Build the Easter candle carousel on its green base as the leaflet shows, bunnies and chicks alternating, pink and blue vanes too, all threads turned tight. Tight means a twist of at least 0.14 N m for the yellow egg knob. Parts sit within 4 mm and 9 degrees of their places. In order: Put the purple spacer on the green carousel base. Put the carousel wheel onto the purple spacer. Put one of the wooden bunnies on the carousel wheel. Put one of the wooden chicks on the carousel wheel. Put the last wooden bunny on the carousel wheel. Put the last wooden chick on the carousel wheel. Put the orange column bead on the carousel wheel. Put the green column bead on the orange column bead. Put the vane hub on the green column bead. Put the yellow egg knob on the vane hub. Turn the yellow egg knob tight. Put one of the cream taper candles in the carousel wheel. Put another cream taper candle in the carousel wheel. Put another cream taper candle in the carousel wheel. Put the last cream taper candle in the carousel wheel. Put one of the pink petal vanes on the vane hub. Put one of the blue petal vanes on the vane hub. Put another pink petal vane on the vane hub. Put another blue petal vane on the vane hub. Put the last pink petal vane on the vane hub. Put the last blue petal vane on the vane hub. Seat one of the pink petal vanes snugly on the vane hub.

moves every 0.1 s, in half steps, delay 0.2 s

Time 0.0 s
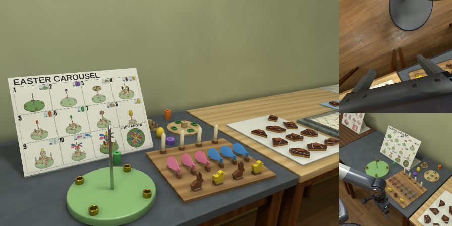C520 R611562393500600500407500462110e575471324

hold
B503499501
B512497504
B525493508
B537490512
B547488515
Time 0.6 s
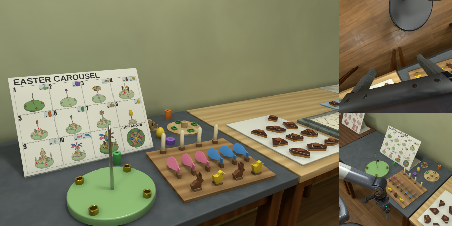C520 R608562400500600500408500461110e574471329

B555486518
R499500502 B559485519
B562485520
B561485520
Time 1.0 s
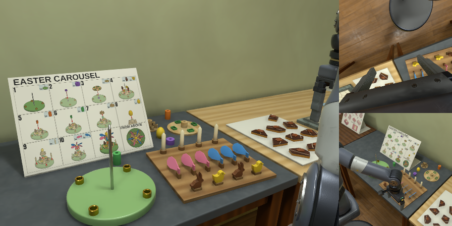C520 R600562424500600500410500457110e568471353

B558485519
B552486517
B543489514
B534492511
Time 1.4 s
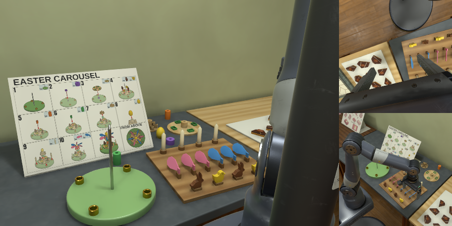C520 R588562452500600500412500452110e561471378

B522495507
B509497503
hold
hold
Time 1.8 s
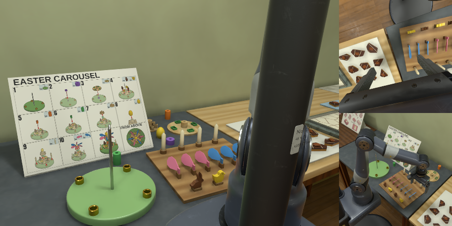C520 R583562462500600500414500450110e558471388

hold
hold
hold
hold
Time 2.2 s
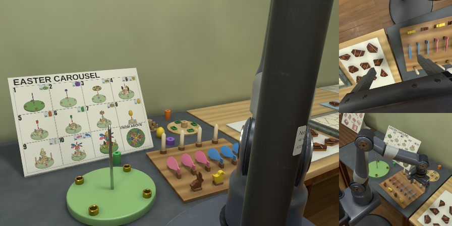C520 R583562462500600500414500450110e558471388

R483486505497508503500
R460472513493518506490
R431456522487532512500
R409446530481544515472
R390444538476552517500
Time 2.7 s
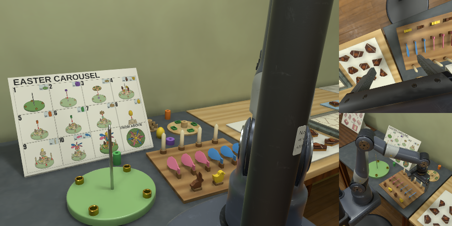C520 R578558464497600497409496458106e557471390

R380448538472554518473
R374458540467554517500
R368468541463554516488
R369490543460554515500
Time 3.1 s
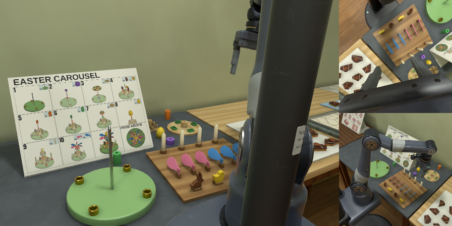C520 R554546472481597482402480497070e554475402

R371512543458554513500
R378542541457552509500
R393566535460546504500
R412590528465538501500
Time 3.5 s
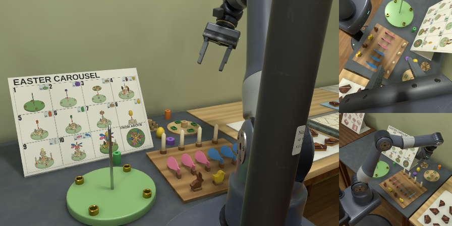C520 R526546481463586466412478542063e549485419

R430610523471532499500
R449622518477526500500
R462628512483520498500
R475630507487514499500
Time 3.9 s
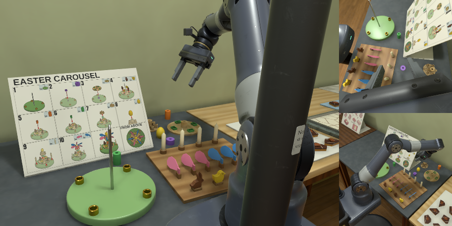C520 R508566487453577456426492567063e544498433

R485624504491510498500
R492606502
R496582499500502500500
R499562498500502500500
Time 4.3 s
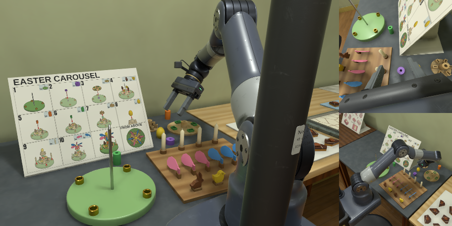C520 R502596489449573454433500574063e541511443

R499546498
R500522500
hold
R501498498
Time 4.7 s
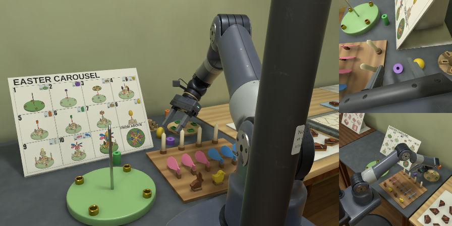C520 R502606489449573454434501575063e541516446

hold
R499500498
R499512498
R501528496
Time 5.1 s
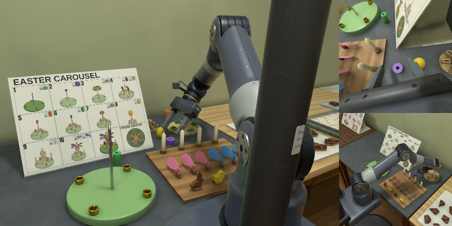C520 R502607489449573454434500575063e541516446

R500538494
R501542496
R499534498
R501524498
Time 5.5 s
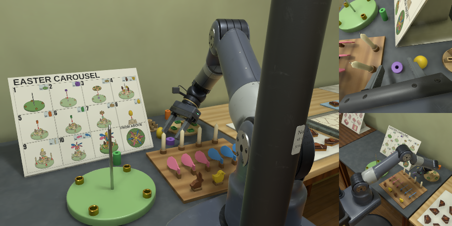C520 R502613488449573454433500575063e541520448

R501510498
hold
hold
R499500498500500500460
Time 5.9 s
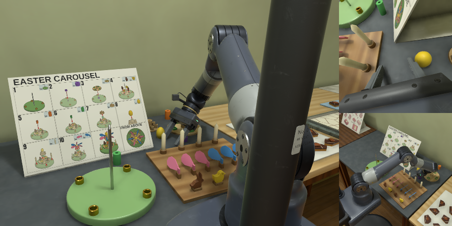C520 R502618488449573454433500575063e541522449

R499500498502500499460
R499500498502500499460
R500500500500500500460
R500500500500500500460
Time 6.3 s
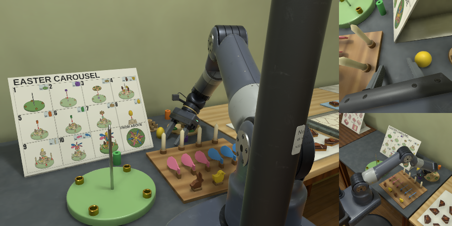C520 R502618488449573455433500575049e540522449

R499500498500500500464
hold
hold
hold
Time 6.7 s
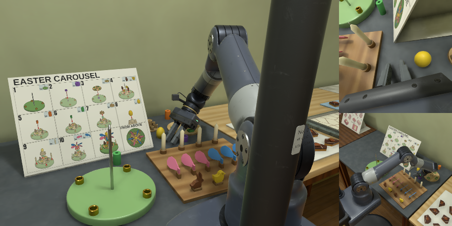C520 R502618488449573454433500575014e540522449

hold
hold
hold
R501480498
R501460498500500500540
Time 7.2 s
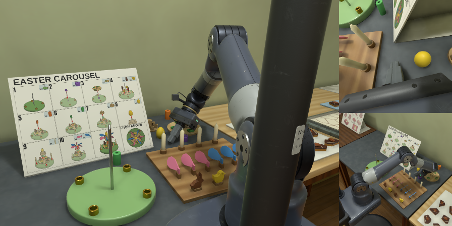C520 R502617488449573454433500575000e540522449

R501446498501500502540
R501448498500500500540
R500476500500500500540
R499508498500500500540
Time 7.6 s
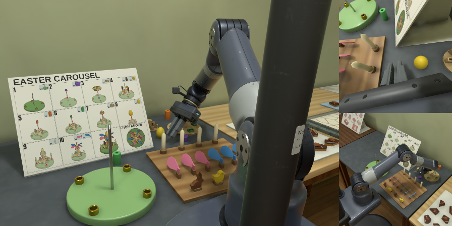C520 R502608488449573455434500575020e541516446

R499516498500500500533
hold
hold
hold
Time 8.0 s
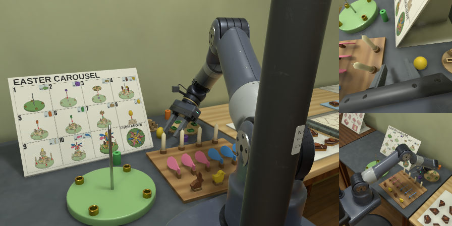C520 R502610488449573454433500575056e541517447

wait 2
R501498498
R503496495
hold
R501498498
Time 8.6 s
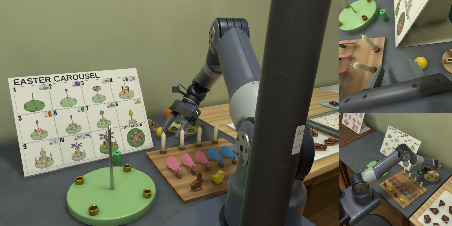C520 R502609488449573454433500575062e541517447

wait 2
R502484499
R507470502500502500500
R529472517500510500500
R551484530500520500500
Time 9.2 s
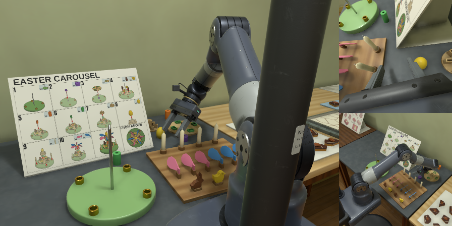C520 R503607488449573455434500575062e541515446

R559504534501522502500
R549518528502518501500
R529524517500512500500
R514518507
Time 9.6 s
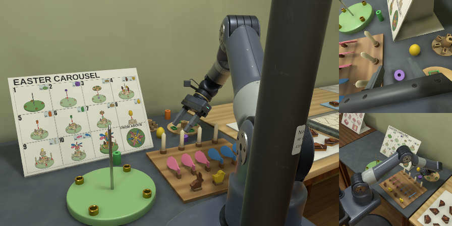C520 R513607495443573463445500584062e549517447

R506512500
hold
hold
hold
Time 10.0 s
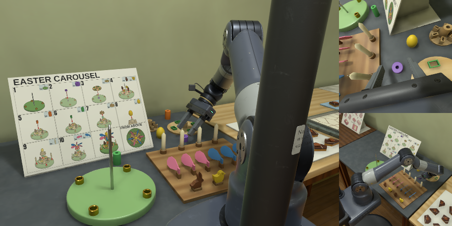C520 R515610496442573463447500585062e550519448

R499516498
R499534496502500499500
R499538496
R499528498
R500514500
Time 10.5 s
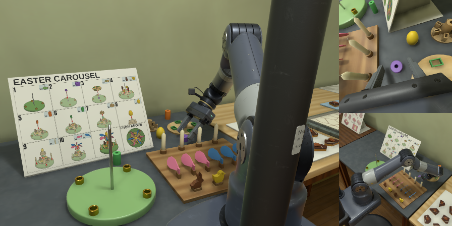C520 R515616496442573464447500585062e550522449

R499504498
hold
R501498496500502500460
R501498498500502500460
R499498498500500500460
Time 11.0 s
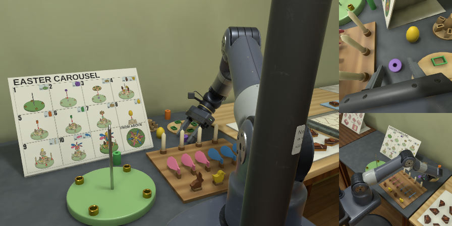C520 R515618496442573464447500585057e550523450

R499498498500500500460
R499498498500500500461
hold
hold
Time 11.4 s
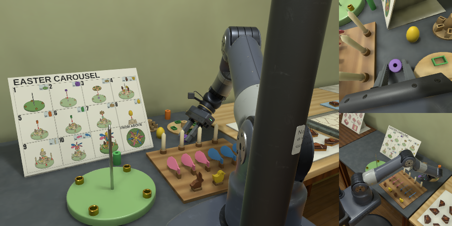C520 R515617496442573464448500585032e550523450

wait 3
R501480498
R501458496
R495430483500498500500
R486412464500494500500
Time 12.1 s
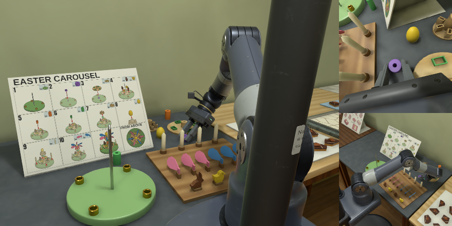C520 R515613496442573464448500585031e550520449

R476404442500492500500
R470408425500490500500
R464412412500488500500
R461422407500488500500
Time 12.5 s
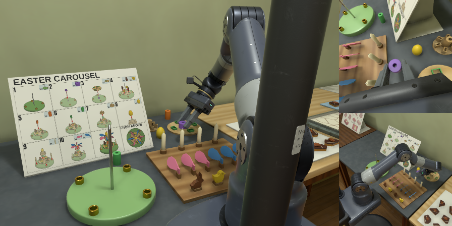C520 R511597487443573462444500583031e547503438

R460430403498486501500
R459436399498486501500
R456440398498486501500
R456444396498488501500
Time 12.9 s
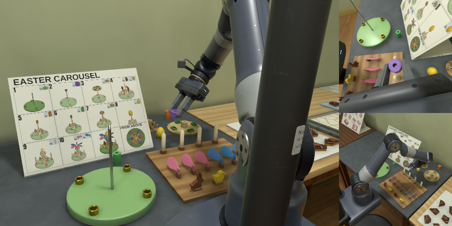C520 R503580467447573457437500577031e542487421

R453448394498488501500
R453452393501486502500
R450456391501486502500
R450462391498488501500
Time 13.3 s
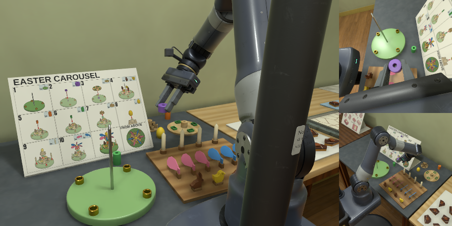C520 R492568441452573452429500570031e539476403

R449470394498488501500
R449476400500490500500
R455486417500492500500
R463494431
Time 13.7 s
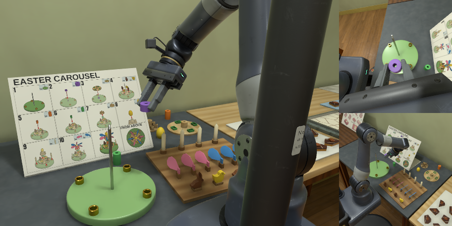C520 R482562421456573448424500565031e539471387

R472500456498498501500
R480502472
R491502488
R499500496
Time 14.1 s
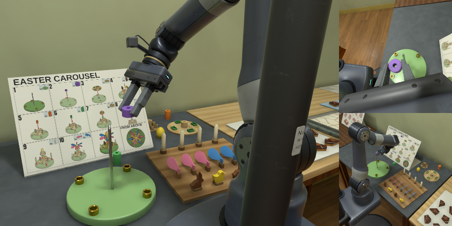C520 R474561407458573447422500562031e539470382

R502500499
hold
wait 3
R502500501
hold
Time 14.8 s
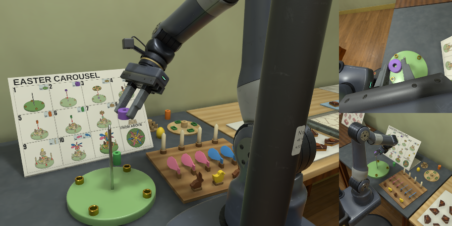C520 R474561407458573447422500562031e539470382

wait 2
R487500499499500502500
R475500498497500503500
R466502497
R464504497
R472506497
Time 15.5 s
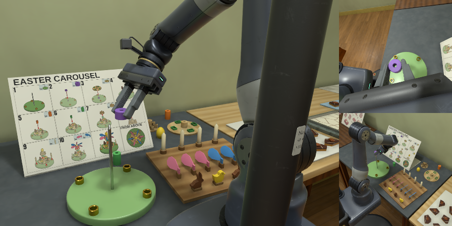C520 R470561407457572445422500562031e536470384

R481508497
R492510500
R498514501
R502514499
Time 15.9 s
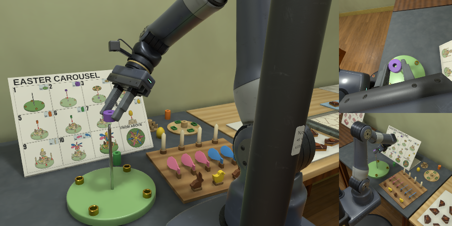C520 R465563406457572445422500562031e533471386

R502514499
R502512499
R502512499
R502512499
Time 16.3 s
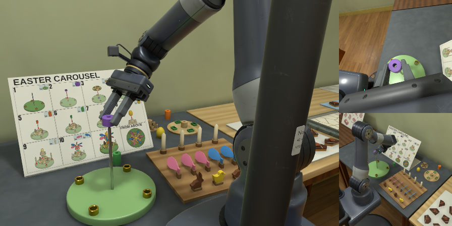C520 R464566406457572445422500562031e532472387

R502512499
hold
R502502499
hold
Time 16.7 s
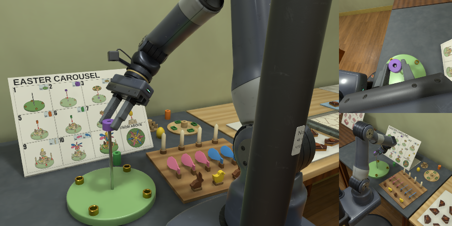C520 R465569406457572445422500562031e531472389

hold
R502516499
R502536499
R500558500
R502574501
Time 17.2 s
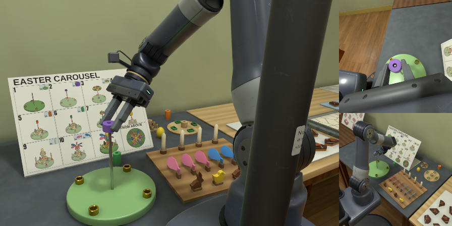C520 R465571406457572445422500562031e530473391

R502584501
R502588499
R502588499
R502586499
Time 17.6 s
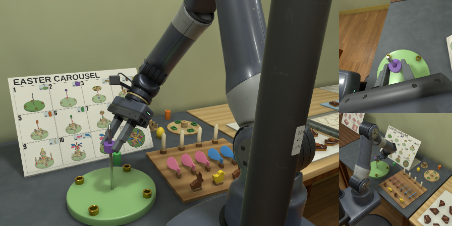C520 R465588406457572445421500562031e521479401

R502576501
R502562499
R502548499
R502530499
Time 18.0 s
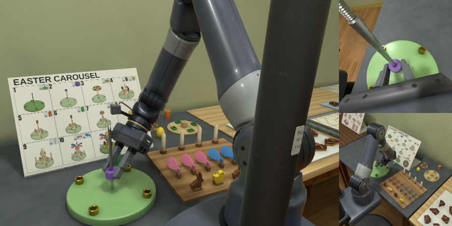C520 R465606406457572445422500562031e513489411

R502514499
hold
R502498499
hold
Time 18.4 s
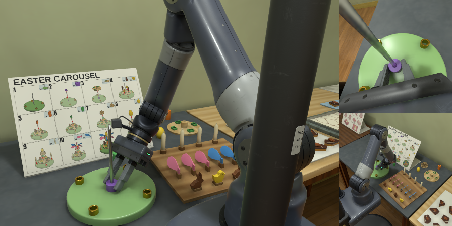C520 R465612406457572445422500562031e511491414

hold
R502500499
R502502499500500500515
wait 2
R503502497
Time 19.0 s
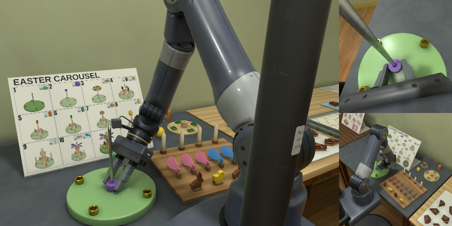C520 R464612407457572445422500562043e511491414

R504500499
R510488508
R520472522
R534450541500502500500
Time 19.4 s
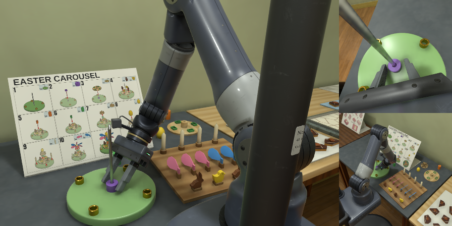C520 R465611407457572445422500562046e512491414

R545438560500506500500
R550436580500514500500
R552442594500522500500
R553454604500530500500
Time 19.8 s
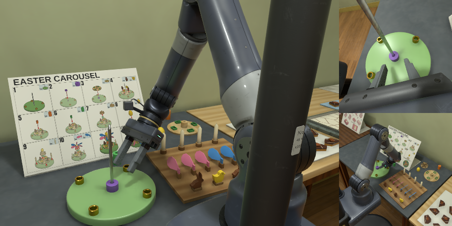C520 R475597423453572449427500568046e523485412

R552466610500536500505
R551474615500542500500
R550482617500546500507
R548490618500546500500
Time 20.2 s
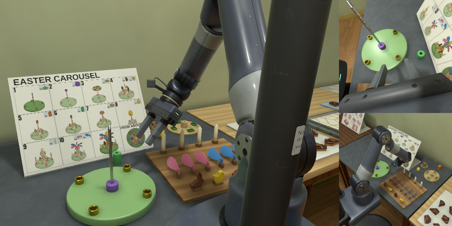C520 R485591444442572462445500584051e535483415

R549494622501550498503
R549500623501552498500
R547504622502554499500
R547510624502556499500
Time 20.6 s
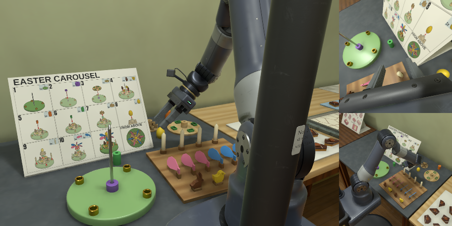C520 R495589470433572485479501598057e543486421

R548514626502556499500
R547520624501556498500
R547524622499558498500
R545530616500556500500
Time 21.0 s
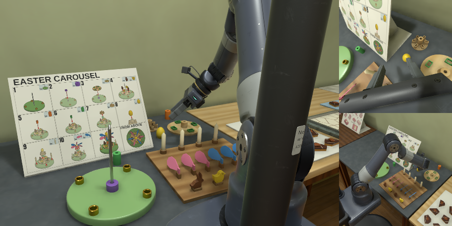C520 R507593501434573517525500597057e548492428

R543538608502552499500
R534542590501544498500
R526542566501534498500
R514536538502522499500
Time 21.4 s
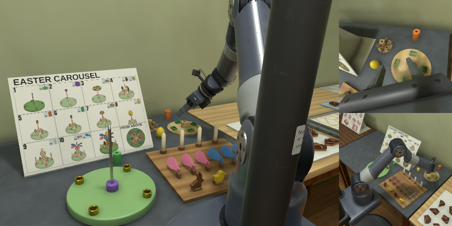C520 R515601522444573538557501582057e550500436

R507528517502512499500
R502516506
hold
hold
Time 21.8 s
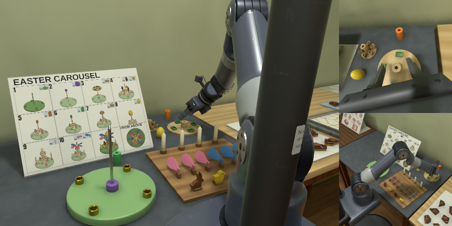C520 R517606527447573543563500578057e549505440

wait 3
R499498496
hold
R499496496
hold
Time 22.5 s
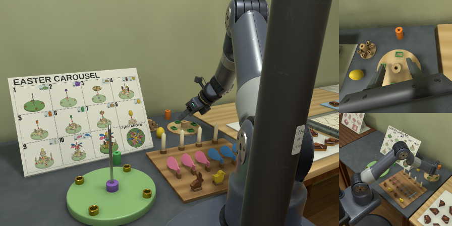C520 R516606526447573543563500578057e549505440

hold
R499520496
R498538494500498500500
R499540496
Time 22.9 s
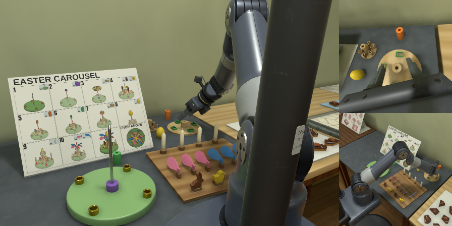C520 R516607526447573543563500578057e549506440

R499530498
R499516498
R499504498
hold
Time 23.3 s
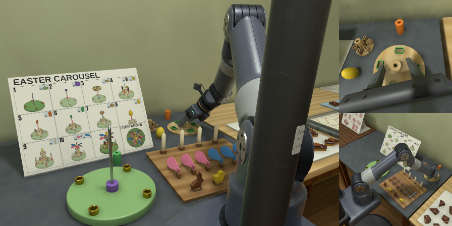C520 R516614526447573542562500578057e549510443

R501498498500500500460
R501498498500500500460
R499498498500500500460
R499498498500500500460
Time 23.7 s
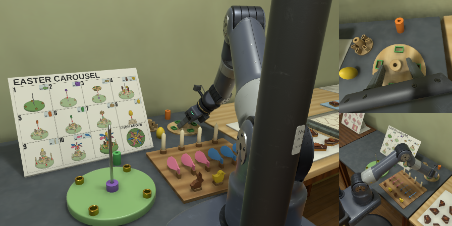C520 R516615526447573542562500578051e549510443

R499498498500500500463
hold
hold
hold
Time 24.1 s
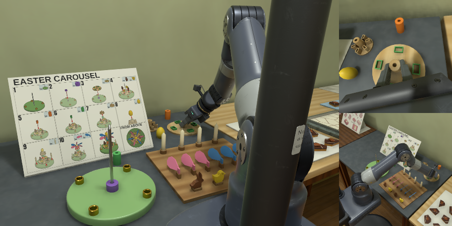C520 R516615526447573542562500578026e549510443

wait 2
R501476498
R498452492500498500500
R488426470500490500500
R475410447500480500500
R463406423501470502500
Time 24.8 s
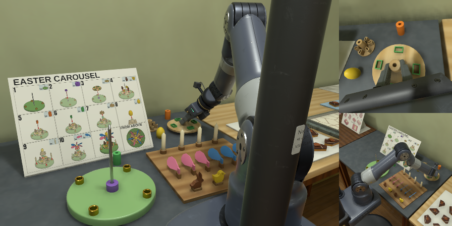C520 R515608524446573541561500579026e549503439

R454414405501464502500
R449422394500460500500
R449428387498458501500
R448434383498456501500
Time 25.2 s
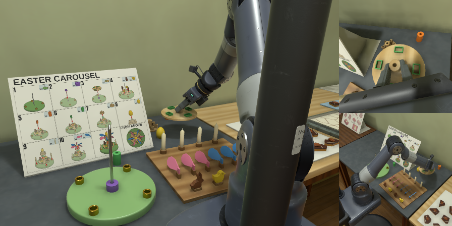C520 R507589507438573529542500591026e547489425

R448438381500454500500
R446444382500454500500
R447448380499454502500
R447450378499452502500
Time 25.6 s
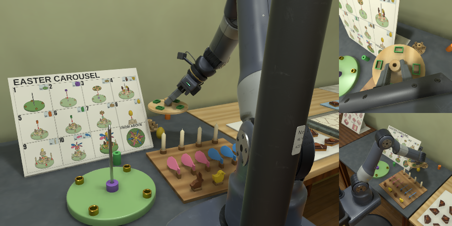C520 R496575482433573508511500599026e544479410

R446452376500452500500
R446456374500452500500
R448460375498452501500
R450462375499452502500
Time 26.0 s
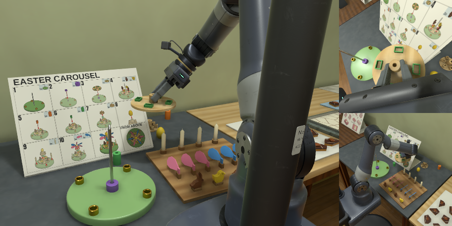C520 R484565456434574485477499597026e541473396

R450466373499450502500
R451474377498452501500
R452480380498454501500
R458492395501460502500
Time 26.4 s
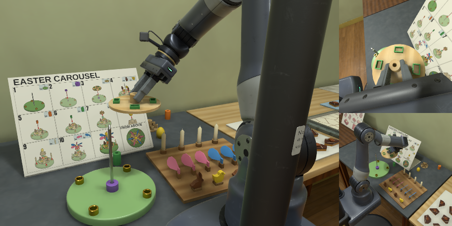C520 R472557425445573459440500580026e539470386

R467504416501466502500
R479514445498478501500
R488518472498488501500
R495512489
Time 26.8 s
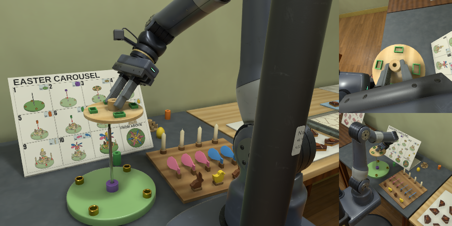C520 R465558407457573448423500564026e536470383

hold
R502500499
hold
hold
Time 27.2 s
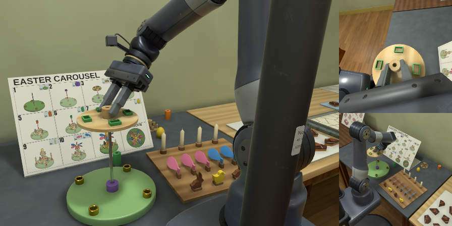C520 R464560406458573446421500562026e535471384

hold
R502500501
R505500503
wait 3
R500502500
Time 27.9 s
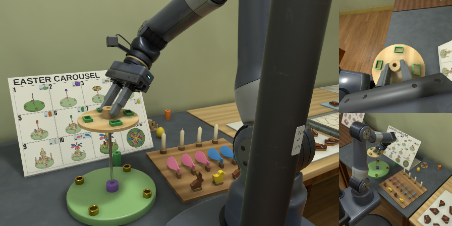C520 R465560406458573446422500562026e535471384

R500506500500498500500
R502510499
R502510499
R502510499
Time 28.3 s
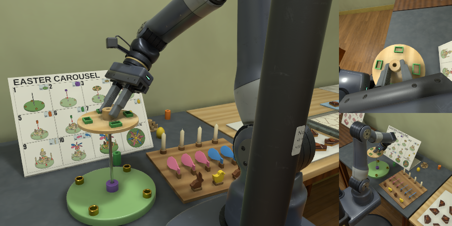C520 R465562406458573446421500561026e534471385

R502512499
R502512501
R502512501
R502512499
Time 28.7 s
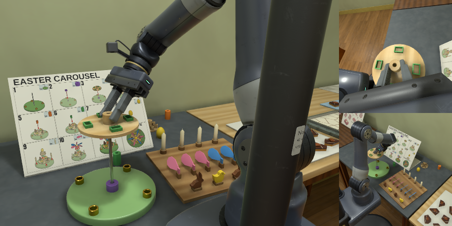C520 R465564406458573446421500561026e533471386

R502510499
R502506499502500499500
hold
hold
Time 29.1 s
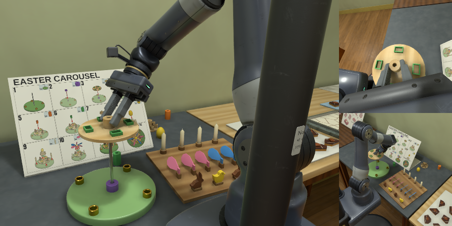C520 R465567406458573447421500561026e532472387

hold
R502518499
R502540499
R500566500
R501584502
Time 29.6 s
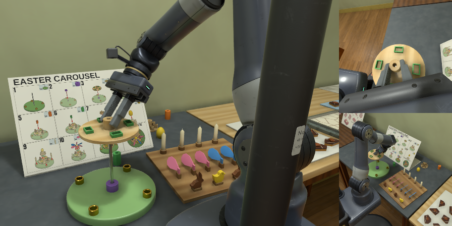C520 R465571406458574447421500561026e531473389

R502592499
R502592499
R502586499
R502576499
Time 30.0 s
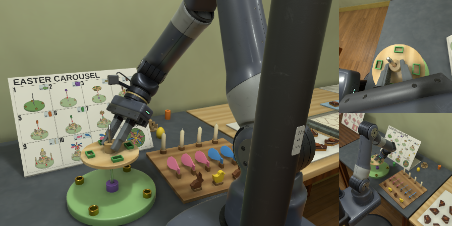C520 R465590406458573446421500561026e522479400

R502556499
R502534499
R502516499
hold
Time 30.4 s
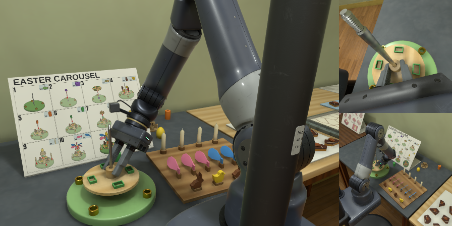C520 R464603406458573446421500561026e515486408

hold
R502500499500500500516
hold
R502500499
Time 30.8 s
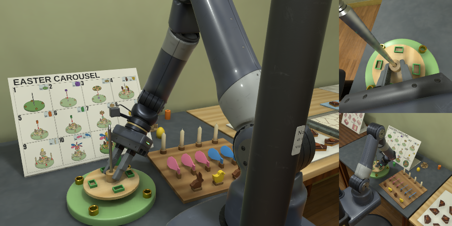C520 R464604406458573446421500561028e515486408

hold
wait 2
R505492505
R514478515
R533464524502504499500
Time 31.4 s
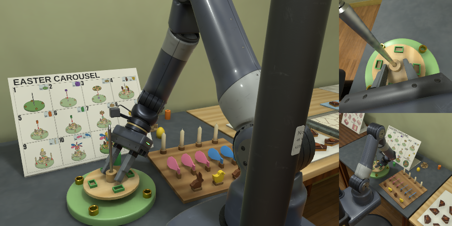C520 R465604406458573446421500561042e515486408

R557456528505510497500
R585456525507516494496
R606468515510524489500
R618480508511528487493
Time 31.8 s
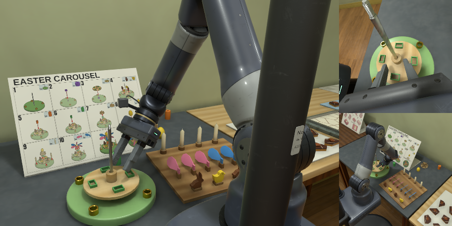C520 R474596412457575450424499565042e527479403

R623488504511530487500
R623498502511530487500
R620508501509530485500
R605518499507526486500
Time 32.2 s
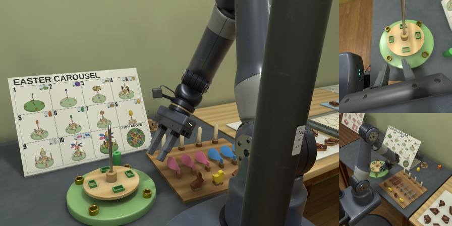C520 R502592414454583468442499581034e542471391

R583530501505520488500
R556536500504512491500
R529534501502506493500
R512524499
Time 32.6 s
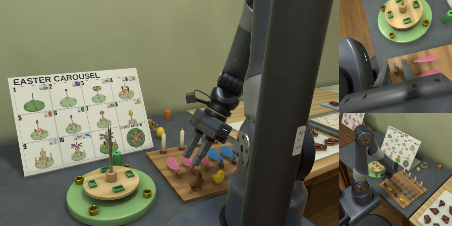C520 R520598414456587479455500589034e548471389

hold
hold
R500500500
hold
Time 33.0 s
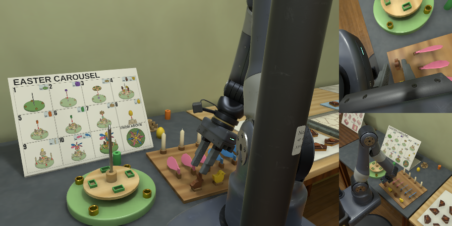C520 R522601414458588479456500590034e549472392

R500508500
R500522500
R500536500499500498500
R500544500
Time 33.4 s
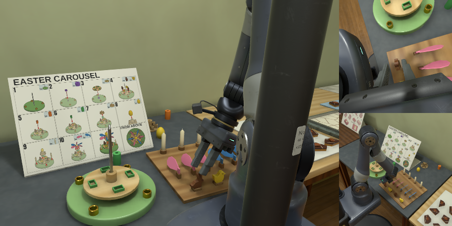C520 R522604414458588479456500590034e548473396

R502542499
R502532499
R502518499500500500467
hold
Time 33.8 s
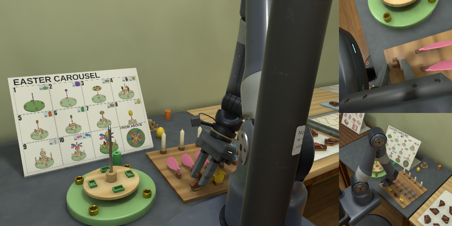C520 R522611414458588479456501590034e548477407

R500502500
hold
hold
hold
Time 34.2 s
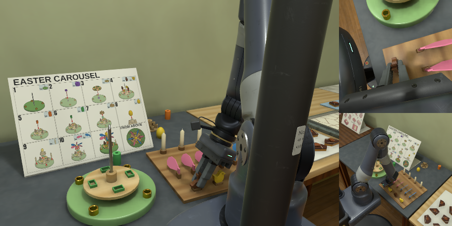C520 R522613414458589479456501590012e548478409

R500490500
R500476500
R491462498502490499500
R472454495500472500500
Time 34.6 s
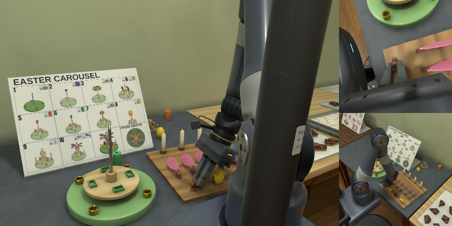C520 R521609414459589479455500589012e548477405

R449456495501450502500
R431464496499430502500
R422470496498420501500
R420476496498418501500
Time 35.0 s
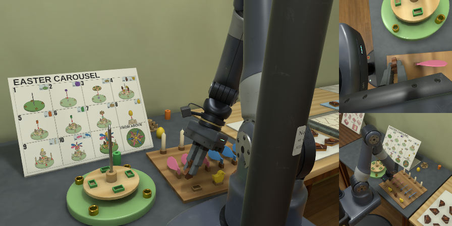C520 R509600413471589464423500563012e541474397

R421480498499416502500
R421484500499416502500
R423488500501418502500
R428492501501422502500
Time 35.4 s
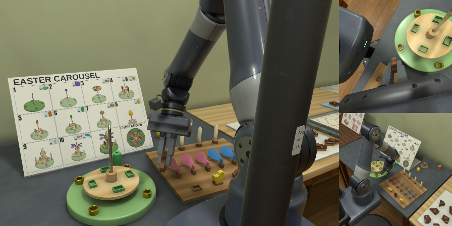C520 R492596413498588453400501505012e527477399

R436496502499430502500
R447500504498444501500
R461506502500458500500
R475510500500472500500
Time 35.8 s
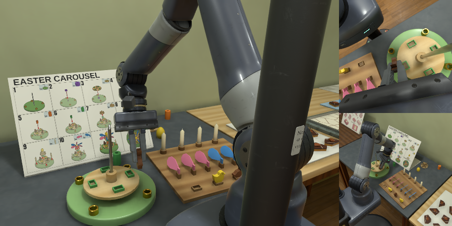C520 R479596413520588457409500458012e513483400

R488510501500486500500
hold
R502500499501500502500
hold
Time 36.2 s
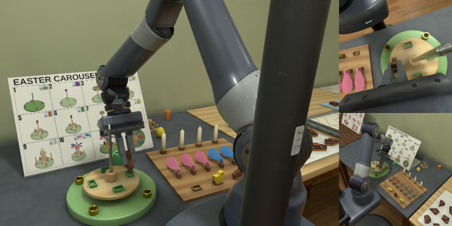C520 R476598413525588459414500449012e508486400

hold
hold
R502504501502500501500
R502508501505500503500
R502510499504500501500
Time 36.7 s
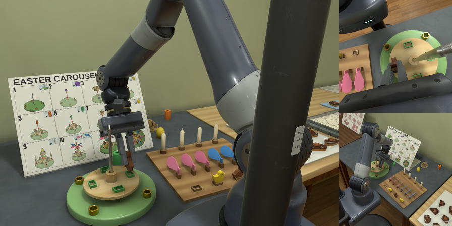C520 R476598413523589460414500449012e508485400

R502510499
R502510499
R502508499
R500510500
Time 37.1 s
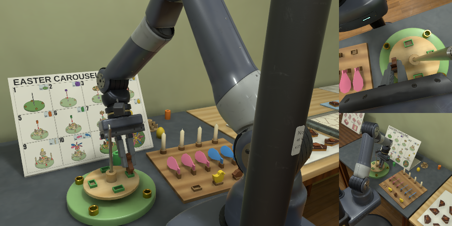C520 R476600413523589462414501449012e507486401

R500510500
R502506499
hold
hold
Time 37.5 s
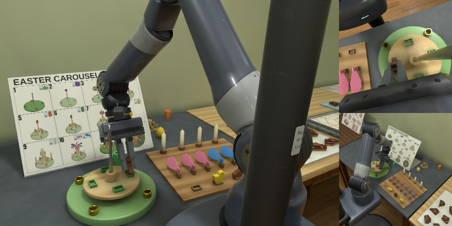C520 R476602414523589462414501449012e506487401

hold
R502500499500500500510
R502500499500500500508
hold
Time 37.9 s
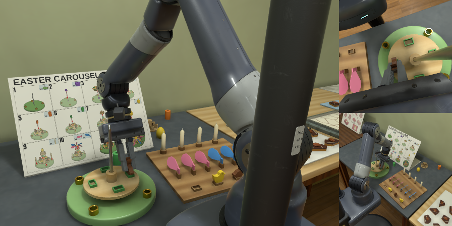C520 R476603413523589462414501449012e506487401

R502498499
R502488499
R502468499
R500442506
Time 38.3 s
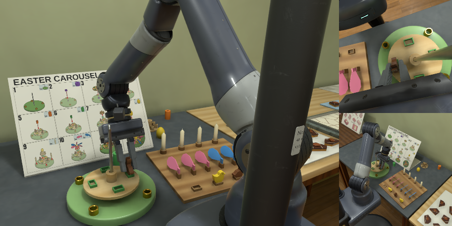C520 R476602413523589462414501449020e507486401

R494416518501498502500
R496396530500492500500
R504388538500484500500
R530396542500466500506
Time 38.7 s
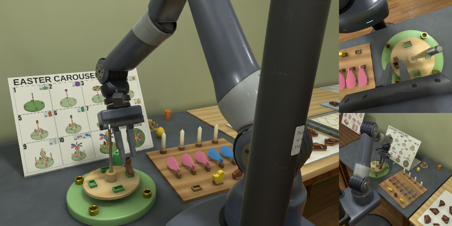C520 R475585417524590463415500447020e513481397

R569414540498442499500
R603448530498426499512
R622494515499420498500
R627528503499420498514
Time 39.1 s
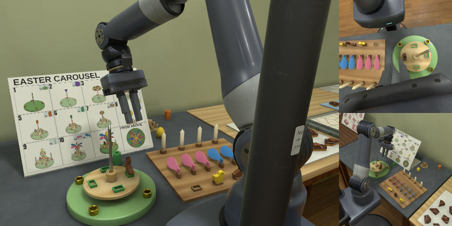C520 R484568425534590471435500424020e522476391

R623550496499422496500
R614562492501430496500
R609572490501432498500
R602578487500438500500
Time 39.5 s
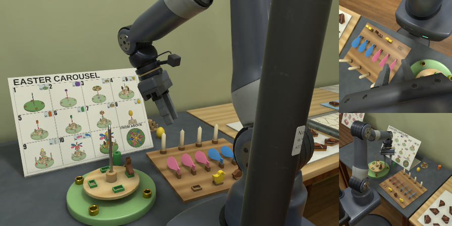C520 R510575426545589494486500401034e533471382

R591580486499444498500
R577578486499452498500
R557570489500466500500
R539558492500478500500
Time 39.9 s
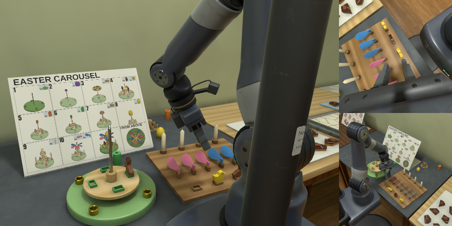C520 R530591423545588514530500405034e536470381

R519542495500488500500
R508524498500494500500
R504510499
hold
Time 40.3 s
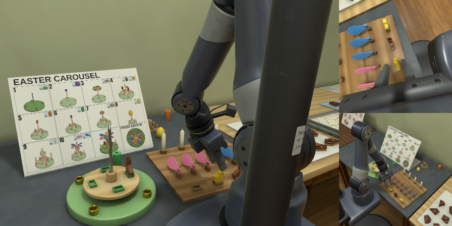C520 R537603422542588520544500410034e532472388

hold
R500520500502500501500
R499540502
R498544501
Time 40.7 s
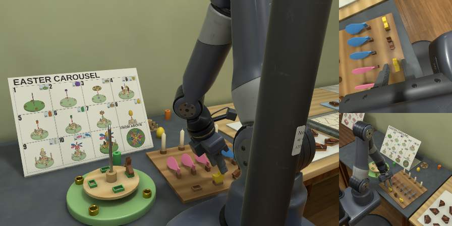C520 R538604422542588521544500410034e530473390

R500534500500500500466
R502518499
hold
hold
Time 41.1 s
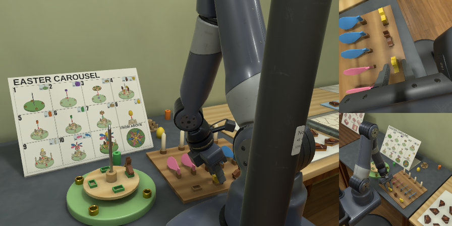C520 R537613422542588521544501410020e523478398

hold
hold
R502496499
R502482499
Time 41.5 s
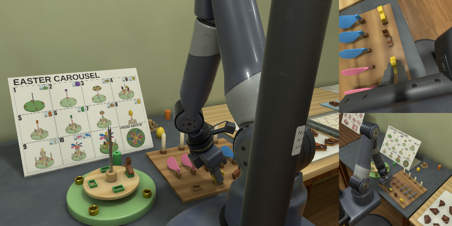C520 R537612422542588521544501410012e523478398

R497466497
R474452482
R445446465500498500500
R418450447500496500500
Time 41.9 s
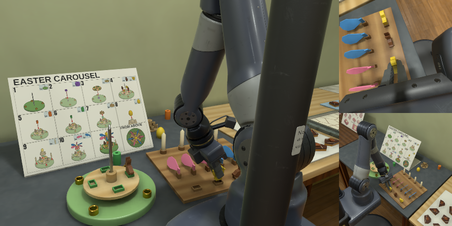C520 R535606421542588522544501410012e528473390

R401456437
R392462436498496501500
R390468438498496501500
R387474441498496501500
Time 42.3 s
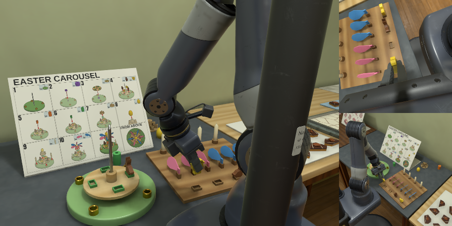C520 R515596408541588523547501412012e528471376

R381480443
R379490449498498499500
R380500462498496499500
R399516486
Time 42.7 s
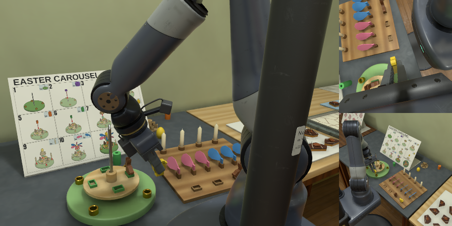C520 R486591394541588523550500413012e518474372

R423528506501498502500
R453530519
R480524520
R495514514
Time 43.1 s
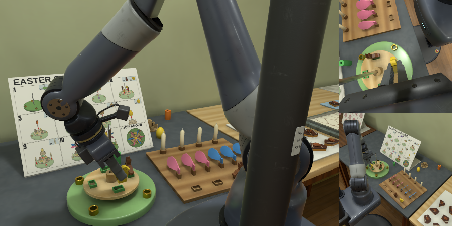C520 R472596395541588524551500414012e504480373

R500504506
hold
hold
R500504500
R500508500
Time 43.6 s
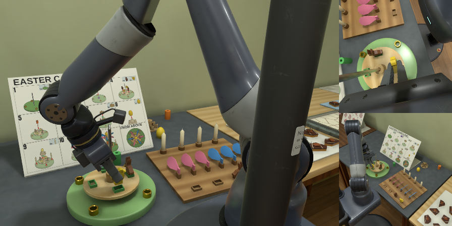C520 R472598396540588524551500414012e502481374

R502510499
R502510499
R502510499
R502510501
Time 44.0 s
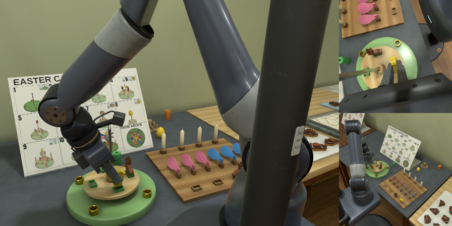C520 R471600396540588524551500414012e500482374

R502510501
R502510501
hold
R502502499
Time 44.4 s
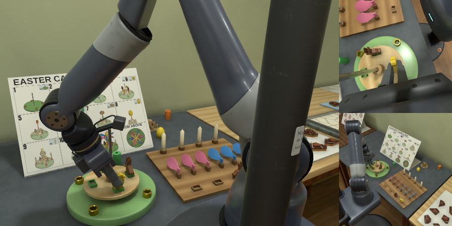C520 R471602396540588524551500414012e499484375

hold
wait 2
R502498501500500500510
R502498501500500500509
hold
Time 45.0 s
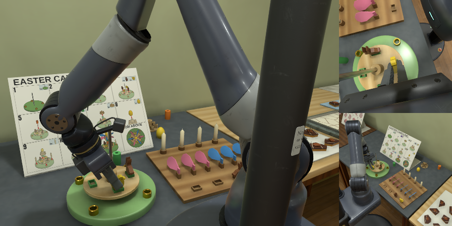C520 R471603396540588524551500414013e499484375

hold
R502488499
R502470499
R504440501
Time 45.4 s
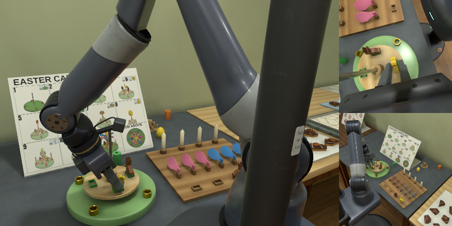C520 R471602396541588524551500414021e499483375

R509410504
R532398512
R564406524500502500500
R593432537500504500506
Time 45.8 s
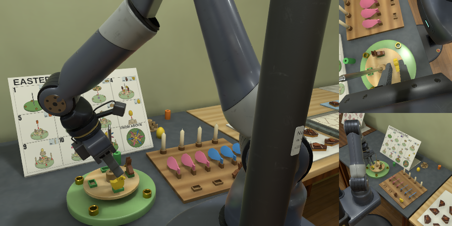C520 R472587397540588524551501414021e512476373

R611466545
R621492549499502498505
R622512548499504498500
R622524548501504498503
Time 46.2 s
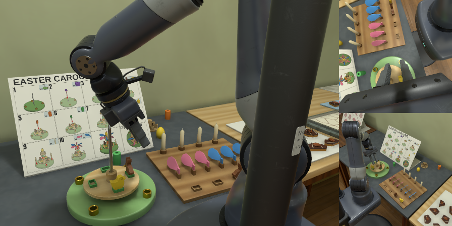C520 R493575405540589523549500413030e534469372

R620534547502504499500
R618542545
R613546544500502500500
R611550545499504498500
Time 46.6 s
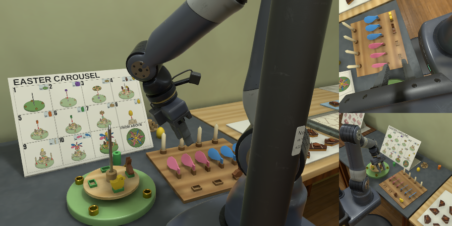C520 R521582417541589522546500411034e543468371

R607554544
R597554538502502499500
R581550532502502499500
R556540522
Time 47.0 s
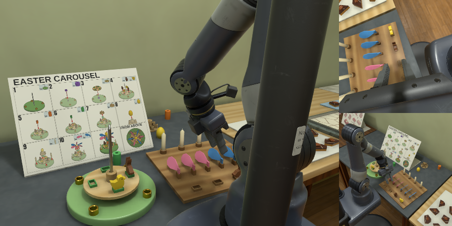C520 R544594426542588521544500410034e542469378

R537532515
R519520507500500500500
hold
hold
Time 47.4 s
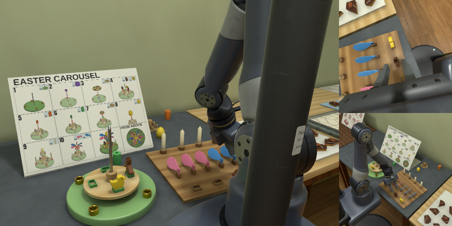C520 R553600430542588520544500410034e541471388

hold
R501516502
R502534501501500502500
R502544501
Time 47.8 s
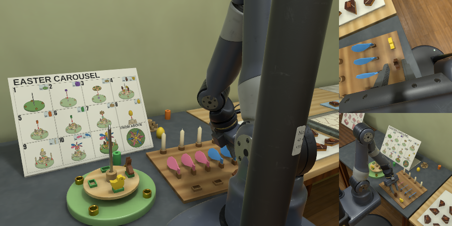C520 R553601430542588521544500410034e540471390

R500544500
R499538498
R499526498500500500466
hold
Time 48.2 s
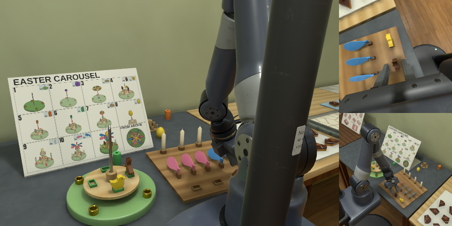C520 R553610430542589521544500410034e535476402

R502502499
hold
hold
hold
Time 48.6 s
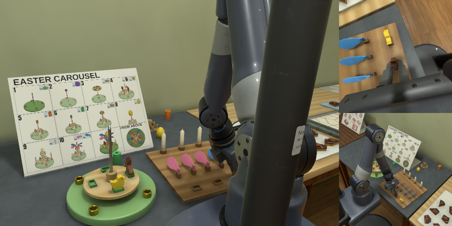C520 R553612430542589521544500410012e535477404

R500498500
R500486500
R500468500
R498440501502502499500
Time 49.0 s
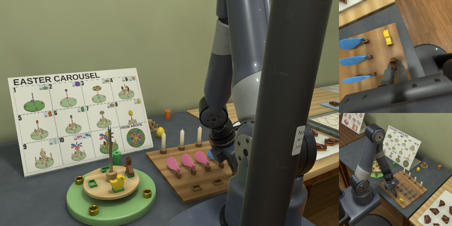C520 R553610430542589521544500410012e535477403

R492416502502504499500
R473398501500512500500
R451390501500520500500
R421404500498530501500
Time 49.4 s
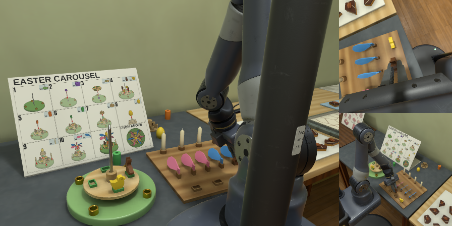C520 R550594430543588520540501408012e543469381

R401426500498538501500
R382448500498544499500
R373468499498548499500
R368488496500552500500
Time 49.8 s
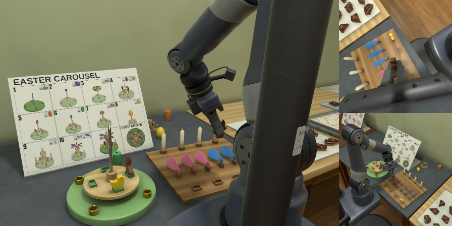C520 R526576429546588505510500401012e542469376

R370502493500552500500
R367512490500554500500
R364522487500554500500
R369530483500554500500
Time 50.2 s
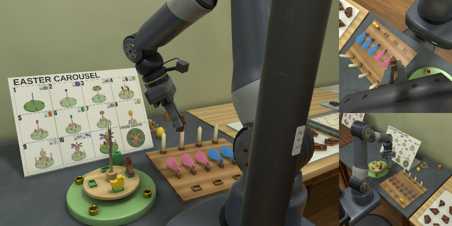C520 R501576427545588489477500403012e525474388

R370536479500556500500
R372544472500556500500
R377550465500554500500
R390554451500552500500
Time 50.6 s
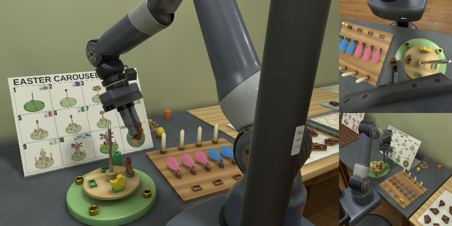C520 R473583422538588472441500419012e508484397

R407558438502550499500
R442552429502540499500
R477540430500528500500
R502526446
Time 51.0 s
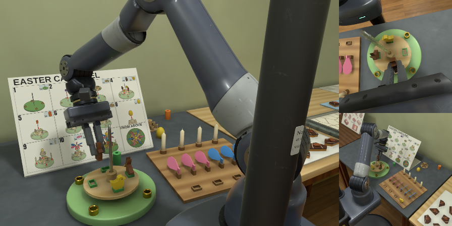C520 R453594409527588461418500443012e497492398

R513514463500506500500
R510506483
hold
R504500501
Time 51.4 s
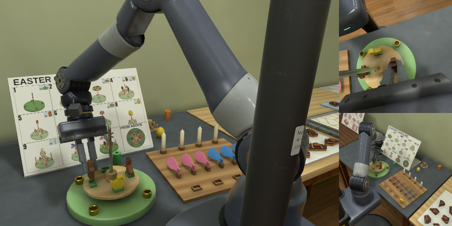C520 R454597401524588459414500449012e497490395

hold
hold
R502504501502502501500
R502508501502504501500
R502510501
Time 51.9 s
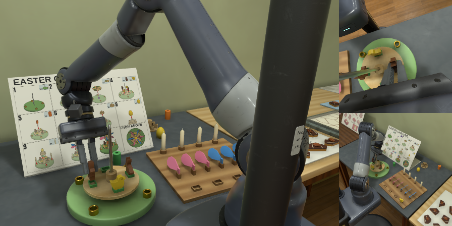C520 R454598401524588460414500449012e497490395

R502510501
R502510499
R504510499
R504510499
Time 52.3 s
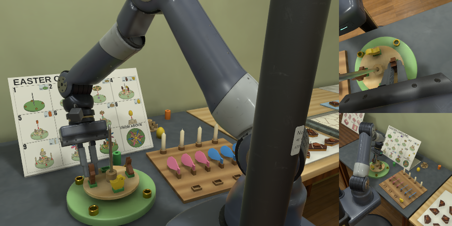C520 R454600401523589460413500451012e496491396

R502510499
hold
hold
R502500501
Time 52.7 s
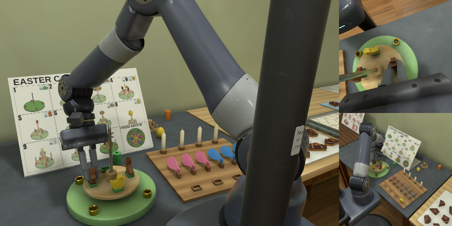C520 R454602401523589460413500450012e495492396

hold
R502500499500500500510
R502500499500500500509
hold
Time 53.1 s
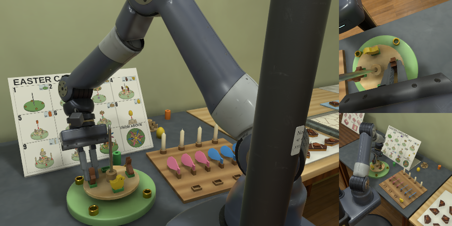C520 R454603401523589460413500451012e495492396

hold
R504494499
R504476499
R502454501
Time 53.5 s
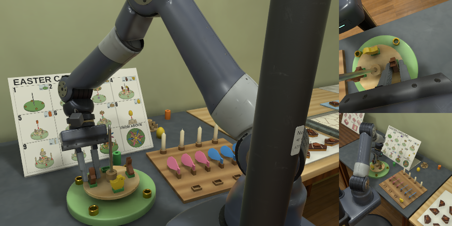C520 R454602401523589460413500450021e495492396

R498426515
R498402530
R512392544
R533392553500498500503
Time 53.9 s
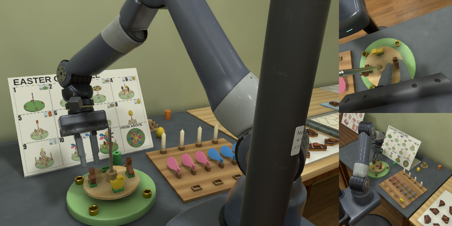C520 R454588404523589460413500451021e501487394

R567412557500496500500
R597438553500492500503
R618464547499480498500
R629482542499470498504
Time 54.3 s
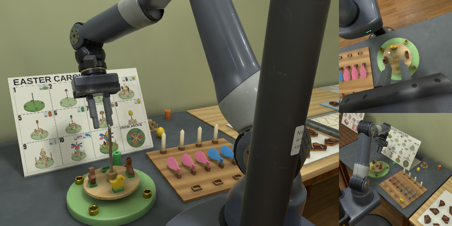C520 R469568417524589461415500447026e513480394

R634500537499460498500
R635512532500454500503
R633524527500450500500
R635530524501448498500
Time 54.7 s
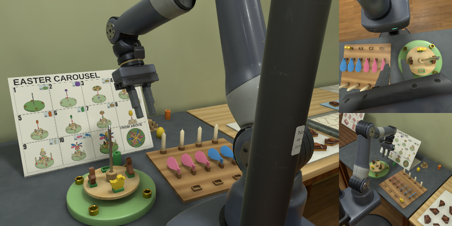C520 R494568425533589468431500427033e526474391

R633536525501444498500
R632540523500442500500
R628544522500442500500
R625548520501442498500
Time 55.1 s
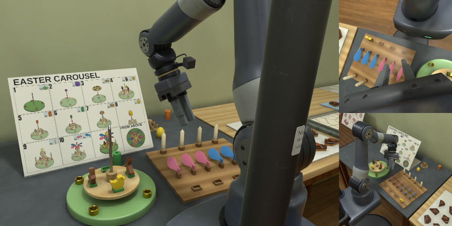C520 R525577431544589486470499405033e536471386

R623554519501442498500
R619556518500442500500
R616562517500442500500
R607564513502444499500
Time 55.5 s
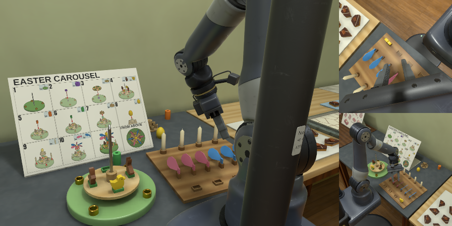C520 R551588435546589505511500401033e542470384

R583562509501454498500
R564556506501464498500
R536544503500478500500
R516530500500488500500
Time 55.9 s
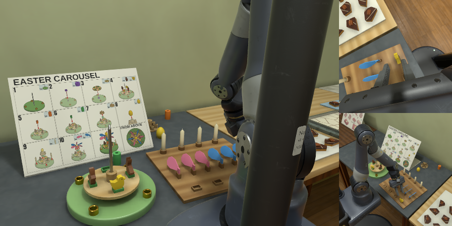C520 R568600437543588519540500408033e546471391

R506516498
hold
hold
hold
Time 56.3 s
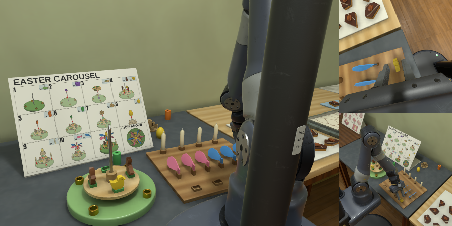C520 R569603437543588521543500410033e547473396

hold
R500512500
R500524500501500502500
R498532501
R500534500
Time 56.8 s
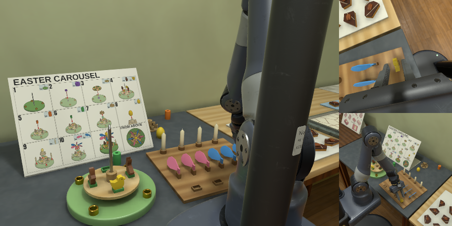C520 R569606438542588521543500410033e547474399

R500528500
R500520500502498499467
hold
R501502498500500500500
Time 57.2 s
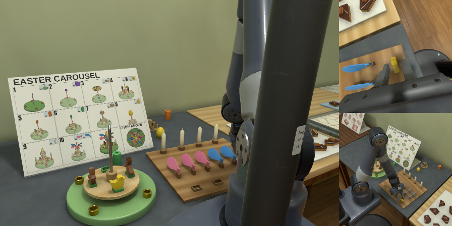C520 R569612438542588522544501410033e546478408

hold
hold
hold
R500498500
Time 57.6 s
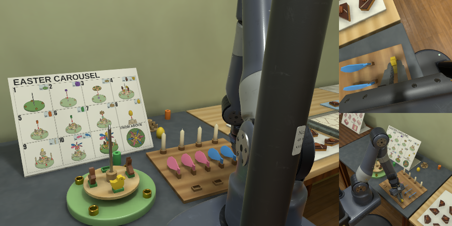C520 R569612438542588522544501410012e546478408

R500488500
R498474501500502500500
R489464499500510500500
R475460498500522500500
R445462496500550500500
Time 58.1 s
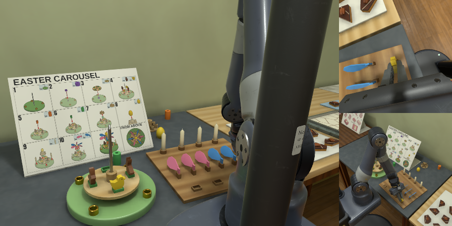C520 R568608437543588520541501409012e546475402

R413466492500574500500
R393472487498586501500
R386474485498592501500
R384478485498594501500
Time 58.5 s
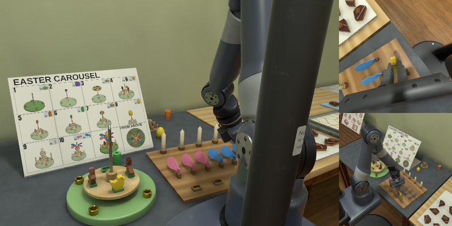C520 R554601436548588503502502400012e538474399

R380480486499596502500
R381480488499596502500
R381482488500596500500
R380484486500596500500
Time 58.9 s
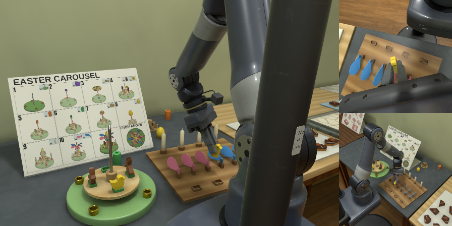C520 R526595432535588468432501427012e530478404

R380486486500596500500
R381488488501596502500
R381492490501594502500
R381494488498596501500
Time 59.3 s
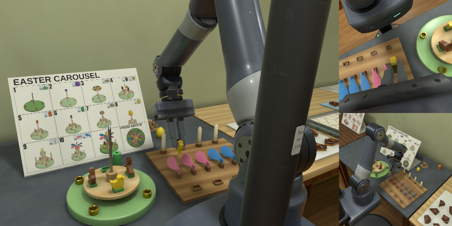C520 R503592430510588454402501480012e527480406

R383498488500596500500
R388502484501594502500
R395508480501590502500
R417518475500578500500
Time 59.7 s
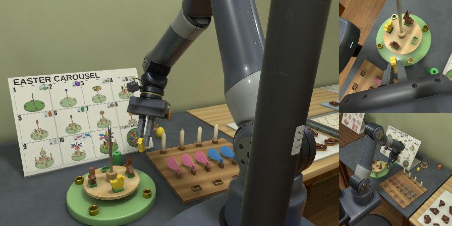C520 R476591427478588459412500547012e524479402

R438526469500562500500
R468526471502538499500
R490524478502518499500
R501514487
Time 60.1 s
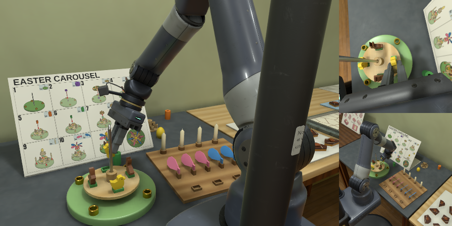C520 R459595420460588474446500584012e520478397

hold
hold
hold
R504504501500502500500
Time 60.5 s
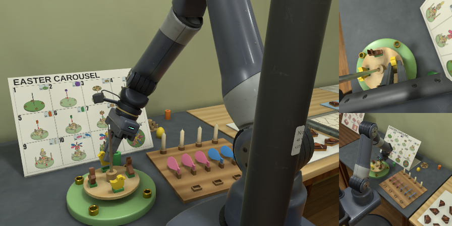C520 R459598418459588477450500587012e519478396

R506508500499504498500
R504510499499504498500
R502510499
R502510499
R502510499
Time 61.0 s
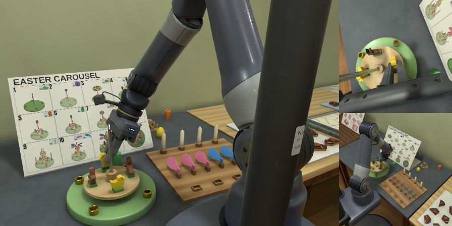C520 R459599418460589477452500588012e518479397

R502510499
R502510499
R502508499
R502502499
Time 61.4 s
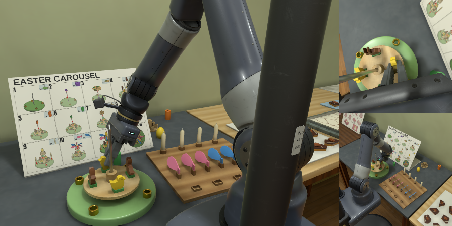C520 R459602418460589478452500588012e517480399

hold
hold
R499500498500496500500
R499500498500492500500
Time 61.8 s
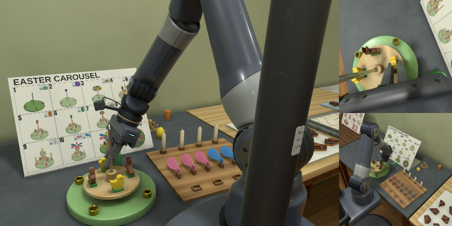C520 R459602418460589477452500588012e517480399

R499500498
R502498499500498500510
R502498499500500500509
hold
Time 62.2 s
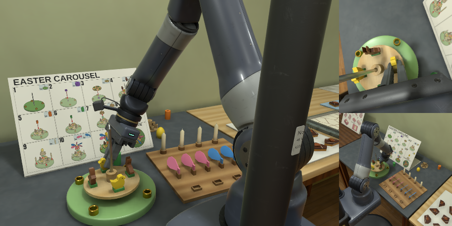C520 R459603418461589476449501586015e516481399

hold
R502496499
R502480499
R503458503
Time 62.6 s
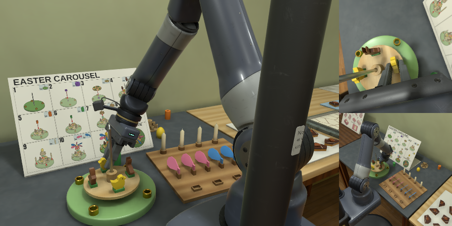C520 R459602418461589476449501586021e517480399

R514430515501502502500
R528412534501506502500
R540420564502514499500
R548438595502520499507
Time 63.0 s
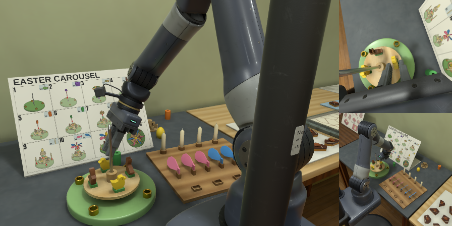C520 R463586423459588478452500588021e525475393

R549462613502526499500
R547480622504530499515
R542494625504532501500
R540502628505532503508
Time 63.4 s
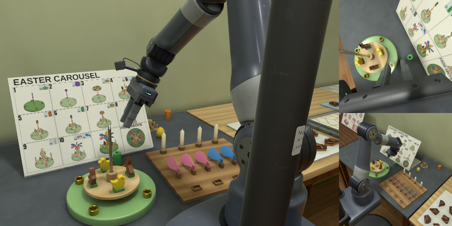C520 R471579445456589487468498595036e532475396

R538510628505532505500
R536516629505534505508
R534520629505534505500
R534522629506534507505
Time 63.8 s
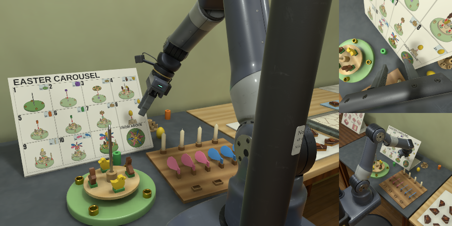C520 R480581476452588502495495600052e533480409

R534526628505534509500
R532528626505534509500
R532532628505534511500
R530534627505534511500
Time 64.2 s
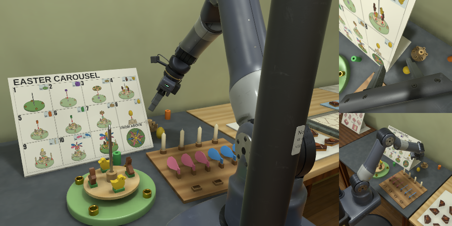C520 R487587504449584517520493598057e535490424

R530536627504534514500
R527536623504532514500
R528540619504532514500
R524540614502532516500
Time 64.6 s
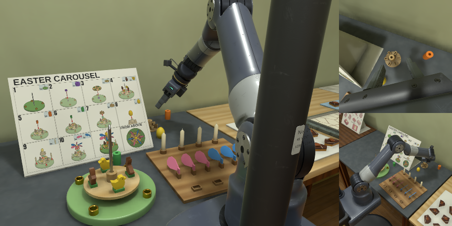C520 R494595531447579531543494590057e538505439

R522538598502528514500
R516534576501522512500
R510526551500516508500
R504520532500510506500
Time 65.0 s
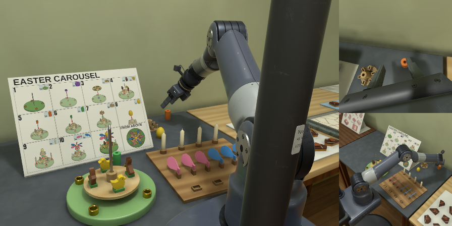C520 R498602549446574540558499581057e540523449

R500510515
hold
hold
hold
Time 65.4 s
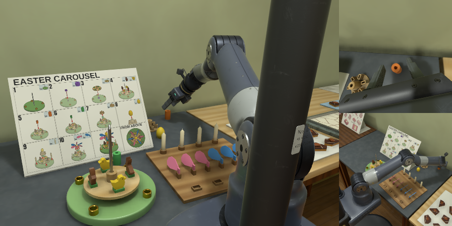C520 R499605554446573542562501579057e540529452

hold
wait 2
R499496496
hold
hold
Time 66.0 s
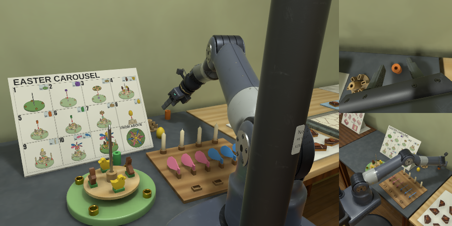C520 R498604554446573542562500579057e540529452

hold
R499514496
R498528494
R498538494
R499540496
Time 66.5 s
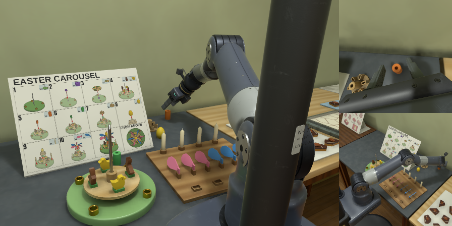C520 R498607553446573542562500579057e540530452

R499534498
R499520498
R501508498
R501502498
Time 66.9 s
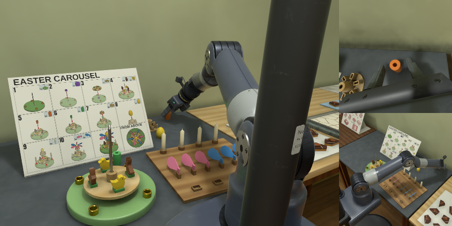C520 R498615553446573542562500579057e540534453

hold
R501498498500500500460
R501498498500500500460
R500498500500500500460
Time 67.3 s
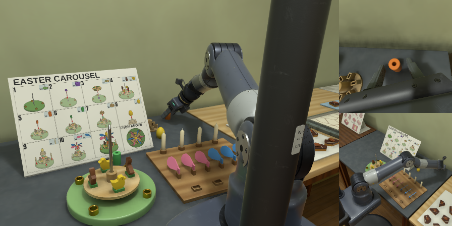C520 R498615553446573542562500579052e540534453

R500498500500500500460
R499498498500500500467
hold
hold
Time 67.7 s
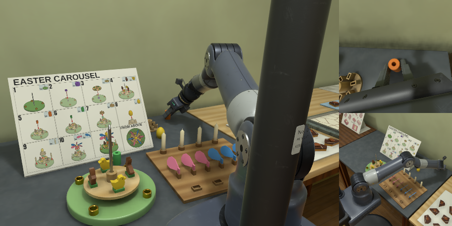C520 R498615553446573542562501579026e540534453

hold
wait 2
R500480492
R497460480502496499500
R490448447502484499500
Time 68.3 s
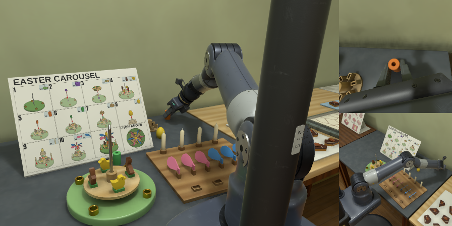C520 R498614553446573542562501579025e540533453

R483448413500472500500
R479446390498466501500
R475446376498462501500
R474448372500460500500
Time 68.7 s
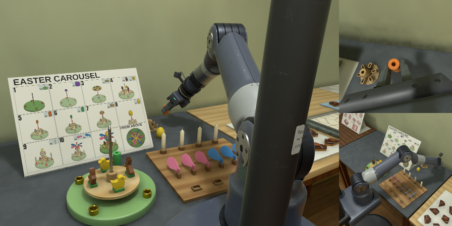C520 R495603537440573533548500588025e540516446

R476448372500460500500
R476450372498460501500
R477452374498460501500
R476452370498458501500
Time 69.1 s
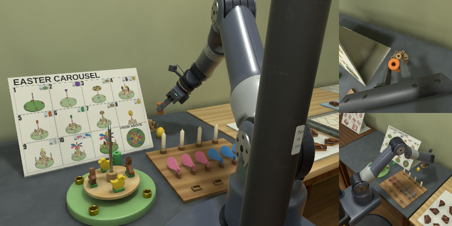C520 R489592510433573515521499598025e540499434

R478452371498460499500
R478452371498460499500
R480452369500458500500
R480454371500458500500
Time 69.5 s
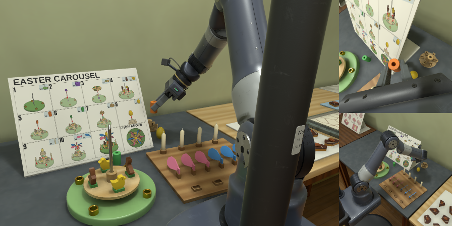C520 R484581479433573492488500599025e539487421

R480456369498460501500
R480456371498460501500
R483456372498458501500
R483456372498458501500
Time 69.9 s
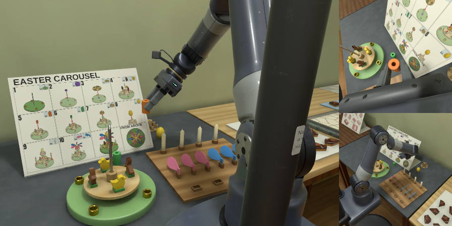C520 R480573455437573475463500593025e538478406

R482458370498460501500
R481460375500460500500
R485464380500462500500
R487472398498468501500
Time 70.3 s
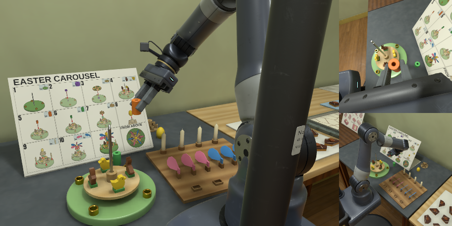C520 R476563424448574456435499576025e538472390

R489480414498472501500
R492490440498480501500
R496496462498488501500
R500500484500494500500
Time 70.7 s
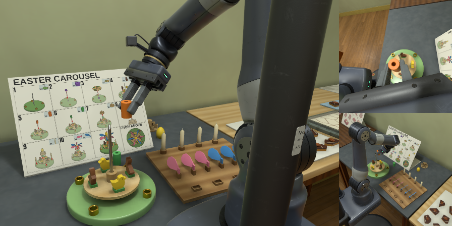C520 R474560409456573448423500564025e539470382

R501500496
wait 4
R502500501
hold
R502500501
hold
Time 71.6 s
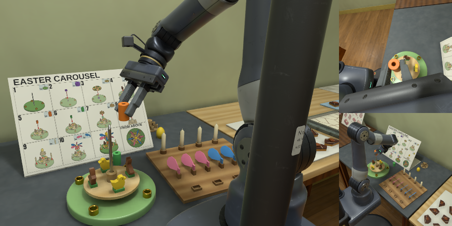C520 R474560407458573447422500562025e539469381

hold
R489500499498500501500
R477500500
R469502500
R467502499
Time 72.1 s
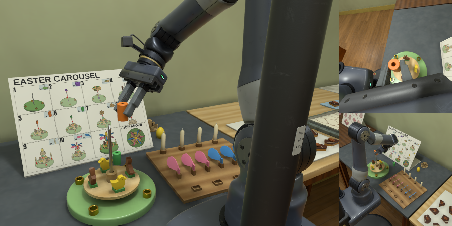C520 R471560407458573446422500562025e538470382

R472504497
R481506499
R492508500
R498510501
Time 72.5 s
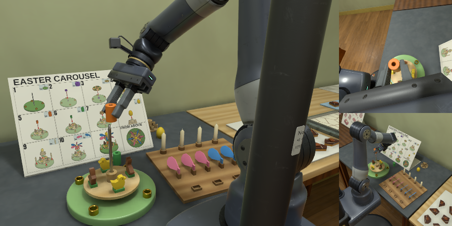C520 R465561407458573446422500562025e535471385

R502512499
R502514499
R502512499
R502512499
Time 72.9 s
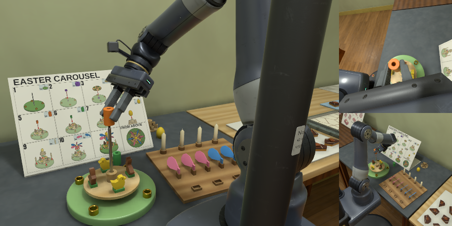C520 R465564407457573446422500562025e534471386

R502512499
R502512499
hold
hold
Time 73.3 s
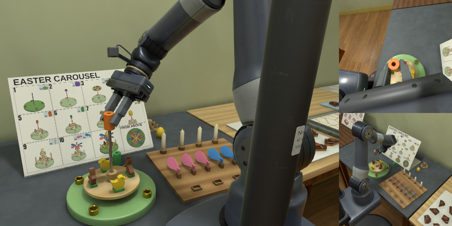C520 R465567406457573446422500562025e532472387

hold
R502520499
R502546499
R502572501
R502588501
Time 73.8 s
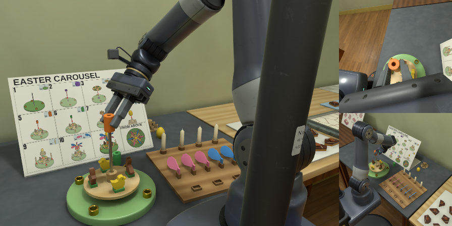C520 R465572406457573446422500562025e530473390

R502592501
R502584501
R502562499
R502540499
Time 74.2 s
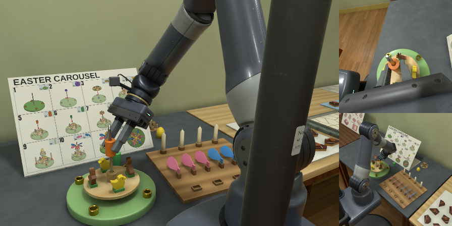C520 R465591406457572446422500562025e521479401

R502518499
hold
hold
hold
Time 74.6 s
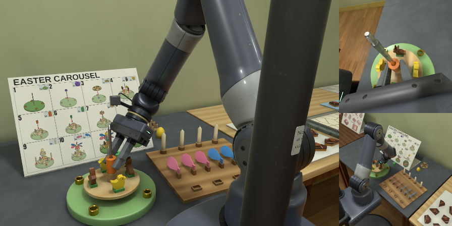C520 R465596406457573446422500562025e519482404

hold
R502500499
R502502499500500500515
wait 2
R502500499
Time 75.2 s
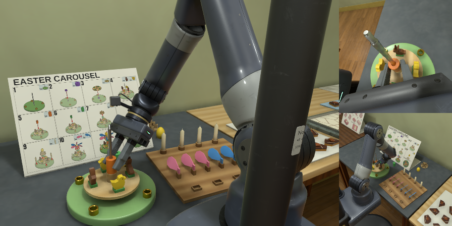C520 R465597406457573446422500562037e519482404

R504498501
R511486510
R516470523500502500500
R516452543500512500500
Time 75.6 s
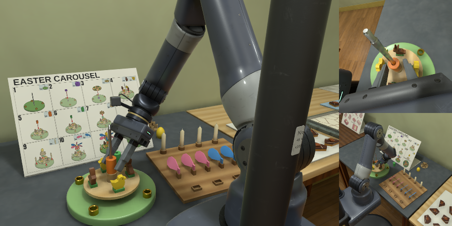C520 R466596407457573446422500562040e520482404

R510448568500526500513
R496476594500550500500
R479516615500570500513
R473544617500576500500
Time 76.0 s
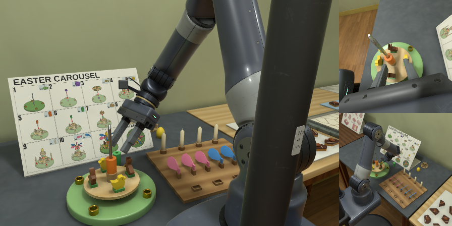C520 R466588425444573460442500581056e526479403

R474556606502572499500
R479558586502560499500
R486552566501546498500
R490540542502530499500
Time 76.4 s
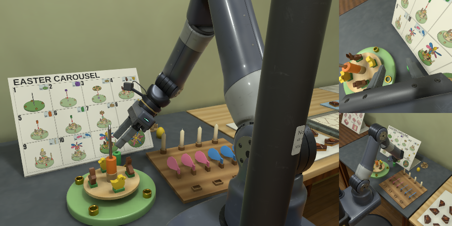C520 R461599446432573490486500599056e524484412

R495528520502518499500
R500514506
hold
hold
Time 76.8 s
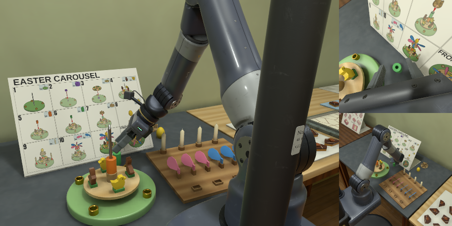C520 R459604450432573498497500600056e521488416

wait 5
R499514496
R499528496
R499540496
R501542498
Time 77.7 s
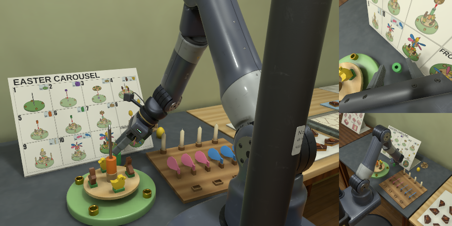C520 R459608450432573498497500600056e520490417

R502536499
R502522499
R502510499
hold
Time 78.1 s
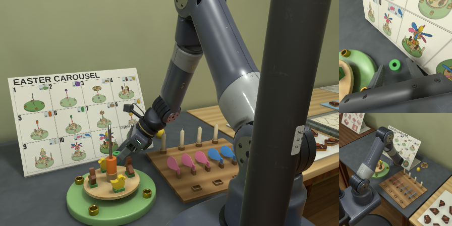C520 R459615449432573498497500600056e517495422

hold
R502498499500500500460
R502498499500500500460
R502498499500500500460
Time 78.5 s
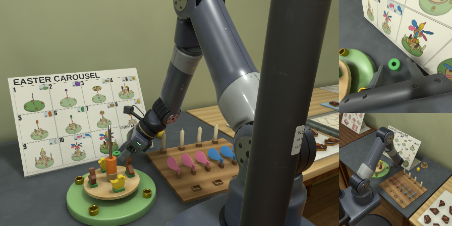C520 R459615449432573498497500600051e517495422

R502498499500500500460
R501498498500500500467
hold
hold
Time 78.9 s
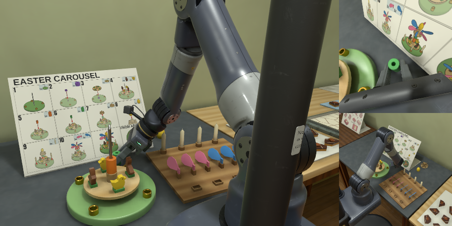C520 R459615449432573498497500600026e517495422

hold
R501482498
R506460492
R518436473500496500500
R531422452500494500500
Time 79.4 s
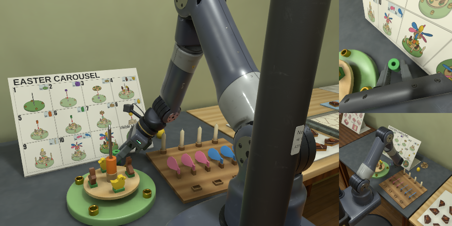C520 R460610448432573498497500600025e518492419

R537412438500494500500
R541406429498492501500
R542406425498490501500
R541408421498490501500
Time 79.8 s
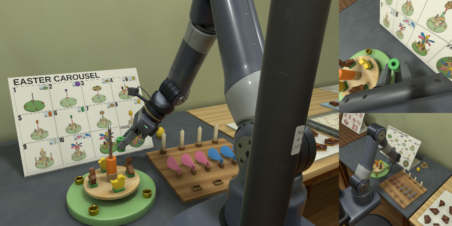C520 R467593437432573495492500600025e529478402

R536410418500490500500
R534410417500490500500
R527414416498490501500
R515422417498490501500
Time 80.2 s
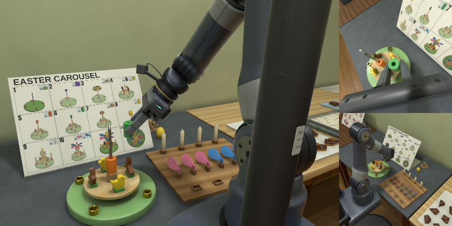C520 R476571417433573490485499599025e544468376

R499438426498492501500
R484458440498494501500
R478480463
R476496481
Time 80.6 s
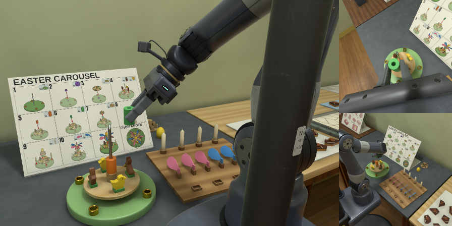C520 R476560404433573487481500598025e556468357

R484502494
hold
hold
R502498499
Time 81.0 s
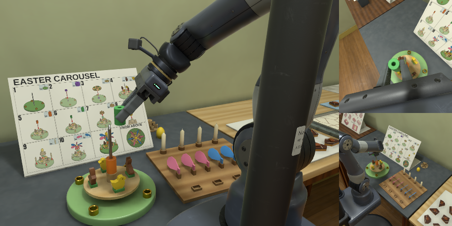C520 R472560401433573486480501598025e557468358

R500498500
R492500508
R481502515
R473502522
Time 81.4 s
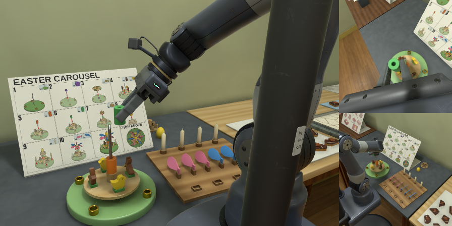C520 R471560402433573486480501598025e556468358

R471502522
R476504519
R485506512
R494508508
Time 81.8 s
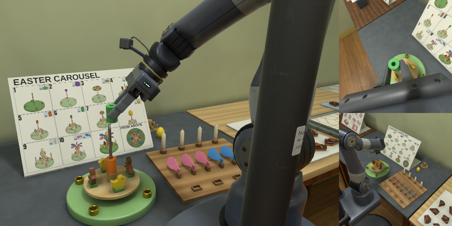C520 R465561406433573486480501598025e551468364

R499510502
R502512499
R502512499
R502512501
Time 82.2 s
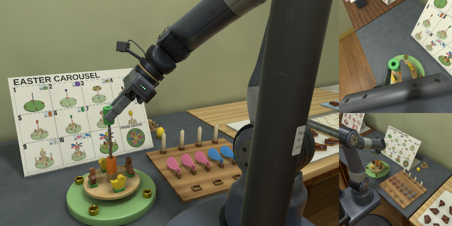C520 R464563407433573486480501598025e549468367

R502512501
R502512499
R500512500
hold
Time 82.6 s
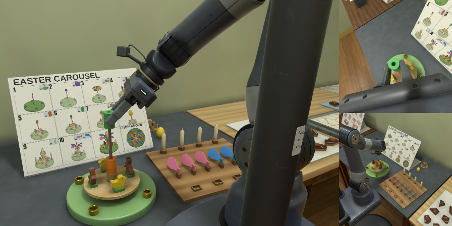C520 R464566407433573486480500598025e548468368

R502502499
hold
hold
R502522499
R502546499
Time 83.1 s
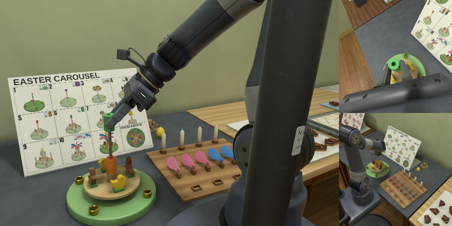C520 R464567407433573486480500598025e547468369

R502568499
R502578499
R502566499
R502546499
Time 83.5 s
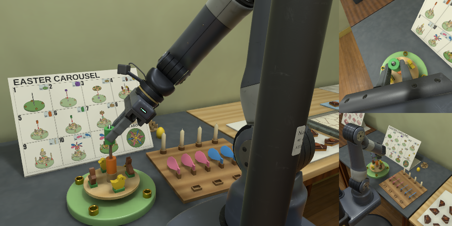C520 R464580407433573486480501598025e538469378

R502520499
R504506499
hold
hold
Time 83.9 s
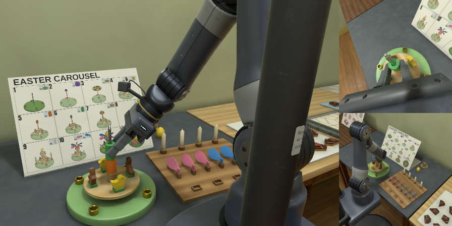C520 R464586407433573486480500598025e534471383

R502500499
R502502499500498500515
hold
hold
hold
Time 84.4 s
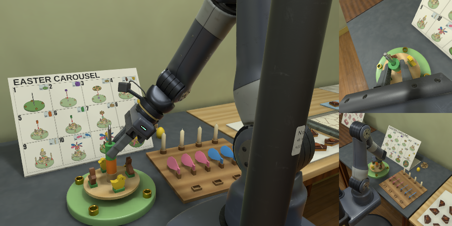C520 R464586407433573485479501598035e533471384

R504496499
R515484502
R525470510
R534454534502502493500
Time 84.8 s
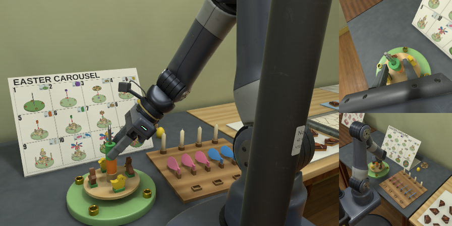C520 R466585407433573485479501598040e535470383

R535444563504502484503
R530444591504502476500
R521452610504502470505
R516458622506502467500
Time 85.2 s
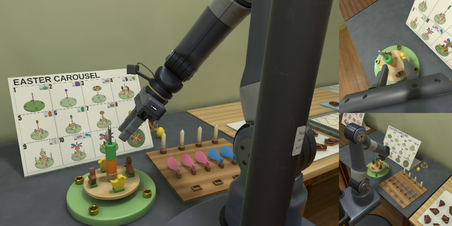C520 R472574419441580488480500598043e542469377

R515462624506502467503
R515466626506504469500
R515470624506504469503
R515474626506502469500
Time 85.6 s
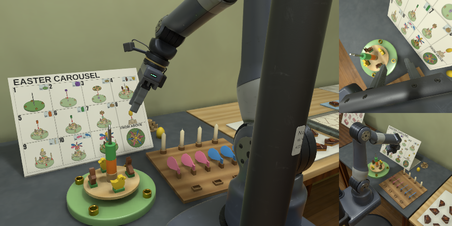C520 R476566446461592492482501598049e537471387

R514480629507502471500
R512490629505502474500
R512498629503502474500
R511510627504502476500
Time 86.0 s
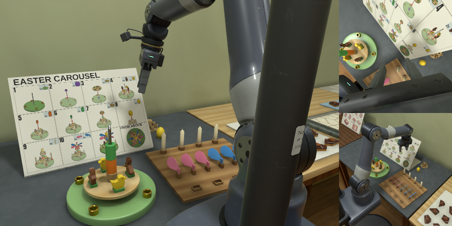C520 R478561473482598497484500599052e529479405

R509520628505502480500
R508538622504500484500
R507556612503500489500
R505576596
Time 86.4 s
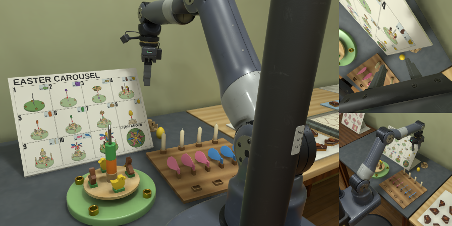C520 R481568504499600499486501599052e520497426

R503592580
R501604560
R500610539
R500596523
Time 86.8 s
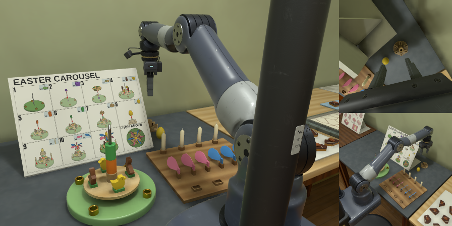C520 R481588520500600499486501599052e516521442

R499576513
R499554504
R500538500
R501518498
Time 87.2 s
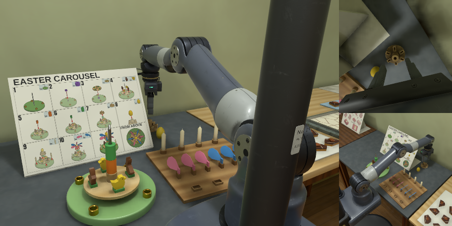C520 R481604522500600500486500599052e515531446

hold
hold
hold
hold
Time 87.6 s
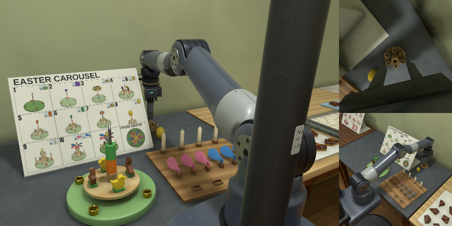C520 R481605522500600500486500599052e515532446

R499516498
R499534496
R499538496499502498500
R499528498
R501514498500500500500
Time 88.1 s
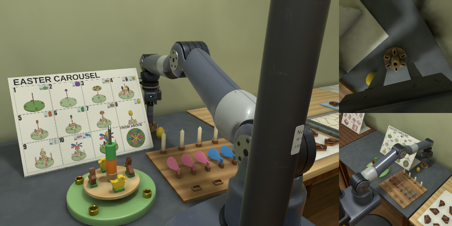C520 R481611522500600500486500599052e515534447

R501502498
hold
R502498499500500500460
R502498499500500500460
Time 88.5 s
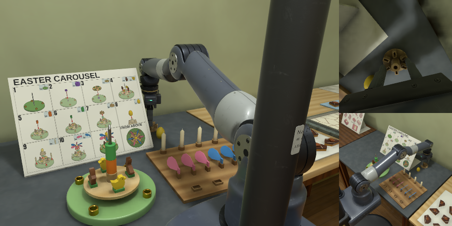C520 R480613522500600500486500599052e515535447

R501500498500500500460
R501500498500500500460
R501498498500500500466
hold
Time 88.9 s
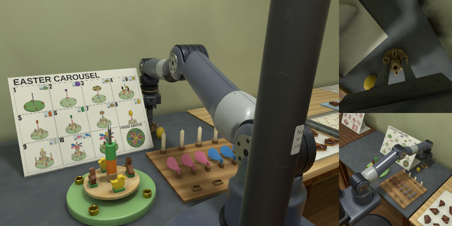C520 R481613522500600500486500599021e515535447

hold
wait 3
R502474499
R501448498
R501416498
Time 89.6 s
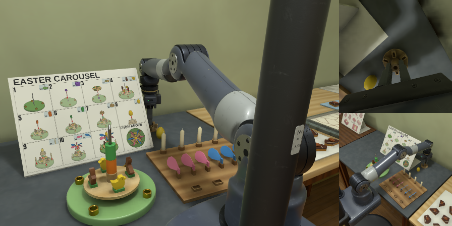C520 R481613522500600499486501599020e515535447

R502396493
R503376489
R506368482
R506368476
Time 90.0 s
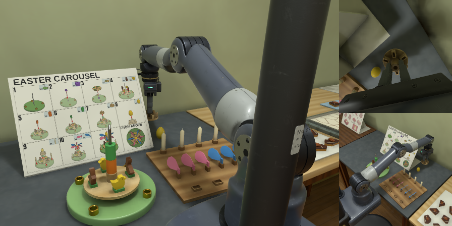C520 R481594521500600500486500599020e516525444

R508368467
R511374456
R512376445500498500500
R515384432500496500500
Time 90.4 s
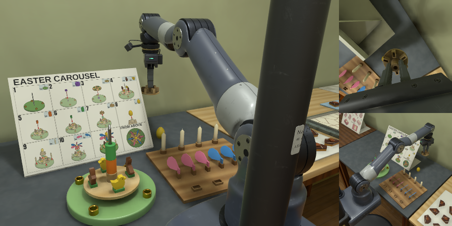C520 R482566516500600500486500599020e518513438

R515394417500492500500
R516410405500486500500
R516424390498482501500
R517446377498478501500
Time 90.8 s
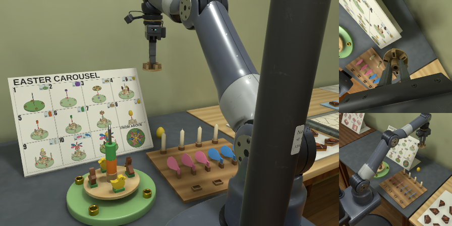C520 R485541500500600501482499598020e523492422

R514466372500476500500
R511486369500474500500
R506504366498472501500
R499520366498470501500
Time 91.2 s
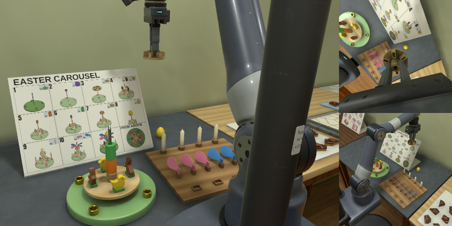C520 R488531474500600501466499594020e532475397

R494534369498472501500
R485546376498474501500
R479554381498476501500
R470562388498480501500
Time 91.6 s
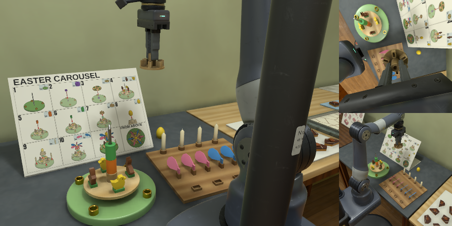C520 R487537446500600500447499585020e540469378

R463564400498484501500
R460560422498490501500
R461552440498494501500
R469536463
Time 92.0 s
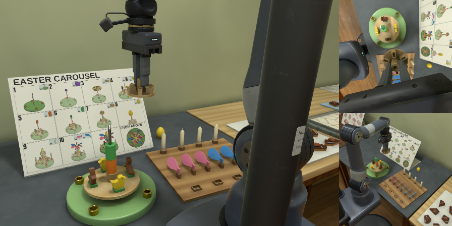C520 R479552421500600500435500576020e543468371

R477524477
R489510489
hold
hold
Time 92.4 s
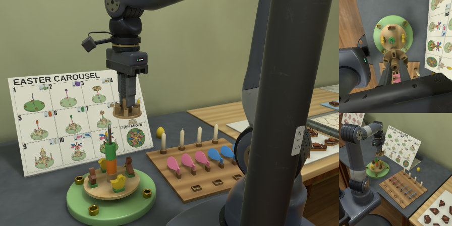C520 R474558415500600499434500575020e540468372

hold
R502500501500498500500
R500500500500500500500
R489500490500506500500
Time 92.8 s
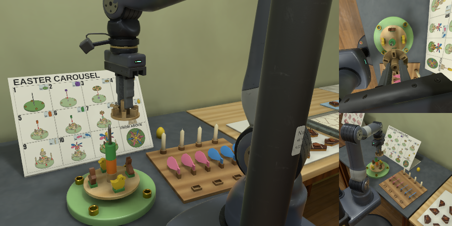C520 R474558415500600499433500575020e540468372

R478498479502512499500
R470500473
R469502471
R475504476498500501500
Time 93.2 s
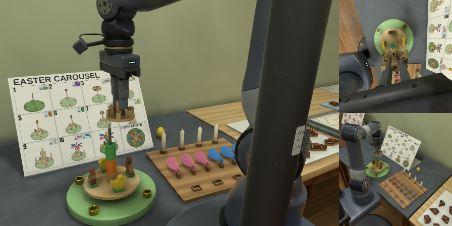C520 R469558410500600500438500578020e539469372

R481506484
R492508492
R499510498
R502512501
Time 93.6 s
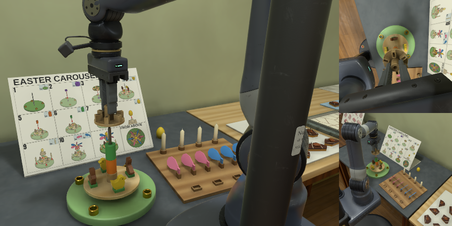C520 R465560407500600500438500578020e536469373

R502514501
R502512501
R502512499
R502512499
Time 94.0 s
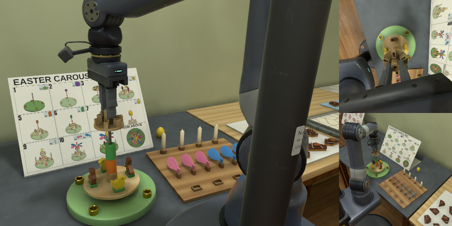C520 R465563407500600500438500578020e535469373

R502512499
hold
hold
hold
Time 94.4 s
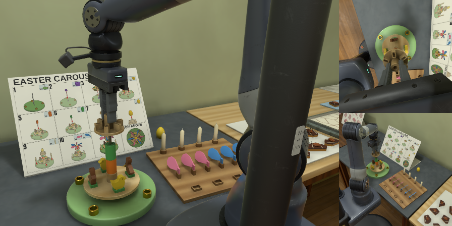C520 R465565407500600500438500578020e534469374

R502520501
R502540501
R502542499
R502532499
R502518499
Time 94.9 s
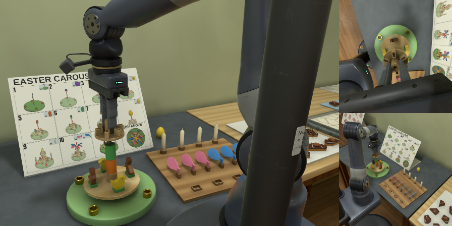C520 R465570407500600499438500578020e531470375

hold
hold
hold
R502500501500500500516
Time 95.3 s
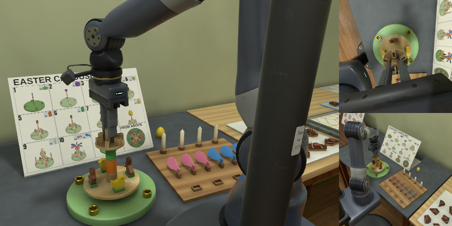C520 R465574407500600500438500578020e530470376

hold
hold
R502498499
R502488499
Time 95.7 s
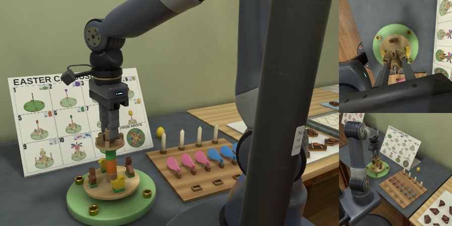C520 R465574407500600500438500578036e530470376

R502468499
R507456519500486500500
R518462551500462500500
R525478578500442500508
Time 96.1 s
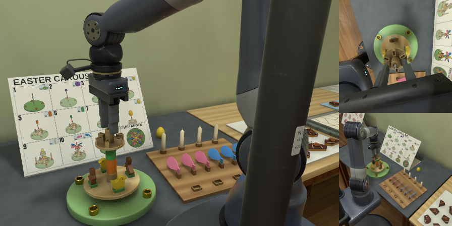C520 R466568408500600500435500576036e532470375

R529498592500432500500
R530512598500426500515
R530520598500424500500
R533526599502422499507
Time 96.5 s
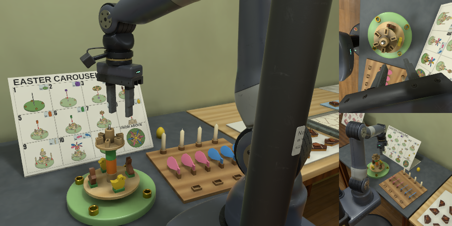C520 R471567427500600499407500537051e531471381

R533530599502424501500
R533532599502422501507
R533534601502420499500
R534538603502420499500
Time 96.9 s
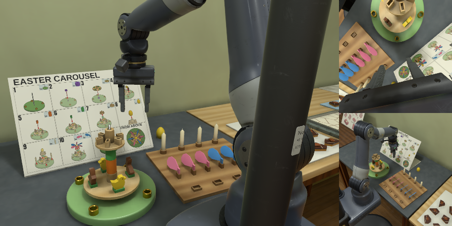C520 R478573449500600500402500480065e527475393

R532542603500420500500
R532546605500418500500
R535550607502416499500
R534554605502418501500
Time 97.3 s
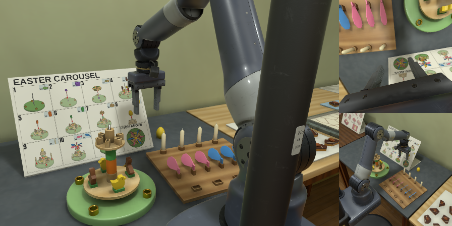C520 R485584475500600499437499423065e524483409

R532560603502418501500
R529562592502428499500
R524560574502440499500
R515548550502460499500
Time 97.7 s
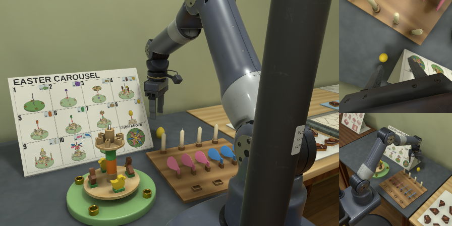C520 R492597496500600499487499401065e523496427

R509538527502478499500
R503524510500490500500
R501508502501496502500
hold
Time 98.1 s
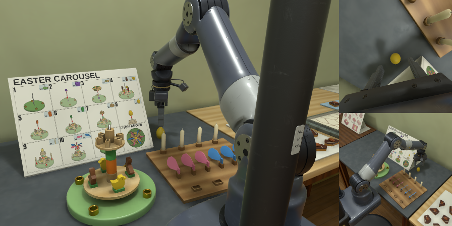C520 R493604502500600499503499400065e522504434

R501498498
hold
R501508498
R499524496
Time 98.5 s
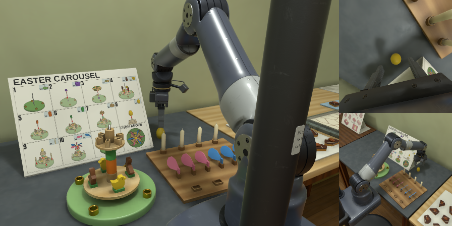C520 R493604502500600500503500400065e522504434

R499540496
R499550496
R501546498
R501534498
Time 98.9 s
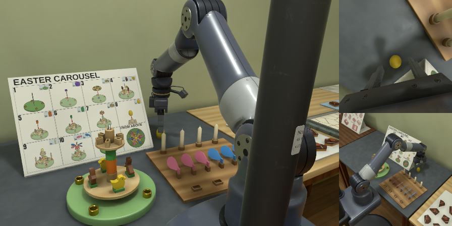C520 R493612501500600500503500400065e521508436

R501518498
R501506498
hold
R502498499500500500460
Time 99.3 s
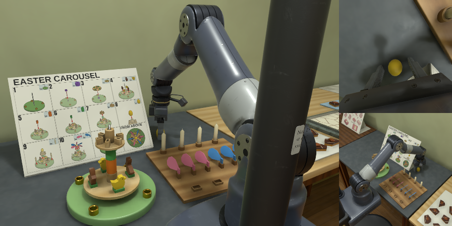C520 R493617501500600500503500400065e520510437

R502498499500500500460
R502500499500500500460
R501500498500500500460
R499498498500500500460
R500498500500500500463
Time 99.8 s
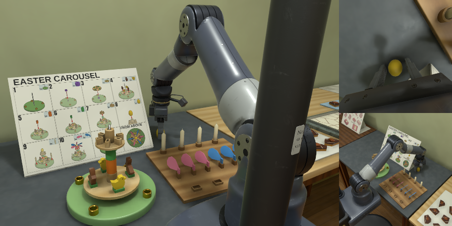C520 R493618501500600500503500400038e521510438

R502498499
hold
hold
hold
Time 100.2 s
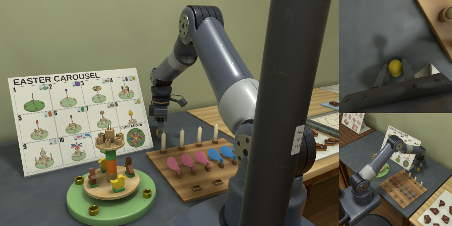C520 R493617501500600500503500400034e521510438

R499476498
R499450498
R501420496500498500500
R500400494500496500500
R499380488500492500500
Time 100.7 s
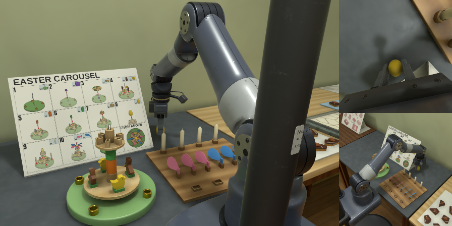C520 R493611501500600500503500400034e522505434

R497374480500488500500
R494372470500484500500
R490374461500478500500
R489378449500470500500
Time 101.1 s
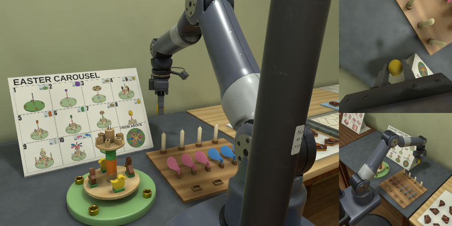C520 R492585498500600500510500401034e525493424

R487388437500462500500
R483398420498452501500
R479410406498444501500
R474428395500436500500
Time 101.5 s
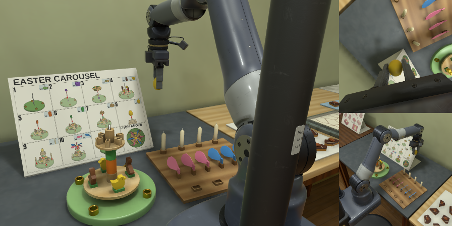C520 R489557484500600500539500408034e527482410

R474448385500430500500
R472468379498426501500
R470482373498422501500
R470498373500422500500
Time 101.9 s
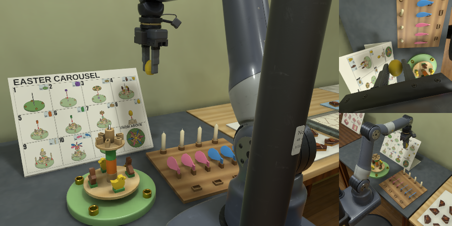C520 R483545459500600500580500439034e532473391

R470512373500422500500
R470524373498422501500
R471532377498426501500
R473540383498428501500
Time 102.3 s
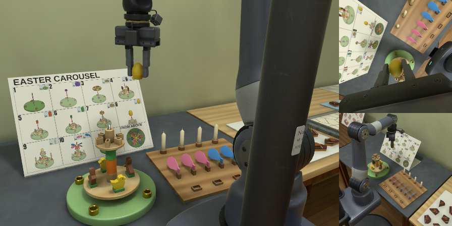C520 R476547432500600500600500494034e538469377

R475546389498432501500
R478546409498444501500
R482544426500456500500
R489536451500470500500
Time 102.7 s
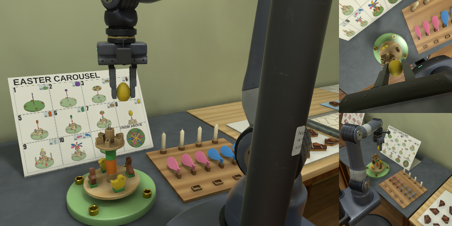C520 R471556408500600500591500542034e541468371

R495526474498484501500
R497514490498494501500
hold
hold
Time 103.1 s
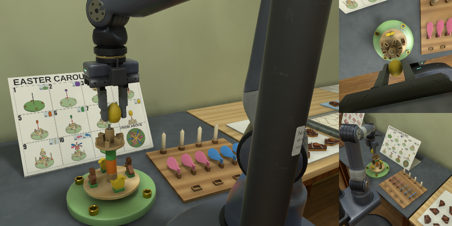C520 R469562401501600500583500555034e539468371

R502498501
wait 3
R502500501
hold
hold
R502498501
hold
R499500504
R493500512
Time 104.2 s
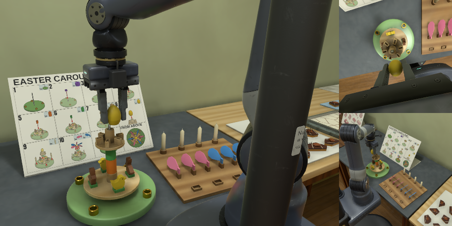C520 R469562401501600500583500555034e539468371

R489502520
R488502524
R487502522501500502500
R490504515
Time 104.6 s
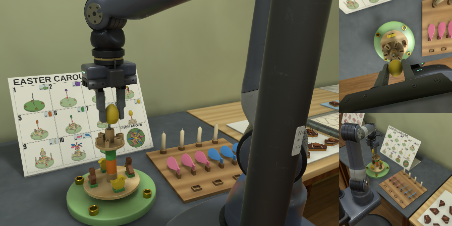C520 R467563405501600500583500555034e536469373

R494506510
R499510504
R502510501
R502506499
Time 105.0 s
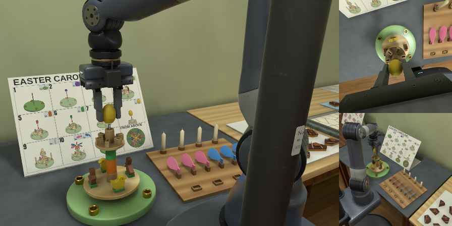C520 R465564407500600500583500555034e534469374

R502504499
hold
R502502501
hold
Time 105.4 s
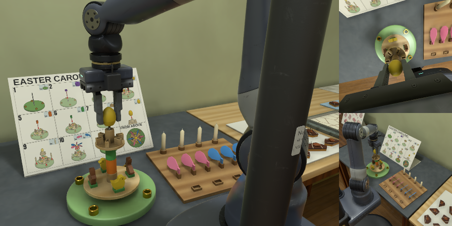C520 R465566407500600500583500555034e533469374

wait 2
R502502499
R502506499
R502506501
R502504501
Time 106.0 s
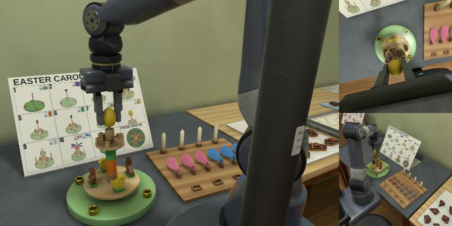C520 R465567407500600500583500555034e533470374

hold
hold
R502502501500546500500
R502502501500594500500
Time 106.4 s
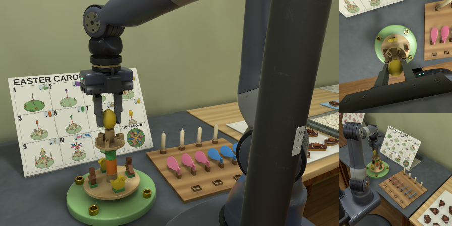C520 R465567407500600500585500552034e533470374

R504502501500612500500
R504502501500616500500
R504502501499614498500
R504502501499616498500
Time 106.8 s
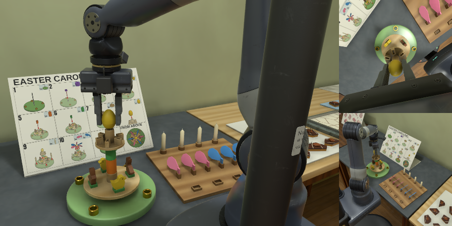C520 R465567407500600500596500473034e533470374

R504502499500616500500
R502502499500616500500
R502502499500614500500
R502502499500614500500
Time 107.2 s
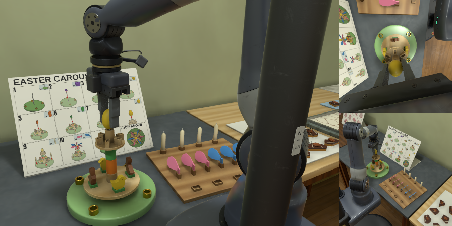C520 R465567407500600500553500415033e533470374

R502502499500616500500
R502502499500616500500
R502502499500616500500
R502502499500616500500
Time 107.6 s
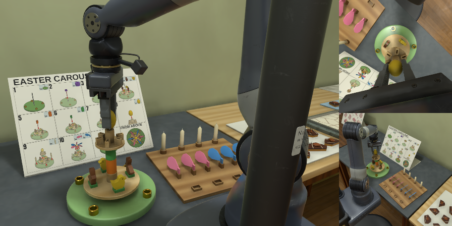C520 R466567407500600500471500404033e533470374

R502502499500614500500
R502502499500614500500
R501502502500614500500
R501502502500616500500
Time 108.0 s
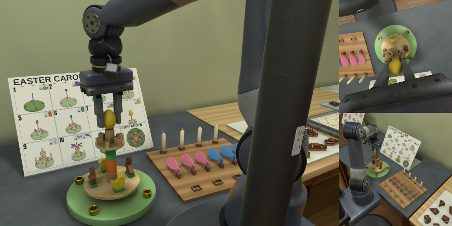C520 R465567407500600500409500458033e533470374

R502502501500614500500
R502500501500614500500
R502500501500614500500
R502498501500616500500
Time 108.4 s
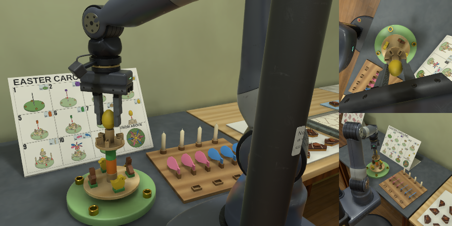C520 R465567407500600500408500540033e533470374

R502498501500614500500
R502496501500614500500
R502494501502614499500
R502494501502606499500
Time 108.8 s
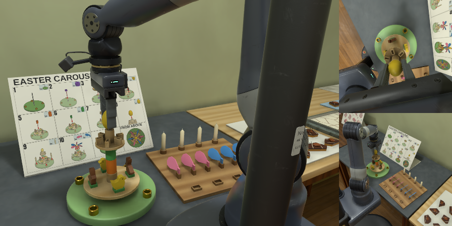C520 R465567407500600500471500596033e533470375

R502494501500566500500
R502494501501524502500
hold
hold
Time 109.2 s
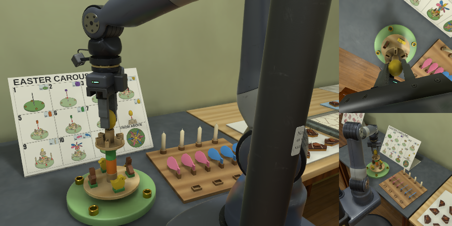C520 R465567407500600500521500598033e533470374

R502494501500500500510
hold
hold
hold
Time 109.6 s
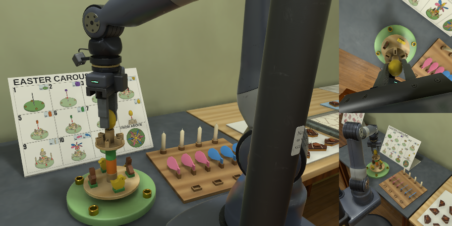C520 R465566407500600500522500598043e533469374

R502500499500492500500
R502500499500452500500
R502502499500410500500
R502502499500390500500
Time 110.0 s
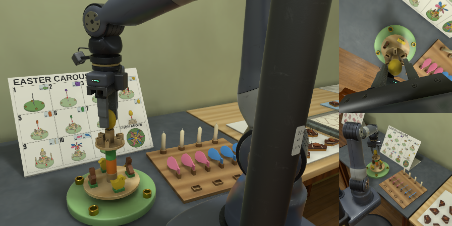C520 R465567407500600500497500600043e533469374

R502502499500388500500
R502500499500386500500
R502500501500388500500
R502500501500388500500
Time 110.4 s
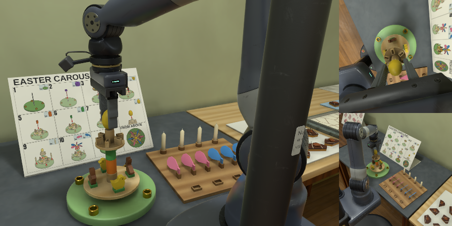C520 R465567407500600500431500572043e533470374

R502500499500386500500
R502500499500386500500
R502500499500384500500
R502498501500386500500
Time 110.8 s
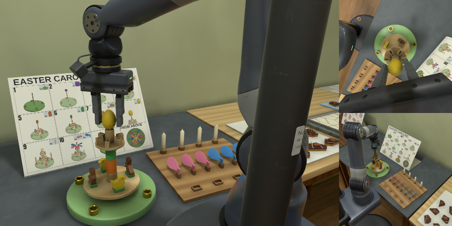C520 R465567407500600500400500497043e533470374

R502498501500388500500
R502498499500388500500
R502500499500388500500
R502500499500386500500
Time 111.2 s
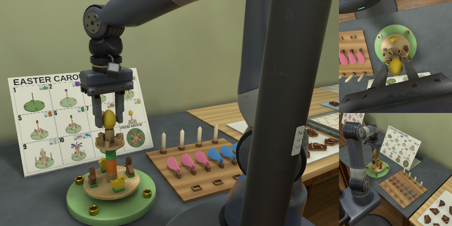C520 R465567407500600500436500423043e533470374

R502500501500388500500
R502498501500388500500
R502498499500388500500
R502498499500386500500
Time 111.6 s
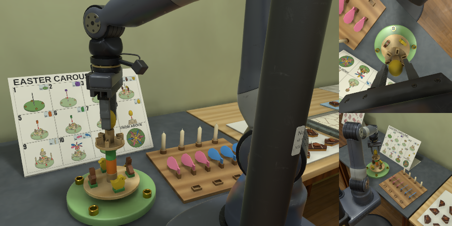C520 R466567407500600500525500403043e533470374

R502500499500386500500
R501500502500386500500
R502500501500386500500
R502498501500384500500
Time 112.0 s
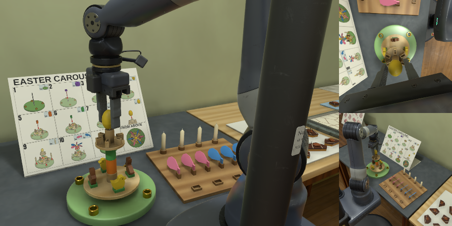C520 R465567407500600500584500445043e533470374

R502498499500388500500
R502500499500386500500
R502500499500396500460
R502500499500436500460
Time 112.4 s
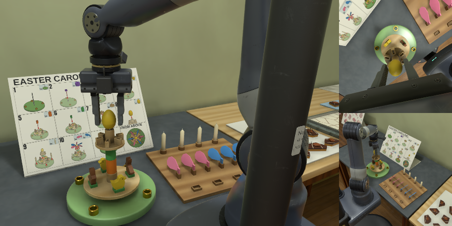C520 R465567407501600500596500528043e533470374

R502498499501476502461
hold
R502500501500508500500
R502500501500548500500
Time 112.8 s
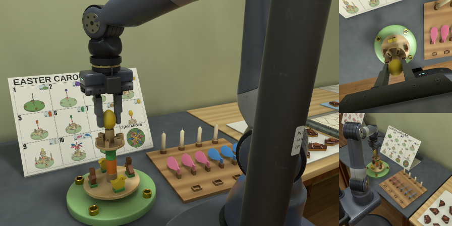C520 R465567407500600500584500554033e533470374

R502500501500590500500
R502500501500608500500
R502500501500612500500
R502500501500614500500
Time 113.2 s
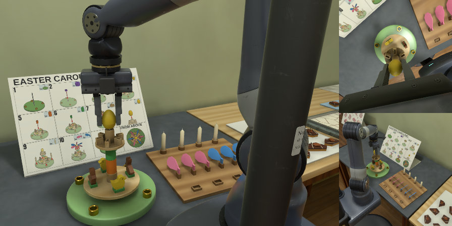C520 R465567407500600500600500503033e533470374

R502500501500614500500
R502500501500614500500
R502500501500614500500
R502500501500614500500
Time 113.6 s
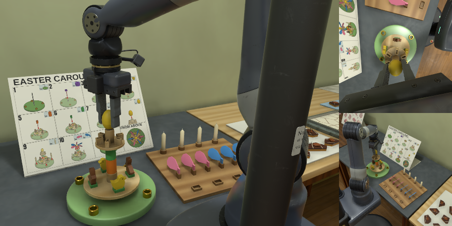C520 R465567407500600500560500420033e533470374

R502500501500614500500
R502500501500612500500
R502500501500614500500
R502500501500614500500
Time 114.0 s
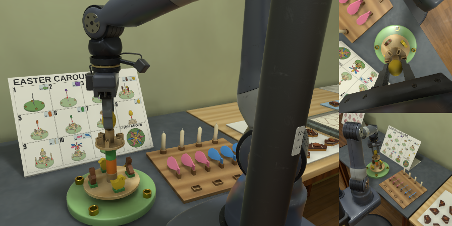C520 R465567407500600500480500402033e533470374

R502500501500612500500
R502500501500614500500
R502500501502616499500
R502500501502612499500
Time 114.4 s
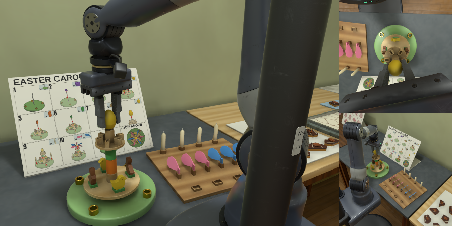C520 R465567407500600500414500450033e533470374

R502500501500614500500
R502500501500614500500
R502500501500614500500
R502500501500612500500
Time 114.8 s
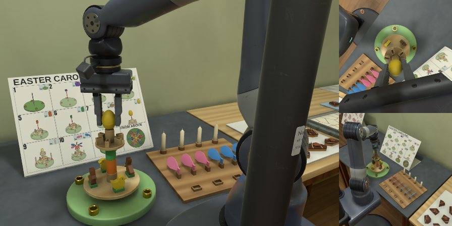C520 R465567407500600500405500532033e533470374

R502500501500612500500
R502500501500614500500
R502500501500614500500
R502500501500614500500
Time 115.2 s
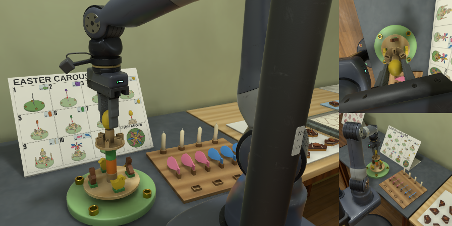C520 R465567407500600500451500587033e533470374

R502500501500606500500
R502500501500566500500
R502500501500524500500
hold
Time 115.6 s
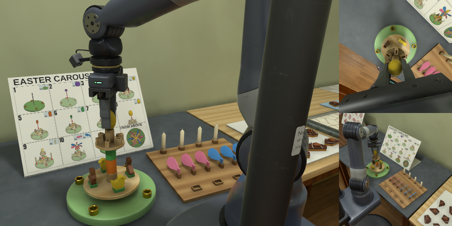C520 R465567407500600500519500598033e533470374

hold
R502500501500500500510
hold
hold
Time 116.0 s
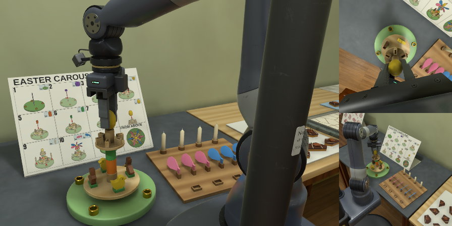C520 R465567407500600500520500598034e533470374

R502498499
R502498499500476500500
R502498499500430500500
R502500499500398500500
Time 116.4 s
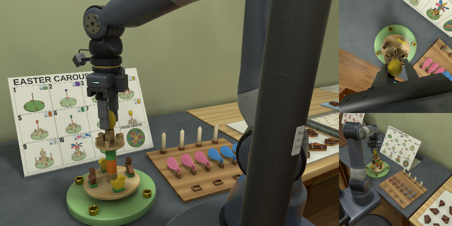C520 R465567407500600500514500599043e533470374

R502500499500388500500
R502498499500386500500
R502498501500386500500
R502500501500386500500
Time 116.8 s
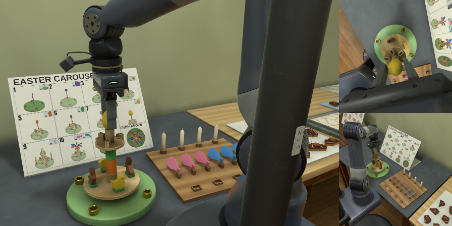C520 R465567407500600500431500572043e533470374

R502500499500388500500
R502498499500386500500
R500498500500386500500
R501500502500388500500
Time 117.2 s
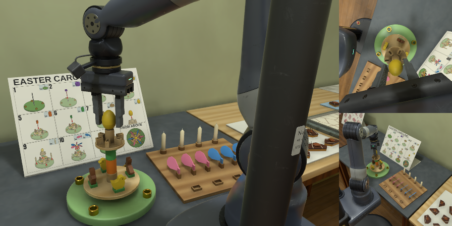C520 R466567407500600500400500506043e533470374

R502500501500388500500
R502500499500386500500
R502498499500388500500
R502498499500388500500
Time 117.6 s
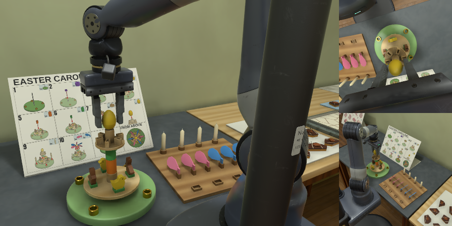C520 R465567407500600501429500429043e533470374

R502498501500388500500
R502500501500386500500
R502500501500386500500
R502500499500388500500
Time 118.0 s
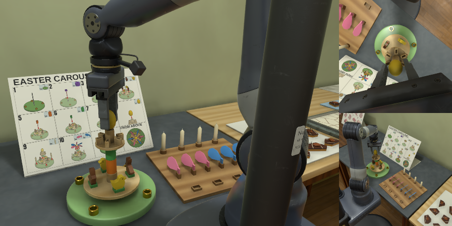C520 R465567407500600500516500401043e533470374

R502498499500388500500
R502498499500388500500
R502500501500386500500
R502500501500388500500
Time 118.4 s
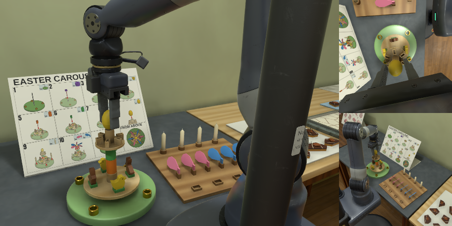C520 R465567407500600500584500446043e533470374

R502500499500386500500
R502498499500386500500
R502498499500388500500
R501500502500412500460
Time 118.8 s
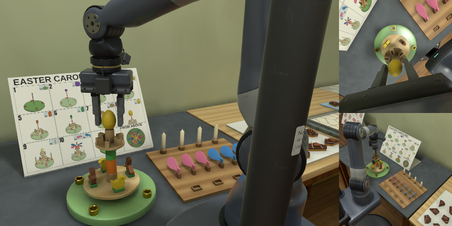C520 R466567407500600500598500518043e533470374

R502500499500456500460
R502500499500488500461
hold
R504498499500526500500
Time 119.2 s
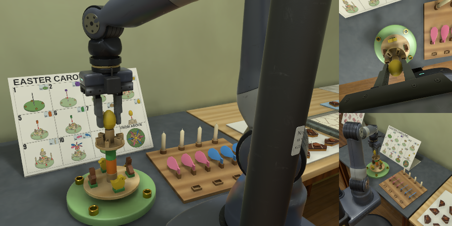C520 R465567407500600500584500555033e533470375

R504498499500572500500
R502498499500604500500
R502498499500612500500
R502498499500614500500
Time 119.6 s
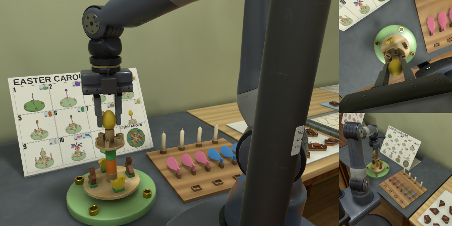C520 R465567407500600500600500503033e533470375

R502498499500614500500
R502498499500614500500
R502498499500614500500
R502498499500614500500
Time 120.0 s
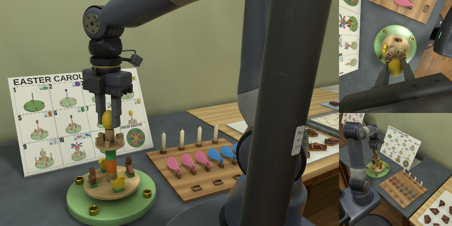C520 R465567407500600500576500435033e533470375

R502498499500614500500
R502498499500614500500
R502498501500616500500
R502498501500614500500
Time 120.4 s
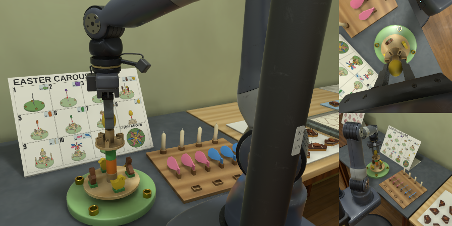C520 R465568407500600500502500400033e533470374

R502498501500612500500
R502498501500614500500
R502498501500614500500
R502498501500612500500
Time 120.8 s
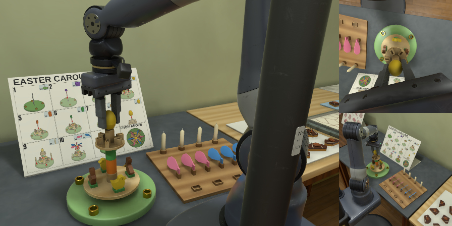C520 R465568407500600500426500433033e533470374

R502498501500614500500
R502498501500614500500
R502498501500612500500
R502498501500614500500
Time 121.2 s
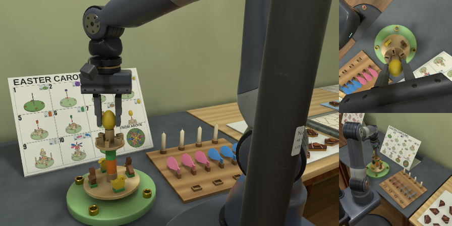C520 R465568407500600500402500521033e533470374

R502498501500614500500
R502498501500612500500
R502498501500612500500
R504498501500614500500
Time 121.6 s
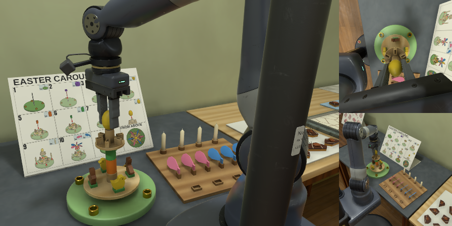C520 R465568407500600500451500587033e533470374

R504498501500614500500
R504498501500588500500
R504498501500544500500
hold
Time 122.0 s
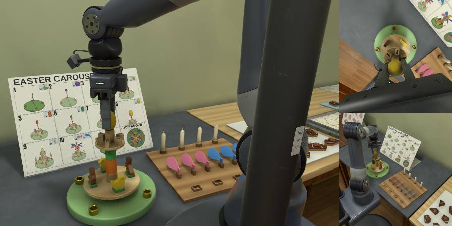C520 R465568407500600500519500598033e533470374

hold
R504498501500498500510
hold
hold
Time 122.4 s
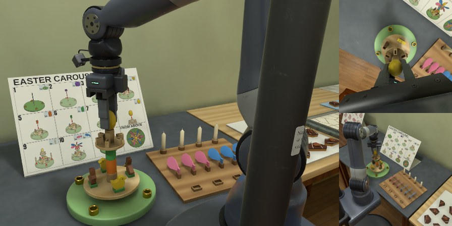C520 R465568407500600500521500598036e533470375

R502500499500500500500
R502500499500492500500
R500500500500452500500
R500500500500410500500
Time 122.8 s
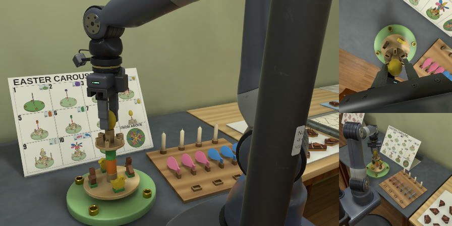C520 R466568407500600500514500599043e533470374

R502498499500392500500
R502498501500388500500
R502500501500386500500
R501500502500386500500
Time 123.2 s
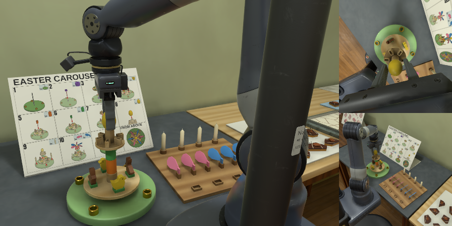C520 R465568407500600500439500579043e533470374

R502500499500386500500
R502498499500388500500
R502498499498386501500
R502498501498388501500
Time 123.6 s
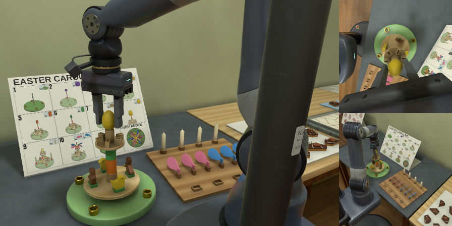C520 R465568407500600501401500517043e533470374

R502500501500388500500
R502500499500386500500
R502500499500388500500
R500498500500386500500
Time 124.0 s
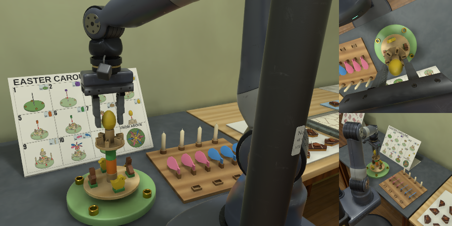C520 R465568407500600500422500438043e533470375

R502498501500386500500
R502500501500386500500
R502500499500386500500
R502500499500388500500
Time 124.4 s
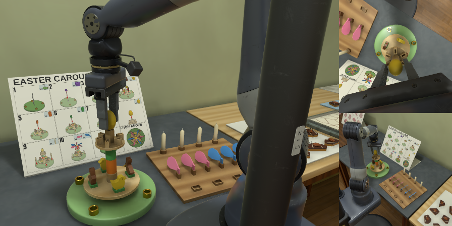C520 R465568407500600500495500400043e533470375

R502498499500388500500
R502498501500388500500
R502498501500388500500
R502500499500388500500
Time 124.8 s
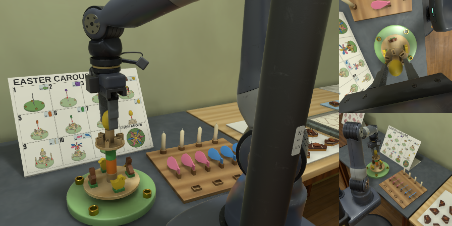C520 R465568407500600500572500430043e533470375

R502500499500386500500
R502500499500386500500
R502498501500388500500
R501498502500394500460
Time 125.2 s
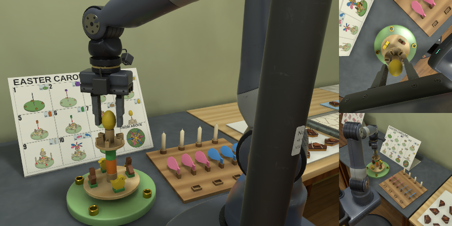C520 R465568407500600500599499517043e533470375

R500498500500432500460
R502500499500476500460
R502500499498496501466
R502500499498508501500
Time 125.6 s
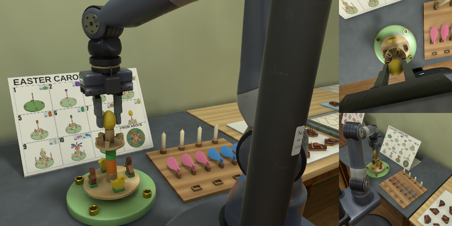C520 R465567407500600501584499555033e532470375

R502500499500548500500
R502500499501590502500
R502500499501608502500
R502500499500614500500
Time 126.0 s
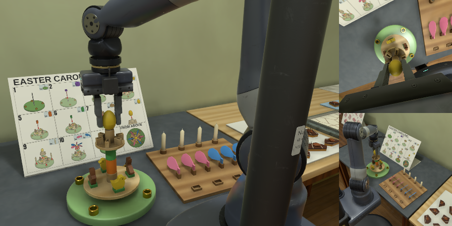C520 R465567407500600500597500524033e533470375

R502500499500614500500
R502500499500612500500
R500500500500614500500
R500500500500614500500
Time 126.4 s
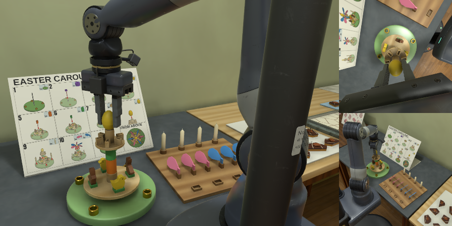C520 R465568407500600500582500443033e533470375

R500500500500614500500
R500500500500612500500
R500500500500614500500
R501500502500614500500
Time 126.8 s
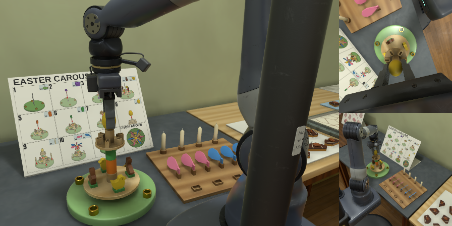C520 R466568407500600500501500400033e533470375

R501500502500614500500
R501500502502612499500
R501500502502614499500
R501500502500614500500
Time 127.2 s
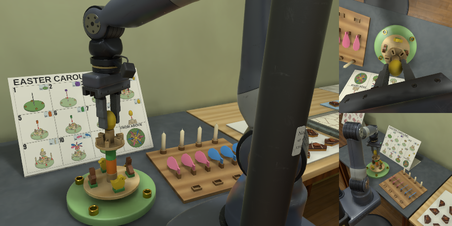C520 R465568407500600500426500433033e533470374

R501500502500614500500
R501500504502612499500
R501500504502612499500
R501500504500612500500
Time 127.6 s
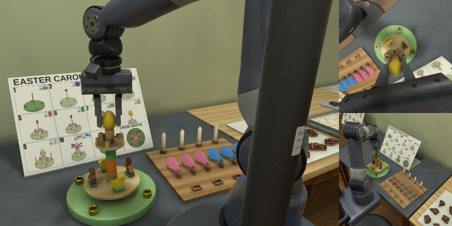C520 R465568407500600500400500501033e533470374

R503500503500614500500
R503500503500612500500
R503500503500614500500
R503500503500616500500
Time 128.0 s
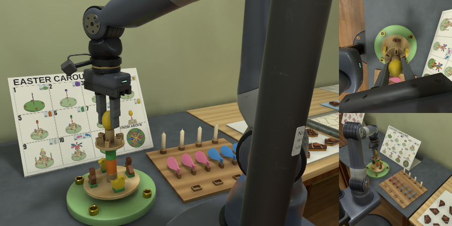C520 R465568407500600500433500574033e533470374

R503500503499612498500
R502500501499606498500
R502500501500568500500
R504500501500524500500
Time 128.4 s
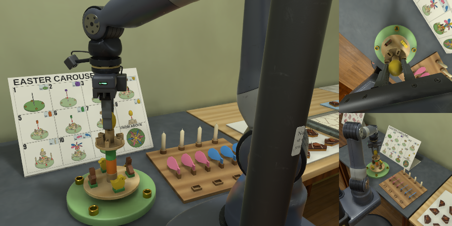C520 R465568407500600500516500599033e532470375

R504500501500504500500
hold
R504500501500500500510
hold
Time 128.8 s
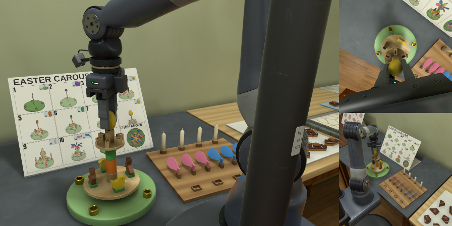C520 R465568407500600500521500598033e533470375

hold
hold
R500498500500492500500
R500498500500452500500
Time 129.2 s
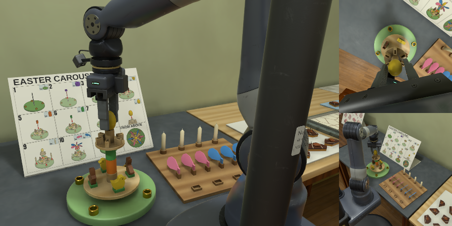C520 R465568407500600500520500598043e533470375

R502500501500410500500
R502500501500392500500
R502500499500388500500
R500498500500388500500
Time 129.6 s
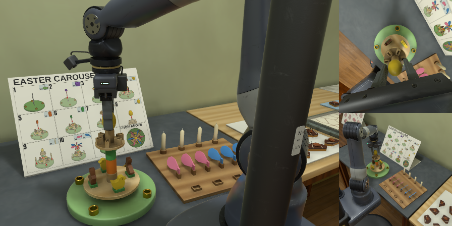C520 R465568407500600500457500590043e533470375

R502498499500388500500
R502500501500388500500
R502500501500386500500
R502500499500386500500
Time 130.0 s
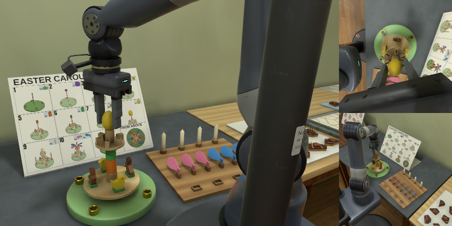C520 R465568407500600500404500527043e533470375

R502498499500388500500
R502498499500386500500
R502498501500386500500
R502500499500386500500
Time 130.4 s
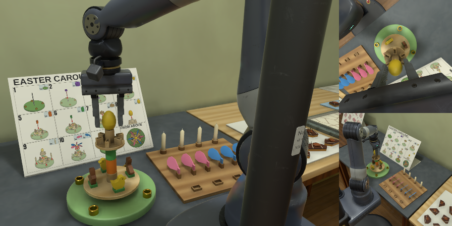C520 R465568407500600501410500456043e533470374

R502500499500388500500
R502500499500386500500
R502498501500388500500
R501498502500386500500
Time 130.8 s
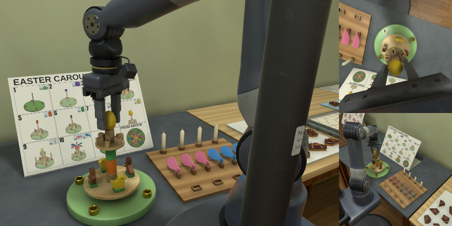C520 R465568407500600500474500404043e533470374

R501498502500388500500
R502500499500386500500
R502500499500388500500
R502500499500388500500
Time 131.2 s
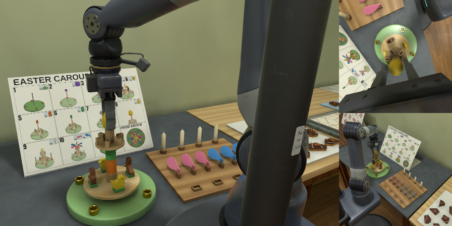C520 R465568407500600500556500417043e533470375

R502500501500386500500
R502500501500388500500
R502498499500388500500
R502498499500388500500
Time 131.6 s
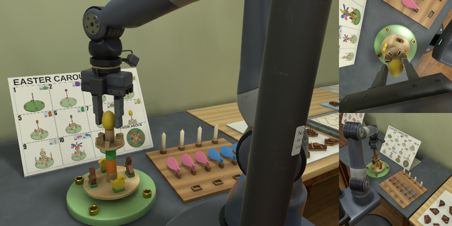C520 R465568407500600500600500496043e532470375

R502498499500394500460
R502500501500432500460
R502500499501476502460
hold
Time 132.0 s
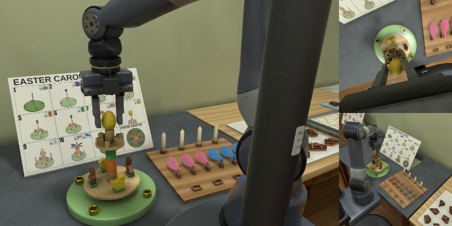C520 R465568407501600500585499553034e532470375

R502500499500508500500
R502500499500548500500
R502500499500592500500
R502500499500614500500
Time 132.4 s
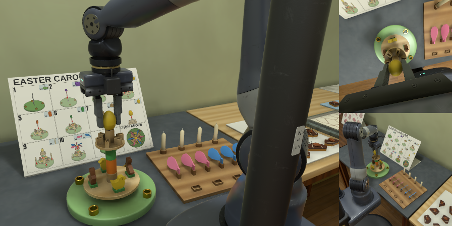C520 R465568407500600500591500542033e533470375

R502500499500618500500
R502500499500616500500
R500500500500616500500
R500500500500618500500
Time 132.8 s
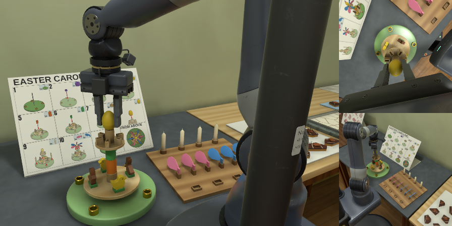C520 R465568407500600500591500458033e533470375

R500500500500618500500
R500500500500618500500
R500500500500620500500
R501500502500618500500
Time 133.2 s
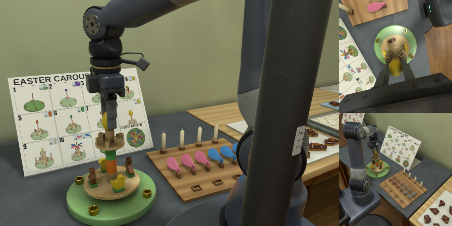C520 R466568407500600500516500401033e532470375

R501500502500618500500
R501500502500616500500
R501500502500618500500
R501500502502618499500
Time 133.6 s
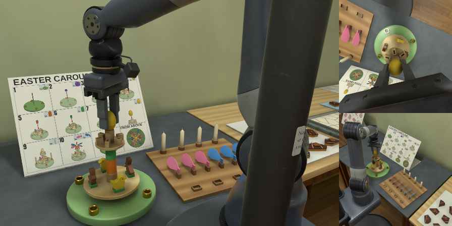C520 R465568407500600500434500425033e533470375

R501500502502618499500
R501500502500620500500
R501500502500622500500
R501500502500620500500
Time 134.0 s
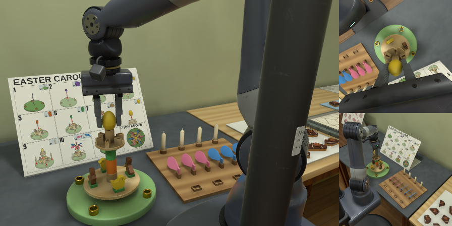C520 R465568407500600500400500491036e532470375

R500498500501612502500
R500498500501570502500
R500498500500528500500
R501498502500506500500
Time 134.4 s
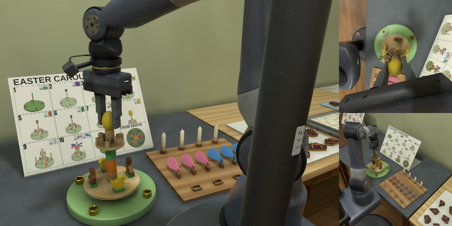C520 R465568407500600500421500561035e532470375

hold
R501500502501500502515
hold
hold
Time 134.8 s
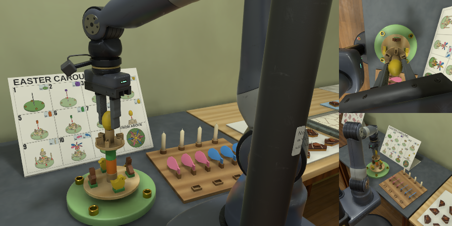C520 R465568407500600500421500562037e532470375

R502498499
R502496499
R502480499
R503464503
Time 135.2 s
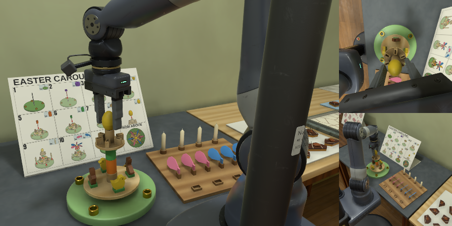C520 R465568407500600500421500562050e533470375

R513452517497498503500
R522452536493494506495
R535482563486488510500
R547516585481484513493
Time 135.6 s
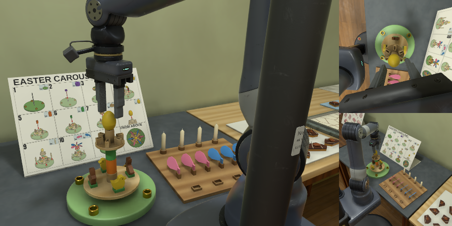C520 R467559411498600498420500560047e537469374

R555538597479484514500
R554544593480484511497
R553548591480484511500
R551548590480484511500
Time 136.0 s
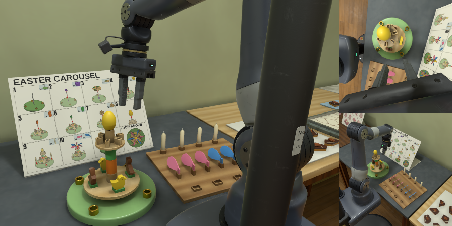C520 R479566433489597480413500549037e534471384

R553552589480484511500
R552558587480484510500
R548560580481484507500
R544560571483486507500
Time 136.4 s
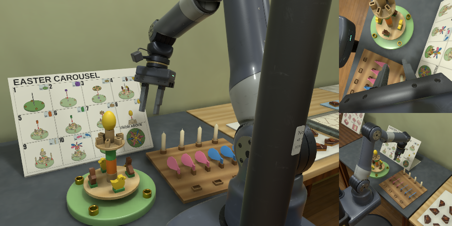C520 R490578452485591463408500538037e530479406

R533558555487490506500
R525552539491494505500
R514540521494496502500
R506528509
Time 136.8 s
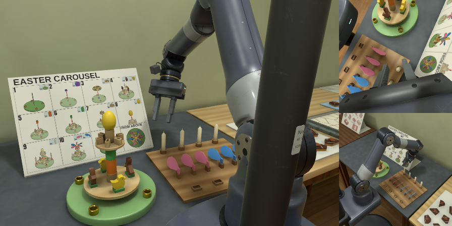C520 R496589463484587453405500532037e530491424

R502514501
hold
hold
R501500498
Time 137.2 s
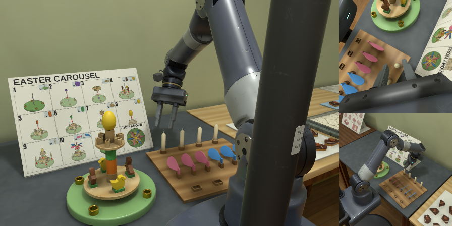C520 R497593464484587452405500532037e529494427

R501502498
R501514498
R501530498
R501544498
R501548498
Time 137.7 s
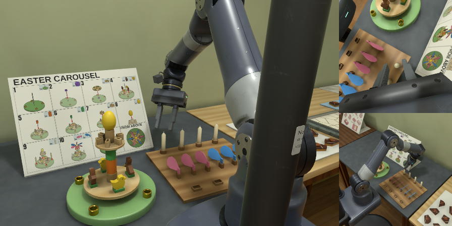C520 R497596464485587452405500532037e529495428

R501538498
R501526498500500500492
hold
R502504499
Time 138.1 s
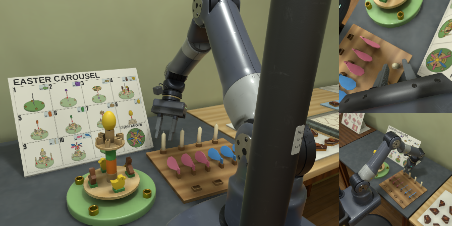C520 R497605464485586452405501531031e528499431

R502498499502500501492
hold
R501498498500500500492
hold
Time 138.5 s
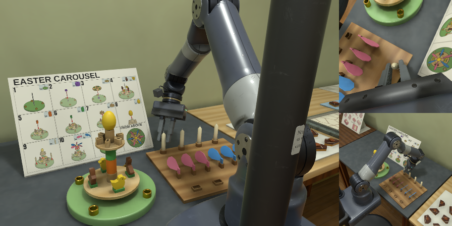C520 R497605464484587453405500531021e528499431

R502498499500500500494
hold
hold
R501496498
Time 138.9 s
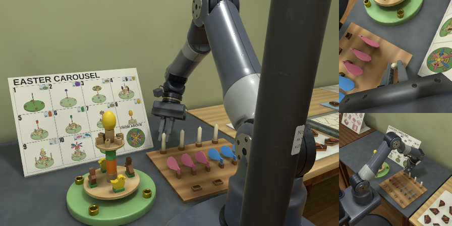C520 R497605464484587453405500532013e528499431

R501482498
R499466496
R489452482
R474448464
R451456434
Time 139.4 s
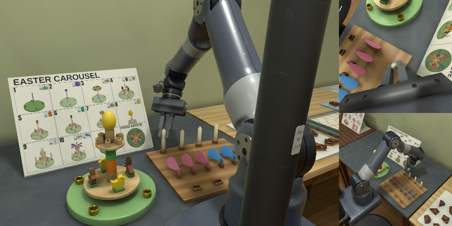C520 R496599463484587453405500532013e528496428

R435472410
R426486400498500501500
R429496405
R441504416
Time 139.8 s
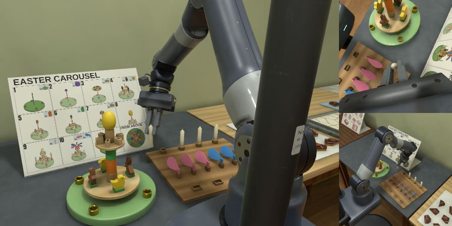C520 R483593445485587453405500531013e523487416

R453510434
R468514457
R483516476
R495510489
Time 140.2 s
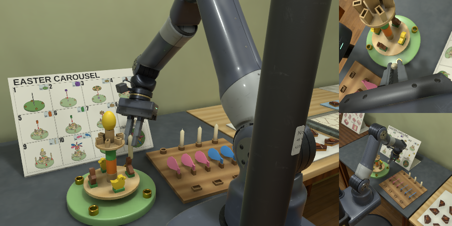C520 R472595430484586452405500531013e518485410

hold
hold
R502504501
R501508502
R501510502
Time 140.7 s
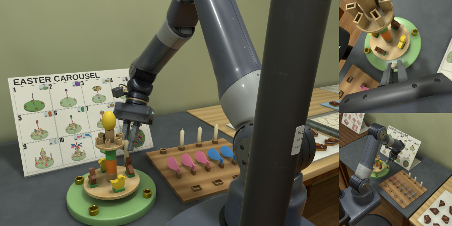C520 R471596429484586452405500532013e517486410

R502510499
R502508499
R502508499
R502508499
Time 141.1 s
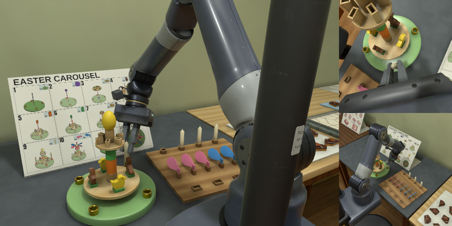C520 R471599430484586452405500531013e516487411

R502508499
hold
hold
hold
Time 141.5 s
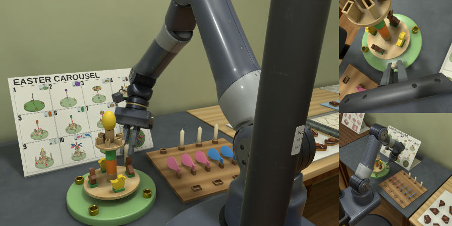C520 R471600430484586452405500531013e516488412

R502508499
R502514499
R502514499
R502512499
hold
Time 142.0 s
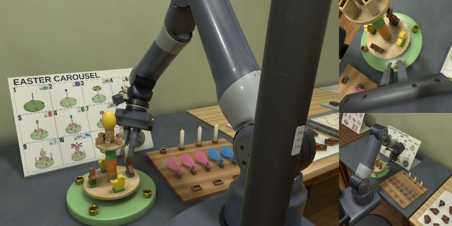C520 R471602430484586452405500531013e515489413

R502506499500500500510
R502506499500500500509
hold
hold
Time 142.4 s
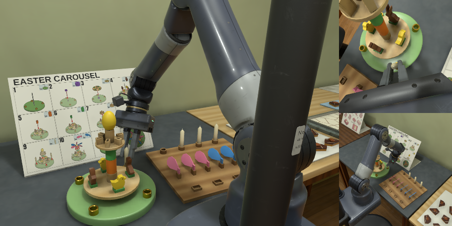C520 R471603430484586452405500532023e515490414

R502494499
R502476499
R503456503
R512434522
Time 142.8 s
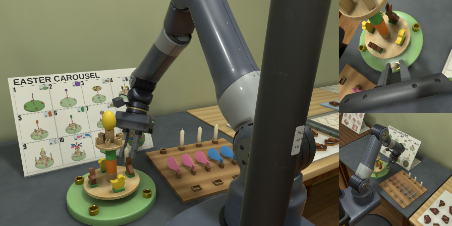C520 R471603430484586452405500532022e515489413

R524422545500500500504
R548434572
R572454591500500500510
R590480596
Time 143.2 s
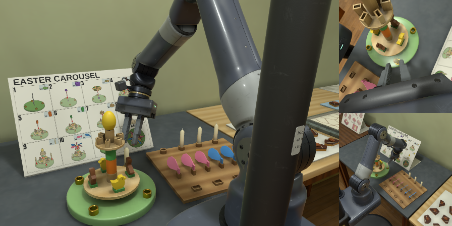C520 R476587439484586452405500532026e522485411

R596498590500498500500
R601510585
R599520575
R587528562
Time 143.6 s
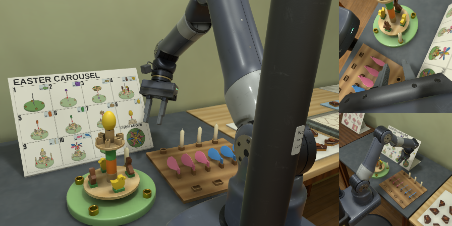C520 R496585459484586452405500531034e530489421

R569530548501500498503
R548526531
R527522516502500499500
R512512505
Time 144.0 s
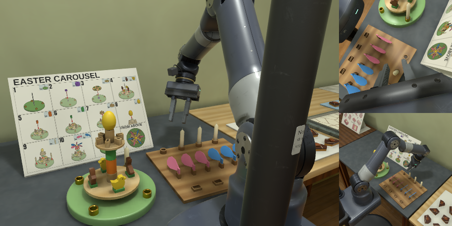C520 R510591470484586452405500531037e536495429

hold
hold
R499500498
hold
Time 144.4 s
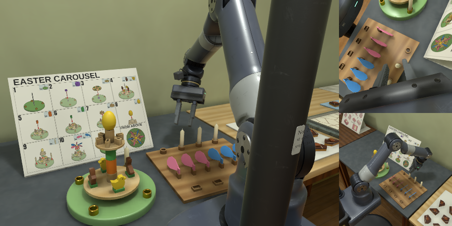C520 R513593472484587453405500531037e537495430

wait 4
R501498498
R499498496
hold
hold
hold
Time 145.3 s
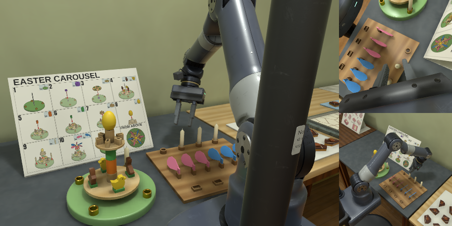C520 R512593471484587453405500531037e537495430

R501514498
R501532498
R499546498
R500548500
R502540499
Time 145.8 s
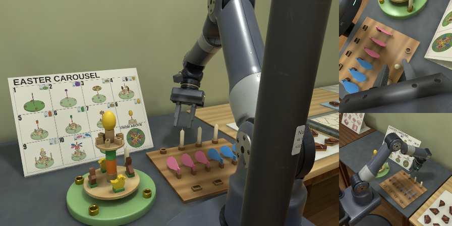C520 R512599471484587452405500531037e536498433

R501526498500500500492
R501512498
R501504498500500500492
hold
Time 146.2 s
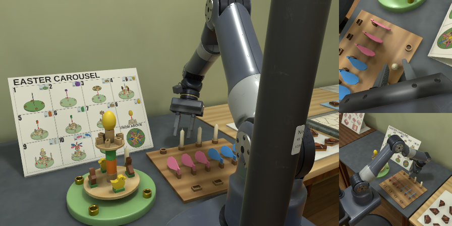C520 R512605471484586452405500531029e536501435

R499498498500500500492
hold
R502498499500500500493
R502498499
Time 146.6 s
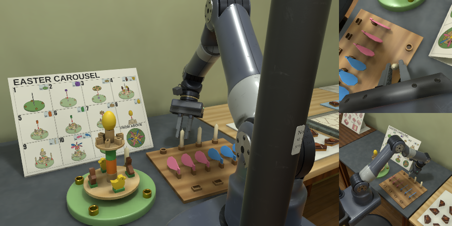C520 R512605471484586452405500531016e536501435

hold
hold
R501496498502500499495
R501484498
R499468498
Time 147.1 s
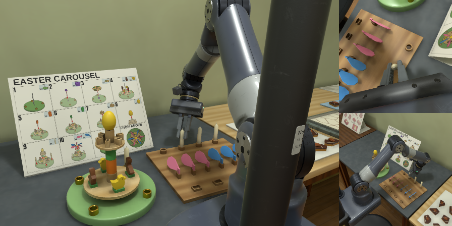C520 R512605471485587452405500531013e536501435

R497450490
R494438477500504500500
R481442443499508502500
R470456409499512502500
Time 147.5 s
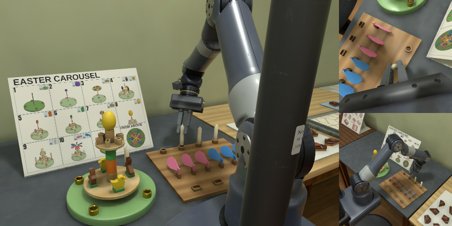C520 R512596469484587453405500532013e536495430

R462470388500514500500
R463484386500516500500
R461494386498516501500
R461500386498516501500
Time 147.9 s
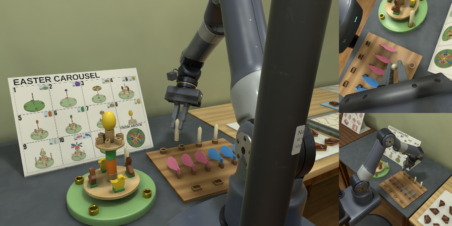C520 R505589450480587455409500540013e536482413

R461504384500516500500
R463508386500516500500
R464512389501516502500
R464516398499516502500
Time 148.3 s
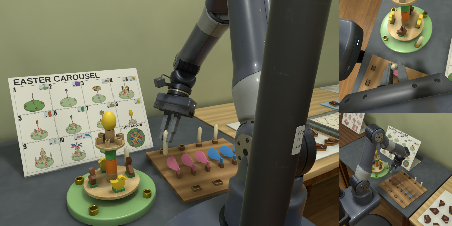C520 R497590426475587457414500551013e535475398

R471518413498514501500
R478518431500510500500
R486516456501506502500
R493516475
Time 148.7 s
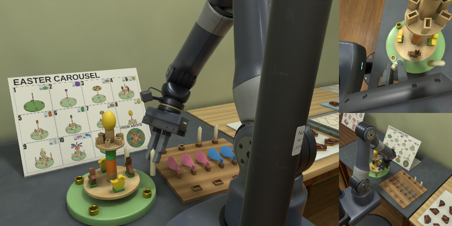C520 R490593405470587460420500560013e534472389

R497510490
R499502498500500500500
hold
hold
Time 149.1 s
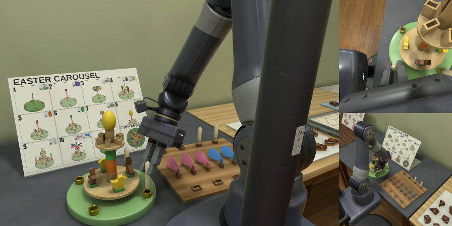C520 R488596400469586461421499562013e532472389

hold
hold
R501500502
hold
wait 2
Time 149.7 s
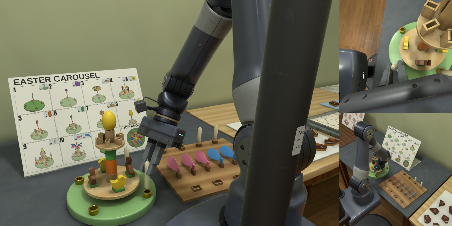C520 R488596400469586461421499562013e532472390

R500504500
R500510500
R500512500
R502512499
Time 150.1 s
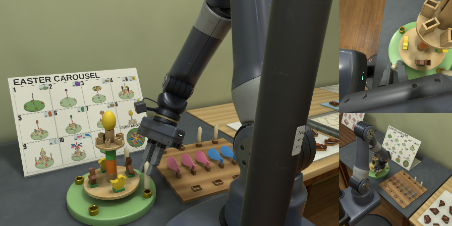C520 R488597400469586461421499562013e532473390

R502510499
R500508500502500499500
R500506500
R502508499
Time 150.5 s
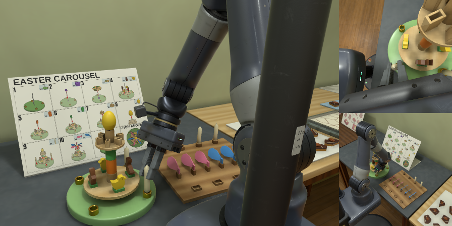C520 R488600400469587461421499562013e530474392

hold
hold
hold
R500508500
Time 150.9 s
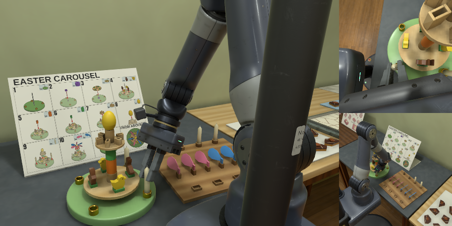C520 R488600400469587461421499562013e529474393

R500516500
R500516500
R502510501
R502506501
R502506499500500500510
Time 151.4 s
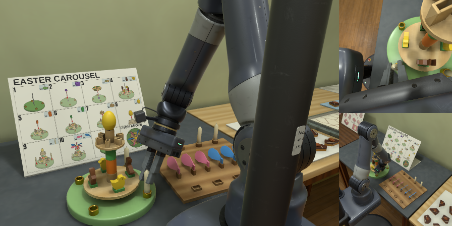C520 R488603400469587461421499562013e528475395

R500506500501500498509
R500504500
hold
R502496499
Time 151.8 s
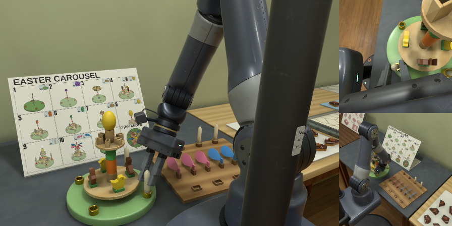C520 R488604400469587461421500562022e527476396

R502480499
R502458501
R509432510
R518412522498498501500
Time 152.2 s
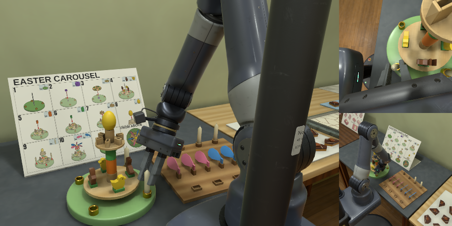C520 R488601400469587461421500562022e530473392

R533410547498492501500
R546420573500484500504
R554444593500476500500
R559462604498470501507
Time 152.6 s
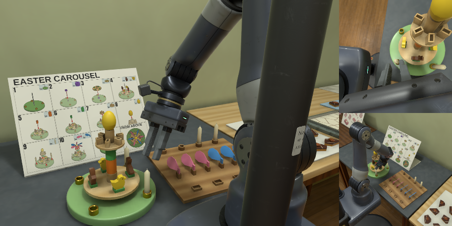C520 R493583408471587460419500559022e540470383

R560482608498466501500
R561496612500464500504
R559512613500462500500
R558522615500460500500
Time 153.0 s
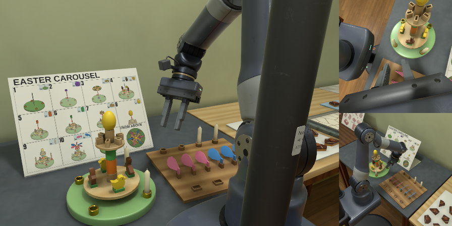C520 R505575430480587454408499539035e540473397

R557530611499460498500
R557536611499460498500
R553540604500460500500
R549546599502462499500
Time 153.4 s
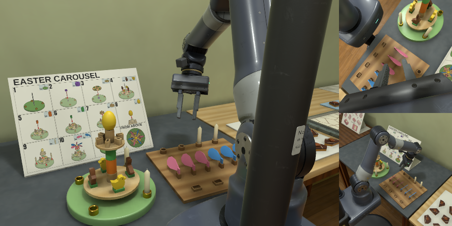C520 R517580454494586450401500512035e538485418

R541544584502468499500
R532542566500474500500
R521534542500482500500
R513526526502490499500
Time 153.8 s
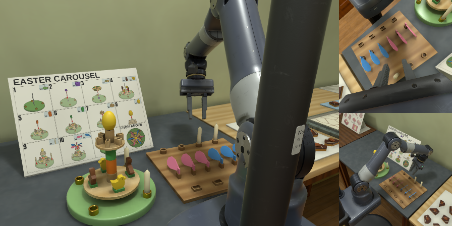C520 R526588474507586450401500486035e537498432

R507512511
R502504501501498502500
hold
hold
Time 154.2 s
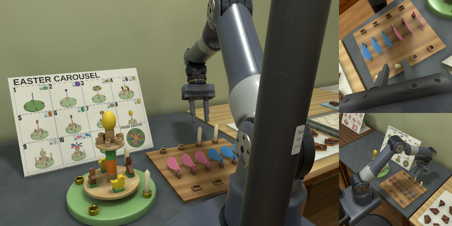C520 R529593479510586451402500480035e537501436

hold
hold
R501498496
hold
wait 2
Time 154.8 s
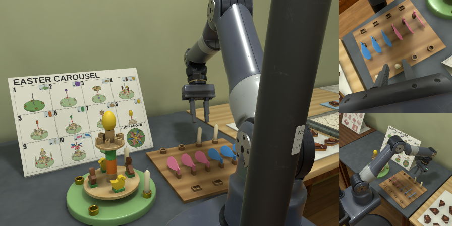C520 R529593479510587451402500480035e537501435

R501516498
R501532498
R501544498
R499546498
R499538498
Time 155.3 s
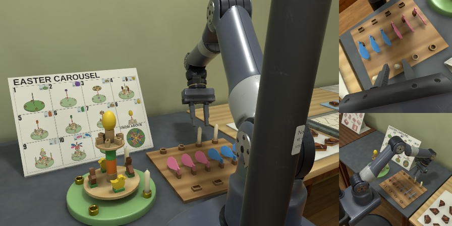C520 R529599479510587451402499479035e537503437

R499526498502500499492
R501512498
hold
R502498499500500500492
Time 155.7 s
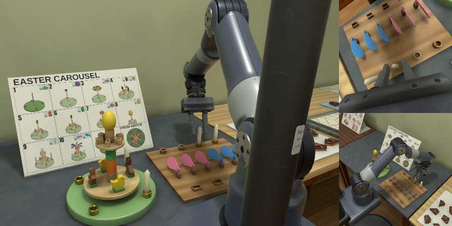C520 R529605479510587451402500479027e536506439

hold
R501498498500500500492
hold
R499498498500500500494
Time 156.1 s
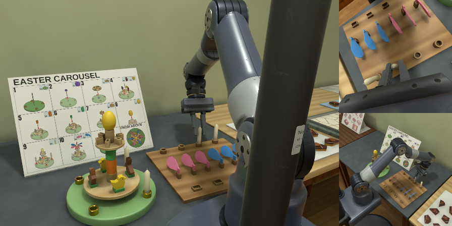C520 R529605479510587451402500479014e536506439

hold
hold
R501496498
R501484498
R497468497
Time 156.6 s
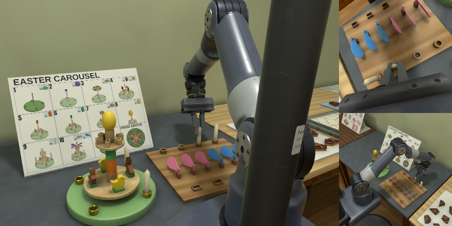C520 R529605479510587451402500479013e536506439

R483456490
R463454477
R431464458
R404476443
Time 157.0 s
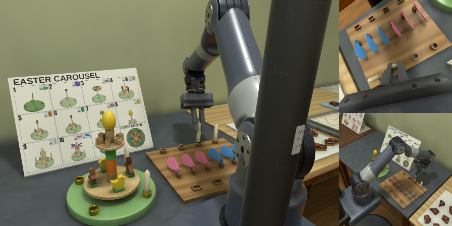C520 R525597477510587451402500479013e535501435

R394486435
R391488434
R393492433
R395494433
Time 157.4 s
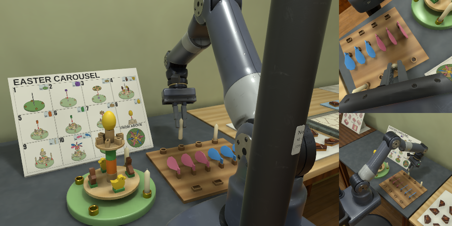C520 R505594465511587451402500479013e524496427

R395494433
R395496431
R398498428
R400498427
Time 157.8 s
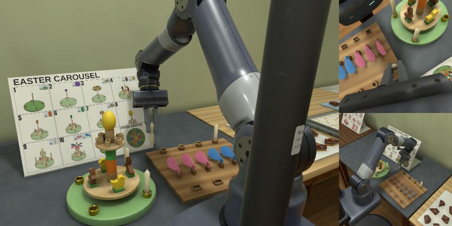C520 R482593451511587451402500479013e513495420

R399500425
R400502421
R408504419
R419508422
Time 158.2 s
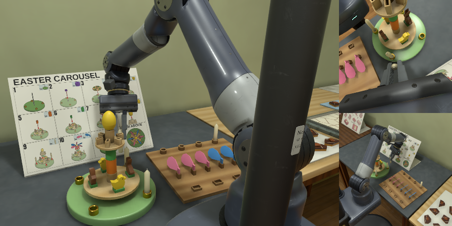C520 R460593434511587451402500479013e502496412

R439510427
R458510435
R479508452
R493506467
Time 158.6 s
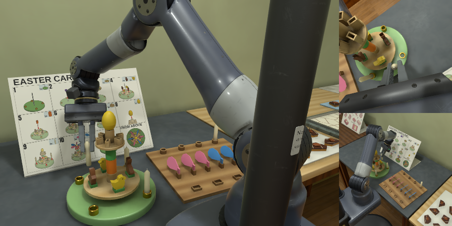C520 R444595418511587451402500479013e495497405

R502502483
R503500495
R504500499498500501500
hold
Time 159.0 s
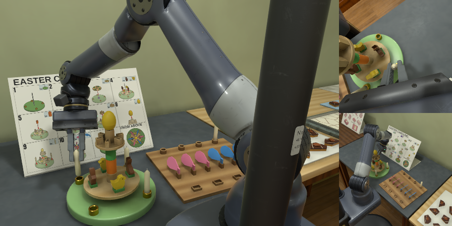C520 R442596412510587451402500479013e494497403

hold
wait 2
R502498501
R505496503
hold
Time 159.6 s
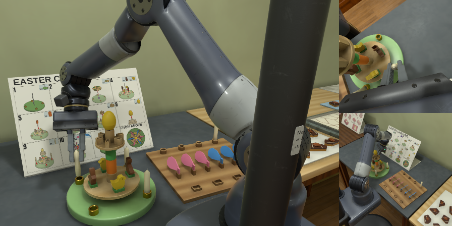C520 R442596412510586450402500479013e494497403

R504498499
hold
hold
R502504499502500499500
R504508499
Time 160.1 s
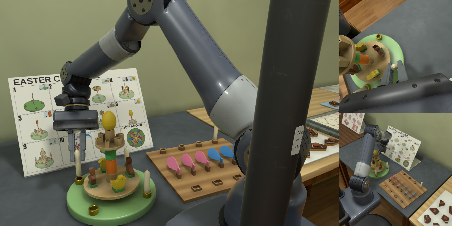C520 R442596412510586450402500479013e494497403

R504510499502500499500
R502508499
R502508499
R502506499
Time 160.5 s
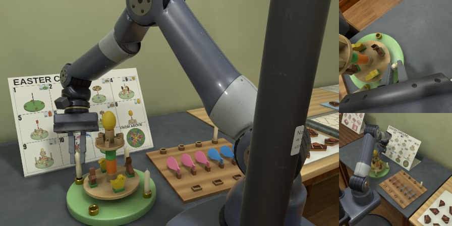C520 R442599412511587452402501479013e493497404

R504506499
R504506499
R502504499
hold
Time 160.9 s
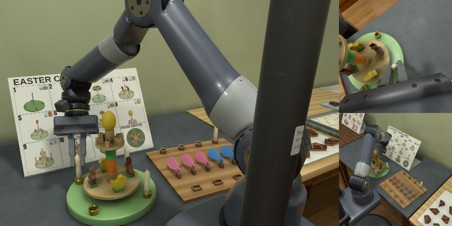C520 R442600412510587452402500479013e493498404

hold
R504508499
R504516499
R502516499
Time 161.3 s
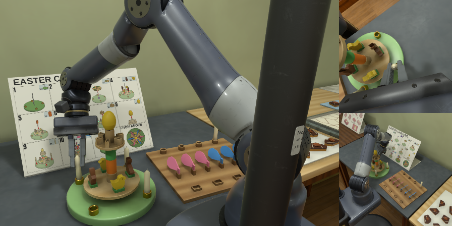C520 R442601412510587451402500479013e493499404

R502512499
hold
R504508499501500502510
R504508499501500502509
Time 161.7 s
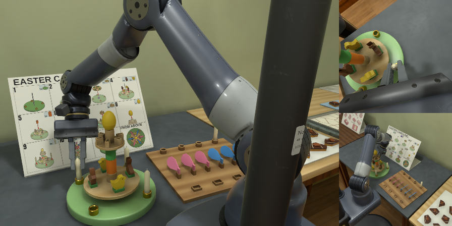C520 R442602412511587451402500479013e492500405

hold
R500498500502500499500
R502494499
R502476499
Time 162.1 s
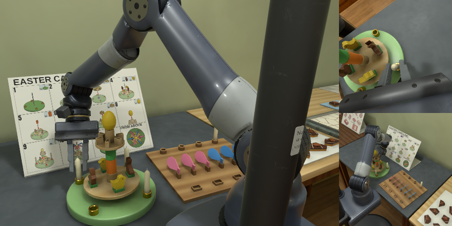C520 R442604412511587452402500479022e492500405

R503452503
R504424515500498500500
R515406531500494500500
R538408556500482500500
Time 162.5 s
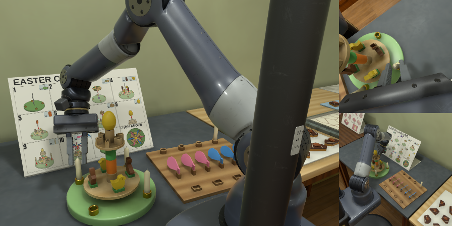C520 R442592414511587452402501478022e495496403

R566424576498470501503
R589446584498462501500
R603466584500456500504
R611482582500452500500
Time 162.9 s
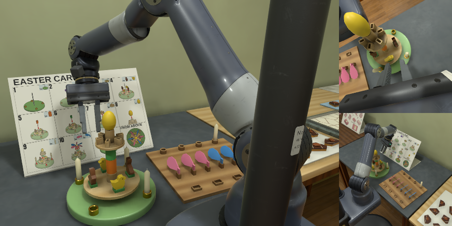C520 R457577430521587455410500457029e503492406

R617492581500450500503
R618502576499450498500
R620508576499450498504
R621512575502450499500
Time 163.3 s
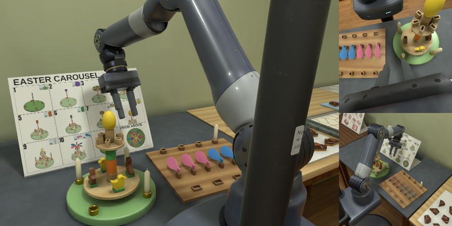C520 R481576448536587465431499428036e510489410

R618516572502450499500
R618520572502448499500
R621524573500448500500
R618526570500448500500
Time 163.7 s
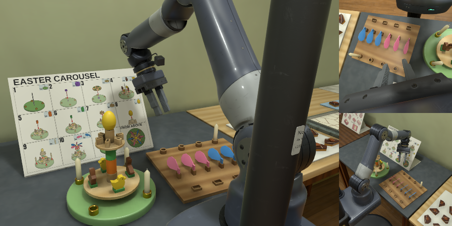C520 R506579464545587481461500408036e519487413

R618530570501448498500
R613532567501450498500
R608534564502452499500
R593534554502458499500
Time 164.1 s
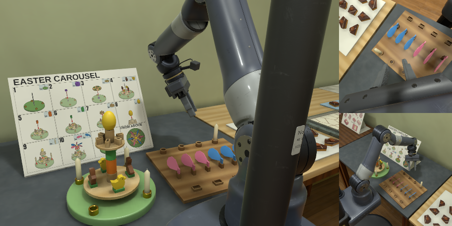C520 R528585477550587496493499400036e528486416

R575530542502466499500
R551526528500476500500
R531520517500484500500
R514512507
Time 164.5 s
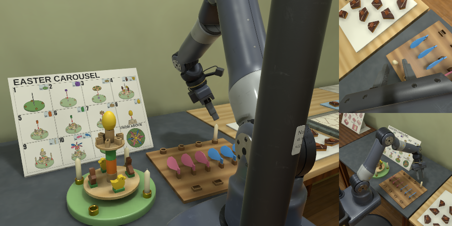C520 R545592487549587509519499402036e534487420

R504504501
hold
hold
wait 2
R499500498
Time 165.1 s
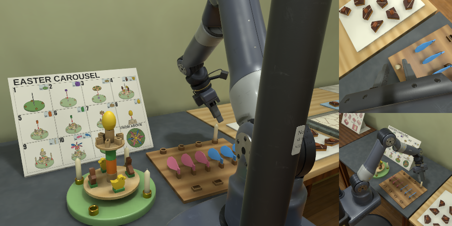C520 R545593488549587510521500402036e535487420

hold
R499500498
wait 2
R499514498
R499532498
R499546498
R499550498
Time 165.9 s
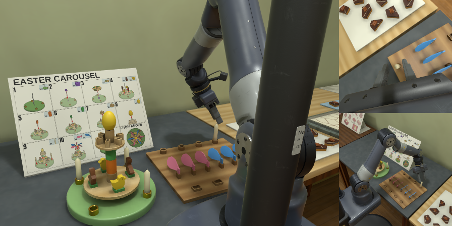C520 R545596488549587510520500402036e534489422

R499540498
R500526500501500502492
R502512499
hold
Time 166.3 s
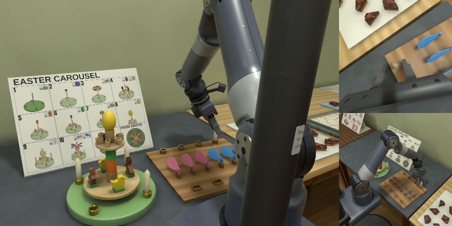C520 R545605488549587510521500402035e533493427

R501498498500500500492
hold
R499498498500500500492
hold
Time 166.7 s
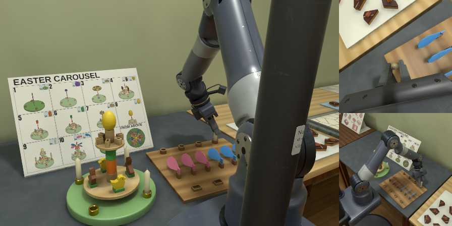C520 R545605488549587510520500402016e533493427

R502498499500500500494
hold
hold
R499498498
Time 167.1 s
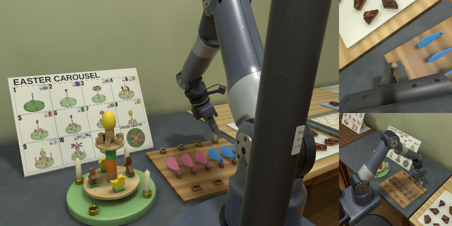C520 R545605488549587510520500402013e533493427

R499484498
R501464498
R501438496
R495418491
R483400474
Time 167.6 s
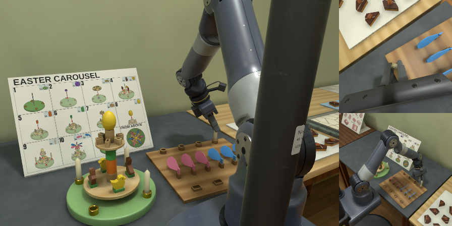C520 R545600488549587510520500402013e534489423

R469394454
R455402433
R443418418
R436436407
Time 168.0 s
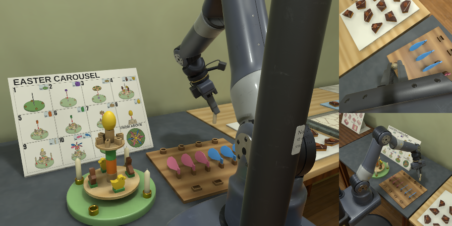C520 R540579481549587510521500402013e535479407

R433452402
R427466395
R427476395
R424484394
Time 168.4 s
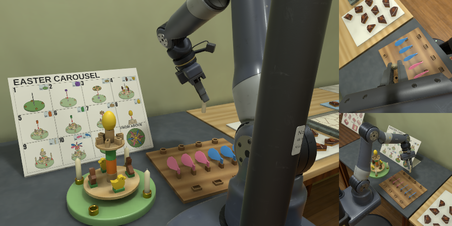C520 R524565458549587511521500402013e535472390

R422490394
R422498394
R422504393
R423508396
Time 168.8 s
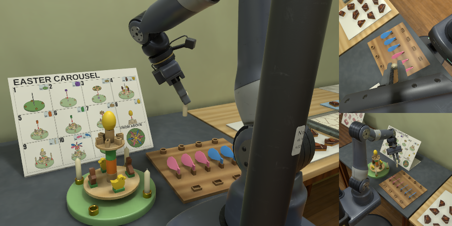C520 R509563438549587511521500402013e534470380

R423514396
R423520396
R421524397
R419530397
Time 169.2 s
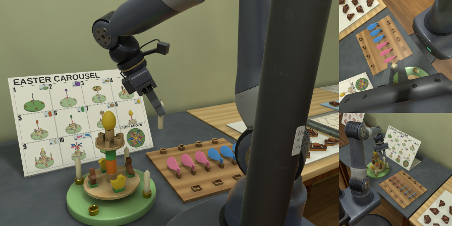C520 R493565415549587511521500402013e528471376

R420536401
R421544405
R422554409
R426570424
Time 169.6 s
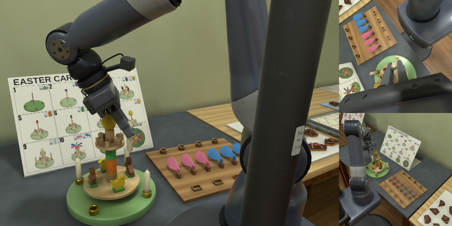C520 R475571393549587511521500402013e514475373

R436584445
R460584482
R485574514
R501552527
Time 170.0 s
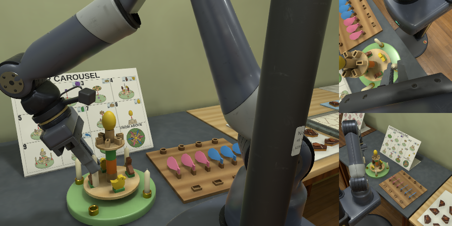C520 R461586379549586510521500402013e497484370

R506532523500500500500
R506514513
R503504505500500500500
hold
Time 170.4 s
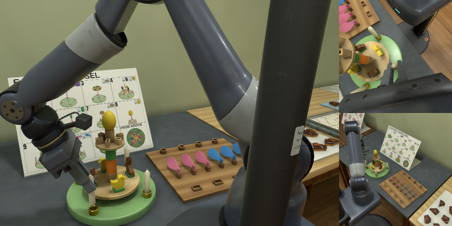C520 R460596383549587510520499402013e493487372

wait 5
R502498501
hold
hold
hold
R500504500
R500508500502500499500
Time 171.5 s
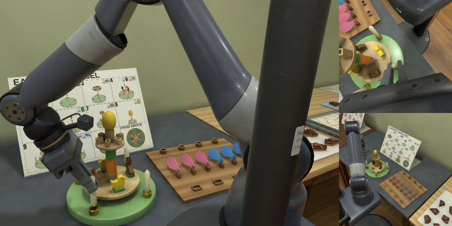C520 R461596384549587510520499402013e493487372

R500510500
R502510499
R502510499
R502508499
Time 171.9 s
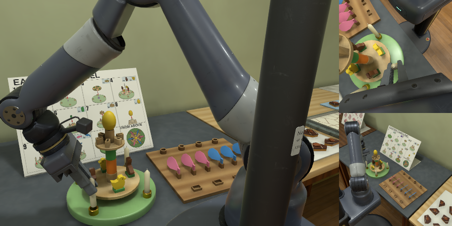C520 R460599384549586511520500402013e492489372

R502508499
R502508501
hold
hold
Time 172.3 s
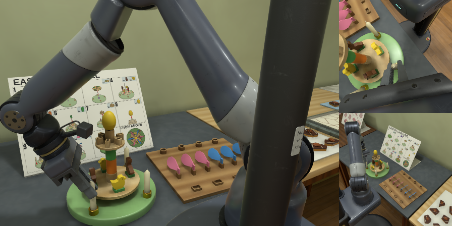C520 R460600384549586511520500402013e491489372

hold
R502506499
R502514499
R502514499
R504512501
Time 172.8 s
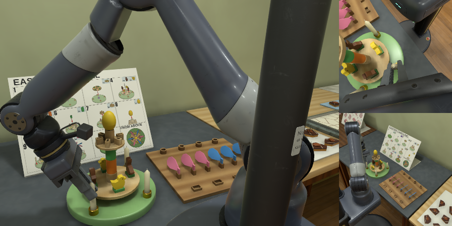C520 R460602384549586511520500402013e490490372

hold
R502504499500500500510
R502504499500500500509
hold
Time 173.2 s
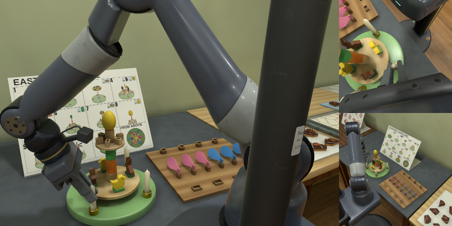C520 R460603384549586511520500402016e489491373

hold
R502496501
R502478501
R501456498
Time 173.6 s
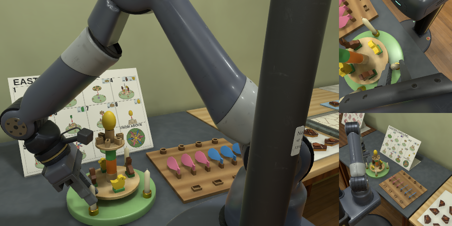C520 R460603384549586511520500402022e489491373

R497432480501502502500
R495414464502506506500
R510402466505524517500
R534406487508542529500
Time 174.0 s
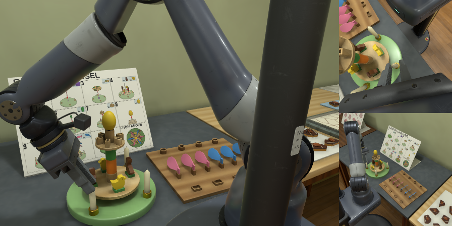C520 R459590380548587510518501402022e497485370

R559426528506554540500
R573456563501558543503
R580476584495558545500
R580490590492556541500
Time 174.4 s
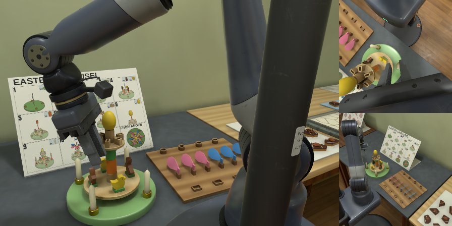C520 R472574387520598498475503403025e525471371

R577502593489554536500
R575510594486552533500
R573520594483550531500
R571528595481550528500
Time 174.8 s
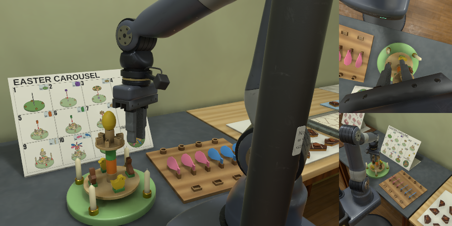C520 R488574407489598486441482421025e546468369

R571542597480546524500
R566552592479540522500
R559568584480534518500
R550580572483528515500
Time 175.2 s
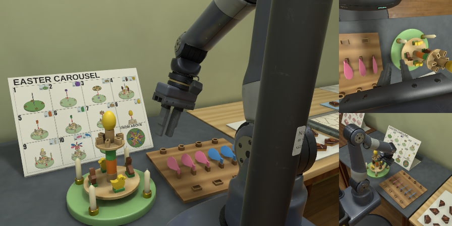C520 R501582424468592479425461446025e544469381

R534582549488520509500
R520578530493512504500
R507560512496504501500
R501540504
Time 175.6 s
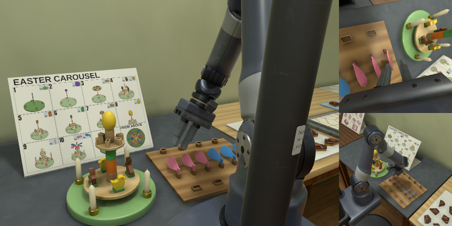C520 R509599436457587476421450463025e543477405

R500520500
hold
hold
hold
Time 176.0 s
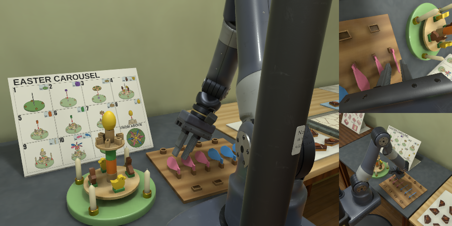C520 R509604436457587475421450463025e542480411

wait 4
R490518492
R482538488
R482540486
R485530491500500500475
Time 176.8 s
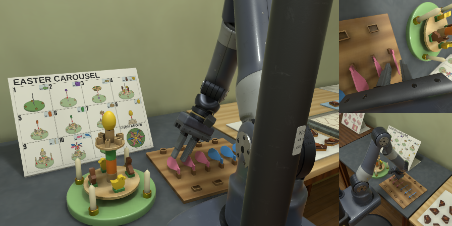C520 R507609435457587475421450463025e540481413

R492516494
hold
hold
hold
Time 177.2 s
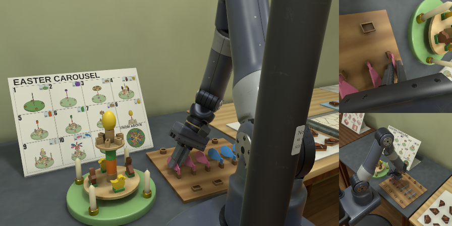C520 R505612434457587475421450463003e538484416

R500500500
R500498500
R500482500
R499464502
R489442505501494502500
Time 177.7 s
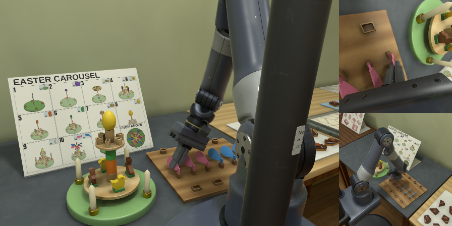C520 R505611434457587475421450463003e539483415

R473424507501488502500
R447410510501476502500
R424404510501466502500
R408406504501460502500
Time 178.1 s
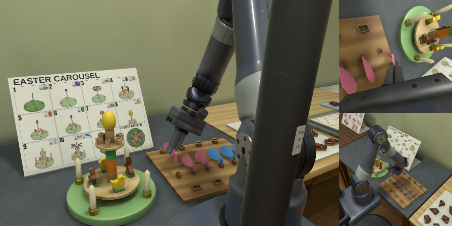C520 R497593436460587470427450453003e538477404

R403412495501460502500
R398418482501462502500
R394428468501464504500
R397444449501468504500
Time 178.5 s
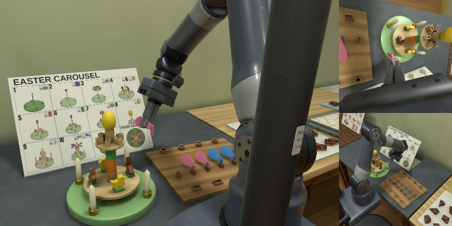C520 R478576434468587462442451436003e531475398

R402460435501474502500
R419478428501484502500
R443492434499492502500
R466500449
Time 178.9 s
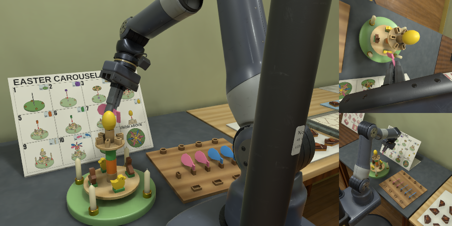C520 R457567421476587457456451425003e524476393

R479504466
R492502484
hold
hold
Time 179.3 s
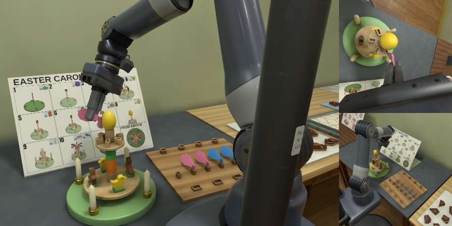C520 R451568413476587456457450425003e522476391

hold
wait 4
R507504496500498500500
R513508494
R509510495500498500500
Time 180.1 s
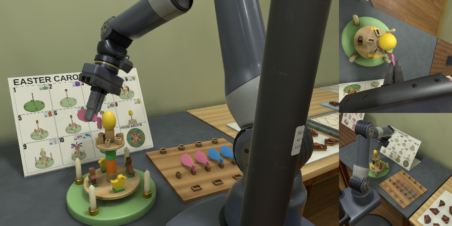C520 R452568413476587456457450425003e522476391

R506510498
R502510499
R502506499
R502506499
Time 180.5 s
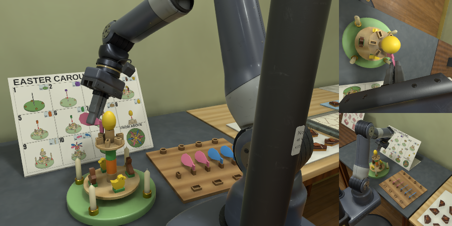C520 R453571413476587456458450424003e522476391

R502506499
R502504499
hold
hold
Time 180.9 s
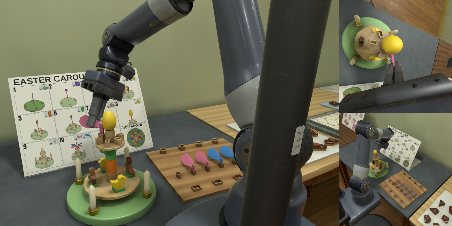C520 R453572413476587456458450424003e521476392

R502506499
R502512499
R502512499
R502510499500500500512
hold
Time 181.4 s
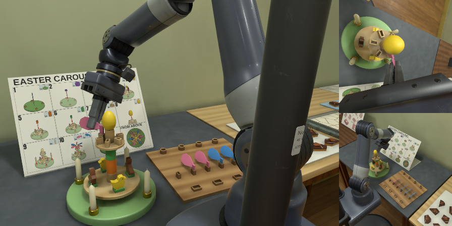C520 R453574413476587456458450424003e520477392

hold
hold
R504496501
R508480508
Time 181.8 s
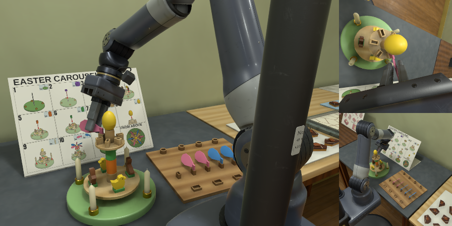C520 R453575413476587456458450424015e520477392

R516466521
R537466544500502500500
R561476565498506501500
R586496568498512501500
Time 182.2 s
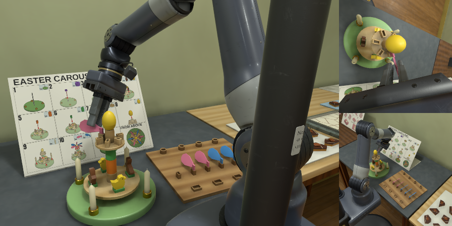C520 R457569418476587456457450425015e523476393

R604518563499516498504
R614532555499520498500
R614538548499522498503
R615542544501522498500
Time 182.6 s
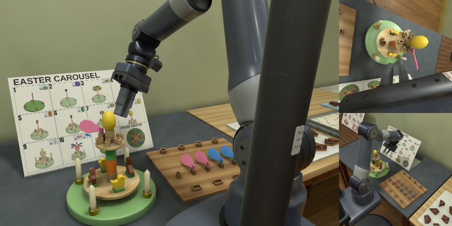C520 R474571430472586458450449429019e531475396

R617546541501522498500
R616550538499524498500
R615552536499524498500
R615552534499524498500
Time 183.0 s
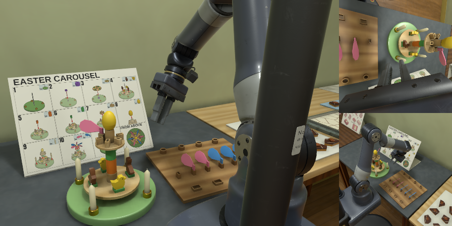C520 R499580440466586463439449439022e540475401

R614554532499524498503
R612556530501524498500
R605554528501522498500
R591552521499520498500
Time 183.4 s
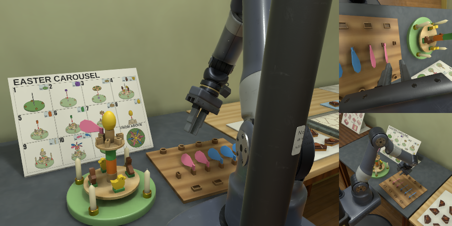C520 R523591448460586469429449452025e550479410

R571544516499516498500
R546534510499510498500
R528526505501506498500
R513514501501504498500
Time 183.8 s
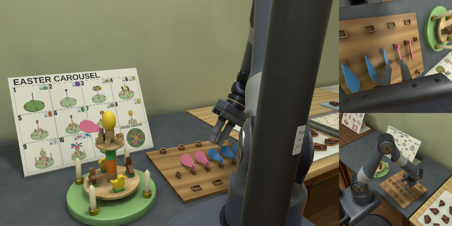C520 R542602452456586474422449463025e559484418

hold
hold
hold
hold
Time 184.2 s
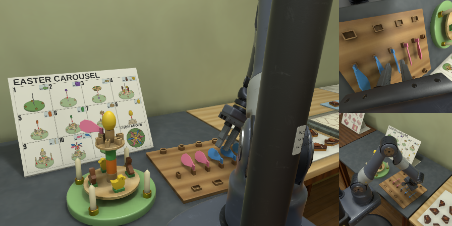C520 R543604453456587476421450464025e560485418

hold
R498500499
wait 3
R490518492
R480536489
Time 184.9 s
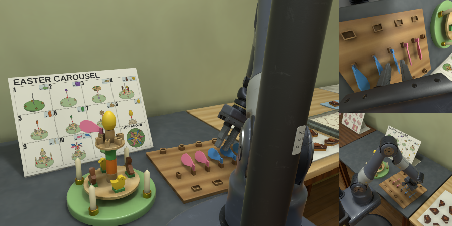C520 R543604453456587476421450464025e560485418

R480538489
R485530491500500500476
R490516492
R497504497
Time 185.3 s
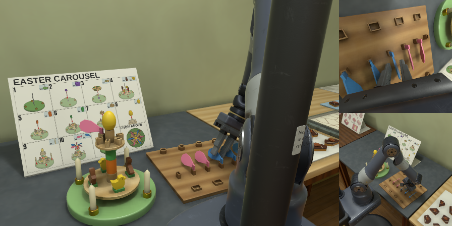C520 R539612451456587476421450464020e559488423

hold
hold
hold
R499496498
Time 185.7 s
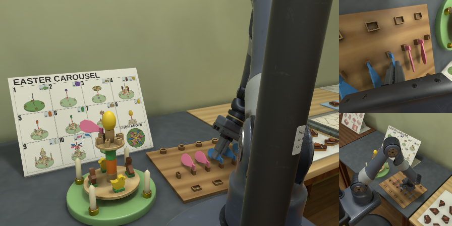C520 R539612450456587476421450464003e559488423

R500482500
R498466499
R484448494500502500500
R463436487501506502500
R434430476501512502500
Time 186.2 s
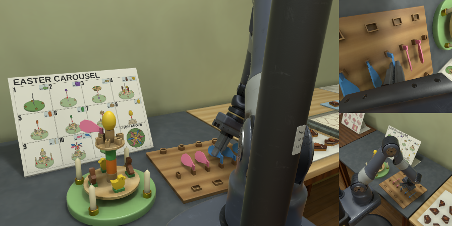C520 R538608450457587476421450464003e557484418

R405430463501516502500
R392434458501518502500
R389438457502518501500
R389440457502518501500
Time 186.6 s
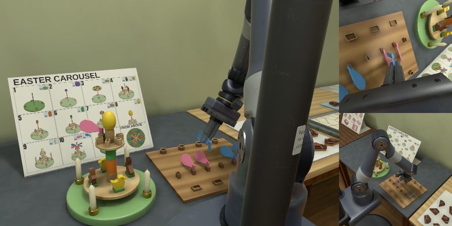C520 R522593444454587480418450471003e549475401

R387442458501518502500
R388444460501518502500
R385444458501520502500
R389448457501520502500
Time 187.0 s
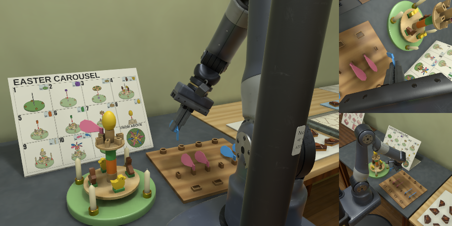C520 R495579434452587489415451483003e544469383

R392452460501518502500
R404462466501516502500
R422474471501514502500
R445486481501510502500
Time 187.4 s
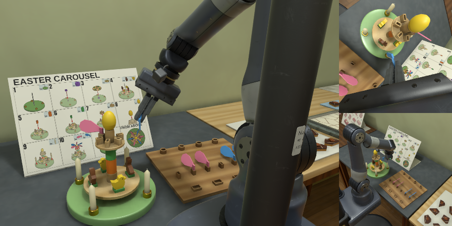C520 R472569425451587496413451494003e544468374

R466496488501506502500
R482502496
hold
hold
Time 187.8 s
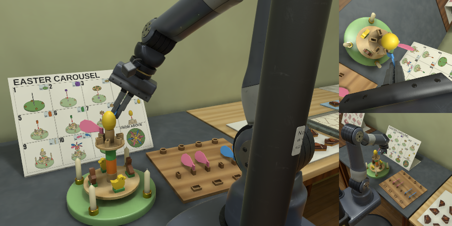C520 R464568422450587499413450499003e542468374

hold
R502498499
hold
R501502498
R502508493502502499500
R502510493
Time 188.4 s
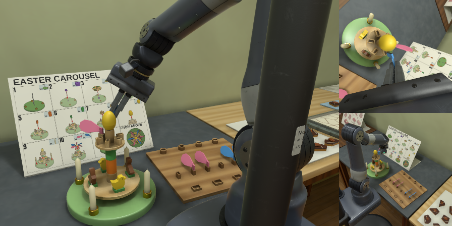C520 R464568421450587499413450499003e542468374

R503508497
R502508499
R502508499
R502508499
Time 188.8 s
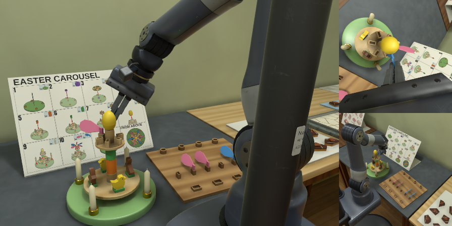C520 R464570421450587500413450499003e542468374

R502508501
hold
R500502500
hold
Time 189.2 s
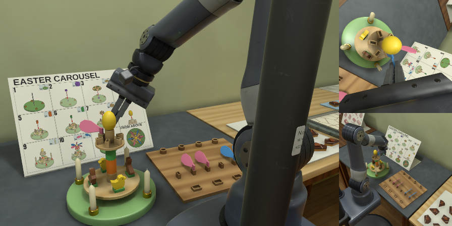C520 R464572421450587500413450499003e541468375

hold
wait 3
R504498501
hold
hold
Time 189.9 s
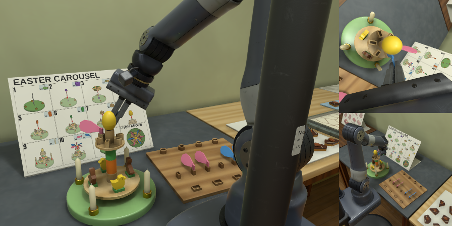C520 R464572421450587500413450499003e541468375

hold
R502508499
R502514499
R500514500
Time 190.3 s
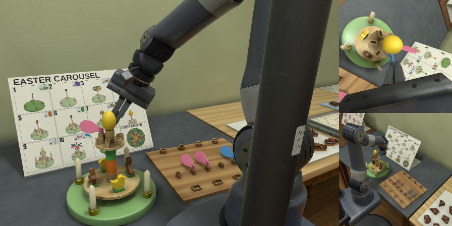C520 R464572421450587500413450499003e541468375

R500510500500500500512
R502506499
hold
hold
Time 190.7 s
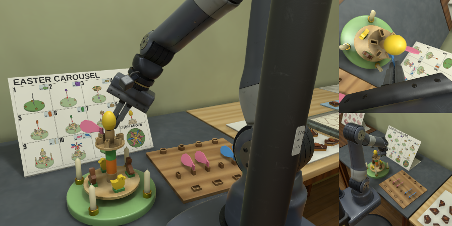C520 R464575421450587500413450499013e539469376

R504496501
R511482501
R525468502498500501500
R553462505496496501500
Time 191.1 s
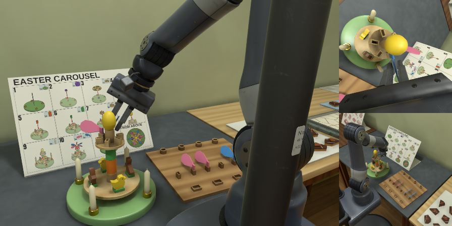C520 R464574421450587500413450499015e541469375

R582468511494492500503
R600486525489484499500
R609506537483476498505
R610524549479468497500
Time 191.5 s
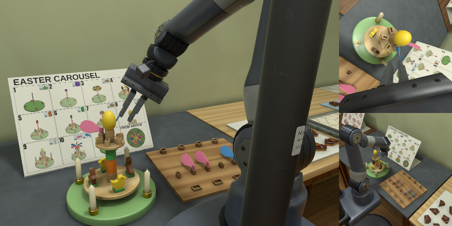C520 R481567423450587493413450496018e547468370

R608534554477464498504
R604542555474464497500
R600548556473462493500
R596560557475462492500
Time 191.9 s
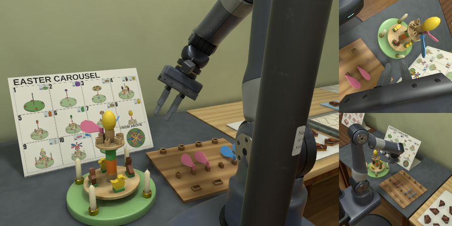C520 R504573435457584467415449483025e544471391

R592570556475462492500
R581578549477464492500
R569584540481468491500
R548584524488478493500
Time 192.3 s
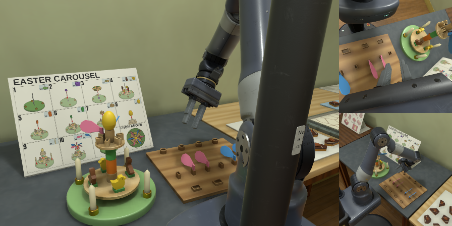C520 R523587447473577442419449470025e545485419

R528574511493486496500
R513556503495492497500
R506538500
R501518498
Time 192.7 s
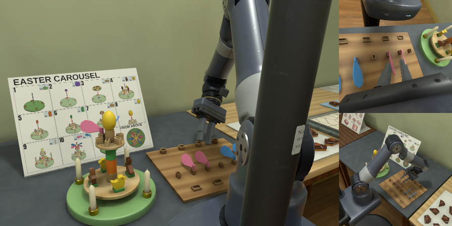C520 R530603450483573434421450464025e545497433

hold
hold
hold
hold
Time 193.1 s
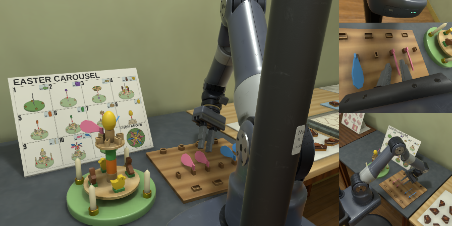C520 R530605450484573434421450464025e545498434

hold
R499500498
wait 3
R497516482
R494530469
R493532467
R495526474499498498476
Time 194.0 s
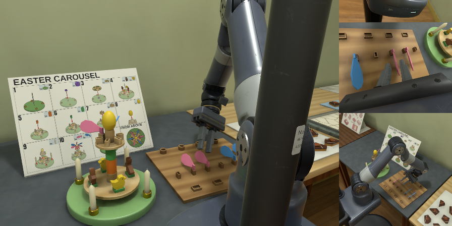C520 R529608448484573434421450464025e544499435

R498514486
R498504494502500499500
hold
hold
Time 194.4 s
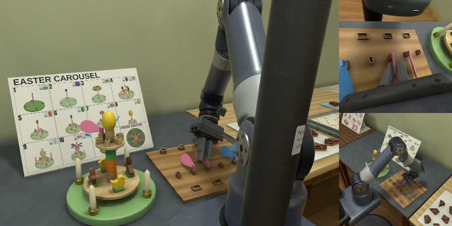C520 R528612444485573433421450463006e543500435

R502498499
R502496499
R502482499
R498464499500502500500
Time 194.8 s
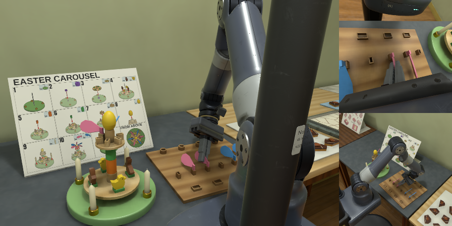C520 R528612444485573434421451463003e543499435

R483442490500512500500
R466428480500526500500
R436420463501548502500
R412416449501570502500
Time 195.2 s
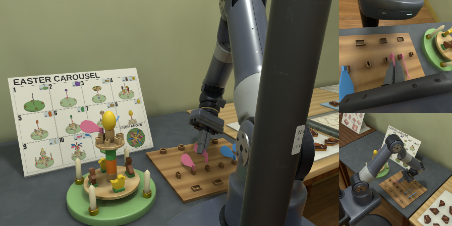C520 R525601442479574436418451471003e543492427

R402420443502580501500
R398422444502582501500
R398424444502584501500
R401428446500584500500
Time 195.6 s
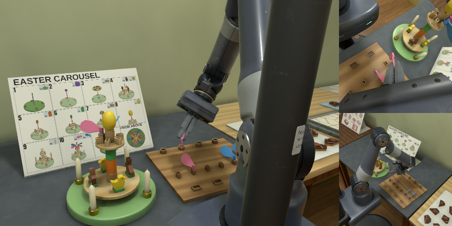C520 R504584430448575458415451517003e544475402

R407436446500582500500
R417446452502576501500
R436460463502560501500
R454472473501544502500
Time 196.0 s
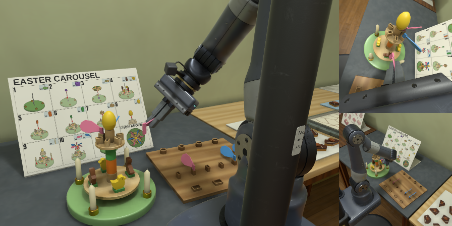C520 R482569418434575499443450565003e549468367

R471488485501528502500
R483498490501516502500
R493502496500508500500
hold
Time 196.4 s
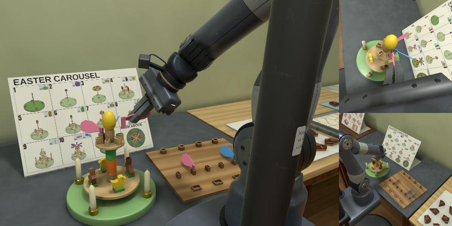C520 R477567414434575511456450574003e556468358

hold
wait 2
R501500502
R501502504
hold
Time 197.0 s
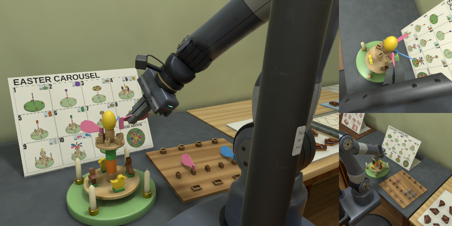C520 R476567414435575512456450575003e556468358

hold
hold
R498504499498502499500
R493510498496502499500
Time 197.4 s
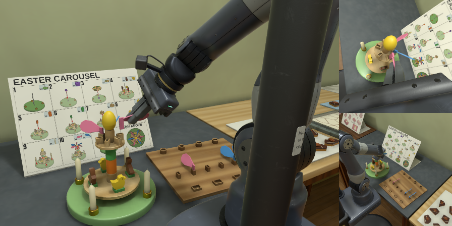C520 R476567415435575512456450575003e556468359

R496512499
R500510500
R502508499
R500508500
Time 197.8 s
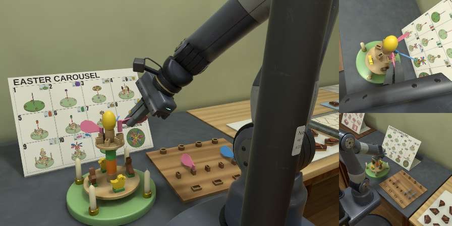C520 R476570414435575511457451576003e554468361

R500508500
R502508499
hold
hold
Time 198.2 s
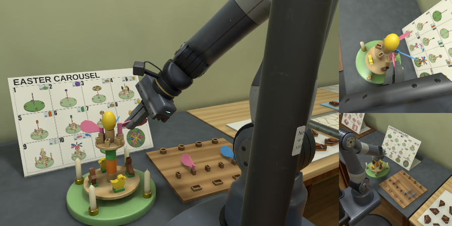C520 R475571414435575511457451576003e553468362

R501500502499500498500
hold
hold
R502506499
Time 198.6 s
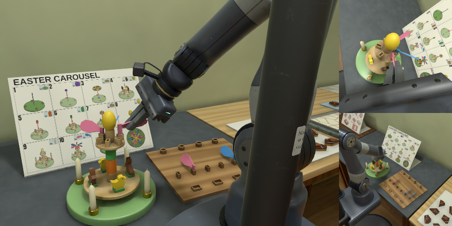C520 R475572414436576511456452576003e552468363

R502512499
R502514499
R502510499500500500512
hold
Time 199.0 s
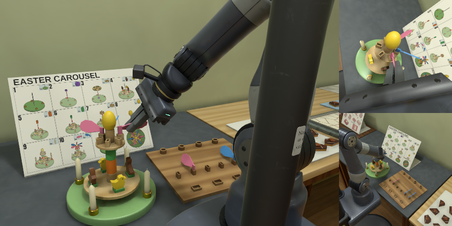C520 R476574414436576511456452576003e551468364

R501500502
R501500502
R502498501
R514484498
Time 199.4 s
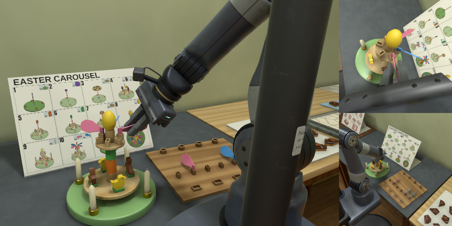C520 R475574414436576511456452576015e551468365

R530466496
R554446494500498500500
R578434498499492498500
R599448513503482495500
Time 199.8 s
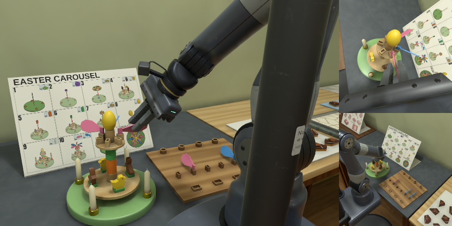C520 R484566414436576510455452575015e557469355

R609474529506470492504
R613502544510460489500
R614524555511454489507
R605542561514450490500
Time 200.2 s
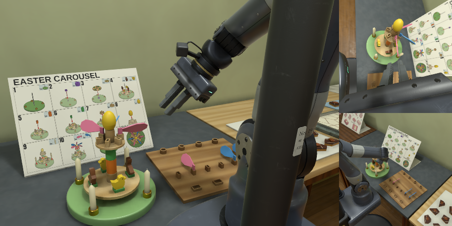C520 R507562420439579500436451560022e552469348

R602554566514448490500
R597566569516448492500
R593572570517448493500
R589578569517446495500
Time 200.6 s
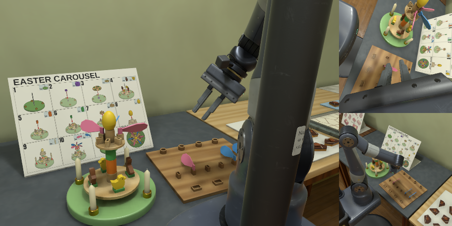C520 R529573435446583488417450526022e551468375

R580580568518448497503
R576584569518450499500
R569582564517452502500
R559578557515458502500
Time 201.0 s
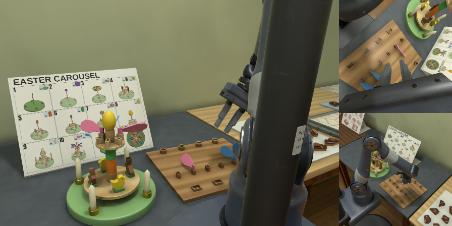C520 R544588447452585480414450493025e559476403

R543564544513468503500
R528550528509476502500
R514534515506486500500
R506518507
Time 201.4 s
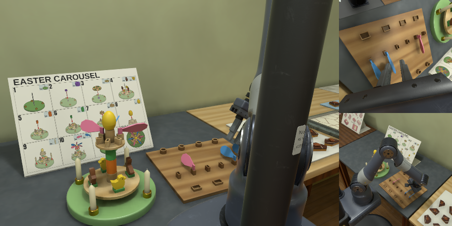C520 R554602457456586475420449467025e565487419

R501506502502498499500
hold
hold
hold
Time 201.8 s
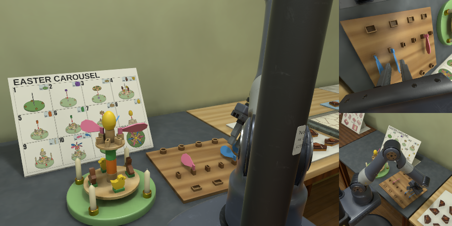C520 R554604458456587476421450463025e566488421

hold
hold
R501498496
hold
R499498498
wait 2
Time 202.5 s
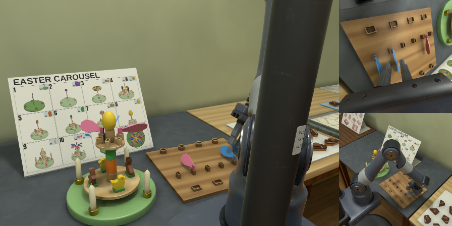C520 R554604458456587476421450464025e566488421

R490518494
R480536489
R480540487
R485530490500500500475
R490516494
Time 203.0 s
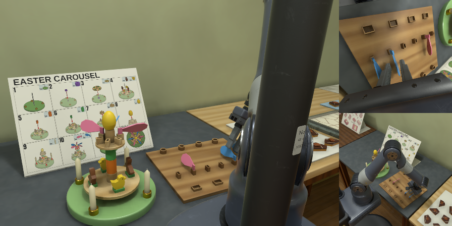C520 R551610456456587476421450464025e565490424

hold
hold
hold
hold
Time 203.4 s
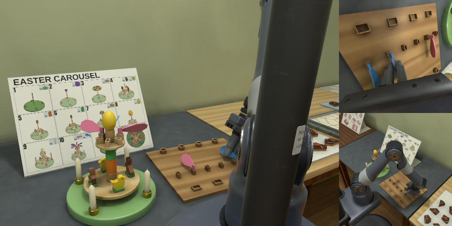C520 R550612456456587475421450464003e565491425

R501496498
R499484498
R498468499500498500500
R489450490500486500500
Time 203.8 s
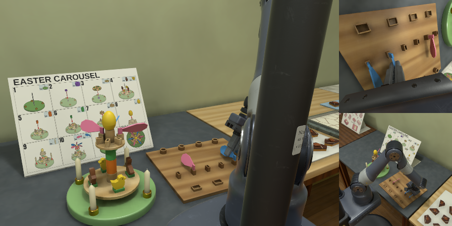C520 R550611456456587476421450464003e565490424

R480438478500468500500
R463436462500442500500
R449438449500422500500
R443440443500412500500
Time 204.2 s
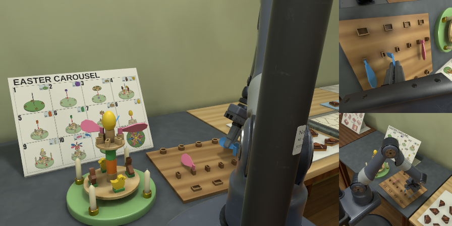C520 R546599451464587466432451446003e558484417

R446444444499410502500
R448448445499410502500
R447452448499412502500
R447452448500410500500
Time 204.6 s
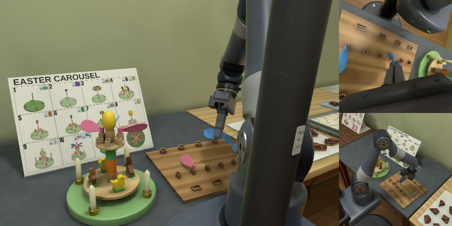C520 R534587440492587451481450415003e545478407

R447452450500410500500
R448454454499410502500
R447458456499412502500
R445460457498412501500
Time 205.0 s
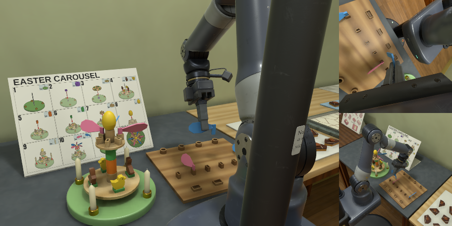C520 R524578430521587455532450419003e536473394

R446460459498412501500
R444462459498412501500
R442464460499410502500
R440468460498410501500
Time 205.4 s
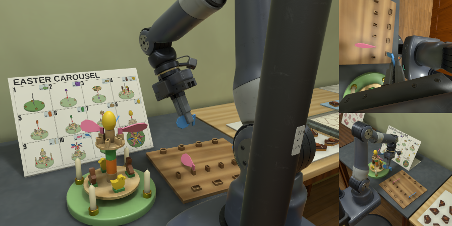C520 R510568420547586481579450465003e533471382

R438470461498410501500
R436476461498412501500
R436480461498412501500
R434488462498412501500
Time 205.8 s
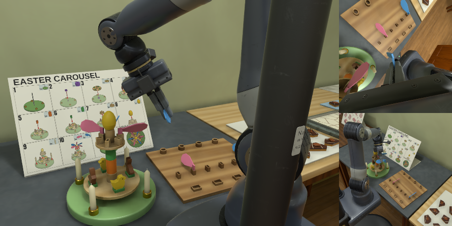C520 R498562412549586510585450515003e535469373

R436498463499416502500
R446516467499430502500
R456530474498444501500
R474534486500466500500
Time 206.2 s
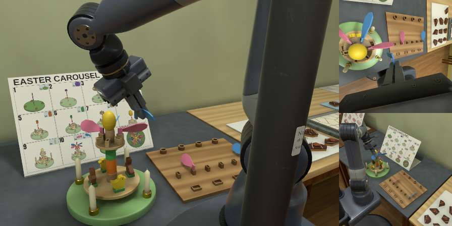C520 R484561403534586537559450563003e536469368

R488530495500486500500
R499518498
R502506499499500502500
hold
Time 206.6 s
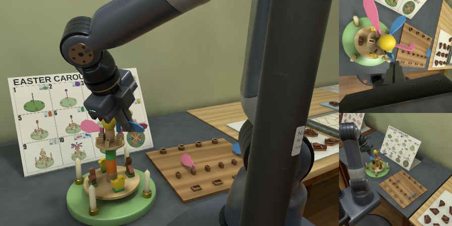C520 R478567400526586543544450575003e533469368

R502498501500500500500
R501500502
R499504504498500501500
R498506507
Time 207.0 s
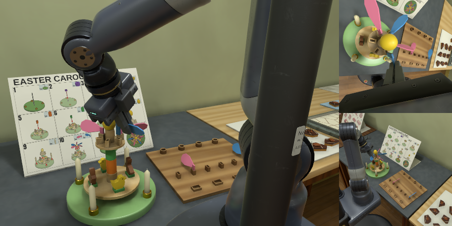C520 R478568400525587543544450575003e533469368

R499508504498500501500
R501508502
R502508501
R502508501
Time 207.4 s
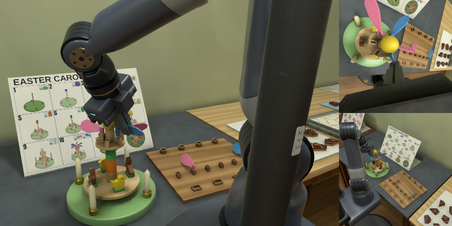C520 R478569401525587542544451576003e532469368

R502508499
R502506499
hold
hold
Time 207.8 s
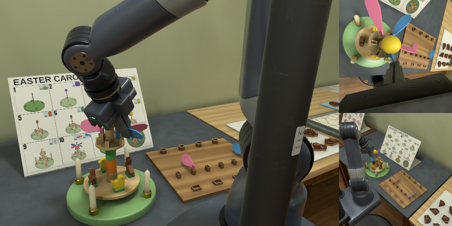C520 R478571401525587542544451575003e531470368

R501500502
hold
hold
hold
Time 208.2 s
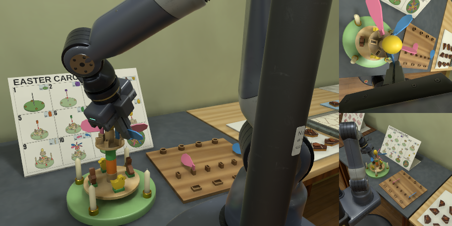C520 R478571401525587542544451576003e530470369

R502506501
R502514501
R502514499
R502510499500500500512
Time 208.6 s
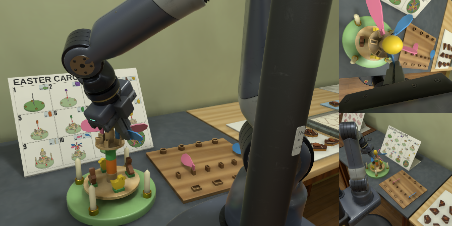C520 R478573401525587542544451576003e530470369

hold
hold
hold
R500496500
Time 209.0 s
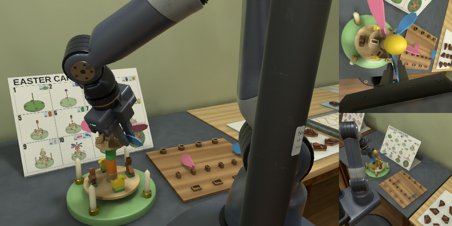C520 R478574401525587542544451576015e529470369

R496482493
R494462485500502500500
R501438489500516500500
R514428498500536500500
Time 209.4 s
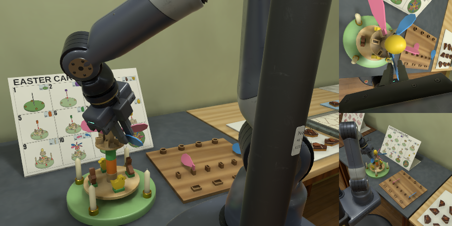C520 R477570400525587542544451575015e530470368

R530446513500562500500
R544474524500580500503
R548498531502588499500
R550508532502590499500
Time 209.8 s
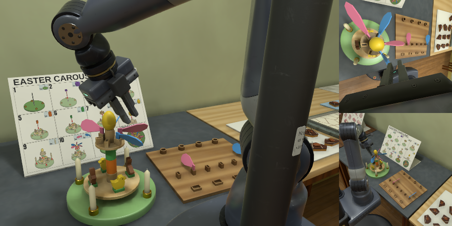C520 R482559401539587528571451551018e533469370

R548516531500588500500
R547520529500590500503
R543524530501588498500
R543526530501588498500
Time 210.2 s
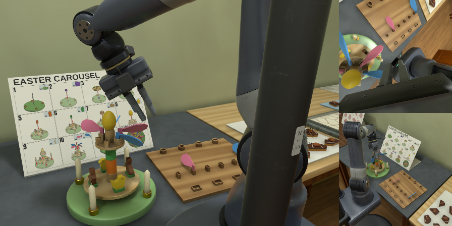C520 R493563409548587493586451488021e530470376

R539530531502588499500
R540532533502588499504
R538534533499588498500
R536536534499588498500
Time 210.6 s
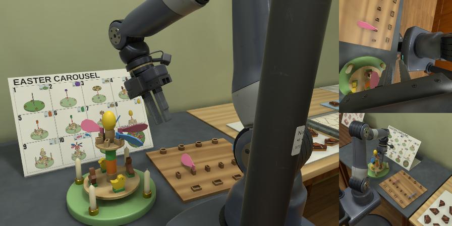C520 R501570416535587465560451437025e530472385

R535538536502588499500
R533540537502588499500
R533544539499588498500
R532544541499586498500
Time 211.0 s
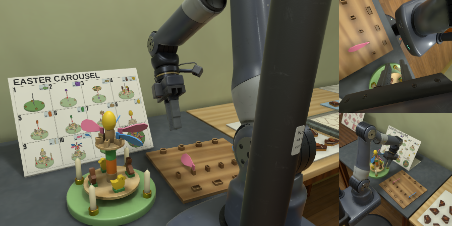C520 R508577423510587451514450414025e534473394

R532546541500586500500
R532550543502586499500
R532554543501586498500
R530554542499582498500
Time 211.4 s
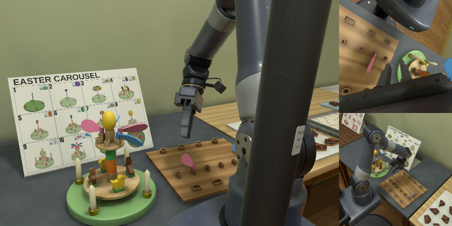C520 R515589434475587457452450428025e541476403

R524554537500570500500
R520552530500556500500
R513542517502536499500
R506530509502518499500
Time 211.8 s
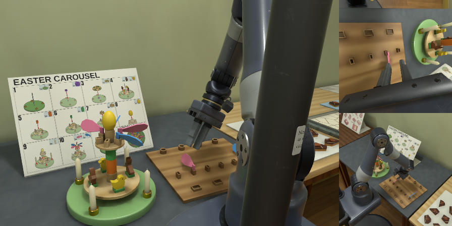C520 R520600440458586471425449457025e547479410

R501516502500508500500
R500506500
hold
hold
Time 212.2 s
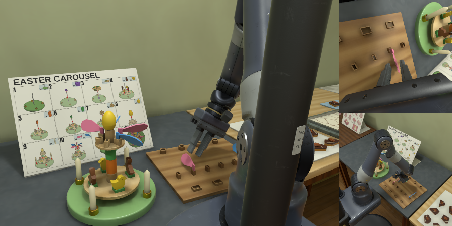C520 R520604442456586475421449464025e548481413

R490518494501498498500
R482536488
R480540487
R485530490500500500476
R492516494
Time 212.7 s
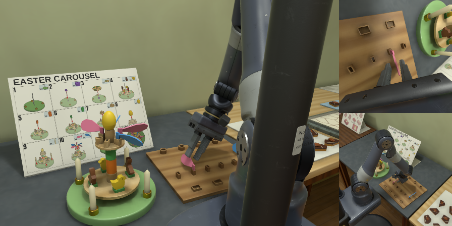C520 R518609440457587475421451463025e546483417

hold
hold
hold
hold
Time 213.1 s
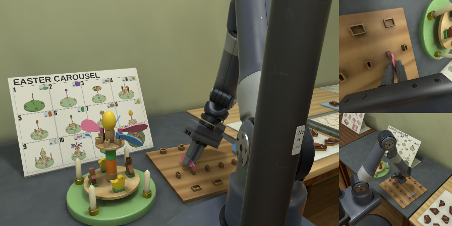C520 R516612439457587475421451464003e545485419

hold
R500484500
R500464500
R498438499500498500500
R497416495500496500500
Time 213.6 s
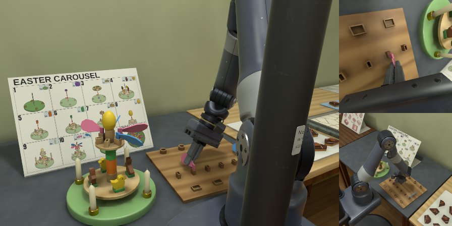C520 R516610439457587475421451464003e545483416

R490392486501486502500
R481380474501474502500
R468382459500456500500
R458388445498438501500
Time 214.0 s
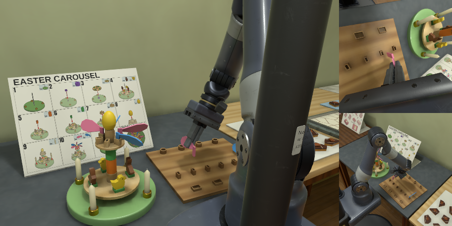C520 R514587437459587472425451455003e546473397

R449402433499424502500
R443414424499412502500
R442436422499408502500
R441450425499406502500
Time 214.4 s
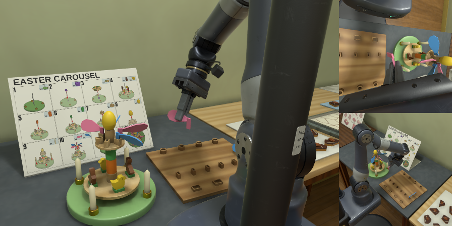C520 R505567425476587457453451427003e543469383

R439462425499406502500
R440474429498408501500
R443484434496408501500
R442490439497408503500
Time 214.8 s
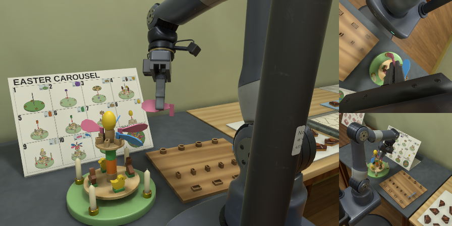C520 R492557409509587452511451414003e536470380

R441498441499406502500
R441506448498406501500
R443516455498410501500
R443526465498414501500
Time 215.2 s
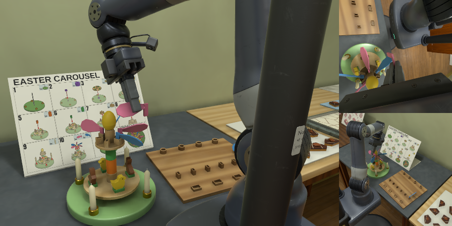C520 R478556394541587471569450448003e524472378

R454534483499424502500
R465542499499440502500
R482538511498464501500
R494528518500484500500
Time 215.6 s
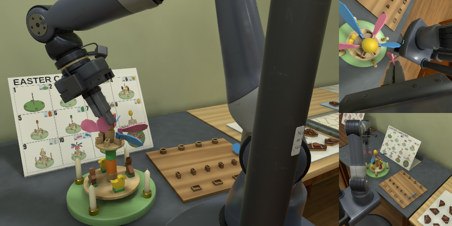C520 R468562390550586494586450489003e512476375

R502514514
hold
hold
hold
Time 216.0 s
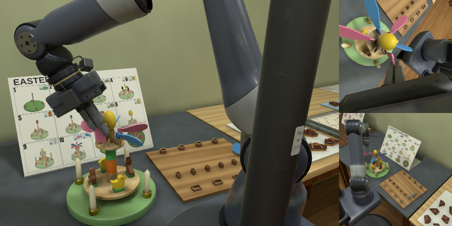C520 R466567392550586500586450500003e510477376

hold
hold
R504498501
hold
R504498501
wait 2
R502504506498502501500
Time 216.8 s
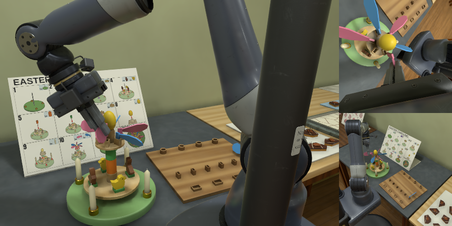C520 R467567392550586500586450499003e510477376

R501508510498504501500
R500510508
R501510502501502502500
R502510499
R504508499
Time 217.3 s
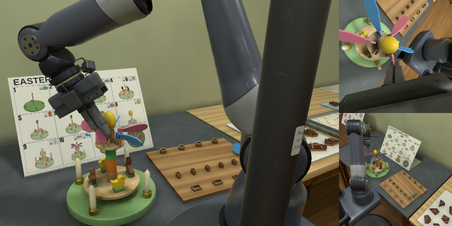C520 R466569394550586498586450498003e509478377

R502506501
R502506501
hold
hold
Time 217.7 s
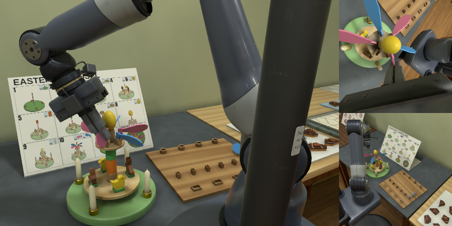C520 R466571394550587498587450498003e508478377

hold
R504506499500498500500
R506514500500496500500
R506514500500496500500
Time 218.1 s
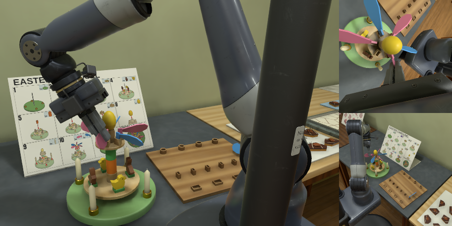C520 R466572394550587498587450498003e508478377

R506508500500496500500
R502504501500496500500
R501500502500498500512
hold
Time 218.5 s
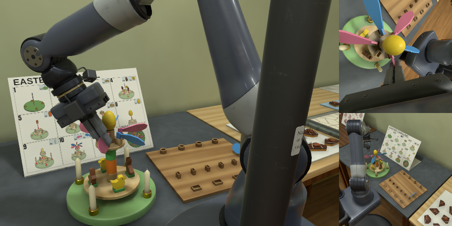C520 R467574393550587500587450501003e508479377

hold
R504500499
R502496499
R492480500
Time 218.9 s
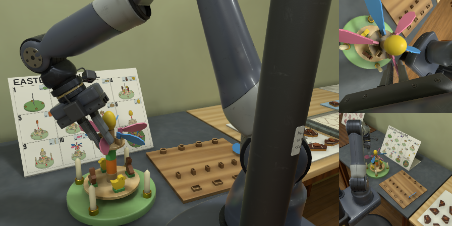C520 R467574394550587500587450501015e507479377

R484460502500502500500
R491430506500508500500
R512410515500520500500
R551424536500542500500
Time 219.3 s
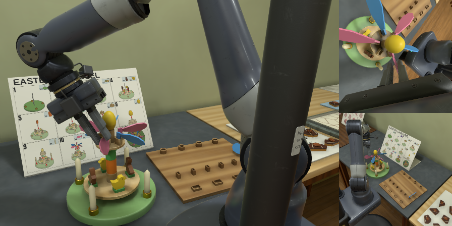C520 R464568394550586499586450500015e509478377

R586454552500562500503
R605486561500574500500
R608508562502578499503
R603524561501576498500
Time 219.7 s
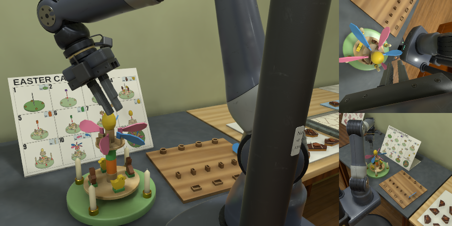C520 R477555402546587482581450470018e523473380

R603532561501574498500
R601540562501572498500
R599544563501572498504
R597548563499572498500
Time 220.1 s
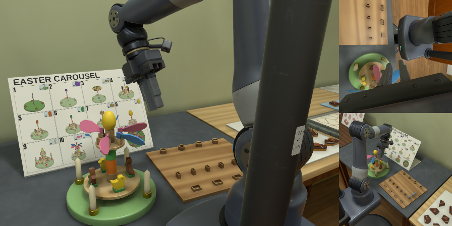C520 R502561418527587458546450427020e534471385

R597552563501570498500
R596554564501568498500
R596556565501570498500
R594558566501570498500
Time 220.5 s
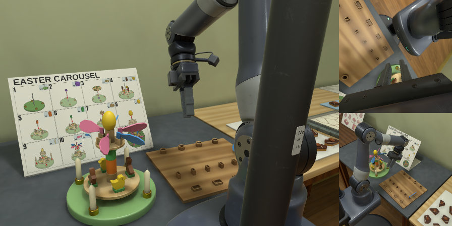C520 R522572431503586450502449414024e541473395

R594560566501568498500
R595564568499568498500
R590564567499566498500
R590566565501566498500
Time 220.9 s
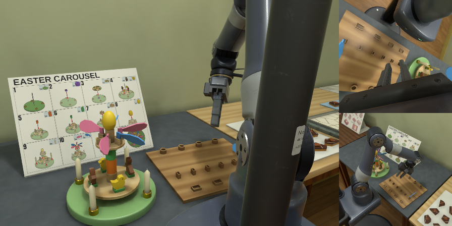C520 R540583444481586453464449422024e552479409

R585564562501562498500
R573558555501554498500
R559550544501544498500
R539538529502532499500
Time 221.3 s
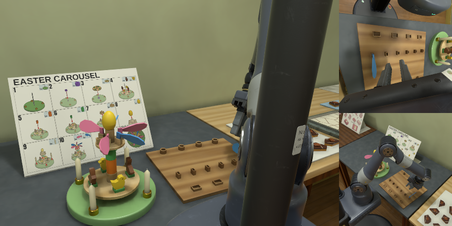C520 R558596458462586466431449448024e566488420

R521528517500520500500
R510516508
hold
R499498498502500499500
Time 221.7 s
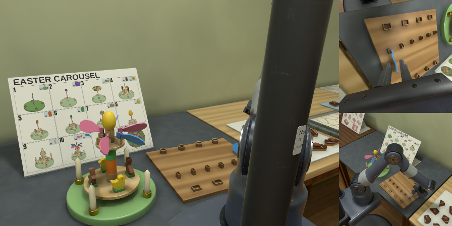C520 R566604464456586475422449464024e572492424

R498498499
hold
hold
hold
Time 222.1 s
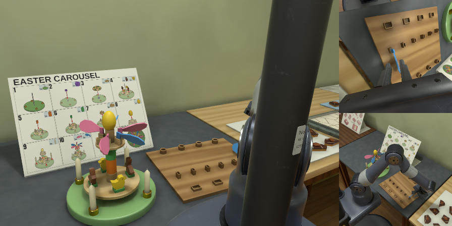C520 R566604464456586476422450464024e572492424

R498500499
R497500497
hold
hold
hold
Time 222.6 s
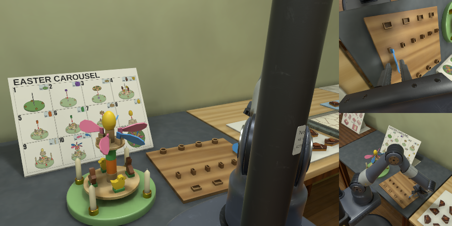C520 R565604464456586476422450464024e572492424

R490518492
R480536487
R480538487
R485528490499500498477
R492516494
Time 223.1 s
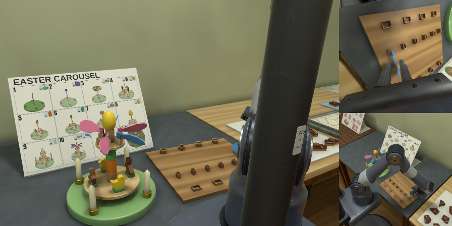C520 R562610462456586475422450464024e571494426

hold
hold
hold
hold
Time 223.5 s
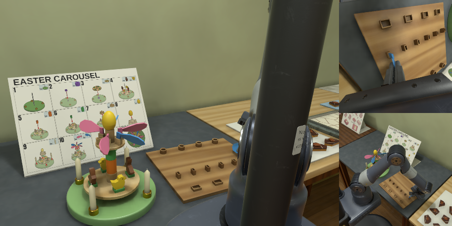C520 R561612461457587475421450464003e571494427

R499496498
R500482500
R496468501
R484450500
R465438501500496500500
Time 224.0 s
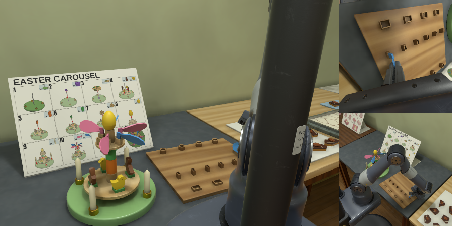C520 R561609461457587475421450464003e570492425

R437430496500490500500
R410426489501484502500
R397428480501478502500
R396434474501472502500
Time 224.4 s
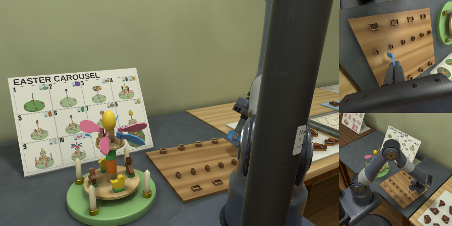C520 R551597461458587473423451460003e561484417

R394438468501468502500
R393442462501466502500
R392446458499464502500
R394448458499462502500
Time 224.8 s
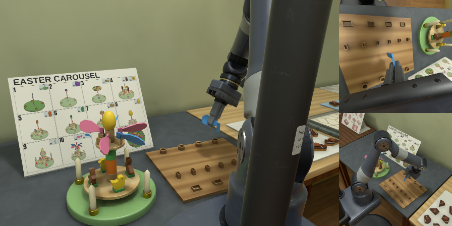C520 R528582455465587466434451444003e548478408

R395452456501460502500
R394454452501458502500
R393456450501458502500
R395458449499456502500
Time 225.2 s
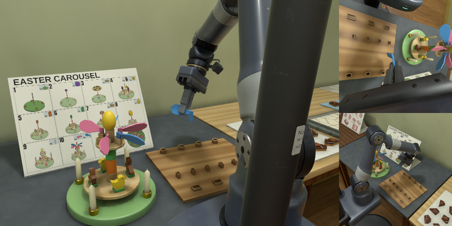C520 R502570444478587456456451425003e538475401

R396460445499454502500
R396464443499452502500
R399468440499452502500
R398474436499450502500
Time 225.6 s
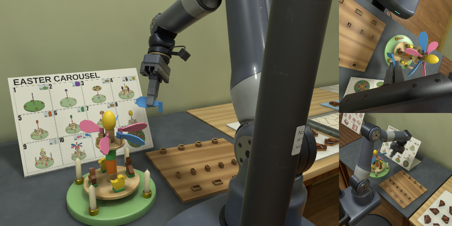C520 R480562432493587451484450415003e528476398

R400478429499448502500
R408486425499446502500
R420502418499446502500
R438518413499448502500
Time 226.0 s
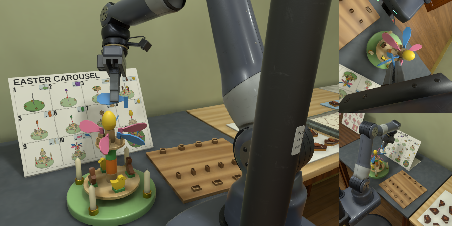C520 R461558419510587451514450415003e514480395

R472532425501462502500
R504540443501476502500
R520536466499490502500
R520526480
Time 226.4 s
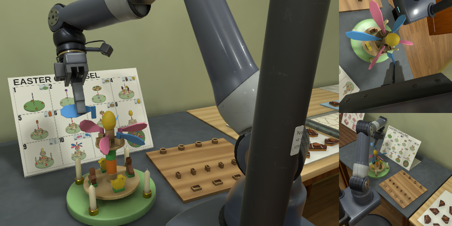C520 R450563402525587457541450424003e506482390

R512512493500500500500
hold
hold
hold
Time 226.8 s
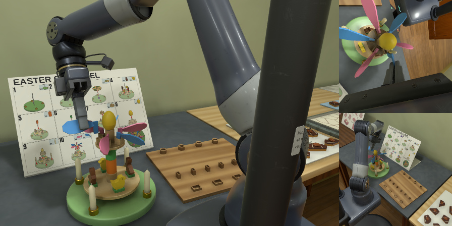C520 R453568398525587457544450425003e507482389

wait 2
R506498500
hold
R504498501
R502498501
hold
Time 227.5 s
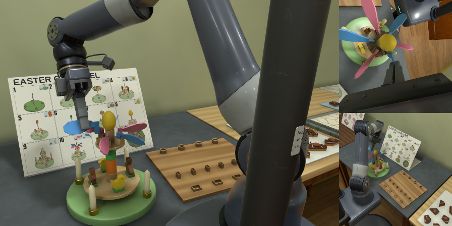C520 R453567399526586457544450425003e507482389

hold
R507504502500498500500
R511508503498494501500
R509510504
R504508501
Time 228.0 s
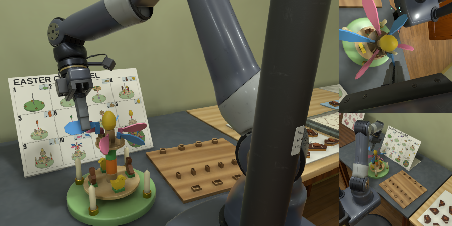C520 R454568399526586457545449427003e507482389

R504508499
R504508499
R502506501
R502506501
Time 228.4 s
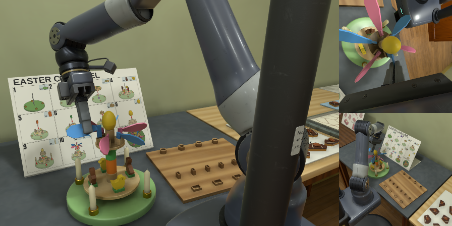C520 R455571399527586457546449427003e506482390

hold
hold
hold
R502506501500502500500
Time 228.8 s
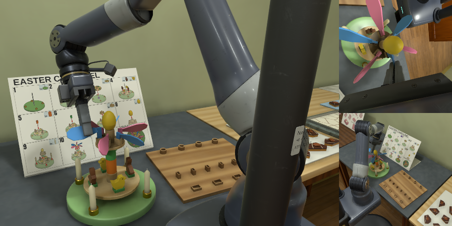C520 R454571399527586457546449427003e506482390

R502512501500504500500
R501512502
R501508502502502501500
R502504501
R504500499500502500512
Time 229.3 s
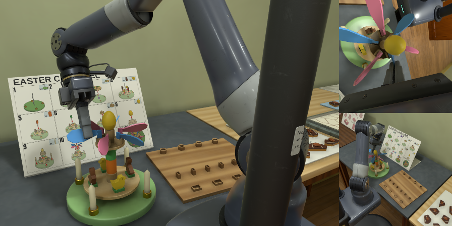C520 R454574400526586456544449426003e505483390

R504500499
hold
hold
R502496501
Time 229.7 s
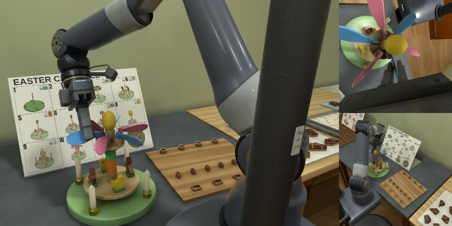C520 R454574400525586456543450425015e505483390

R496480509
R493458519
R496428524502498501500
R505402528505494505540
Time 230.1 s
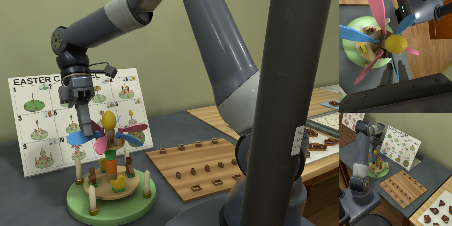C520 R453570402525586456543450425015e506483391

R528388534515486510540
R551392542523480517540
R572406551531472523540
R581426557536468528540
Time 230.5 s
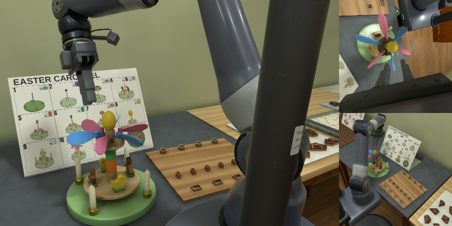C520 R458548409522592468554461425038e517476386

R578448552534470528540
R568464544528472526540
R548480531519480518540
R532488520513488511536
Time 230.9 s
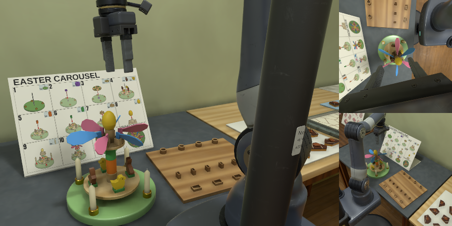C520 R474536420506600494574492434074e538469374

R515494510506494507500
R505498503
hold
hold
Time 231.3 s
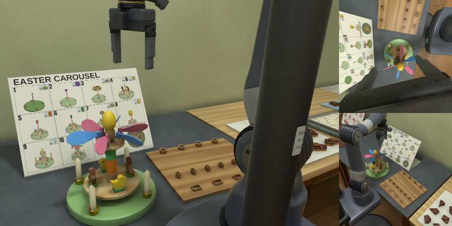C520 R478534423500600500579500438110e544468371

hold
hold
hold
R500500500
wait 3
R496508485502492491500
R487518466504482482460
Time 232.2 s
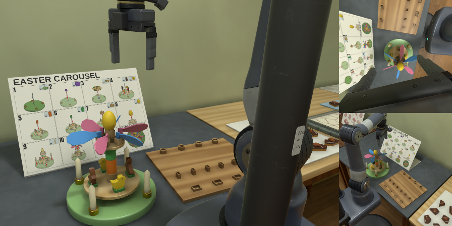C520 R478534423500600500578500438110e544468371

R477534444506470469460
R471546429510462458460
R462556421516452452460
R460560420519448454460
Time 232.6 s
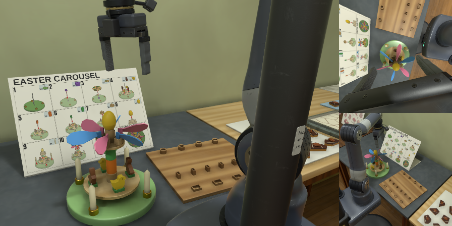C520 R474540414517598505587487452096e536469373

R463564423522448457460
R465566431521448461460
R473564447517458471460
R482558465513470480461
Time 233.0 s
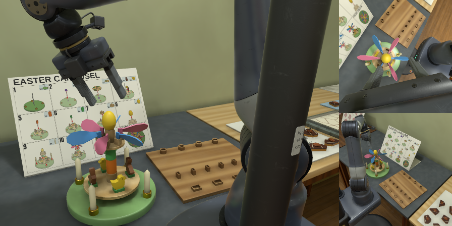C520 R464555395544583535590458486056e516474369

R492546484508482490500
R498532494503490495500
R502516499
hold
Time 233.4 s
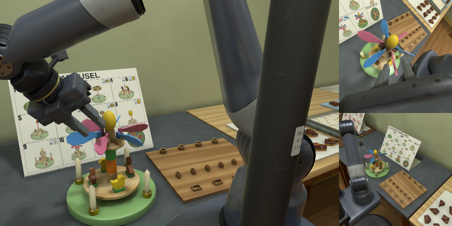C520 R461566390545575548586450497020e507478365

hold
hold
hold
R510510506
R515520510
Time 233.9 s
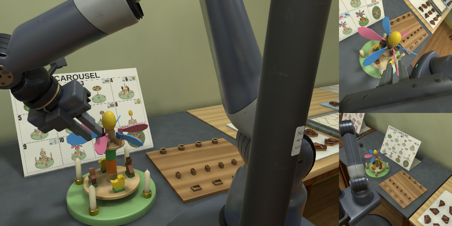C520 R461566390545575548586450497017e507478365

R519526516500498500500
R519528518
R517524516
R513516511
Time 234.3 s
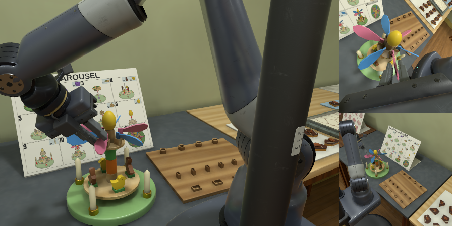C520 R465572393545575549586450498017e507478366

R508508506
R505502503501500502483
hold
R502498499
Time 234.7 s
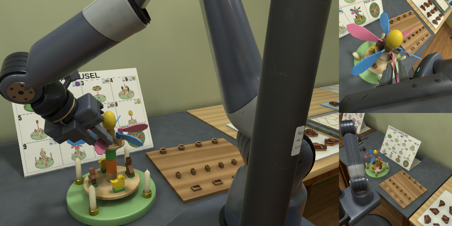C520 R466574395545575549587450498010e507478366

hold
hold
R504500501500494500500
R506500500500490500500
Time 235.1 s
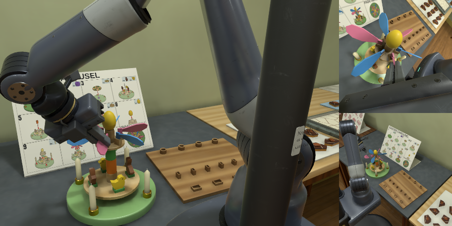C520 R466574395544575549587450498003e507478366

hold
R502498501500498500512
hold
hold
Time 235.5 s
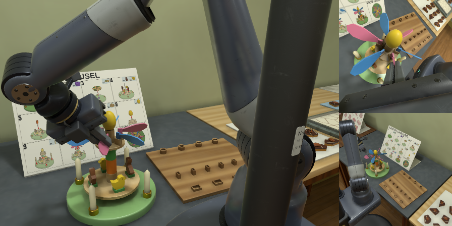C520 R467574395542575551587450502004e508478366

hold
R500498500
R494486491
R487468483
R480442480497502503500
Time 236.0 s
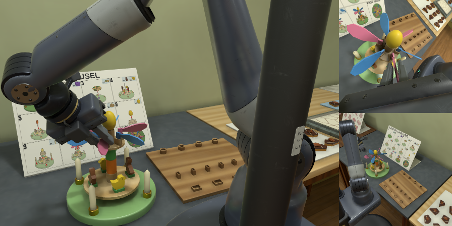C520 R466573394542575551587450502015e508478366

R478422489494504508539
R488414524484508517500
R499414558476510525540
R508424583469512533540
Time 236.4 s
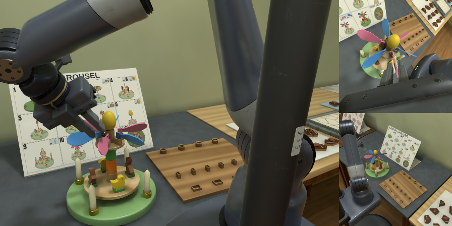C520 R462560392540579547589454502023e516474367

R509434589468510533540
R512440592466508534540
R511446588468506533540
R510456576473504530540
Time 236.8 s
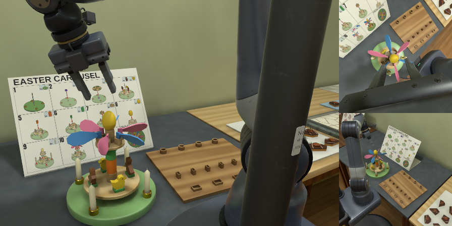C520 R463543412520596520598479503064e530470373

R508466562477502523538
R506478544484500517500
R503486528490500511500
R504492514
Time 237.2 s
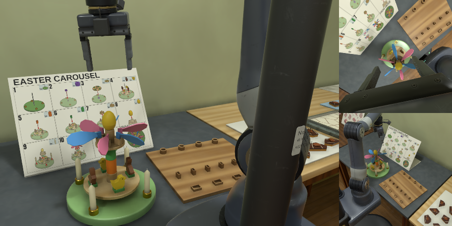C520 R465536425503600503600497503095e533470377

hold
hold
hold
hold
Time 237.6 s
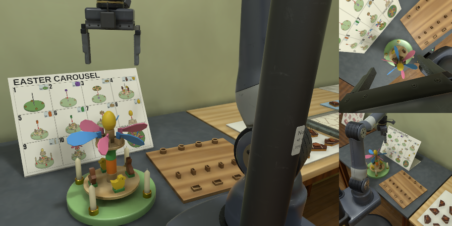C520 R465534427500600500600500503110e533470378

hold
hold
hold
hold
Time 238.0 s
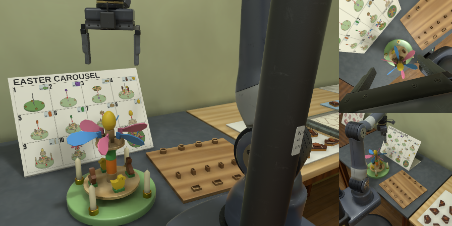C520 R465534427500600500600500503110e533470378

hold
hold
hold
hold
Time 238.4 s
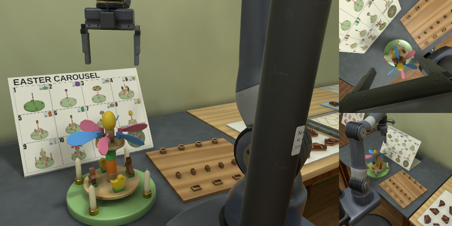C520 R465534427500600500600500503110e533470378

done
